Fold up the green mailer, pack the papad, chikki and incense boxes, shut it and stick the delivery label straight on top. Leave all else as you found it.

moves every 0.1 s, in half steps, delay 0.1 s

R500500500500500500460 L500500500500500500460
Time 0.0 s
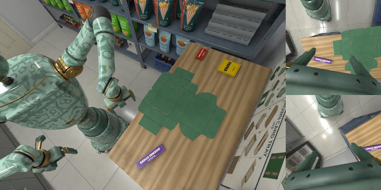C562 R372667254501600500583499556110e304608230 L446662316501600500583499556110e439584384

R498500501500500500460 L500500500500500500460
R498500501500500500460 L498498501500500500460
R500498500500500500460 L498498501500500500460
R500498500500500500460 L498500501500500500460
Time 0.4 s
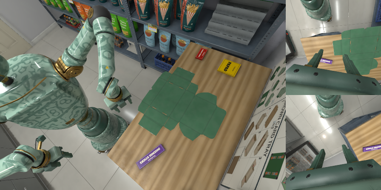C562 R372667254501600500583499556040e304608229 L446662316501600500583499556049e439584384

R499500502500500500470 L501500502500500500465
hold
hold
R500498500
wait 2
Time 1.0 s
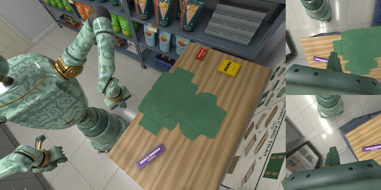C562 R372667254501600500583499556000e304608230 L446663316501600500583499556000e439585384

hold
L500498500
L507498502498498499500
L521496509496492499500
L535496515494488500500
L549496519489484499500e510536543
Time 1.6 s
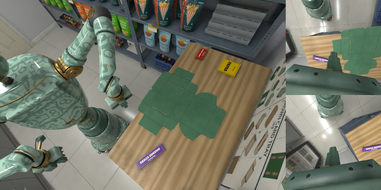C562 R372667254501600500583499556000e304608230 L449662317501600498581500558000e439585386

L559500525487480498500e513550552
L565506531487478499500e511558553
L568516535486476502500e511570553
L566530533487476504500e512582549
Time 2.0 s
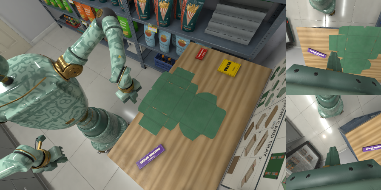C562 R372667255501600500583499556000e304608230 L461662322502599489572506569000e442596397

L563546530487476506500e513596540
L557562523488476508500e516612527
L544576508491480511500e515618510
Re500498500 L528588488493486512500e515620487
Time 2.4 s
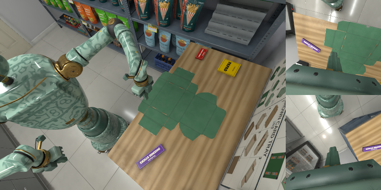C562 R372667255501600500583499556000e304608230 L475672329500598479558517580000e445617406

L513598465495492512500e515624465
L497594438497496511500e515614442
L480592414501502510500e513606420
L467576397502510506500e510590402
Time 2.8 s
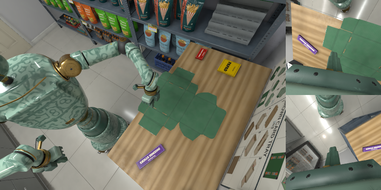C562 R372667255501600500583499556000e304608230 L478694322491596475550526583000e448644399

L456562382505516503500e505574386
L447544374505520496500e500554377
L442526369506522492500e493536373
L441508373507522488500e487518375
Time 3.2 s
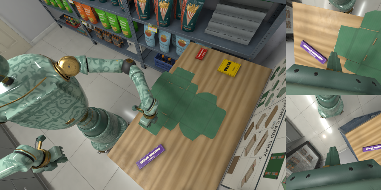C562 R373667255501600500583499556000e304608230 L469708297485597480558525578000e449660374

R498500501 L441494381505524482500e485502382
L445482393505522480500
L450474406504520478500
L456470419502518479500
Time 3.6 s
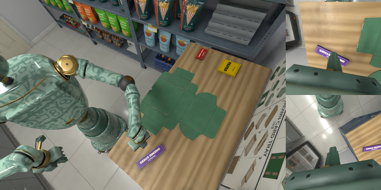C562 R372667254501600500583499556000e304608230 L457708270493599487573514567000e446662348

L465472435501514481500
L474474451501512483500e484478451
L480478466501508487500e490480465
L488486480500504494500e492488479
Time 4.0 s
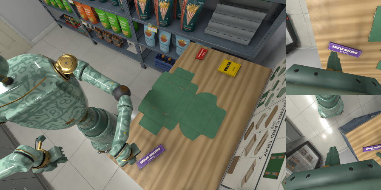C562 R372667254501600500583499556000e304608230 L449702255506599490582501558000e442658332

L493494491499502498500
hold
hold
hold
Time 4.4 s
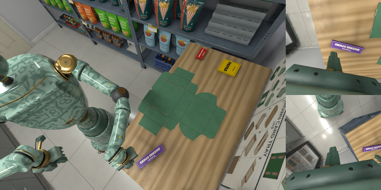C562 R372667254501600500583499556000e304608230 L448700252509599489583498556000e440656329

hold
hold
hold
L499498502
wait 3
B500502501
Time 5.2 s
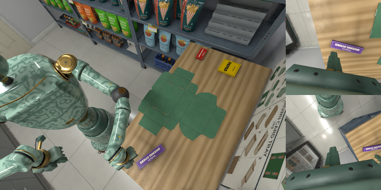C562 R372667254501600500583499556000e304608230 L448700252509599489583499556000e441656330

B500507503
B499513505
B499519508
B499525511
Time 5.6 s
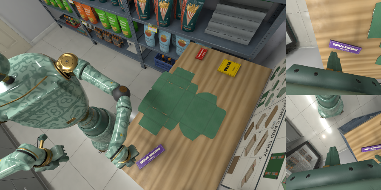C562 R375667256501600500582499557000e308608231 L451700255509599490582498557000e443656333

B499531513
B499536514
B498540516
B498544519
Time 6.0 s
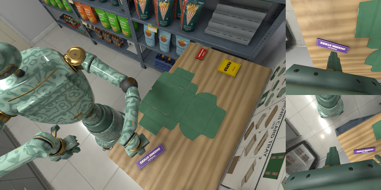C562 R390667267501600500580499560000e323608239 L465700268510599490580498560000e454656345

B498548520
B497551521
B497554522
B497555523
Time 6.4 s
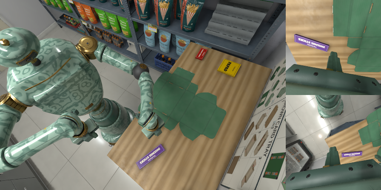C562 R411667284501600500576499565000e346608252 L486700290510599490576499565000e471656366

B497556523
B497557523
B497558524
B497556524
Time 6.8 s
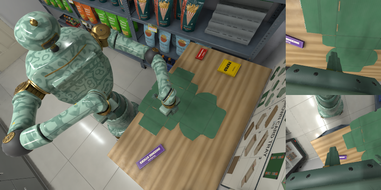C562 R435667306501600500571499570000e372608270 L509700318511599491571499570000e489656393

B497555523
B497552521
B498550520
B498547520
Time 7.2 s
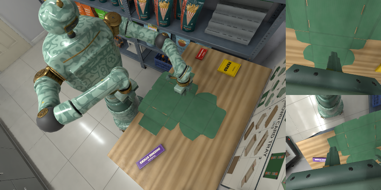C562 R454667327501600500567499574000e396608288 L528700343511599492567499575000e504656419

B498543518
B498539516
B498533514
B499528512
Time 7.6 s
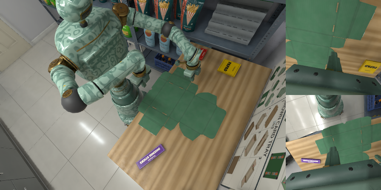C562 R473667349501600500562500579000e415608305 L545700370512599492562499579000e515656441

B499523510
B499517507
B500511504
B500505502
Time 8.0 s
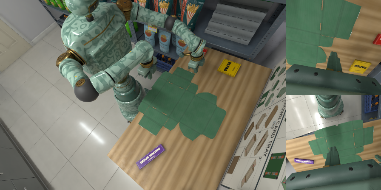C562 R481667360501600500559500580000e424608314 L553700383512599493559499580000e520656454

hold
hold
hold
hold
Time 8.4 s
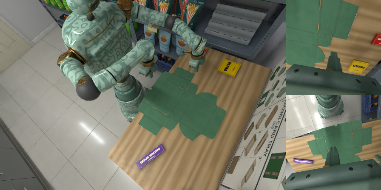C562 R482667361501600500559499581000e426608315 L553700384512599493559499581000e521656455

hold
R501500502502502499500
R502502508506504498500
R506504515510508497500e502506499
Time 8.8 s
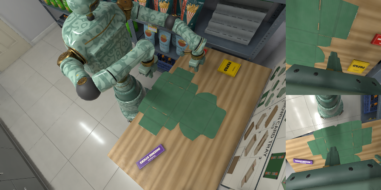C562 R482667361501600501560499580000e426608315 L553700384512599493559499581000e521656455

R512506521516512498500e501510498
R516506529522514496500e501516496
R520508534526518495500e500520494
R524506539532524495500e500526492
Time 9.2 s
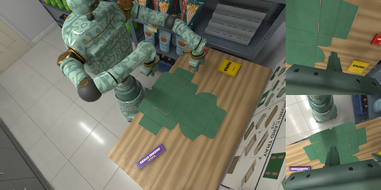C562 R484668366503599512566489574000e426610314 L553700384512599493559499581000e521656455

R530502546536530496500e500530492
R533498549541536499500e500534492
R539492549548542501500e497536490
R547486547554546501500e495540489
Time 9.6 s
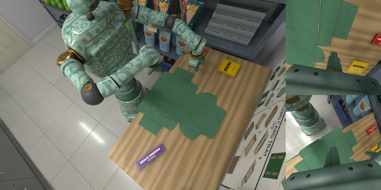C562 R490669374510594533578472556000e426617313 L553700384512599493559499581000e521656455

R556478544559552504500e495546489
R562470536565558509500e493548490
R569464524570562511500e491548490
R578458505575566516500e487552491
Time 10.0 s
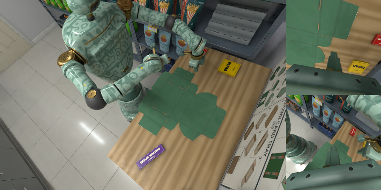C562 R501666384525574563592461509000e426626311 L553700384512599493559499581000e521656455

R584458482583572520500e488558493
R589462454586574525500e486556494
R591472426591576528500e482560495
R588486398596580529500e480562497
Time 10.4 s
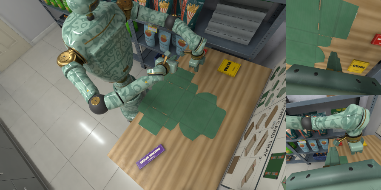C562 R521656382558533575580497440000e424637310 L553700384512599493559499581000e521656455

R579506367598584530500
R563530343600584530500
R544554325606586528500
R524566323610586527500e481552505
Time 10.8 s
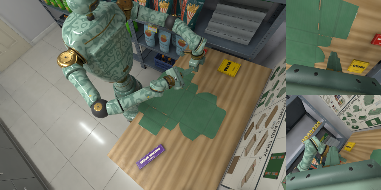C562 R537656358588507547535556425000e420649310 L553700384512599493559499581000e521656455

R508560346613578524500e491530505
R502536396607562519500
R502518435602550517500
R502512464598542514500e517490508
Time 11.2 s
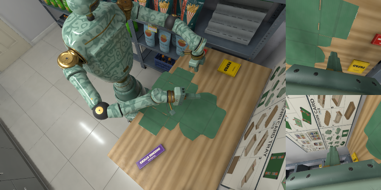C562 R542669322599512492488599500000e417656311 L553700384512599493559499581000e521656455

R499514482593538513500e518484505
R496516495592536516500e519484507
R491520507588534519500e516484506
R486522516583532520500e514484504
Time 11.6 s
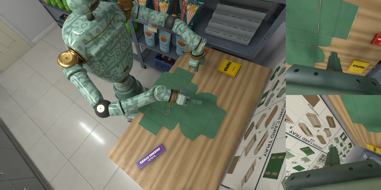C562 R542673316592534480489571570000e421654312 L553700384512599493559499581000e521656455

R478528519577532524500e512488505
R464538504571538530500
R446552478561544539500
R431560455545544541500e498506499
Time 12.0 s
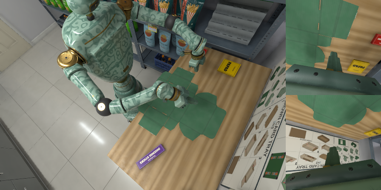C562 R537680319578561486505517598000e423652313 L553700384512599493559499581000e521656455

R424560445530540541500e491514498
R420556446520536540500e491514498
R419548450515532539500e491512498
R423542457514526535500e491510498
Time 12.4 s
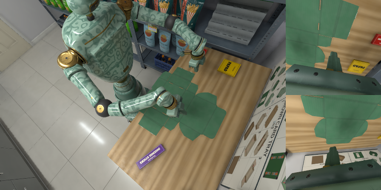C562 R522693308551585485534496594000e421654312 L553700384512599493559499581000e521656455

R429536462511522532500e492510500
R435530469510520528500e494510500
R443524477509516524500e494508500
R451518481506512521500e494506500
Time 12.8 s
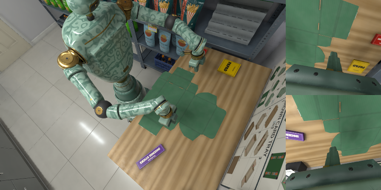C562 R506701300527595487551497586000e419656312 L553700384512599493559499581000e521656455

R458514485505510517500e494504500
R465510487504508513500e496504499
R474506491503506510500e498504499
R484504496502504506500
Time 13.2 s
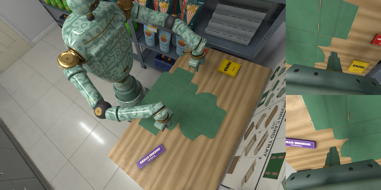C562 R497704296513599490558501582000e418658312 L553700384512599493559499581000e521656455

R493502498
hold
hold
hold
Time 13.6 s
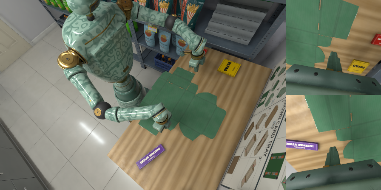C562 R495705296511599490559501581000e417658311 L553700384512599493559499581000e521656455

hold
hold
R499496502
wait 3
R498530501 L504530499
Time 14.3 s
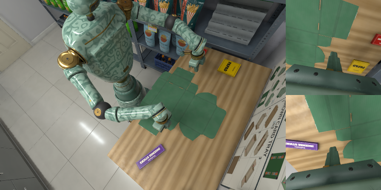C562 R495705296511599490559501581000e417658311 L553700384512599493559499581000e521656455

R496560501 L508560500
R494572502 L510570499
R494570500 L510570497
R494568502 L508568498
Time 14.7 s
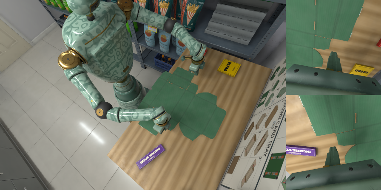C562 R494716296510599491559502581000e417663313 L555711384512599493559499581000e519661454

R494566502 L508570500
R496546501 L510570499
R500524500 L508566500
R500518500 L506546498
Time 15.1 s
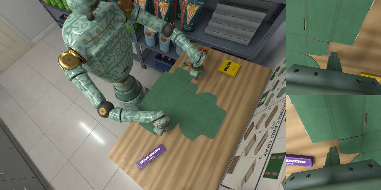C562 R493729296510599491559502581000e417668316 L557726384511599493559498581000e515666451

R498516501 L502528499
L498518501
R498504501 L498516501
L500514500
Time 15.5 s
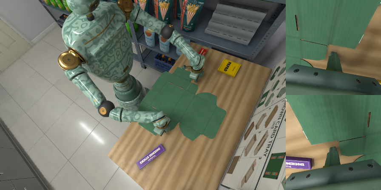C562 R493732296511599490559501581000e417668317 L558733384512599493559498580000e513668448

hold
hold
R504502505 L496508495
R507500510 L491500490
R511498518 L487498483
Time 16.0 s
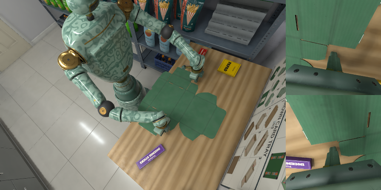C562 R493732296511599490559502581000e417668318 L558733384512599494559498581000e513668448

R514498519 L486498481
R508498512 L490498488
hold
hold
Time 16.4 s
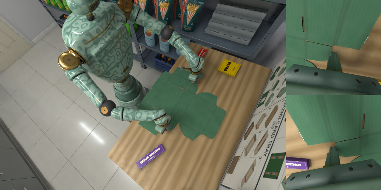C562 R495732298510599490559502580000e419668319 L556733381512599494559498581000e513668446

R504492505502500499500 L495494495
R504486505 L495486495
R504478507 L495478495
R505474509 L494474493
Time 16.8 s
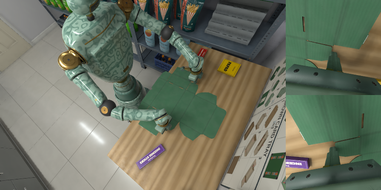C562 R495731298510599490560502580000e419668318 L556732381513599494559497581000e513668447

R508468512 L491466490
R510462514 L488462487
R514458521501500498500 L484460480498502499500
R518458526499500496500 L480458472
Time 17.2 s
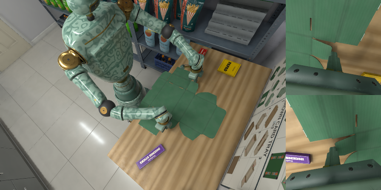C562 R496725299509599490559503580000e419666317 L555726380513599494559497581000e514666447

R524460535499500496500 L474460466496500499500
R530470539499500496500 L468472461495500497500
R536494548498500494500 L464496454495500497500
R539520551498500494500 L461520449495500497500
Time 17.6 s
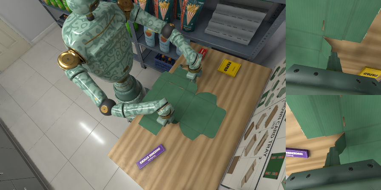C562 R500716305511599488560503580000e422664318 L551718374515599492559497580000e514664445

R536520548500500492500 L463520450493500498500
R531512543503500489500 L467512457490500501500
R525514539503500489500 L471514465488500501500
R524520533504500491500 L475522470490500501500
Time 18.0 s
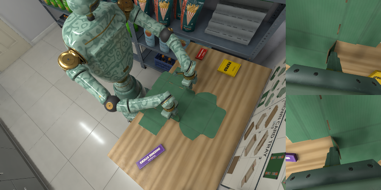C562 R509719317517598489560499580000e427666324 L542721363516598487559501580000e510666439

R520526526504498493500 L479528477492500500500
R514532521502500493500 L484530482492500500500
R508534514 L490534486
R505532509 L493532491
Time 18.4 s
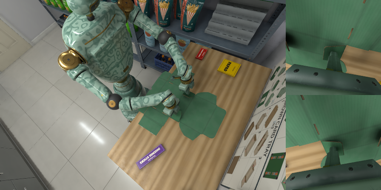C562 R513725323523597491560494580000e428669328 L538727357516597481559506580000e507670437

R501520504 L497520497
hold
hold
hold
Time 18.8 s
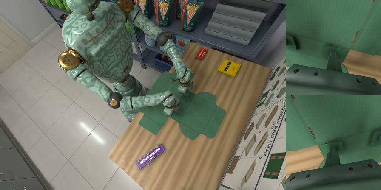C562 R514729324524597490560493580000e429670330 L537731356516597480559507580000e506671435

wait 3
R493472498501482504500 L499486504504516501510e509488504
R486440494500468506500 L500466508506532500511e517480508
R483424490498464507500 L503454510506536498500e517478510
R478424496498462507500 L501456512506538498505
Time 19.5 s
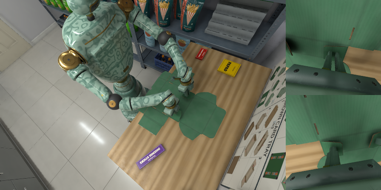C562 R512723323522597493550495587000e427668327 L537728356513597480569505573011e508669436

R465440510500462506500 L501456512506538500500
R453458524500462506500e469490465 L501456512508536500506
R444482539498462507500 L499456511508536498500
R440500546498462509500 L495458512506536498505
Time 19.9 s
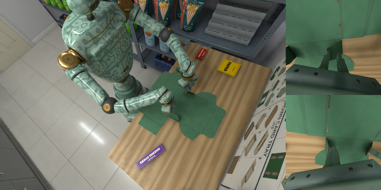C562 R505711325520598498523497597000e423665319 L538718359509598482586501550022e511664438

R439508550498462509500 L487464514506536500500
R440510552498462509500 L475472515508536500506
R439510550500462508500 L465486514508538498500
R438510551500462508500 L460498513506538498505
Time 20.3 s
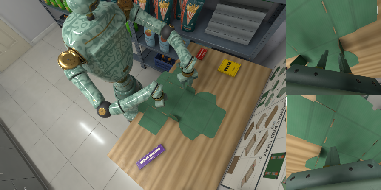C562 R493712336515599501495500600000e415667316 L535710362505599485597499524033e513661439

R438508551498462507500 L463512508506536500500
R440508552498462507500 L467524501508536500506
R439510550498462509500 L471532494508536500500
R439510549498462509500e485514500 L476536490506536500505
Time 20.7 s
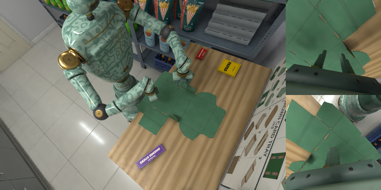C562 R480714347510599503467501594000e410669314 L527712363502599490600498496044e512663440

R439510550500462508500 L480538489506536498500
R441512550500464508500 L481536491506536498506
R445524549498462507500 L480536489506536498500
R455538546498462507500 L480536489506536498505
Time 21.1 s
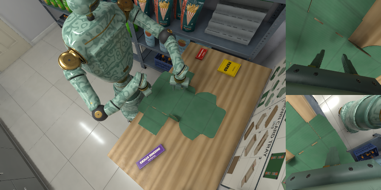C562 R469716356505600504445499583000e407672314 L523720361500600494596498471055e508666435

R468552540498464507500 L480536489506536498500
R480560533500466506500e493542533 L481536491506534498500
R490554517499478504500e487538529 L488528495504520499500
R497538505 L495520497500506500500
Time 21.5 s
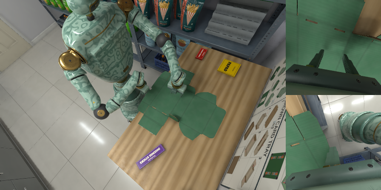C562 R460728366498600502422497562000e405679319 L518729359500600500582500443060e504668429

R498520501 L500516500
L500514500
L500514500
R502500499 L500518500
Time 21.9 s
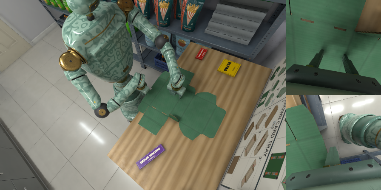C562 R459733367497600502420497560000e404683321 L517733358499600500580501441060e502669428

R510500493 L501520502500500500500
R517500487
R514500490
hold
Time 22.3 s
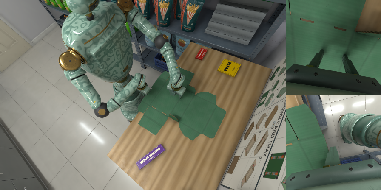C562 R461733366497600502420497560000e404682321 L517733358500600500580500441059e502669428

hold
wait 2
R503500497
R505502495
hold
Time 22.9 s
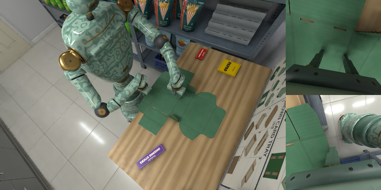C562 R461733365497600502420497560000e405682321 L517733358500600500580500441059e502669428

hold
R505502495
R507500494
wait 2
R509496493493500490500
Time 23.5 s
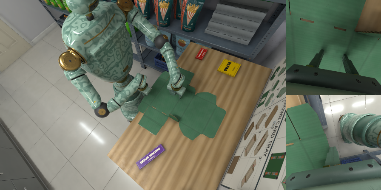C562 R461733365497600502420496559000e405682321 L517733358500600500580500441059e502669428

R509492493486500479500
R509488493480500474500
R510484493478500473500
R512476490477500471500
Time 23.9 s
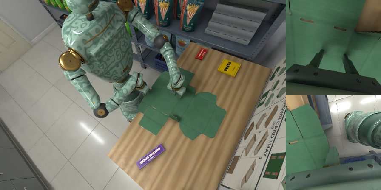C562 R462732365507600495420508559000e403683321 L518733358500600500580500441060e502669428

R516468489479500469500
R523462485482500472500
R530460481485502475500
R539466475
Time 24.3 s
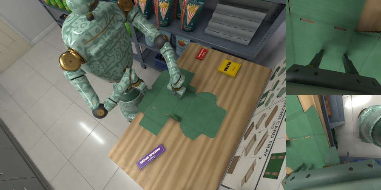C562 R464726363529593478425536555000e401683321 L518733358500600500581500441059e502669428

R547474468498500499500
R552486462505500509500
R548496464510500514500
R544500465513500517500
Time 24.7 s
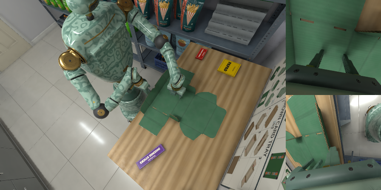C562 R472720358531592477426539554000e405680319 L518733358500600500581500441059e502669428

R539506468513502517500
R534510472511502516500
R528514475510500514500
R524520476510502512500
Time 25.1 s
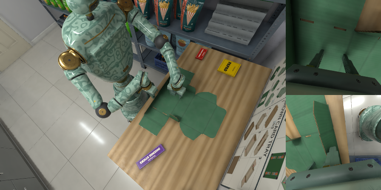C562 R480720352519597486422523558000e411676319 L518733358500600500581500441059e502669428

R521522479507502510500
R513514486
hold
R502504493498500501500
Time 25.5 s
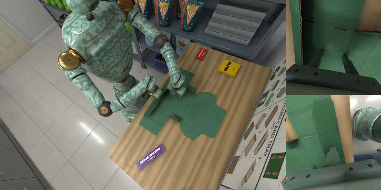C562 R484723349511599493420514559000e414675320 L518733358500600500581500441059e502669428

hold
hold
hold
hold
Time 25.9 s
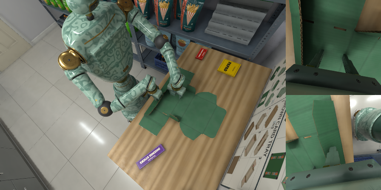C562 R484723349511599493420513559000e414675320 L518733358500600500581500441059e502669428

hold
hold
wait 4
R485484504
R463466517
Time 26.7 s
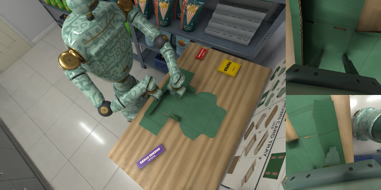C562 R484723349511599493420514559000e414675320 L518733358500600500581500441059e502669428

R447472519e476496480
R438488516e463502481
R430504511e455504480
R431512505500500500500e447508482
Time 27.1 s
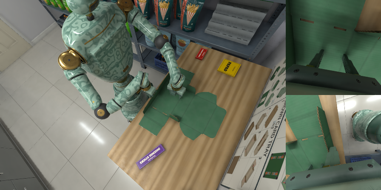C562 R473718353512599492420515559000e408674316 L518733358500600500581500441059e502669428

R440522478493500491500
R451528452484500482500
R454530440481502476500
R460530441483500478500
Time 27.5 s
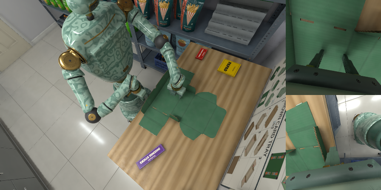C562 R460722348519597486422524558000e392676312 L518733358500600500581500441059e502669428

R487532456490500486500
R515532473496500495500
R534518474
R541502470
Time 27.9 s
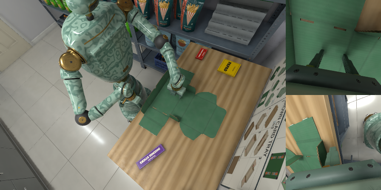C562 R456728339530593478426537555000e380677310 L518733358500600500580500441059e502669428

R538492473
R532490481
R534490486
R537490490
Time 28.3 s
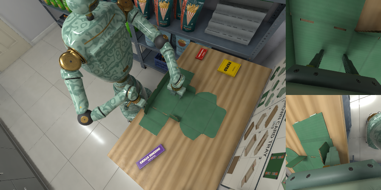C562 R464728333530593478425537555000e385676310 L518733358500600500580500441059e502669428

R538492495
R536494502500500500500
R516498512504500507500
R495500518510500514525
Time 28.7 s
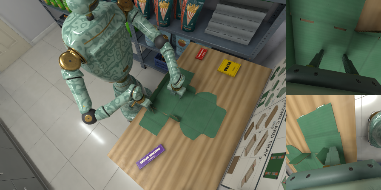C562 R472727332530593478425537555000e391676311 L518733358500600500580500441059e502669428

R487502520513500517500
R487500518513500517535
R485502519513500517500
R487502518511500516524
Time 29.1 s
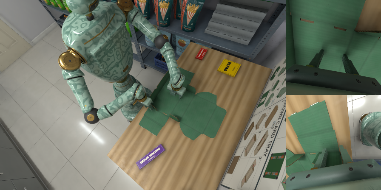C562 R470727336519597486422523558051e395675311 L518733358500600500580500441059e502669428

R491502511507500510500
R499500502
hold
R505500503
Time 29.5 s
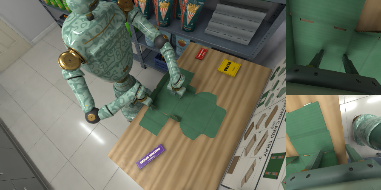C562 R467727339512599491421514559075e396674311 L518733358500600500580500441059e502669428

R521500521
R537498542
R547496555
R544496554
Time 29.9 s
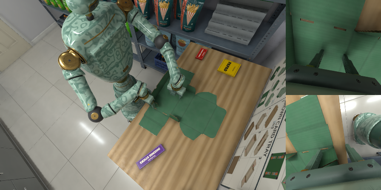C562 R470727342511599492421514559075e402675314 L518733358500600500580500441059e502669428

R528498534
hold
hold
R500500500500500500460
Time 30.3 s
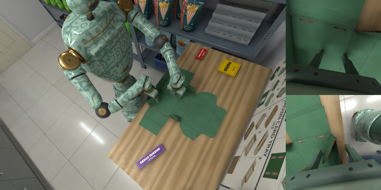C562 R477726351511599491421514559075e410676318 L518733358500600500580500441059e502669428

R500502500500500500460
R502502499500500500460
R501502498501500502471
hold
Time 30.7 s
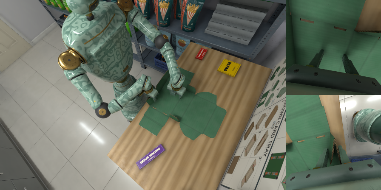C562 R477726352512599491421515559026e410676318 L518733358500600500580500441059e502669428

hold
hold
R500500500500500500496
R500500500500500500504
hold
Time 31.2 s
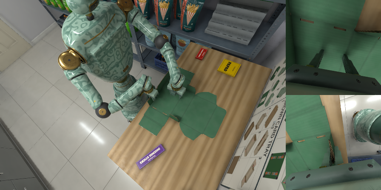C562 R478726351511599491421515559010e410676318 L518733358500600500580500440059e502669428

hold
hold
R500500500502500501540
hold
hold
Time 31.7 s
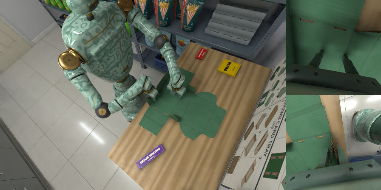C562 R477726352511599492421514559040e410676318 L518733358500600500580500440059e502669428

hold
R499484496
R495452495
R492432494 L497508503
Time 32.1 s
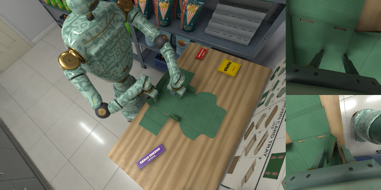C562 R477725351511599492421514559050e410675318 L518733358500600500580500440059e502669428

R492426494 L497488503
R495440491500508500540 L500464515498500499460
R501466489501522498540e502482491 L504442536495500495460
R505488488505534495540 L505438555494500493460
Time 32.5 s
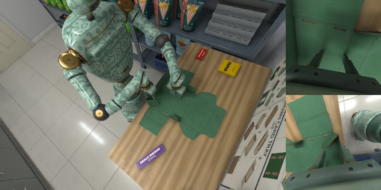C562 R476710350512599492422514561059e411666312 L518729359501600499580499440058e504669431

R507496488505536495521 L506440559493500491473
R508496485505536495500 L504442559495500491500
R508494485505536495500 L499446561496500493500
R509494487504536493500 L490454567496500493500
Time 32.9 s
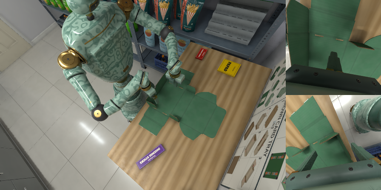C562 R477708347514599492442515580110e410665311 L519716371508600494580490441000e513667447

R509496487504536493500 L481464572495500491500
R509496487503534495500 L471476573495500491500
R511498488503534495500 L465488574496500493500
R514500490504536493500 L461496574496500493500
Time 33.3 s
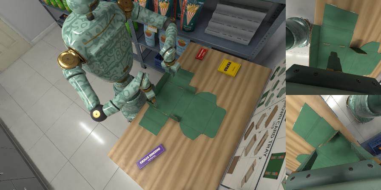C562 R479707344516598491464514592110e410664310 L516708384514598489579483441000e518665463

R514500492504536493500e503508503 L458498572494500493500
R513502494505536495500 L458504572494500493500
R515504496505536495500 L459516570496498493500
R517504495504534493500 L470536554495498491500
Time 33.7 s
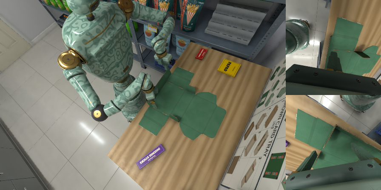C562 R483708342518598490495511599110e411664311 L506707402521596484577474442000e518665478

R515506496504536493500 L486560531495500491500
R513506496504536493500 L499574511494500493500
R515504496505534495500 L506580498493500491500
R516504498505534495500 L507562496496500493500
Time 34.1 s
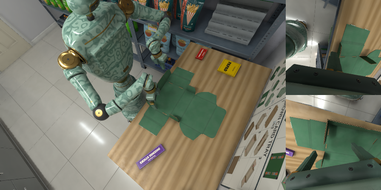C562 R486709341520597488523507597110e413665312 L502719409527594480576466444000e512671488

R516504498504536493500 L502528499497500497500
R515506496504536493500 L500504500
R515506496505536495500
R513522496503528495500
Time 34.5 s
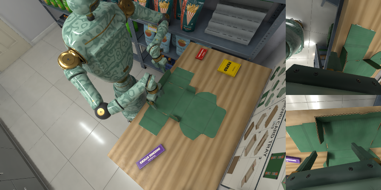C562 R490710340521597486549502587110e415665314 L503727409530593478574462445000e509675490

R513550494
R512570492
R512574490
R507562494
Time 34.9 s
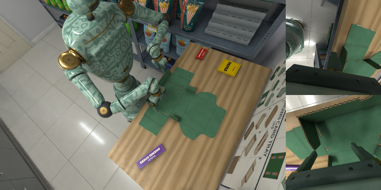C562 R493720338521597485560500580110e416670317 L503727409530593478575462445000e509675490

R501536498
R500516500
R498514501
R498514501
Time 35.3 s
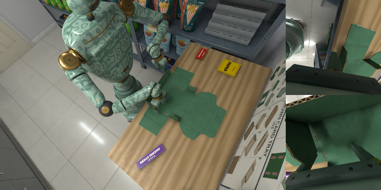C562 R494729337521597485559500580110e415674320 L503727409530593478575462445000e509675490

R500512500
R500512500
R500518500
R500522500
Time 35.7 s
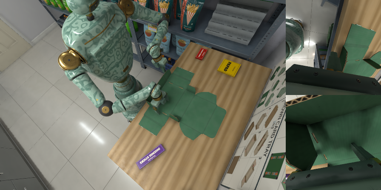C562 R494731337521596484559500580110e415675321 L503727409530593478574462445000e509675490

hold
hold
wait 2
L505500496
hold
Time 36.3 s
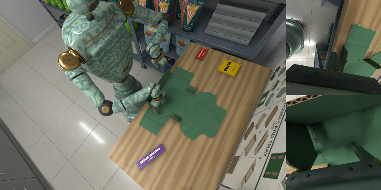C562 R494731337521596484559500580110e415675321 L503727409530593478574462445000e509675490

hold
L504502499
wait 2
L510512493
L522526483
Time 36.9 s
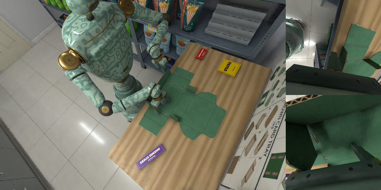C562 R494731337521596484559500580110e415675321 L503727409530593477574462445000e509675490

L534520474
L543504469
L539494470
L530490475
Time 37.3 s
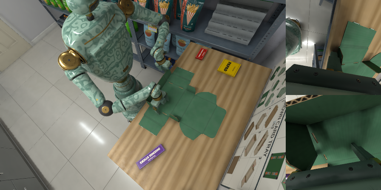C562 R494731337521596484559500580110e415675321 L510731404530593478574463445000e510675486

L524490474
L520490469
L517492464
L511494464
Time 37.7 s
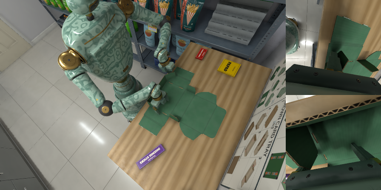C562 R494731337521596484559500580110e415675321 L515729398530593478574463445000e512675481

L497498476504500505500
L484500496510500514525
L479500508513500517500
L477502508511500518540
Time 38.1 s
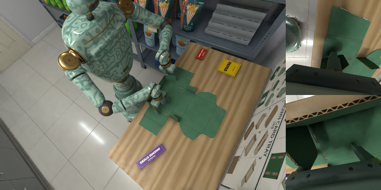C562 R494731337521596484559500580110e415675321 L514728394526595481576468444009e512675475

L477502508511500518500
L479502508513500517525
L487502506510502512500
L496502499
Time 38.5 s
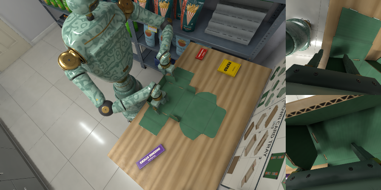C562 R494731337521596484559500580110e415675321 L509728396513599490579483442075e513673473

L488500480
L473498456
L463498442
L460498441
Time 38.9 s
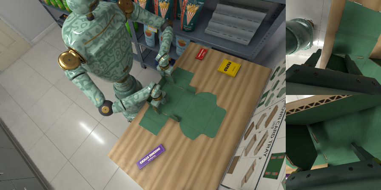C562 R494731337521596484559500580110e415675321 L505728392511599491579486441074e513674467

L473498458
L491500484
hold
L502500499500500500460
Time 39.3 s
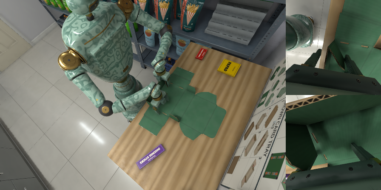C562 R494731337521596484559500580110e415675321 L499727383511599491579486441074e511675458

L502502499500500500460
L502502499501500502460
L502502499501500502490
L504502499500500500493
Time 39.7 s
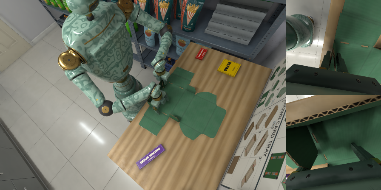C562 R494731337521596484559500581110e415675321 L499727383511599491579486441014e511675458

L502502499
hold
hold
hold
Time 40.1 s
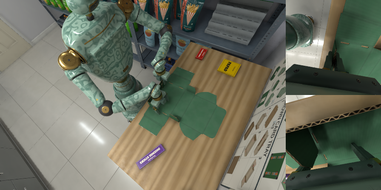C562 R494731337521596484559500580110e415675321 L499727383511599491580486442009e511675458

L504502499500502500497
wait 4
L503502497502502499540
hold
hold
hold
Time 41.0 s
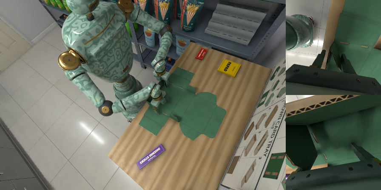C562 R494731337521596484559500580110e415675321 L499727383511599492580486441049e511675458

L501488502
L502460506
L505436509e520470503
L505426509e521464502
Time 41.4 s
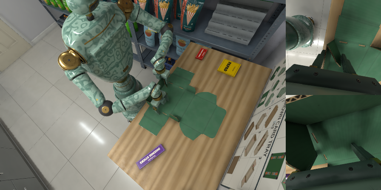C562 R494731337521596484559500580110e415675321 L499721384512599492579486441049e513673458

L518434505501500502540
L555456497501500502540
L584474482502500501540
L591484468503500503520
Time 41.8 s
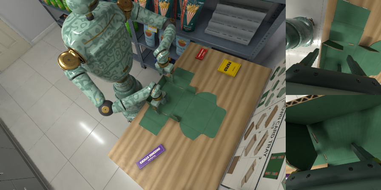C562 R494731337521596484559500580110e415674321 L507709384511599492579486441095e517665459

L587490456
L586494451
L585498447500500500500
L584498445
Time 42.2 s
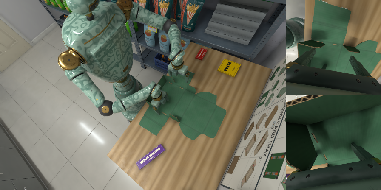C562 R494731337521596484559500580110e415674321 L527707375509599493580489441109e518661452

L577510449500500500500
L561540460
L540570472500498500500
L519588486
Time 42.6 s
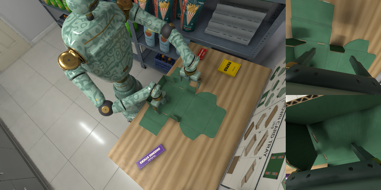C562 R494731337521596484559500580110e415674321 L541713366507600495580491441109e514659438

L503582497
L492546509
L483510513501500502500
L485484513504500507500
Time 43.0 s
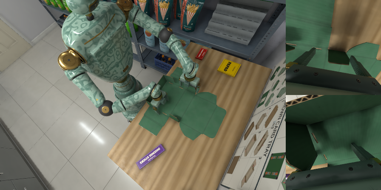C562 R494731337521596484559500580110e415674321 L541725366507600495580491441109e510664435

L486472510510500512500
L482466511511502516500
L479466514513502517500
L474468520516500518500
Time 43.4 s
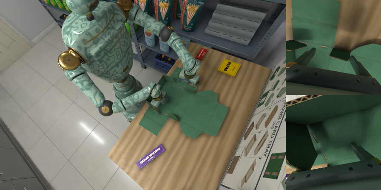C562 R494731337521596485559500581110e415674321 L538719369500600500580500440110e511662436

L469472523513500517500
L466482526
L464492527504500505500
L465500529504500505500
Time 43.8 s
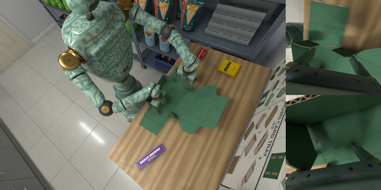C562 R494731338521596485559500581110e415674321 L532712373491599507580511441110e513660438

L465506529
L462512527507500509500
L464516527510500512500
L466526526510500512500
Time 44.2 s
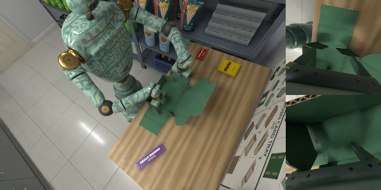C562 R494731338522596484559500581110e415674321 L523711379489599507580513441109e516661445

L473532522506500507500
L483536515500500500500
L495534505497500497500
L508530498500500500500
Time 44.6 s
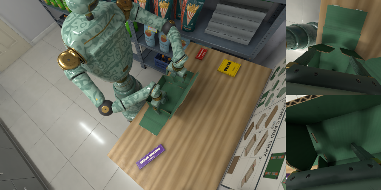C562 R494731338522596484559500581110e415674321 L518713383492599506580510441108e516663451

L515530494501500502487
L516532491500500500500
L514534492500500500479
L512534492499500498500e487524498
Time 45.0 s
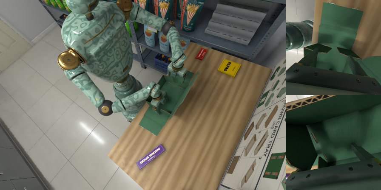C562 R494731338522596484559500581110e415675321 L520714381497600502580503441081e516665452

L511530495499500496487
hold
hold
L504524499
hold
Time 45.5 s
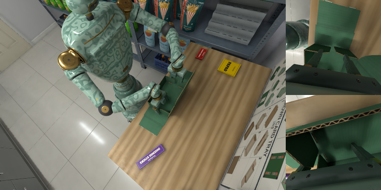C562 R494731338522596484559500581110e415675321 L521715381501600499580498441066e515667452

hold
R496508499
R488496495
R473492470
R465492452
R476498465
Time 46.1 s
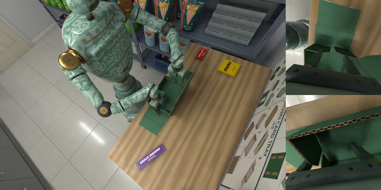C562 R491730335521596484559500581110e412674318 L522715380501600499580498440066e515667452

R494502487
hold
hold
hold
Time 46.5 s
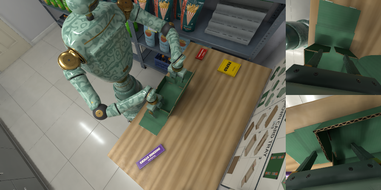C562 R488729331521596484559500581110e408674315 L522715380501600499580499441066e515667452

R501502498500500500460
R504502499500500500460
R504502499501500502460
R503502497501500502460
R503502497500500500460
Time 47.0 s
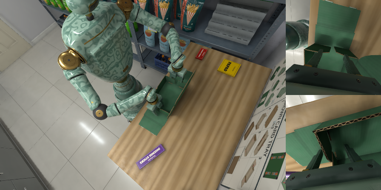C562 R488729331521597484559500581070e408673315 L522715380501600499580498440066e515667452

R504502499500500500460
hold
hold
hold
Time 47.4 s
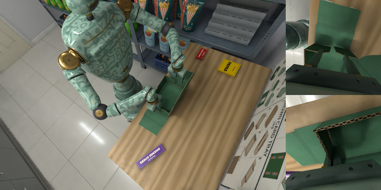C562 R488729331521596485559500581003e408673315 L522715380501600499580498441066e515667452

hold
R504510499 L502512501
R504516499 L499496502
R501522498 L483478507
R501526498 L469464515501498502504
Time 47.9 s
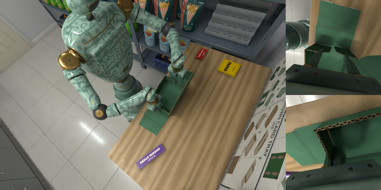C562 R488729331521597485559500581003e408674315 L521715381500600500580500441067e515667452

R501528498 L481470522501484502500
L501482527501470504504
L515490529501464504500
L517492531501462502504
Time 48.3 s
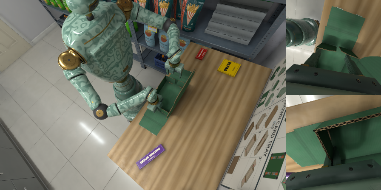C562 R488730331520597486558500581003e409673316 L517708386499600500587500451075e518663457

L516494529501462502500
L520498528501462504504
L524504524501462504500e502500529
L526510524501462502503
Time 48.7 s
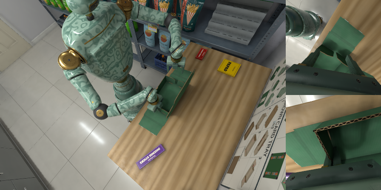C562 R488730331520597486558500581003e409673316 L521707392498600499598502478083e521660465

L527512523501462502500
L527510521501462502504
L525512522501464502500
L525514522501464502504
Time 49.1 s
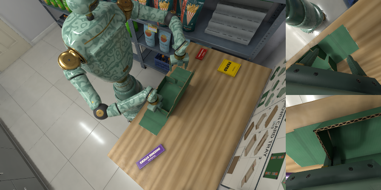C562 R488730331520597486558500581003e409673316 L526708397497600499600503504091e521660470

L524518520501462502500
L523522516501462502504
L520526513500464500500
L517530510500464500504
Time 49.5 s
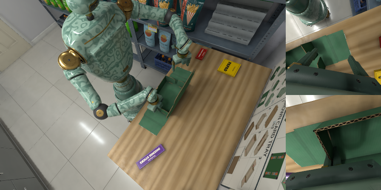C562 R488730331520597486558500581003e409673316 L531712403496600498594504533099e520660475

L514534504499462502500
L510536499499462502503
L508534498501464502500
L505536496501462502504
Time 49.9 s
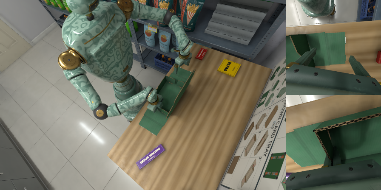C562 R488730331520597486558500581003e409673316 L534719405496600496579505561105e519662477

L505536496500462500500
L505536495500466500500e489522497
L503532495499480502500
L501526498
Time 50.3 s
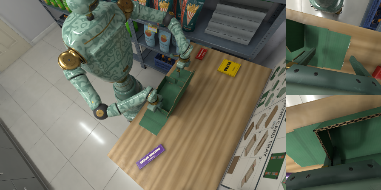C562 R488730331520597486558500581003e409673316 L535727404497600495558505581109e517666476

L504522499
L501522498
L495514489
L491506484
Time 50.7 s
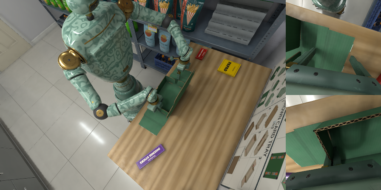C562 R488730331520597486558500581003e409673316 L535733404496600495556506582109e516669475

L491506484498500501500
hold
hold
hold
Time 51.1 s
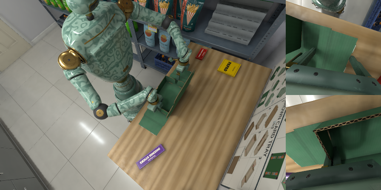C562 R488730331520597486558500581003e409673316 L534733403498600496556505583110e516669474

L498492494490500507500
L499480496483500513500
L501468498476500517500
L499460496471502521500
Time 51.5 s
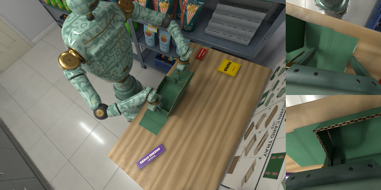C562 R488730331520597486558500581003e409673316 L534731402493599490555512582110e516669476

L498454492471502521500
L495452489471500521500
L490452480471500521500
L484458473474500518500
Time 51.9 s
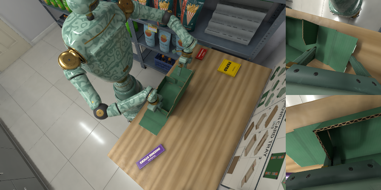C562 R488730331520597486558500581003e409673316 L534721402479592468552538576110e516667485

L478472465485500513500
L468486455495500505500
L461500443504500499500
L454516434511502495500
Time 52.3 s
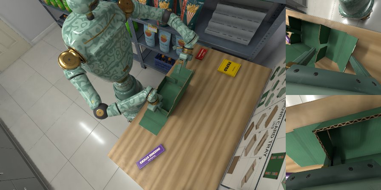C562 R488730331520597486558500581003e409673316 L531712397473587459549549572110e516665485

L451534431514502492500
L454552432514502490500
L464572446516502489500
L479584464516500489500
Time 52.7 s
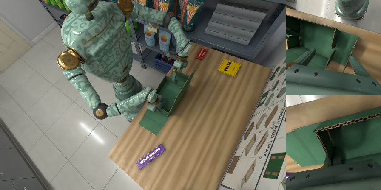C562 R488730330520597486559500581003e409673316 L521712384482594472553533578107e518664470

L486560473510500491500
L489542482508500491500
L493526490505500495500
L502510499
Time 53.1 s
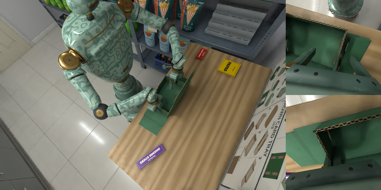C562 R488730331520597486559500581003e409674316 L517726378489598484555520581110e515669459

L520502526500500500500
L536502548504500499500
L539510551507500496500
L536522546509500493500
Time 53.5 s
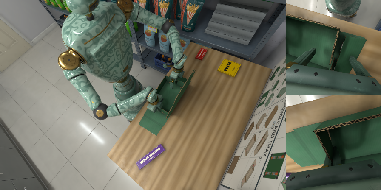C562 R488730331520597486559500581003e408673316 L521727383490598486555517581109e516668463

L522530525509500493500
L505530505509500495500
L494518487
L490506480
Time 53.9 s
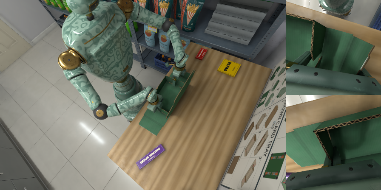C562 R488730331520597486558500581003e408673316 L525732390495600492556510582109e516669465

L491504484
L495504489498500501500
hold
hold
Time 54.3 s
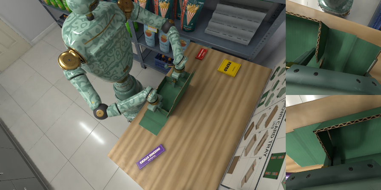C562 R488730331520597486558500581003e408673316 L524732388496600494555507583110e516669462

L498494494491502507500
L498482494484502511500
L499470496476500517500
L498460494471500521500
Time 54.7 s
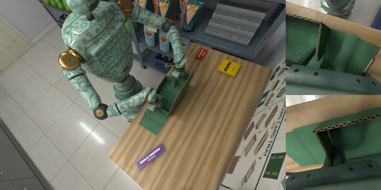C562 R488730331520597486558500581003e408674316 L524731388493599489556514582110e516669465

L498456492471500521500
L495454491471500521500
L492454488471500521500
L489454482472500520500
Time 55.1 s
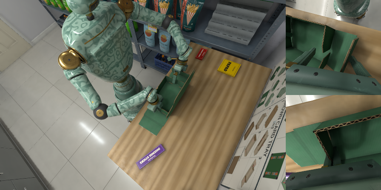C562 R488730331520597486558500581003e408673316 L524721388478592467552539576110e516669475

L484460471474500518500
L478466465478500517500
L472474458482500516500e490520488
L468486453486500510500
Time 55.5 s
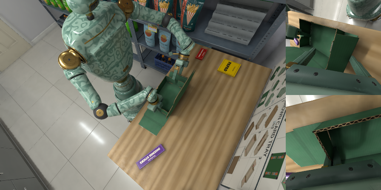C562 R488730331520597486558500581003e408673316 L522712385468582452546558568110e516669479

L465500450490502507500
L465512450
L475522461
L488530479
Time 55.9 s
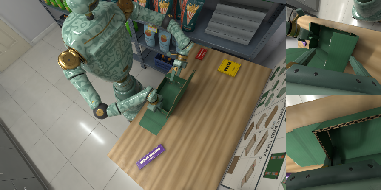C562 R488730331520597486559500581003e409674316 L517706378466579449544561565108e516669474

L499538496
L505546505495500504482
L508550506
L504546501493500504477
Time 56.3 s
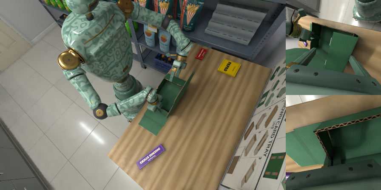C562 R488730331520597486559500581003e409674316 L517707377466579449544561566093e516670474

L505550505
L505544505498502501487
L502554499510502493500
L501556496524500483500
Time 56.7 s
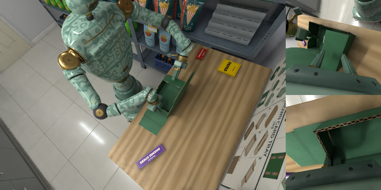C562 R488730331520597486559500581003e409674316 L518709379465578448543563564053e515671476

L501564496531500479500
R505504496501500502500 L507504496501500502500
L507502496491500507500
L502506493496500499497
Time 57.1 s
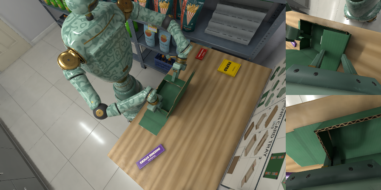C562 R488730330520597486559500581003e409674316 L518710379469585458547552571055e517668472

hold
hold
hold
R497516503500502500500 L491516498486500508538
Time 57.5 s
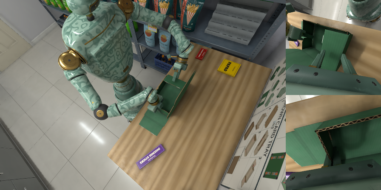C562 R488730330520597486559500581002e409673315 L519710378470585456547553570051e517668472

R493526506 L484524496475500515518
R493528506499502498500 L491536507486500510500
L494558508499502504471
L494560502513502494500
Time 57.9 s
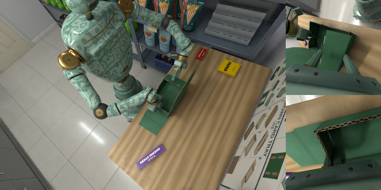C562 R488730330520597486559500581003e409674316 L518708378465577446544564563067e515671476

R497528503 L492560500527500486500
R503504497500500500500 L505502496500500500500
L505502496493500506500
L503506495496500501497
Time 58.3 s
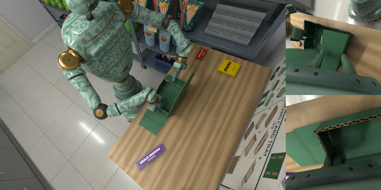C562 R488730330520597486559500581003e409674316 L518710379468581451546559567054e516669475

L496506499499500498500
hold
hold
L501504502500502500504
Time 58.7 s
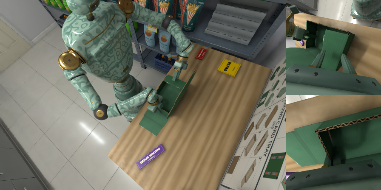C562 R488730330520597485559500581002e408674315 L519710378468580450545560566051e516670475

R501508502 L504492505501504502500
R501514502 L510482512502508501500
R501520502 L524480524506506498500
R500526500 L537492535509502495540
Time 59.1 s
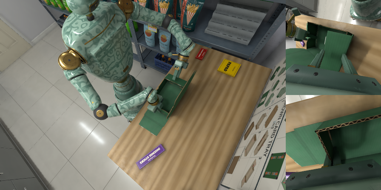C562 R488730330520597486559500581002e408674316 L520707379465580451547560565055e517668475

R500526500 L536516533510500493540
L533536528510500493525
L522548521510500493500
L517550516510500491500
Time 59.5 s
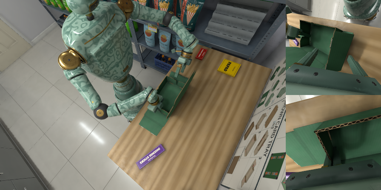C562 R489730330520597486559500581003e409674316 L527710387469585458550553568104e518665477

L509534508507500494500
hold
hold
hold
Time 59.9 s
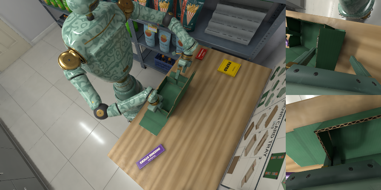C562 R489730330520597486559500581003e409674316 L529717390472588462552547571110e517667477

hold
hold
L503502497
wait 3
L481498470490500509500
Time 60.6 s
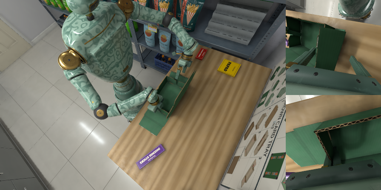C562 R489730330520597486559500581003e409674316 L529717390472588462552547571110e517667477

L463494444480500516500
L467486449481500514500
L478476465486500510500
L482476472490500507500
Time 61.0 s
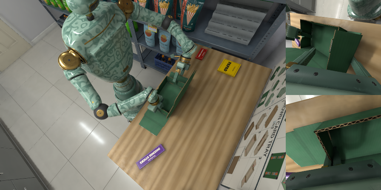C562 R489730330520597486559500581003e409674316 L523715381465581453548559565110e515670474

L482480472493500506500
L479488469
L479494469499500502500
L486498479
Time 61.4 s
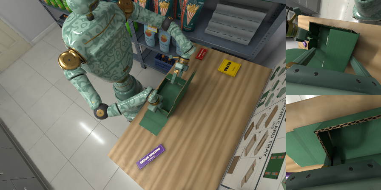C562 R489730330520597486559500581003e409674316 L519710375462577448546564562110e515670471

L498502492
L505508503
L511514509500500500480
L512516511
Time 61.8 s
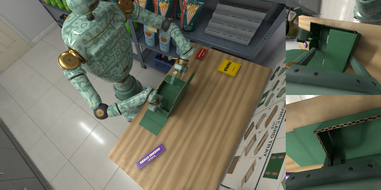C562 R489730330520597486559500581003e409674316 L517711373462577448545564562110e515671470

L512514511498500501475
L512516511
L509514508502500499485
L504518501514500492500
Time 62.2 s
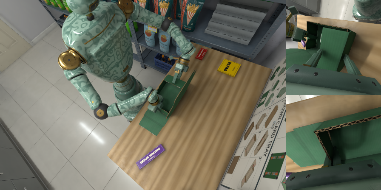C562 R489730330520597486559500581003e409674316 L519714377462577448546564562057e514672472

L501522496524500483500
L499526496528500480500
L501526498529500477500
L503526497528500475500
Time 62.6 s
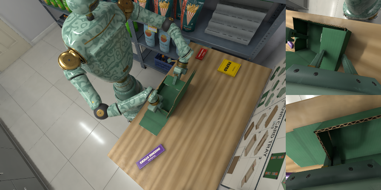C562 R489730330520597486559500581003e409674316 L519719377473589463552546571055e516670468

L506524498525498472496
L508524498518498468500
L510524499511498466496
L512524499507496465500
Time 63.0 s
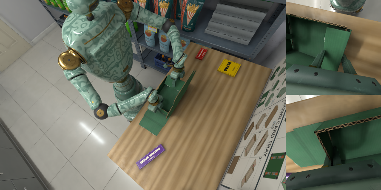C562 R489730330520597486559500581003e409674316 L520723376491597476559524577051e517667461

L513518496502496464496e490516494
L513514494496496464500
L513512496492496465495
L515510496488496466500
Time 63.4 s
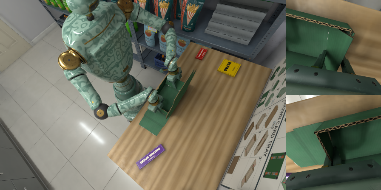C562 R489730330519597486559500581003e409674316 L523727375522595477560505580039e515670460

L515512496484496467494
L515512496484498473500
L514512498488498479500
L512518499492498488500
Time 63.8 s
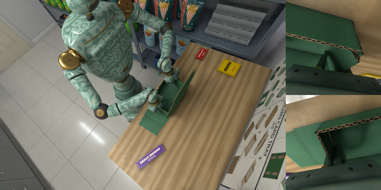C562 R489730330520597486559500581003e409674316 L525728374541586468560501580034e512674463

L506528500498500494500
L507538502
L505546503
L507544502
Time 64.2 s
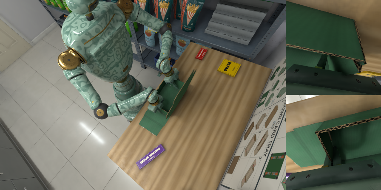C562 R489730330520597486559500581003e409674316 L525728374546582466560500580033e511676464

hold
hold
L509536502
L515514508
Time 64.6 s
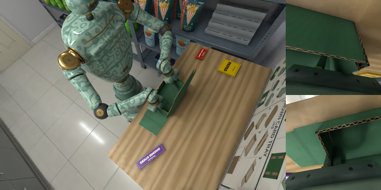C562 R488730330520597486559500581002e409674316 L525729374545584468559499581035e511676463

L516496512493500496474e507492525
L515492510
hold
L503498497
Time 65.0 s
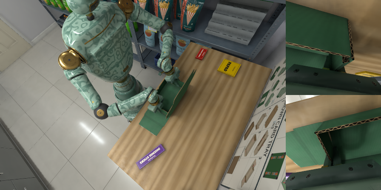C562 R489730330520597486559500581003e409674316 L527728376545583467559500581009e512675465

hold
hold
hold
L503510497
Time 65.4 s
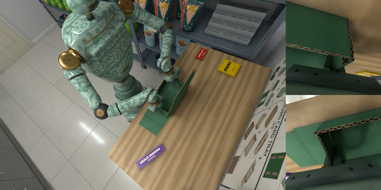C562 R489730330520597486559500581003e409674316 L527728376546582467559500581009e512675465

L504520499
L502530499
L502538501
L502538501
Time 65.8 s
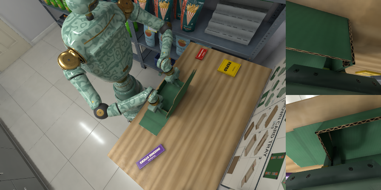C562 R489730330519597486559500581003e409674316 L527729376547582466559500581009e512675465

hold
hold
L507532504507500494500
L509532508513500488500
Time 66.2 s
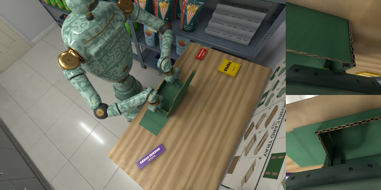C562 R489730330520597486559500581003e409674316 L527729376546582467559499581009e512675465

L510532506509500489500
L508532506504498493503
hold
hold
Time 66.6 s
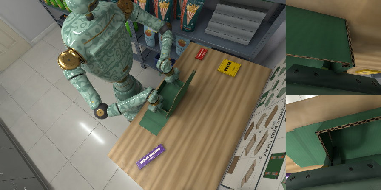C562 R489730330520597486559500581003e409674316 L527729377548583471560494580013e512675464

hold
L507530504498498494506
L506532500493498498500
L503532497488498501500
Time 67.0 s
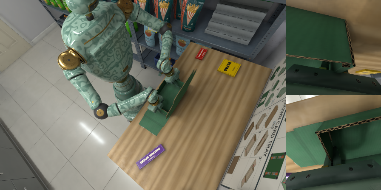C562 R489730330520597486559500581003e409674316 L527730377547583471560494580020e512675463

hold
L506532500495498495500
hold
L507532502496498495500
hold
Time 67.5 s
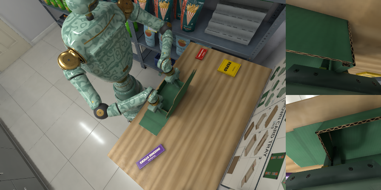C562 R489730330520597486559500581002e409674316 L527730376545583468560499580020e512675465

hold
R500514500499500498512 L504528499495498495480
R502504499 L499524498
R507486502
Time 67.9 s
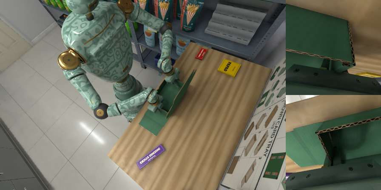C562 R488731330519597486559500581011e409674316 L527730376544584468560500580009e512675465

R510466506
R500448508 L499524498
R492434509
R488428510
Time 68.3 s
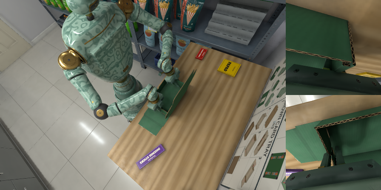C562 R489724331521597486559499581015e410671315 L527730376544584468560499580009e512675465

R484430502501500502523
R463444479506500507500
R445462451512500511527
R442488429514500513500
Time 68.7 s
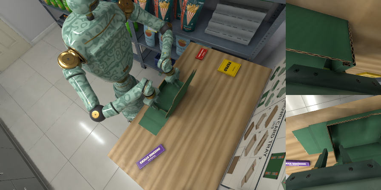C562 R484709331519597487559499581038e407664309 L527730376544584468560499580009e512675465

R451516416514500513523
R463542421514500513500
R475562434512500513524
R490582457512500511500
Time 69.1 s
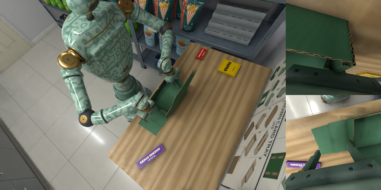C562 R473711315511599497559496581086e396662303 L527730376544584468560499580009e512675465

R503590480511500509500
R504566493506500507500
R504538499
R502526499
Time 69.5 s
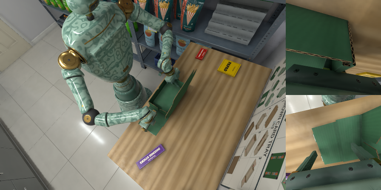C562 R471728309503600505559494580110e398668307 L526730376544584468560499580009e512675465

R502524499
R509514508
R515506515
R512506513
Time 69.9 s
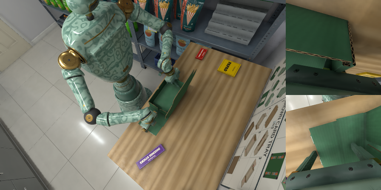C562 R472731309503600504559495580110e399669308 L526730376544584468560499580009e512675465

hold
hold
R506494507512498492500
R505480505519498486500
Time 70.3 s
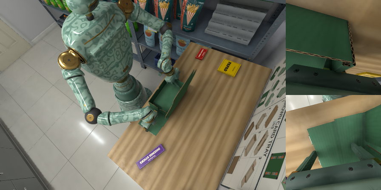C562 R472732310502600503560496580110e400670309 L526730376544584468560499580009e512675465

R506468507526500480500
R507460509529500479500
R510454512531500479500
R513450515533500476500
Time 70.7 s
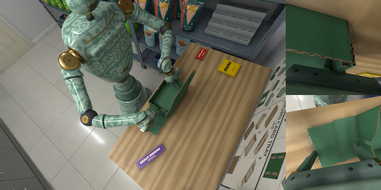C562 R472725310514597519558476578110e393669306 L526730376544584468560499580009e512675465

R519450522531500477500
R523456529528498480500
R530472539520498488500
R537488550
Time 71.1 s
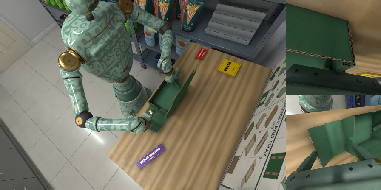C562 R474714312528588537553453571110e388667304 L526730376544584468560499580009e512675465

R547500562501498502500e538516516
R551516571493498506500
R552536573492498509500
R548556565491496511500
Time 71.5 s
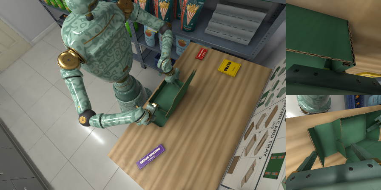C562 R481709321525592531555460573109e396666305 L527730376544584468560499580009e512675465

R535574550489496512500
R523580531487500512500
R520552528490500507500
R514540521491500505500
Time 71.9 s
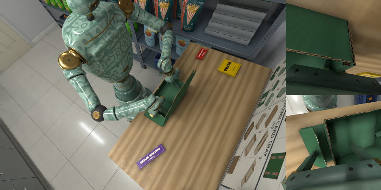C562 R489721332514597520558476578110e410669313 L527730376544584468560499580009e512676465

R507524510497500503500
R499508498
R483502476500500500500
R465502452497500503500
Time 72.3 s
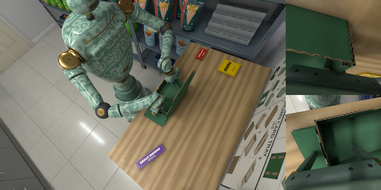C562 R490726334511598515558481579110e413670316 L527730376544584468560499580009e512675465

R461510444495500505500
R468522453491500507500
R484530473491500507500
R498528492493500506500
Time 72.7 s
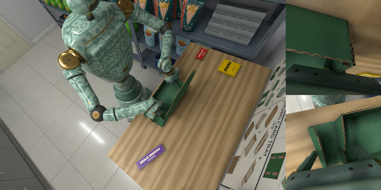C562 R482728324508599511559487580110e406670312 L526730376544584468560499580009e512675465

R509516508
R513508515498500501500
R513506515
hold
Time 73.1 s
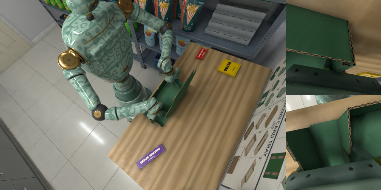C562 R482731323504600506559492580110e409670313 L526730376544584468560499580009e512675465

hold
R507494509510498493500
R506482507520498488500
R506470507526500482500
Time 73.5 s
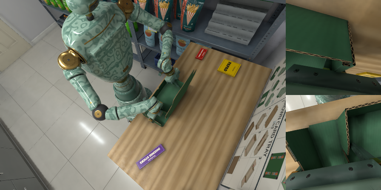C562 R483731324505600507559491580110e408670313 L526730376544584468560499580009e512675465

R506462507529500477500
R507456509531500477500
R510452512533500478500
R513452517531500479500
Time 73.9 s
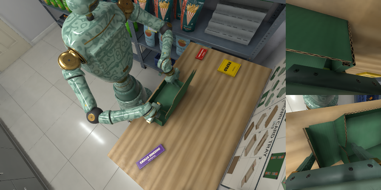C562 R483723324519595526556468576110e400670309 L526730376544584468560499580009e512675465

R517454522529500479500
R523460531528500480500 L499524498493498496500
R527466538526498482500
R534476546523498485500
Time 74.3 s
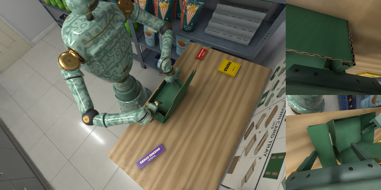C562 R484713325532585542551447568110e395670308 L526730376544584468560499580009e512675465

R538488552518498489500
R541502555
R539514556
R528524540
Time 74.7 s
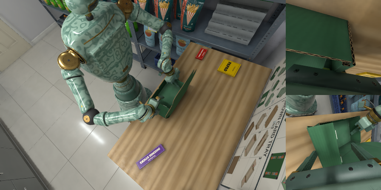C562 R488706331536580548548440564109e398669308 L526730376544584468560499580009e512675465

R515532523
hold
R504536507510498497500
R504530507
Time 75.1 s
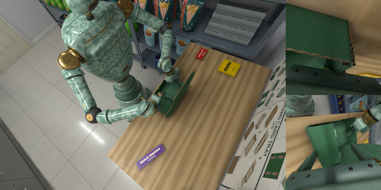C562 R492704336537579549546439564107e401670309 L526730376544584468560500580009e512675465

R500506500506498500500
R491482490504498501500
R477486469502500501500
R459510445495500505500
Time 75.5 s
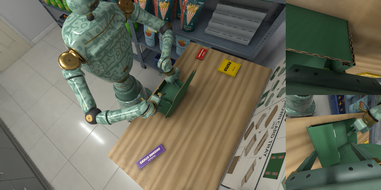C562 R491703335536579549547439564110e400669308 L526730376544584468560500580009e512676465

R459540443492500509500e470506496
R471558456491500507500
R489556482495500504500
R505542503
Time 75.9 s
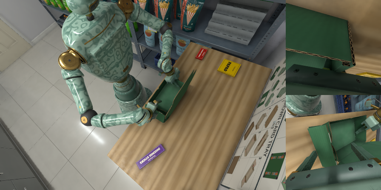C562 R484708325533583545549444566110e393669307 L526730376544584468560500580009e512675465

R515520517502500499500
R521500523505500496500
R522484527509500493500
R522476525510500493500
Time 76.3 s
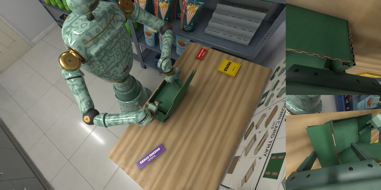C562 R485714327533582546549443566110e395672309 L526730376544584468560500580009e512675465

R522476525510500493500
R522480527509500493500
R523488531
R525494528
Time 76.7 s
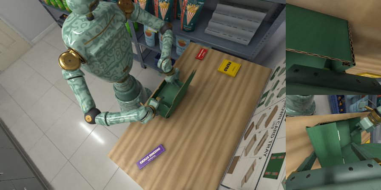C562 R489710332537578551546437562110e397673310 L526730376544584468560500580009e512675465

R516500518
hold
R498508494
R492514488502500499480
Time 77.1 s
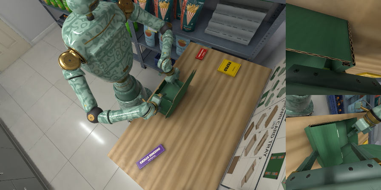C562 R492708337538577551546436562110e400673311 L526730376544584468560500580009e512675465

R492518486
R492516488500500500480
R492514488500500500500
R495512491498500501485
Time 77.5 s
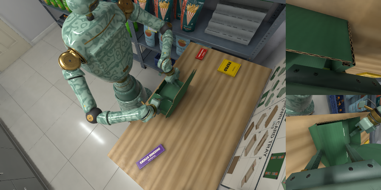C562 R490711334538577552546436562070e398674311 L526730376544584467560500580009e512675465

R498518494488500510500
R502522499478500519500
R502524501473500522500
R502526499471500521500
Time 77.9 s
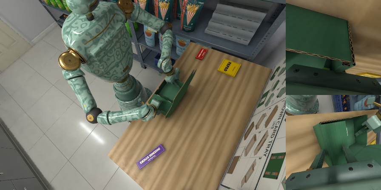C562 R489715333532583544550445567055e400673311 L526730376544584468560500580009e512675465

R503526497468500518500
R503524495465500516496
R504522493465502510500
R506522492463502502496
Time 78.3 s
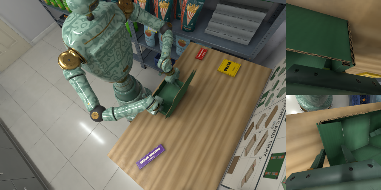C562 R490720333520595522556470577051e407669312 L526730376544584468560500580009e512675465

R506520490463502496500
R507518490464504491496
R507514488467504486500
R509512487470504482495
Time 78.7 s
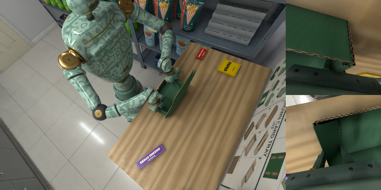C562 R491724332522597495558491581044e409670314 L526730376544584468560500580009e512675465

R509510487471504477500
R509510487474502476495
R509510487479500477500
R509512487482500480500
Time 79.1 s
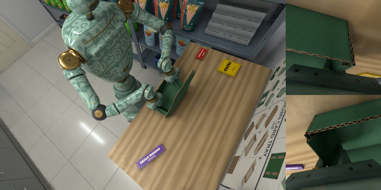C562 R492726330538589474559499581034e406674315 L526730376544584468560500580009e512675465

R506520490490502488500
R502526493
R500534494498500501500
R498542494498500501497
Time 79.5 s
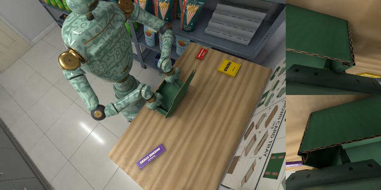C562 R494726329546582466559499580034e403677316 L526730376544584468560500580009e512675465

R498542494500500500500
hold
hold
R503502497500500500500 L503504497500500500500
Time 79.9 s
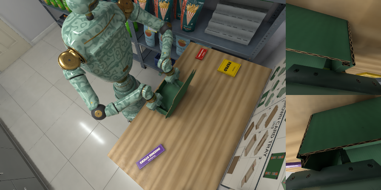C562 R493728329544583467559500581034e404677316 L526730376544584468560500580009e512675465

R505502496
hold
hold
hold
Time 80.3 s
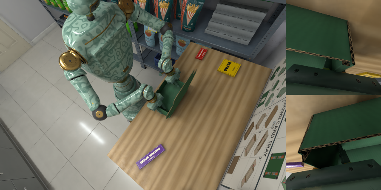C562 R494727328542585468559501580033e405677316 L527730376544584468560499580009e512675465

R499514496495500491500 L496514501498500499500
R498522494494498485500 L494520502495498497500
R496532495494498487500 L495524504
R496540495 L496524501
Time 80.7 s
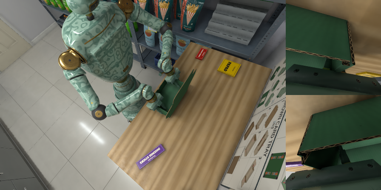C562 R494727328545583467559500581033e404677316 L527729376545583468559499580009e512675465

R495542495
hold
hold
R495536495
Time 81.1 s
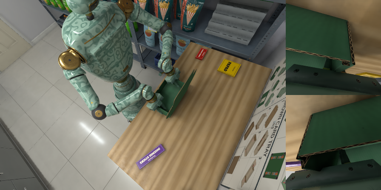C562 R494727328545583466559501581032e404677316 L527730376544584468559500581009e512675464

R491516490
R487498485497498490490
R489494484497498488490
R495500489497498488490
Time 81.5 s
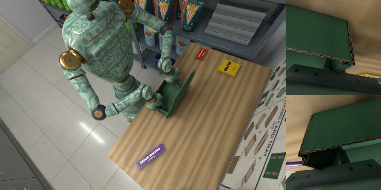C562 R493727328544583466560501580026e403677315 L527729376544584468559500580009e512676465

R499502490495498491490
R500502494496496493490
hold
hold
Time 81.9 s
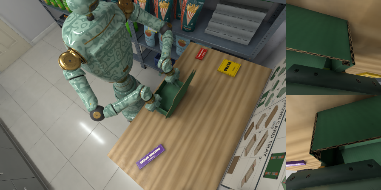C562 R492726326546582466560500580013e401677315 L526730376544584468560500580009e512676465

hold
R504500499499498496497
hold
R502500499
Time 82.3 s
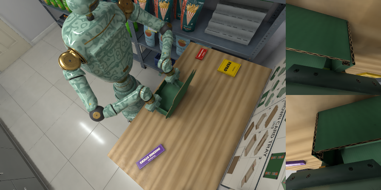C562 R492727326547582466559500580011e401677315 L527730376544584468559500580009e512676465

hold
hold
hold
hold
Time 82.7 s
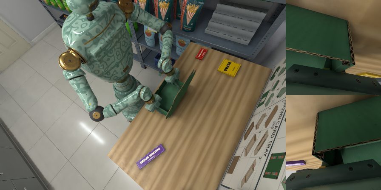C562 R492727326547582466559500581010e401677315 L527730376544584468559500581009e512676465

hold
hold
hold
hold
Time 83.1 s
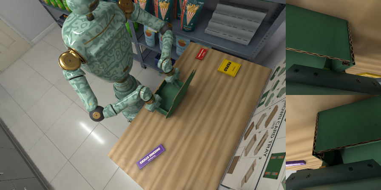C562 R492727326547581466559500581010e401677315 L527730376544584468559500581009e512676465

hold
R504510499
R503520497
R503530495e496504501
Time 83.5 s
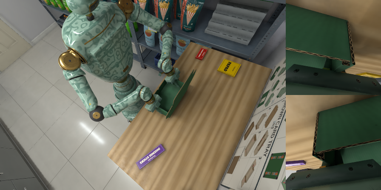C562 R492727326547581466559500581009e401677315 L527730376544584468559500581009e512676465

R502538493e495504504
R500540494e493508504
hold
hold
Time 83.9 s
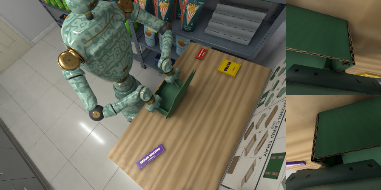C562 R492728326547581465559500580010e401677315 L527730376544584468559500581009e511675464

hold
R500532492490498503500
R499532488483498507500
R499532488487498504500
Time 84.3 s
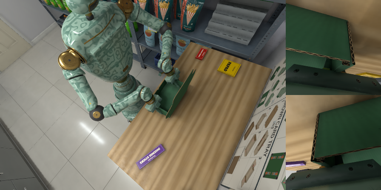C562 R492728326545582464559502581010e402677315 L527730376544584468559500581009e512675464

R499532488490500501503
hold
hold
hold
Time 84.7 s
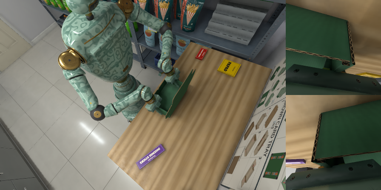C562 R492728326544582463558506581014e402677315 L527730376544584468559500581009e512675464

R501530489495502497506
R502532491500502492500
R505532495502502487500
R504532493501502489500
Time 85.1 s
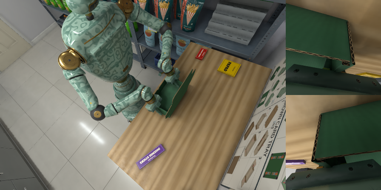C562 R492728326544582464558504581020e402677315 L527730376544584468559500581009e512675464

hold
R503502497498500501500 L503502497500500500500
hold
hold
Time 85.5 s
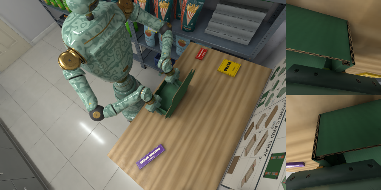C562 R492728326545583468558501581020e402676315 L526730376544584468559500581009e512676464

hold
hold
R494518493490502501489 L499512502497500497500
R490530488484502502500 L497518505494500493500
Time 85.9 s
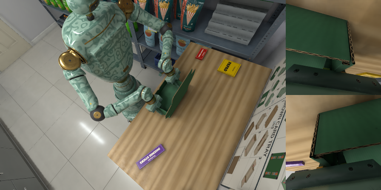C562 R493728326545583467558501581020e402677315 L527730376544584469559499581009e512675464

R491532490487502504500 L497520505
L497520503494500493500
hold
hold
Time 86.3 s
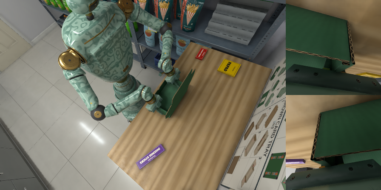C562 R492728325544582463558505581011e403677316 L527730376544584469559499581009e511675464

R491532492492504502503
R491532492492504500509
R496532495497502497500
R499532498504502491500
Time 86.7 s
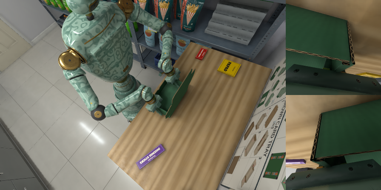C562 R492728325543583463558506581020e403677316 L527730376544584469559499581009e511676464

R499530498501502489500 L497520503
hold
hold
R499516496494502493514 L501510502492500494525
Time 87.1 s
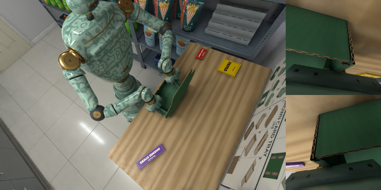C562 R492728326544583467559501581020e402677315 L527730376544584469559499581009e511676464

R502502499495502491500 L504500499
R502490499 L506488500
R502480499 L506478500
R502482499 L502480499
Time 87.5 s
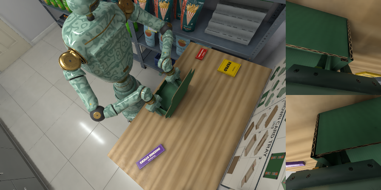C562 R492727326546582466559500581034e401677315 L528728376545583467559500581034e512676466

hold
hold
R500500500500500500500
hold
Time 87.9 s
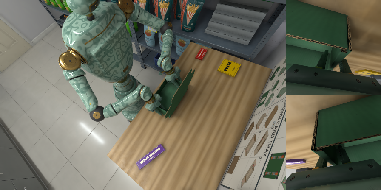C562 R493725326547581465559500581034e401677315 L528726376546582466559501581034e512675466

hold
R498500501
hold
L496500501
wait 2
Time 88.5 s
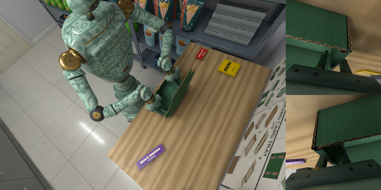C562 R493725326547581465559500581034e401677315 L527726376546582466559501581034e512675466

hold
R491466507e499486488 L491466507
R483432513e497478482 L482432516
R469428523e491482484 L468428526502500499500
R457440531501498502466 L460440536501502498466
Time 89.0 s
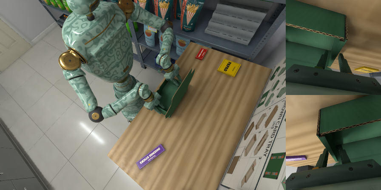C562 R491720326547581465559500581034e400674313 L526721377546582466559501581034e513673468

R462460527500486506500 L486462552507512494500
R475480522498474513500 L517482566511524488500
R482492518496468516500 L531490572515528485500
R482492518498468515500 L533492574515530485500e511454582
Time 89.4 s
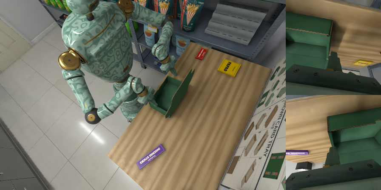C562 R483708333547583470550503586000e398671309 L523709388547581465566494575000e516669477

R480490516498468515500 L537490571515530487500
R480492518498468515500 L541492565513528488500
R483492519498466515500 L554498551513528486500
R483492521498466515500 L565504538513528486500
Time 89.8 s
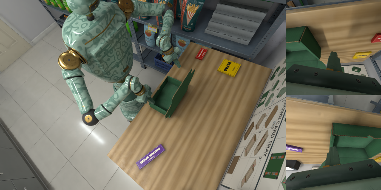C562 R480707336544587478530509595000e396668307 L530708402547580463579481559000e516659495

R488494522498468515500 L573506517513530486500
R490494524499468517500 L577510499515530485500
R493496525499468517500 L576514491515528485500
R497496526498468515500 L577514486513528486500
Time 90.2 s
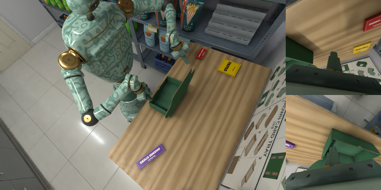C562 R476705341538591487503513599000e398664305 L544709408547579461587467537000e516654501

R501496527498468515500 L575512485513530486500
R503498526498468515500 L575512485513530486500
R505500526498468515500 L575512485512528484500e514494467
R506500527500468515500 L575512485512528484500
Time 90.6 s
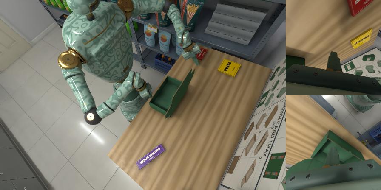C562 R476704347528596494474513596000e404662306 L564712405546579459588454510000e518654496

R507498525499468513500 L575512485513528486500
R507500525498468513500 L577514484513530486500
R508500527498468515500 L577514484513530486500
R508498527498468515500 L575514485515528485500
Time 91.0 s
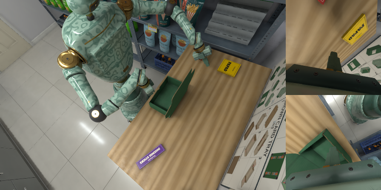C562 R478705353518598499449510586000e412660309 L581716402545578456582445486000e521653487

R507498525498468515500 L574512483514528484500
R507500525498468515500 L570512484513528486500
R508500527498468513500 L543506490508516491500
R507498525498470513500
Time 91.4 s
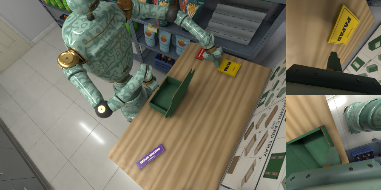C562 R480705359506600501429504570000e420658313 L598719400543578455571440463000e523655471

R502498516498482509500 L498500499499500498500
hold
hold
hold
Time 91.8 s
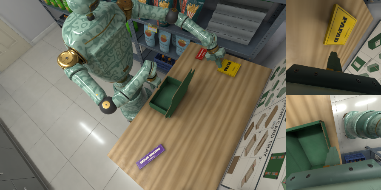C562 R481704363500600500419500559000e425656317 L600719399543578455569439461000e522655469

hold
hold
R496498501
L498498501
hold
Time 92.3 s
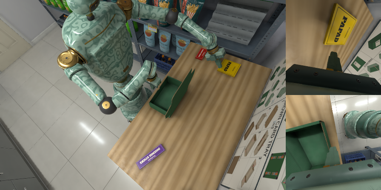C562 R480704363500600500420500559000e425656317 L599719399543578455569439461000e522655469

R499500502
hold
hold
B501502500
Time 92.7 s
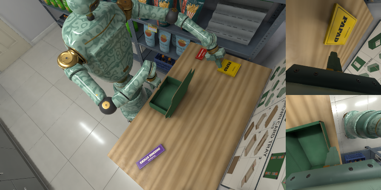C562 R480704363500600500420500559000e425656317 L599719399543578455569439461000e522655469

B506509500
B511518500
B514525500
B515526500
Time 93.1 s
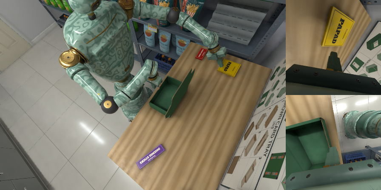C562 R483704364500600500420500559000e429656318 L602718400544578455569439461000e527655471

B512520500
R495498497 B507511500
hold
hold
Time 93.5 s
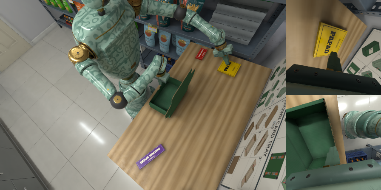C562 R494705369499600500420500559000e439656322 L613720405543578455569439461000e536655475

hold
hold
hold
hold
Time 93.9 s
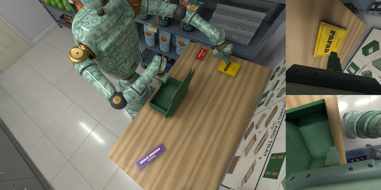C562 R494704369500600500420500559000e439656322 L613719405543578455569439461000e536655475

L499524502492498488500
L501548504483496478500
L501542504487498483500
L498524501
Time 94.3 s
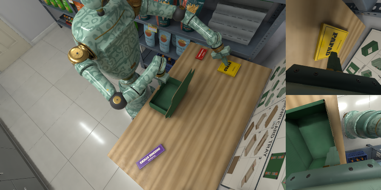C562 R494704368500600500420500559000e439656322 L613724405550571451564431465000e535659477

L498518499
L494516500
L463510500504500505500
L427510500507500510500
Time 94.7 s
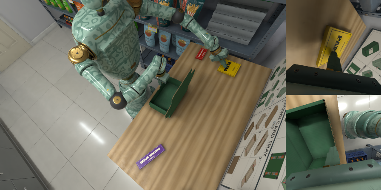C562 R494704368500600500420500559000e439656322 L613729405553568450561428467000e533662476

L413510502507500510500
L409510501507502510500
L413510500507502510500
L413510500510500512500
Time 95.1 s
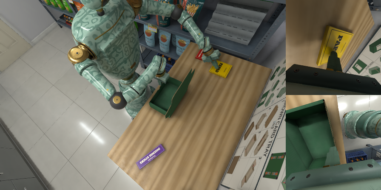C562 R494704369500600500420500559000e439656322 L596729405548574452566434464000e533661487

L409510503510500512500
L412510504508502512500
L414510506508502512500
L412510506510502512500
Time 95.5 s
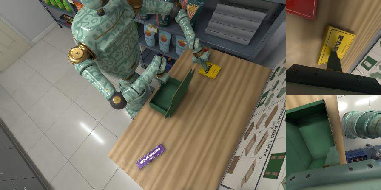C562 R494704368500600500420500559000e439656322 L577729405543579456570440461000e531662494

L410512507510502512500
L412512511508500512500
L413510510508500512500
L412512511510502512500e499502502
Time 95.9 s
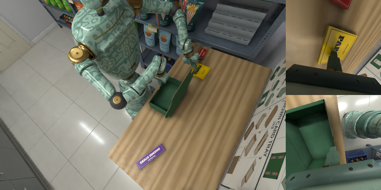C562 R494704368500600500420500559000e439656322 L559729406537584460574448457000e530662497

L412512511510502512500
L412512511508502512500
L412510511508500512500
L412512511510500512500
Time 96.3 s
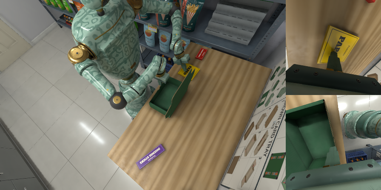C562 R494704368500600500420500559000e439656322 L542729407531588464577455454000e529663497

L412512511510502512500
R504500505 L420506510510502512500
R525498528 L454484513514502513500
R550496552 L496462516520502513500
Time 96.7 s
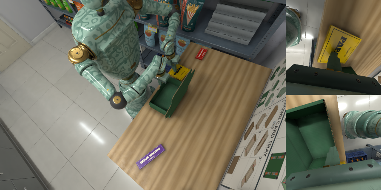C562 R494704369500600500420500559000e439656323 L522729409522593470580465451000e528666495

R560496564 L529466529523504514500
R558498567 L547486541523504514500
R556500567e552500575 L552496545520504513500
R555506563498500499500e545504579 L552498545520504513500
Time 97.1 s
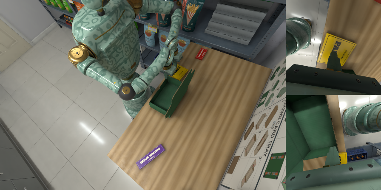C562 R504704380499600500420499559000e451654335 L524724414513597482581479446000e532659495

R540532547 L552498543522504512500
R525560528 L549498540520504511500
R510578512 L527498523512502507500
R501580504 L509498508
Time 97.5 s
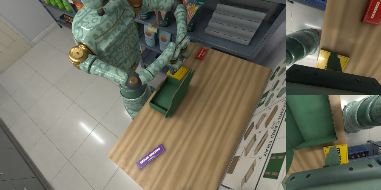C562 R515711392499600498420500560000e458658350 L537724425502600499581498441000e533654497

R498550501
R498518499
hold
R498500499500498500500
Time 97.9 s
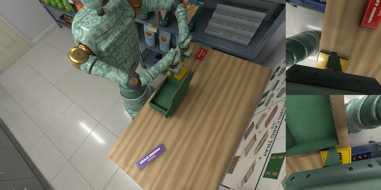C562 R516722393499600499420500560000e456664353 L539723426501600501581500441000e533654496

hold
R500500500
hold
R499502502500502500500 L500502500500502500500
R491514507500514500500 L502516493500512500500
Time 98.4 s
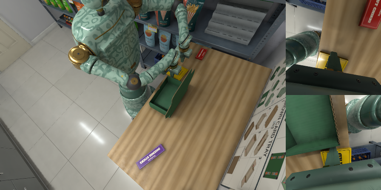C562 R515722393499600499419500559000e456664353 L539723426501600501581500441000e533654496

R484528509500522500500 L504530484500522500500
R489540505500514500500 L501538487500516500500
R497542505 L498540494
R504524507 L495526497
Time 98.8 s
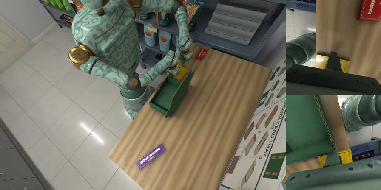C562 R513728394499600499426500567000e455667354 L539729424501600502574500432000e533658493

R507506509 L492508494
R507500510 L491500490
R507498509 L491498490
R504498505
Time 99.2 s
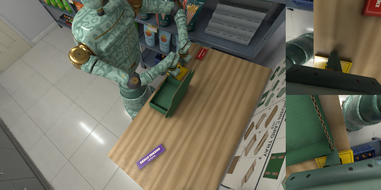C562 R515732395499600499426500567000e455668357 L538733422501600501574500432000e532660492

hold
hold
R504480507 L493480496
R504456507 L493456496
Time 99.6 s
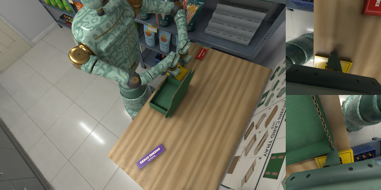C562 R515732395498600498426500567000e455668358 L538733422502600502574500432000e532660491

R502430508 L492430494
R501412504 L491414492
R497404497 L487408485
R491414484 L480416472499500502500
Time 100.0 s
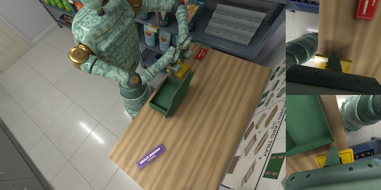C562 R515718395499600498426501567000e457662354 L538719422502600502574500433000e535653493

R481444455502496499500 L466444447499496502500
R470474430502494499500 L455474423499494502500
R464492419504494499500 L450492410499494502500
R463496415504492499500 L449496408499494502500
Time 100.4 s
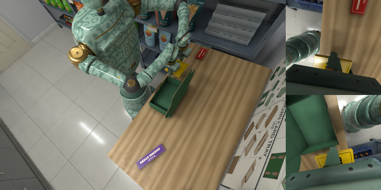C562 R511706385499600497425501566000e455656342 L533707413503600502576499435000e538648483

R464498419502492501500e448510440 L448498413497494503500
R464496419502494501500e447510444 L448496413497494503500
R463498419502494499500e443506446 L448496413497494503500
R462498417502492499500e442504450 L450498410499494502500
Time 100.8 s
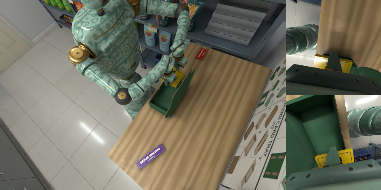C562 R503706365499600498421500562000e443657327 L523707394502600503579500438000e537649463

R462500417e442504456 L452498410498496501500
R466508424 L455506415
R478536446 L469536434
R494568471 L486568456
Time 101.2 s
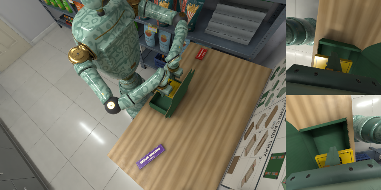C562 R495707346499600498419500559000e430659317 L514708375502600503581500441000e531649444

R505586488 L497586474
R510584497 L500584485
R505560505 L498560492
R502534508 L494536493496500501500
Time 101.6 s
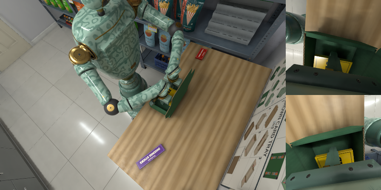C562 R494725340498600499419499559000e426668320 L514726369502600503581501441000e524660439

R502520508 L493522496
R503514510 L495514495
R503508510 L495506495
hold
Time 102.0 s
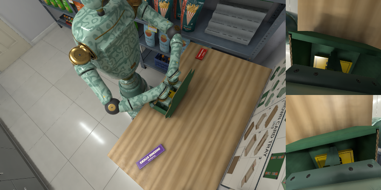C562 R494731340498600498420500559000e425671322 L514732369502600503581500441000e522663438

R504500507
hold
R502500506
R498498499 L499498504
R491488492 L503488512
R486450494 L502450516
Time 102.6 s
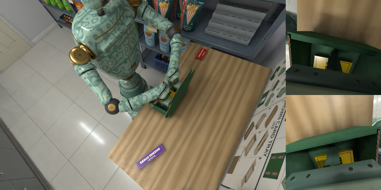C562 R494731340499600498419500559000e425671321 L514732369502600502581500441000e523663439

R484412501 L496412516
R479398506 L489396520
R476404509 L483404521
R483440507 L490440515
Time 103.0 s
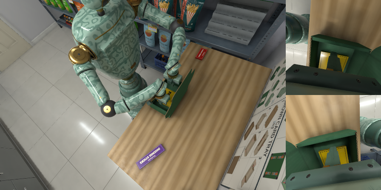C562 R491718339500600499419501559000e423663315 L514719372502600501581499441000e529655443

R494480502
Re501504502
hold
L498498501
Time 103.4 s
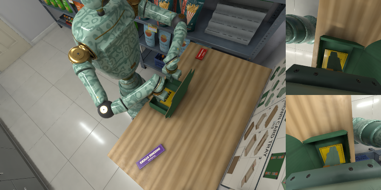C562 R489707340499600499419500559000e422659313 L513709375501600501581500441000e531650444

hold
B500493500
B499480500
B499469500
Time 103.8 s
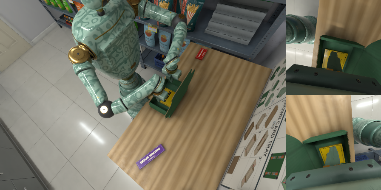C562 R488707340499600499419500559000e422659312 L512709374501600501581500441000e530650443

B498463500
B498462500
B499467500
B499477500
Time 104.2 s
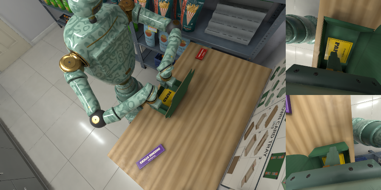C562 R478707327499600499419500559000e412659300 L502709361501600502581500441000e520650431

B499489500
hold
hold
hold
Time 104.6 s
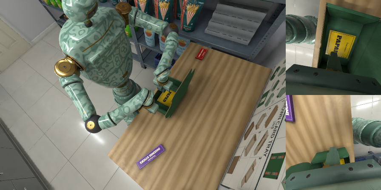C562 R474707323499600499419500559000e408659295 L498709357501600502581500441000e516650426

hold
hold
hold
hold
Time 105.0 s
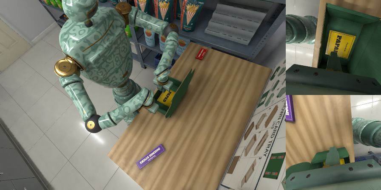C562 R474707322499600499419500559000e408659295 L498709357501600502581500441000e516650426

hold
hold
R478486473500506500540 L523494537500500500540
R461478443500514500540 L546490574500500500540
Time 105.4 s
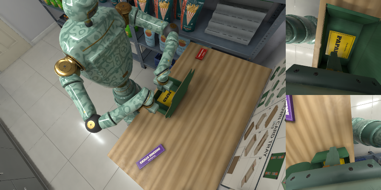C562 R474707323499600499419500559000e408659295 L498709357501600502581500441000e517650426

R471492421500516500540 L556488588500498500540
R490516407500516500540 L556490586500498500540
R496528397500516500533 L556490586500500500537
R498528397499516498500 L556490586
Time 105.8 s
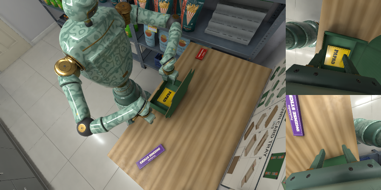C562 R469706309499600499425500567055e399657291 L508707372501600501581500441061e523648445

R498528397499516498500 L556492586
R498526399499516498500 L557494584501498502500
R498526397499516498500 L563498582
R498528397498516499500 L566506577
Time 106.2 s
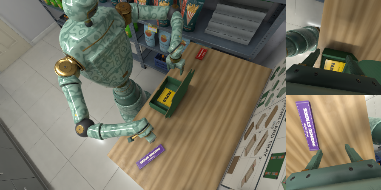C562 R469713283499600500435499576073e397658290 L522705393501600501581500442083e524646465

R498528397498516499500 L570514570
R500524404498514499500 L573520567
R500514440 L577522566499498498500
R501504481 L576522564
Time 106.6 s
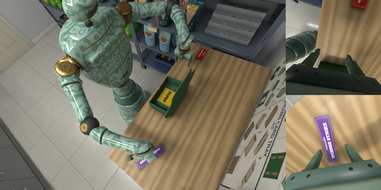C562 R468719261500600501445499583073e404658293 L537708409500600501581501442083e521646479

L574520562
R500498500 L574522562
L576524562498498501500
L578522563
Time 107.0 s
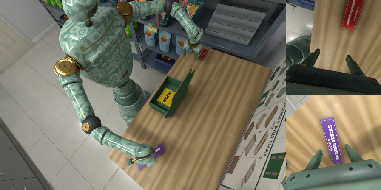C562 R468720258500600500445500584073e405658293 L554713424500600501582500442083e519646486

L576522562
L576522562
L576522562
L570522557499498496500
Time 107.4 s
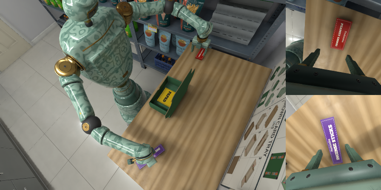C562 R468720258500600500445500584073e405658293 L571718438499600500582501443083e519648486

L543512534
hold
L499498498
hold
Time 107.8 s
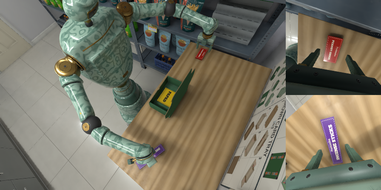C562 R468720258500600500445500584073e405658293 L580721447500600500583500444083e519650482

hold
hold
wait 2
L501498498
hold
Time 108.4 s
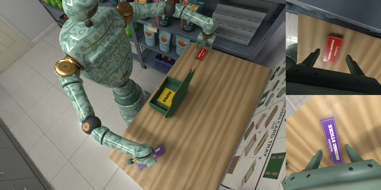C562 R468720258500600500445500584073e405658293 L580721446500600500583500444083e519650483

hold
hold
R498530499 L496530499500502500500
R497558497 L492558500
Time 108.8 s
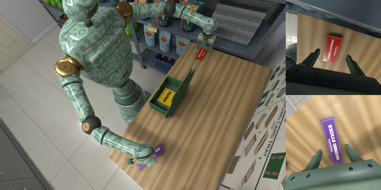C562 R468720258500600500445500584073e405658293 L580721446500600500583500444083e519650482

R498556499 L494556502
R500536500 L500536500
R498518501 L500518500
R498504501 L498504501
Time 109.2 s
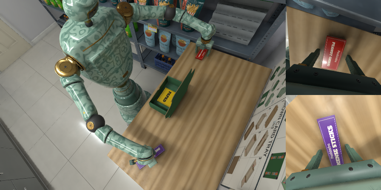C562 R468731258500600500445500584073e408662296 L580732446500600500582500443083e519655479

hold
R500500500500500500460 L498498501500500500460
R500500500500500500460 L498500501500502500460
R500498500500500500460 L500500500500502500460
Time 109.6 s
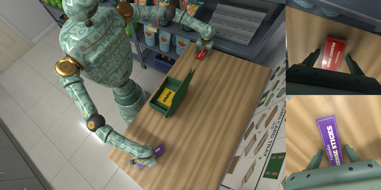C562 R468732258500600500445500584055e408662297 L579733446500600500582500443074e519655479

R498498501500500500490 L500500500500500500490
R501498502500500500490 L500500500500500500490
R501498502500500500490 L498500501500500500490
R500498500
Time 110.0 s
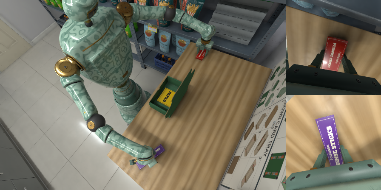C562 R468732258500600500445500584043e408662297 L579733446500600500582500442054e519655479

hold
hold
hold
hold
R498472501 L487466489
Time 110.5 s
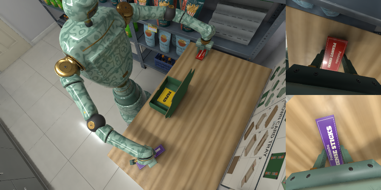C562 R468732258500600500445500584043e408662297 L579733446500600500582500442054e519655479

R499446502 L470434475
R496436507500498500500 L449436460
R496440516500494500500 L434456444
R495454533502490499500 L430468437501500502500
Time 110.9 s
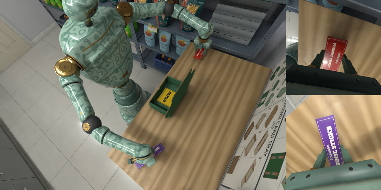C562 R468722259500600499445500583043e405659294 L573723440501600500582499442054e518651485

R493466548502488501500 L428470435
R489474557502488501500 L426468436501502502500e507486494
R490480561502488501500 L426468436
R491486563502488501500 L428468435
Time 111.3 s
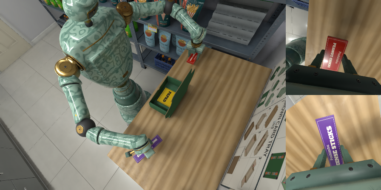C562 R466713269500600500437501578043e397658291 L556716424501600500581500442054e518649486

R491486563502488499500 L428468435
R488484562500486500500 L428468435
R489484563501486502500 L427470433
R491486563502488501500 L428474431501502502500
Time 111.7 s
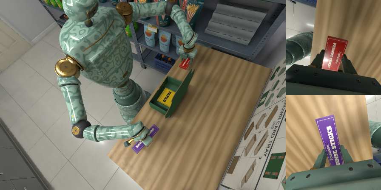C562 R464710283500600499430501571043e392658289 L540709410500600500581500442054e521647481

R492486560502488501500 L432480430
R490484561502488501500 L437488424
R490484561502488499500 L440494421
R490484561500488500500 L442496421500502500500
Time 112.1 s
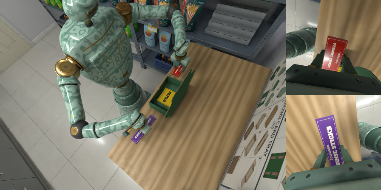C562 R462707295500600500424500565043e390658288 L527706395500600500581500441054e524647467

R491484557501488502500 L444498418
R495490535 L444498418
R498498513 L444498418
L444500418
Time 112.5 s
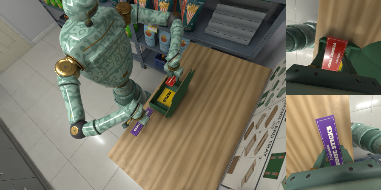C562 R461704306500600500419500559043e391656288 L513706374500600501580501441054e523648448

L445506422
R500498500 L457532437
L473562456
L489586476
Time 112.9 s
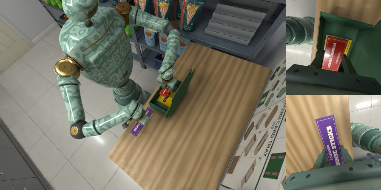C562 R461704306499600500419500559043e391656288 L503711359500600501580501441054e518650430

L500592492
L504570501
L503542503
L501520504
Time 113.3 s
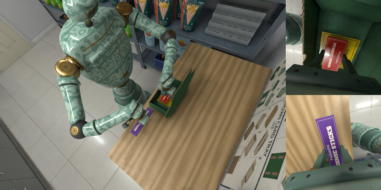C562 R461704306499600500419500559043e391656288 L503728356500600501580500440054e513661427

L501506502
hold
hold
L501504502502500499517
hold
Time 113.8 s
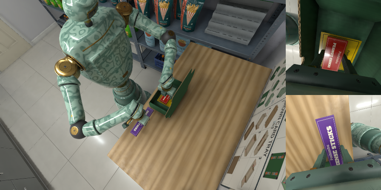C562 R461704306500600500419500559043e391656288 L502729356500600500580500440054e512662427

L501502502
L501498502500500500500
L497476505
L492440509
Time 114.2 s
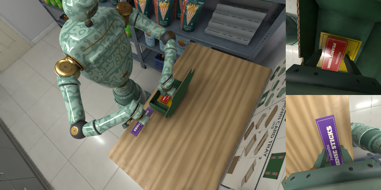C562 R461704306499600500419500559043e391656288 L503729356500600500580500441071e512662427

L488414510
L486406510
R514498519 L501420525
R541498551 L523444552
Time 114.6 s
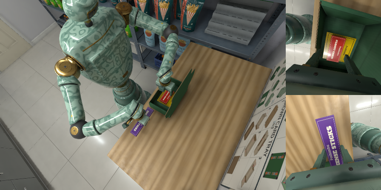C562 R461704306499600500419500559043e391656288 L501713358501600500581499441071e517653429

R560498572 L541464572
R564498580 L547468578
R564498578 L546466574
R561498574e575508543 L549464569
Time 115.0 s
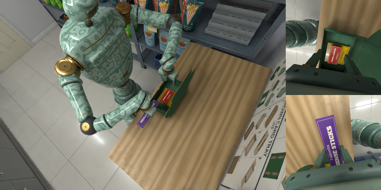C562 R472704320499600500419499559043e406657293 L508703372500600499581499441071e523646443

R561498576 L555466568
R564498578 L556466567e505484569
R564498580 L558464565
R564498580 L558466565
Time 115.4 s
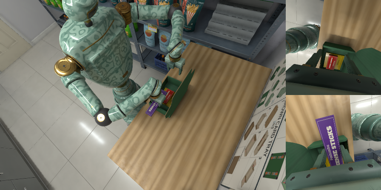C562 R486704337499600500419499559043e423657304 L520695387500600500581500441071e525641459

R561508574 L558466565
R556526565 L557466563
R542552546 L543472548
R522578521501500496500 L519488522
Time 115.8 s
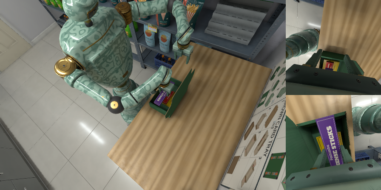C562 R500707353498600500419499559043e437657319 L533688401500600500581500441071e524637473

R507578502 L503496503
R501556496
R499530498
hold
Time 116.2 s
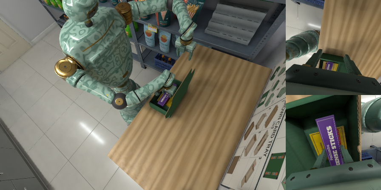C562 R503722355500600500419500559043e437665326 L535686404500600500581500441071e524636476

R498502499
hold
hold
hold
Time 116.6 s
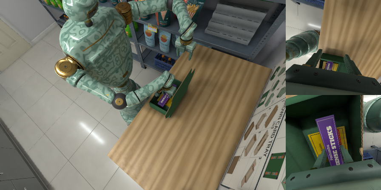C562 R503724355500600500419500559043e437666326 L535686404500600500581500441071e524636475

hold
L498500501
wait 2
R500498500500500500518 L510496485488500508465
R498494501 L521494465476500517500
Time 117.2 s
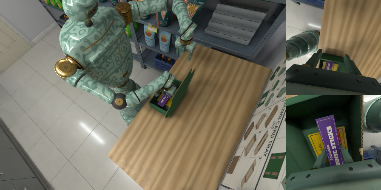C562 R503724355500600500419500559044e437666326 L535686404499600499581500441070e524636475

R495468504 L526494459472500520500
R490440507 L525492457471500521500
R488426510 L523490458471500521500
R485428504500500500475 L522492459471500521500
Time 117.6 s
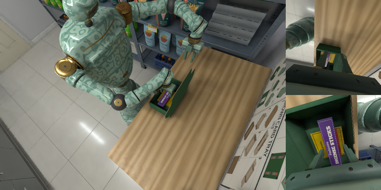C562 R502715357501600500419500559061e437663323 L541685395484596478581500441036e524640474

R466444476507500496500e472488452 L523492458470500519500
R448462448514500492500 L525492457472500518500
R440470434518500489500 L523492456472500520500
R440472434518500489500 L522492459474500518500
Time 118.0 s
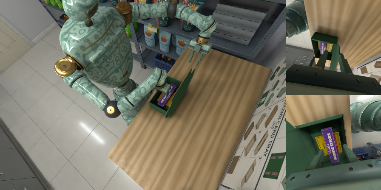C562 R494704349506600507419501559061e430660312 L547684386469586459580500440036e524644469

R444470433518500489500 L514496477482498511500
R446468434518500491500
R449464429518500489500e412502454 L498498501
R454462426520500488500e417502463
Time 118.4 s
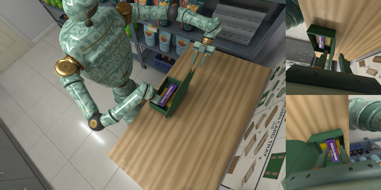C562 R482697334515597520420501559036e411661297 L549683382464579450581500441036e524647465

R460460426520500488500
R469458426518500489500
R483458426518500489500
R502458427518500489500
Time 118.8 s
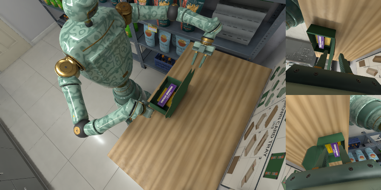C562 R474687317524591533420500559036e393660290 L549683381464579450581500441036e524647465

R537470442515500487500
R569482458515500487500
R587492471517500487500
R584496480515500487500
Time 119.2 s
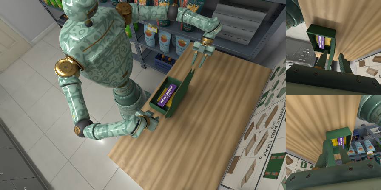C562 R484682305532583545419499559036e396658290 L549683381464579450581500441036e524647465

R551498490508502491500
hold
hold
hold
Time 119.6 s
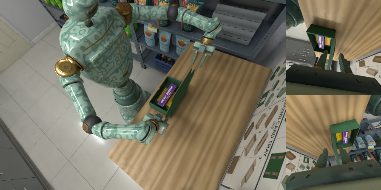C562 R493681303536579550419500559036e406658294 L549683381464579450581500441036e524647465

R510518514 L490518488
R519536524 L483536476
R520544528 L480544472
R518540526 L481540476
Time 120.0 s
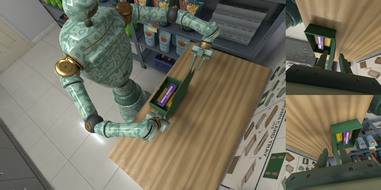C562 R496687307536579550419500559036e407660295 L547688378464579450581500441036e523649464

R509524518 L485524485
hold
hold
hold
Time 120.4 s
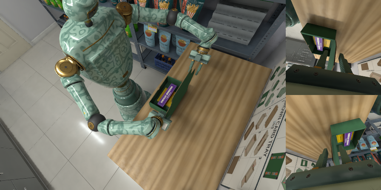C562 R498691310536579550419500559036e409663298 L545693375464579450581500441036e523652462

R500498500500500500464 L500498500500500500464
hold
hold
hold
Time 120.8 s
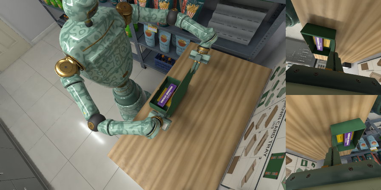C562 R498691310536579550419500559002e409663298 L545693375464579450581500441002e523652462

R497500503500506500500 L497500503500494500500
R491500507500520500500 L491500507500480500500
R489500512500530500500e463522496 L488500508500470500500
R489500513500532500500e464522498 L486500508500468500500
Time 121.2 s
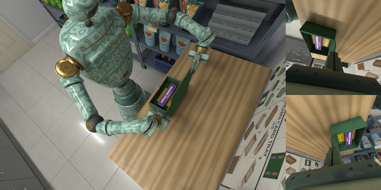C562 R497691310542579545426501567002e406665297 L544693376470579447586499450002e522652465

R489500513500532500500e466516497 L486500508500468500500
R489500513500532500500 L485502506500468500500
R491500513500532500500 L485502506500468500500
R492500515500532500500 L485502504500470500500
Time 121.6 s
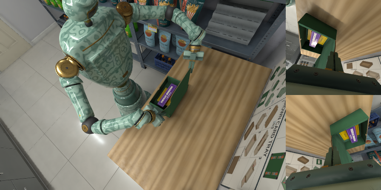C562 R495691313553578533445502584002e397669296 L541693377485579440596498473002e521652475

R492502515500532500500 L485502504500470500500
R494502514500530500500 L483504505500468500500
R494502516500530500500 L482504503500468500500
R494502516499530498500 L482504503500470500500
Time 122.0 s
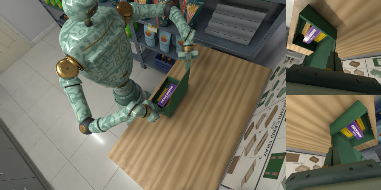C562 R493691316561577518468503595002e392671296 L538693378502577437600496498002e519652482

R494502516499530498500 L484504502500470500500
R494502516499532498500 L484506501498470501500
R497504518499530498500 L484506501498470501500
R499504517499530498500 L484506501498470501500
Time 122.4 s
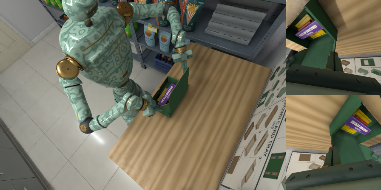C562 R492692319566575502492504600002e390674298 L534693378518575437597495522002e518652485

R499504517499530498500 L483508499498470501500
R499504517501530496500 L482508497498470501500
R499504517501532496500 L482508497496470501500
R501504516501530496500 L484510496496470501500
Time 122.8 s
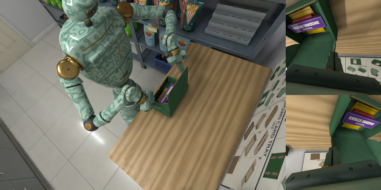C562 R491692322567572485517504598002e393679302 L531693377535572440589495546002e517656483

R502504516501530496500 L484510496496470501500
R502504516500530494500 L484510494496470499500
R502504516500530494500 L486510494494470500500
R502504516500530494500 L486510494494470500500
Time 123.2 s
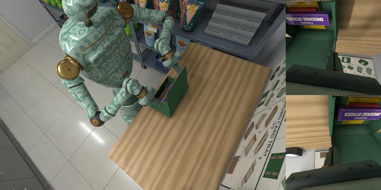C562 R491693326565569468541503591002e398685310 L527694376551568447574496567002e516663477

R504504515500530492500 L488510493494470500500
R504504513502530491500 L487512491492470500500
R499508513497524488500 L488514495489478497500e484532473
R491512513489510482500 L487520504486490487500e485522504
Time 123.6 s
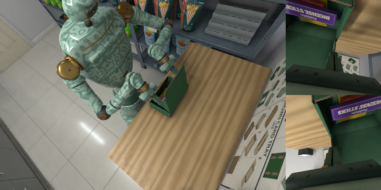C562 R492694329561564453561499579002e403692321 L524695375564563456557500582002e513672467

R487518512486502479500 L486524508484498482500
R485518513486500479500 L486524510484500482500
R485520513486500479500 L487526512484500482500
R488522510486498479500 L487528512486500479500
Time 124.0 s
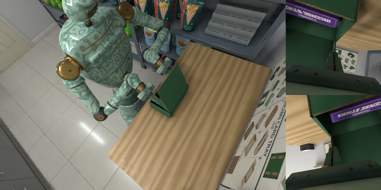C562 R490697331568548445563498577002e397693320 L522698376573548451555502583002e509676471

R488524510484498480500e478498488 L489528512486498479500
R488522510486500479500e484500494 L490528509484498482500
R491516507489500484500e489502499 L491524507490500486500
R497508503 L495514505496500495500
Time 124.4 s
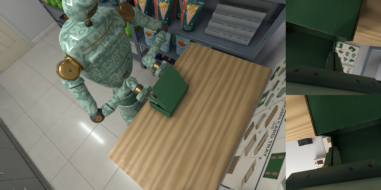C562 R487703333576525440562497578002e392693318 L519703378580525445556503583002e505681474

hold
R500500500502500501500
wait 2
R500500500502500501510
hold
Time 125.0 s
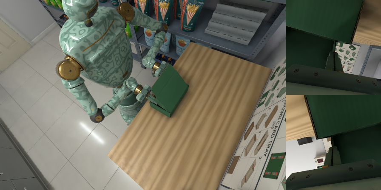C562 R487703334576523440562497578002e391694318 L519704379580523445556503583002e504681474

hold
hold
R488496510502496499500
R468490526501488498500
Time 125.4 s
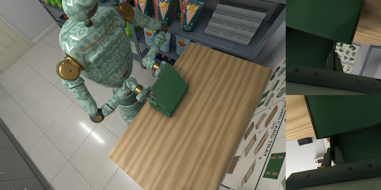C562 R487703333576524440563497578012e391694318 L519704379580523445556503583002e504681475

R453484538503484497500
R449484541503482497500e463492481
R454490519501486498500e463484473
R460500484501494498500e460478468
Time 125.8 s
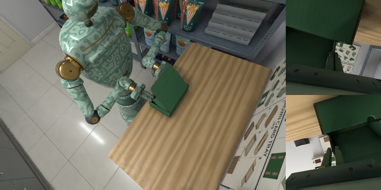C562 R477701341583524449553494584012e384693315 L519704379580523445556504583002e504681475

R469506457499494504504e457462452
R481504439496484516500e462434432
R489500432494478524505e465414421
R491498432493478527500e465408429
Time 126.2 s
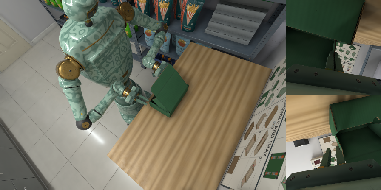C562 R471701333586528456546497589016e375683303 L519704379580523445556504583002e504681475

R494488435493478527504
R500472442495476526500
R508458454495476526504
R514444467493476527500
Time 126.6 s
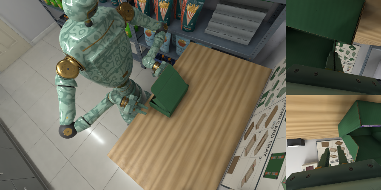C562 R470698318585543470529510595025e368663290 L519704379580523445556504583002e504681475

R519438478493476527504
R520438484495478526500
R520436484495476526505
R519436486495476526500e525430487
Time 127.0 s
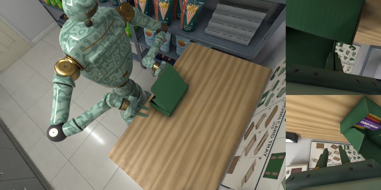C562 R474685312579559482509519598033e369647284 L519704379580523445556504583002e504681475

R520434488493476527504
R522436490493476527500
R527442501496476528504
R534452517496476528500
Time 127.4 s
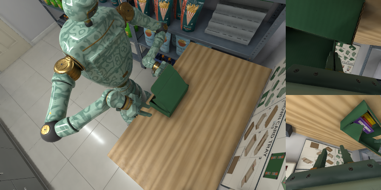C562 R478670310568573492486523596042e376633282 L519704379580523445556504583002e504681475

R538472537493476527505
R538492552493478527500
R537506556495478526504
R535510559493476525500
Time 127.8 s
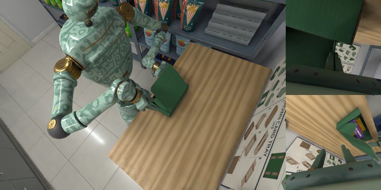C562 R485664315555584499467523592051e393624284 L519704379580523445556503583002e504681475

R535510557493476525504
R535512559495478526500
R535512559494478524504
R535512559493476525500
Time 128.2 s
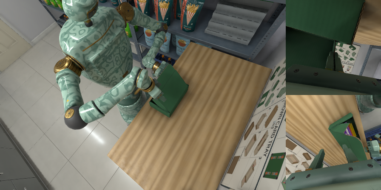C562 R494666330534594503445517581059e413620292 L519704379580523445556503583002e504681475

R535512557493476525505
R535510559494478524500
R535510559494478524504
R537510556493476525500
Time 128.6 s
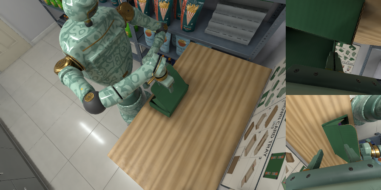C562 R501669341516599503430510570068e431617306 L519704379580523445556503583002e504681475

R524512547495482518500
R499516532498492507500
R480522518
R475528513
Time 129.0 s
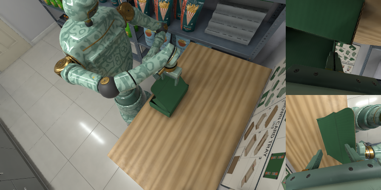C562 R507672353500600500419500559072e442618320 L519704379580523445556503583002e504681475

R476536517
R474542518
R481548514
R491552507
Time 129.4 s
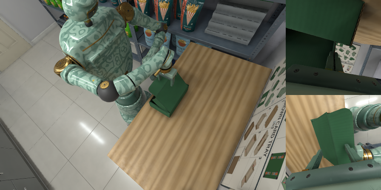C562 R501679357500600500419500559071e441621317 L518705379580522445556503583002e504682475

R499548498
R509542493
R512538490501500502490
R514534490504500505500
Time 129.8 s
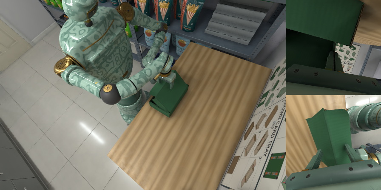C562 R501688357500600500419500559072e441627317 L518705379580522445556503583002e504681475

R512526490504500505500 L502502499
R507514494
hold
hold
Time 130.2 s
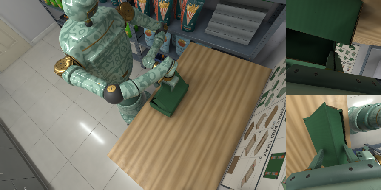C562 R503693355496600503419495559062e443631319 L519704379580523445556503583002e504682475

hold
hold
L499502498501500504510
hold
hold
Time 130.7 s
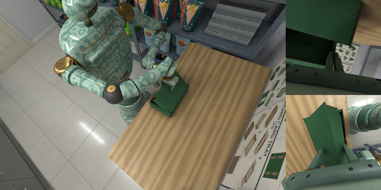C562 R503693355496600503419495559062e443631319 L519705379580524446555503583012e504682474

hold
L488494510
L467488524e494502514
L451484533e488508518
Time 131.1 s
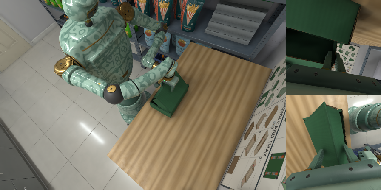C562 R503693355496600503419495559062e443631319 L517704380580525446555503583012e503682475

L448484536e481512520
L468490540
L500500546501500498500
L522512533503506503500
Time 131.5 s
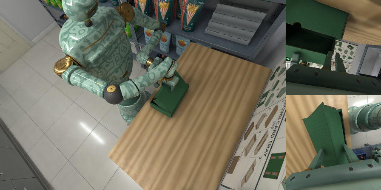C562 R503693355496600503419495559062e443631319 L508702389580525445556503583012e501683480

L527518507506514515500
L525520487509518524500
L524522483510522526500
L520522484510522526500
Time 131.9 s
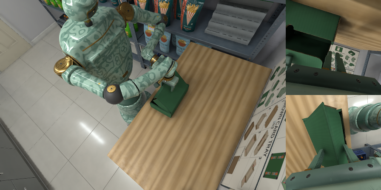C562 R503693355496600503419495559062e443631319 L513705390572535440562506578012e506673487

L520522484510522526500e530444510
L522522483510522526500
L523520485511522526500
L516518489508518521500
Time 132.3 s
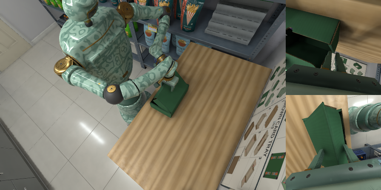C562 R503694355496600503419495559062e443631319 L519711386550554432573515566012e512662490

L507518496
L502520499
L496522501
L496526501
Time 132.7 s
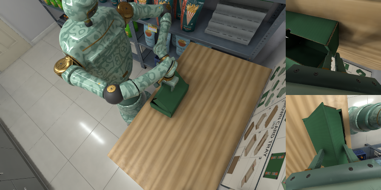C562 R503693355496600503419495559062e443631319 L521714385543558430576519562012e513658490

hold
hold
hold
R507514502494502493500
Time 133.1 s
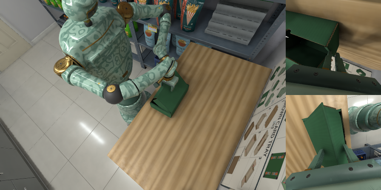C562 R503693355496600503419495559062e443631319 L521714385543556429576519562012e512659491

R508526506490504486500
R502530506486502481500
R497532505486502481503
R497532503489500484500
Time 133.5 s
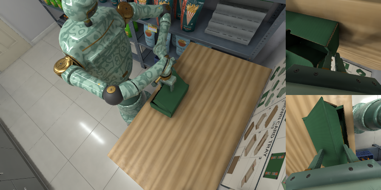C562 R503698357507600494420509560064e442632318 L521714385543556429576520562012e512659491

R499532502492500488500
R499530502490500486500
R498528501489500484500
R498526501490502486500
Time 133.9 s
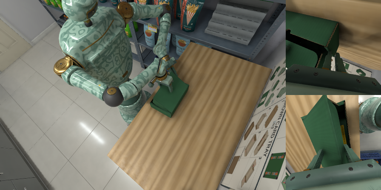C562 R502703357517598487422521558066e441634317 L521714385543556429576520562012e512659491

R496526501493502490505
R495522504502500501500
R495516504510500514503
R491516507514500519500
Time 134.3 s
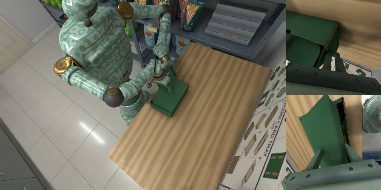C562 R501708359523596483423528558075e441636317 L521714385543556429576520562012e512659491

R486516510516500520500
R478518517516500518500
R469520523515500517504
R471518523513500517500
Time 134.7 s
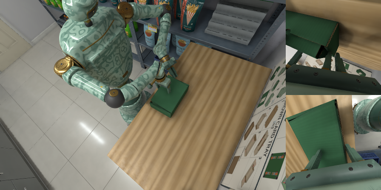C562 R497711361510599492421513560080e441638317 L521714385543556429576520562012e512659491

R478518519513502517503
R487520512510500514500
R493520506507500509500
R498512501504500505500
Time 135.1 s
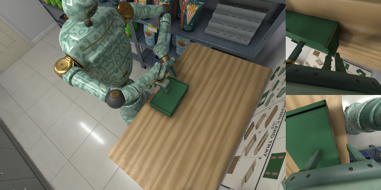C562 R494714364502600499420502560083e441641318 L521714385543556429576520562012e512659491

hold
hold
R498482501 L499496504
R495454495501500502495 L502474508509502502488
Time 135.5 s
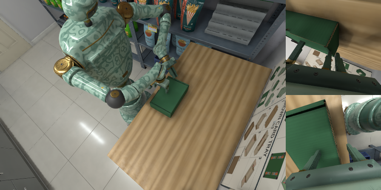C562 R493714364501600499420501560083e441642318 L521714385543557429576520562012e512659491

R485442463493500491500 L507464509512512499500
R472448429486500481494 L509470508517524495500
R467452412483500478500 L509474508519530493500
R468456409481500476495 L513476509521532494500
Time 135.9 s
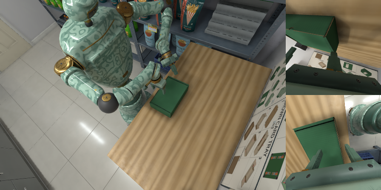C562 R489702354510599493421513560072e436633310 L522707387535563431584512553000e514652493

R470462411479502477500 L515478508521530494500e513448501
R475466405479502477494 L514480506519530493500
R482476401481500476500 L518482503519530493500
R489486397481500476495 L519484501521532494500
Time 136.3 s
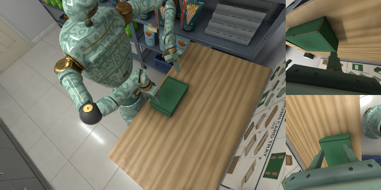C562 R484695336526594480425533557061e421626296 L525703389524571433593502536000e516641494

R498496397481500476500 L521486494521532494500
R504502397481500476495 L523490492519530495500
R504504397480500474500 L522496490519530495500
R502504398480500474494e436520481 L521500488519530495500
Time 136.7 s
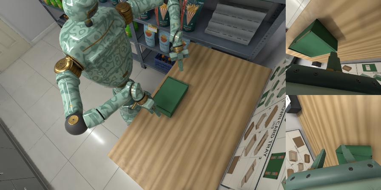C562 R484693310545582465435557550051e405630287 L531700388511580442599493510000e519634489

R502504398480502474500 L523500485519530493500
R504504397480502474495 L523498485521530492500
R504504397480500474500 L521500486521530494500
R504504397480500474495 L523500485519530493500
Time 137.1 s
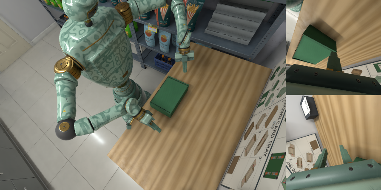C562 R485694290557569455446573542040e391635284 L536700385504587451599489489000e523631480

R504504397480500474500 L523500485519530493500
R503502395480500474494 L523498487519530493500
R503502395480500474500e478524502 L523498487519530493500
R504502397480500472495e488526503 L523500485519530493500
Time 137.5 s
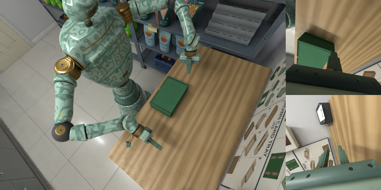C562 R486695263569547445463588529029e382640283 L542700381498594466591488461000e525629469

R504502397480500472500 L523500485519530495500
R504502403483500476500 L523500487519528495500
R503502443490500486500 L512500492511516495500
R499502484
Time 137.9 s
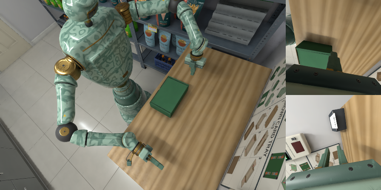C562 R486695242576526440479597516024e381647284 L547700378496598481580492441000e526629457

hold
R501498502499500498500 L501498502
hold
hold
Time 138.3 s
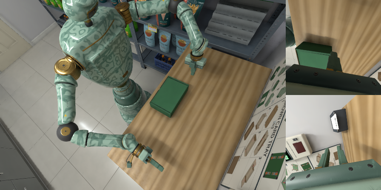C562 R487695241576525440481597515024e381649284 L547700378497598481580491441000e526629456

hold
B503496500
B508490500
B513484500
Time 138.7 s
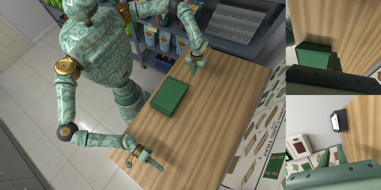C562 R487695240576524440481597515024e381649284 L547700377497598481580491441000e526629455

B517479500
B519476500
B521475500
B520476500
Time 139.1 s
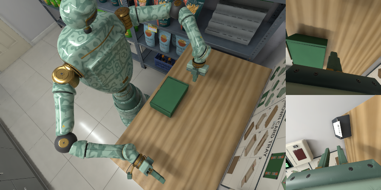C562 R487695227576525440481597515024e382649272 L547700364497598481580491441000e527629443

B518478500
B514482500
B509488500
hold
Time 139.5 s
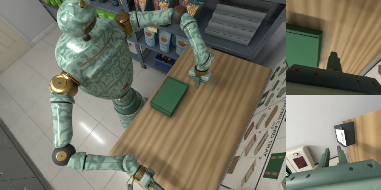C562 R488696216576525440481597515024e382649260 L548700353497598481580492441000e527629431

hold
R499496504
hold
hold
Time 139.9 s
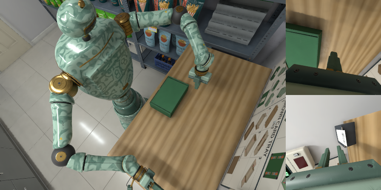C562 R488695216576524440481597515024e382649259 L548700352497598481580491441000e527629430

hold
hold
R501524498497500497500
R504550493494500493500
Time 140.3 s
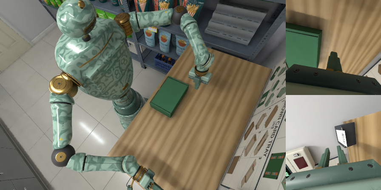C562 R488696215576524440481597515024e382649259 L548700352497598481580491441000e527629430

R506558490493498491500
R509554489493498490500
R520548484493498490500
R531536477493500491500
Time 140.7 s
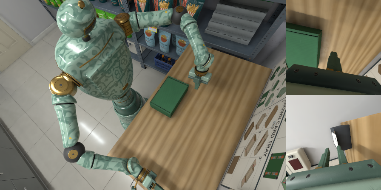C562 R490708212578516440488599510024e387660263 L548700352497598481580491441000e527629430

R533518476
R529506479
R529498477
R527498478
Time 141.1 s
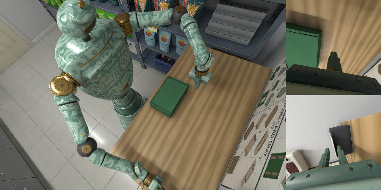C562 R496712208579512440491599508024e399666268 L548700352497598481580491441000e527629430

R517498487
R505500496
hold
hold
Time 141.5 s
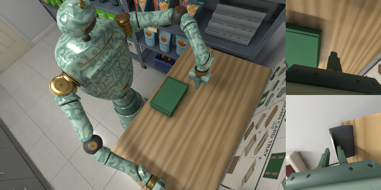C562 R500712205579512439490599508024e405666271 L548700352497598481580491441000e527629430

hold
R500498500498500501476
hold
hold
hold
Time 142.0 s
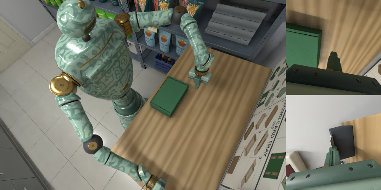C562 R500712205579512439490599507000e406667272 L548700352497598481580491441000e527629430

hold
hold
R497486503 L491498490
R495468505e474476476 L484498480
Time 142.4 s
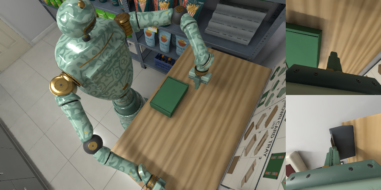C562 R500712205579512439490599507000e406666271 L548700352497598481580491441000e527629430

R491444507502500499500e459458464 L481498476
R490426517502498501500e447450459 L481498478
R494436545501498504500e450456469 L488498487
R503460570501500504500e468472482
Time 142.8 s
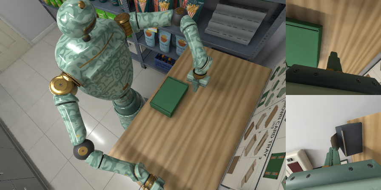C562 R499701207579513440490599508000e397659264 L544700347497598481580491441000e527628426

R509480585502500501500e483488492
R513494590502498501500
R514500592501498504500
R514500592
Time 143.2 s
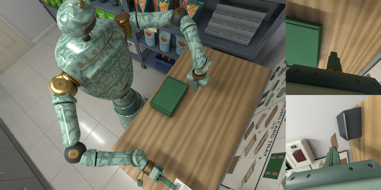C562 R500695222578515440488599510000e392655262 L544700347497598481580491441000e527628425

R514500592502500501500
R515498591502500501500e519512509
R514500592502500501500e524512512
R513498590501500502500
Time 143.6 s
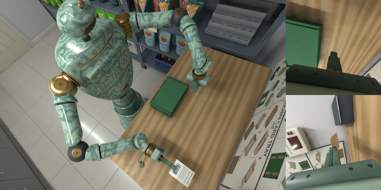C562 R503696244578519440485598511000e394658263 L544700347497598481580491441000e527628425

R513498590501500504500
R513500590503500503500
R514498587502500501500e534526524
R513500590e537526527
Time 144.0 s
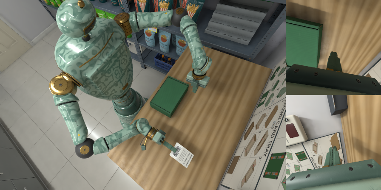C562 R506696264578521441483598513000e400663268 L544700347497598481580491441000e527628425

R513498590501500502500
R514498592503500503500
R513500590
R513500590501500502500e540532545
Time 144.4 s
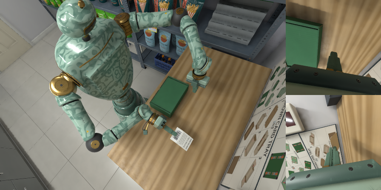C562 R509696284577524441481597514000e408670275 L544700347497598481580491441000e527628425

R513498590501500502500e541528549
R513498590502500501500e538528554
R511500590503500503500e538530560
R511500584e533526559
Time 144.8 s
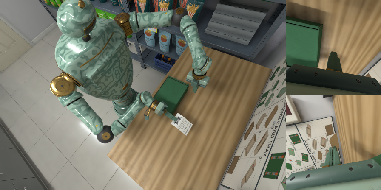C562 R511696304577526442479597516000e417677286 L544700347497598481580491441000e527628425

R506500550
R501498516
hold
hold
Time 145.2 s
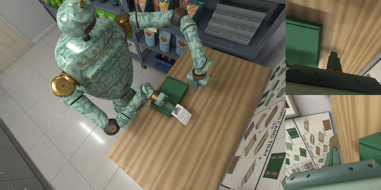C562 R513696316576527442478596516000e422680295 L544700347497598481580491441000e527628425

hold
hold
B498501500
B493506499
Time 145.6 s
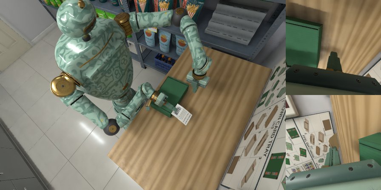C562 R513696316577527442478596516000e422680295 L544700347497598481580491441000e527628425

B485512499
B478517499
B472522499
B468526498
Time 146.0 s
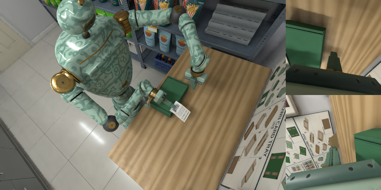C562 R511696323576527442478596516000e419680302 L542700354496598481580491441000e525628433

B465528497
B465528498
B465528498
B468525498
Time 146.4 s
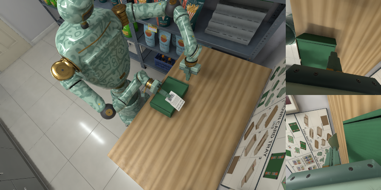C562 R505696341576527441478596516000e414680321 L537700372496598481580491440000e520628450

B473521498
B480517499
B487511500
hold
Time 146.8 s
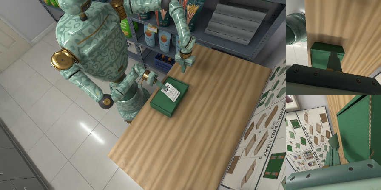C562 R501696356576527441479596516000e410680335 L532700386496598481579491440000e517628464

hold
hold
hold
hold
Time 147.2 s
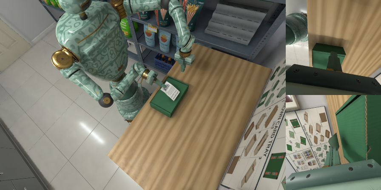C562 R501696357576527441478596517000e409680337 L532700387496598481579491440000e516628466

hold
hold
R493518504500498500500 L479500462502500499500
R488536508 L460500426503498497500
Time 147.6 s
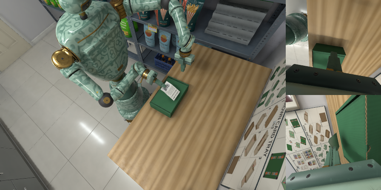C562 R501696357576527441478596517000e409680337 L532700387496598481579491440000e516628466

R487542504500498500500 L452500412505498496500
R489542505502496499500 L454500411505498496500
R491538507 L453506416505498495500
R491534507 L452514418503498495500e460506410
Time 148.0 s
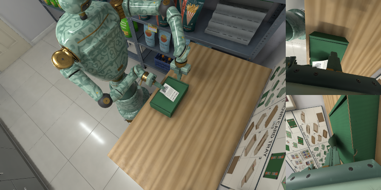C562 R498705358577527442478596517000e407683337 L523700369498599485580492440000e512629448

R495520505 L451528422503498497500
R499506502 L453540430503498497500
L472546460
L492548488
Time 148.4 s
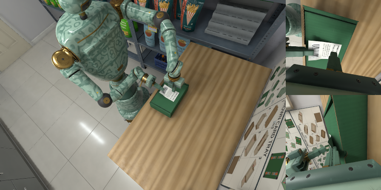C562 R498710359577527443478596517000e406684339 L513706352501599488581492442000e502633428

L500542500
L501534502499500498500
L500520500
L500516500
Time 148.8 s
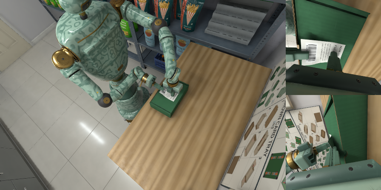C562 R498710359577527443478596517000e406684338 L512714351501599488581492442000e499639426

hold
hold
R498496501500500500510
R498494499500500500512
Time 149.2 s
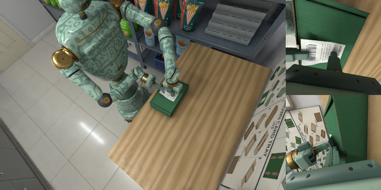C562 R498709359577527443478596516000e406684338 L512714351502599488581491442000e499639425

hold
R494498502
R482498511e496504501
R472498520
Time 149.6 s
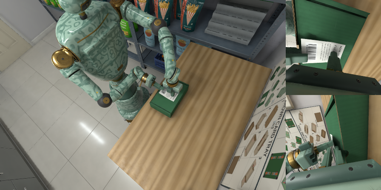C562 R497709359577527443478596516012e405684338 L512714351502599488581491442000e499639425

R468496526
R468494518502500501504 L500512500
R459486480507500509500 L500496500
R451476443510500514505e453486443 L495480504
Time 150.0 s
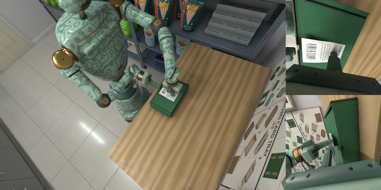C562 R490708364577528443478596517016e402687339 L512714351502599488581491442000e499639425

R448470427511500516500e449472431 L471478521e522468525
R449470423511502518505e445466432 L451494539e526468534
R453472422513502517500e445460437 L465518531
R458474418513500517504e445452437 L489532512
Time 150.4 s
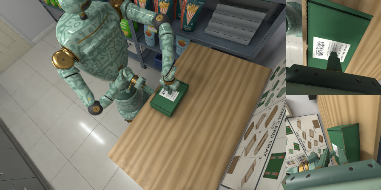C562 R479702349573542446466591525026e391682325 L506712355502599488581491441000e503633430

R465478412514500519500e448444440 L496526501
R469480411514502519505e447438444 L498512501
R470480409514502519500e447434451 L498496501
R470482411513500517505e447436459 L493480504
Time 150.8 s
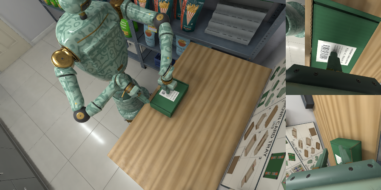C562 R470697331566557451454582534035e378670312 L505715356503599488581491442000e504635431

R470480411513500517500 L472478520
R471480421511500516500 L454494536
R483486453507500510500 L468518528
L488532510
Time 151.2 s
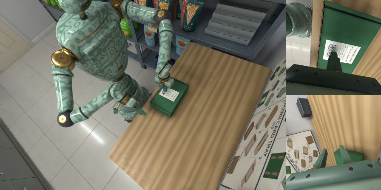C562 R464693311558569457444572541040e367657304 L499712360502599488581491441000e506631434

R501500498 L498524501
L500514500
hold
hold
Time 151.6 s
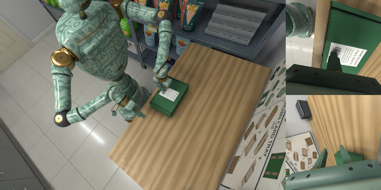C562 R463692310557571458443571542040e366655303 L498715361502599488581491442000e506632434

hold
hold
R501502498
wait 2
R502500499
hold
L500510500
L500488500
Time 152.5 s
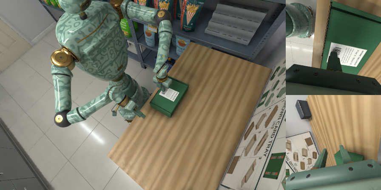C562 R464692310557571458443571542040e366656303 L498715361502599488581491442000e506632434

L503460503500500500510
L515434517498500494500
L529430535497500490510
L543442550495500491500
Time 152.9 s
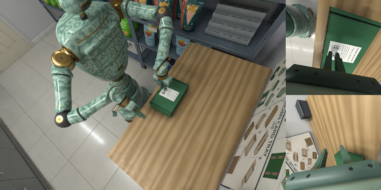C562 R464693309557571458443570542040e366656303 L498709361503599488581491442010e507627437

L554460559497500488510e524464564
L558476565497500488500e522472569
L558486567497500488510
L559488569497498488500
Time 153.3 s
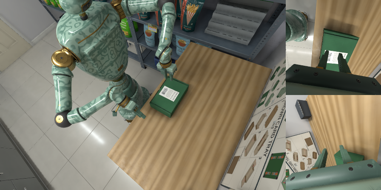C562 R464693309557571458443571542040e366656303 L510698375512598484579481442030e513619451

L559492569497498490510
L559492569497500488500
L558492567497500488510
L558490567497500488500
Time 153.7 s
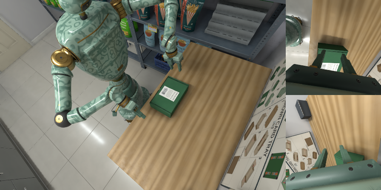C562 R464693309557571458443571542040e366656303 L523696390521596481578472443050e516618469

L555490563497500490500
L532494539498498494500
hold
hold
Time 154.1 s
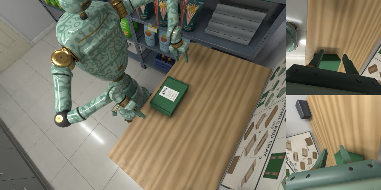C562 R464692310557571458443571542040e366656303 L534694403527594479576466444060e515619483

L499498498
hold
hold
hold
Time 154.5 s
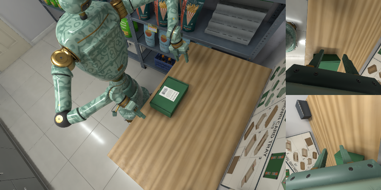C562 R464693309557571458443571542040e366656303 L534694402527594480576466445060e515619483

hold
hold
hold
hold
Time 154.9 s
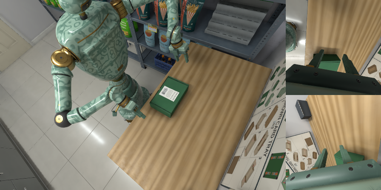C562 R464693309557571458443571542040e366656303 L534694402527594480576466445060e515619483

hold
hold
hold
hold
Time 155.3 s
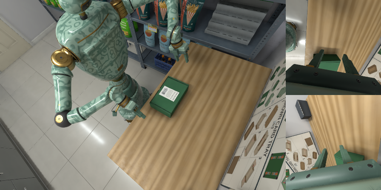C562 R464693309557571458443571542040e366656303 L534694402527594480576466445060e515619483

done
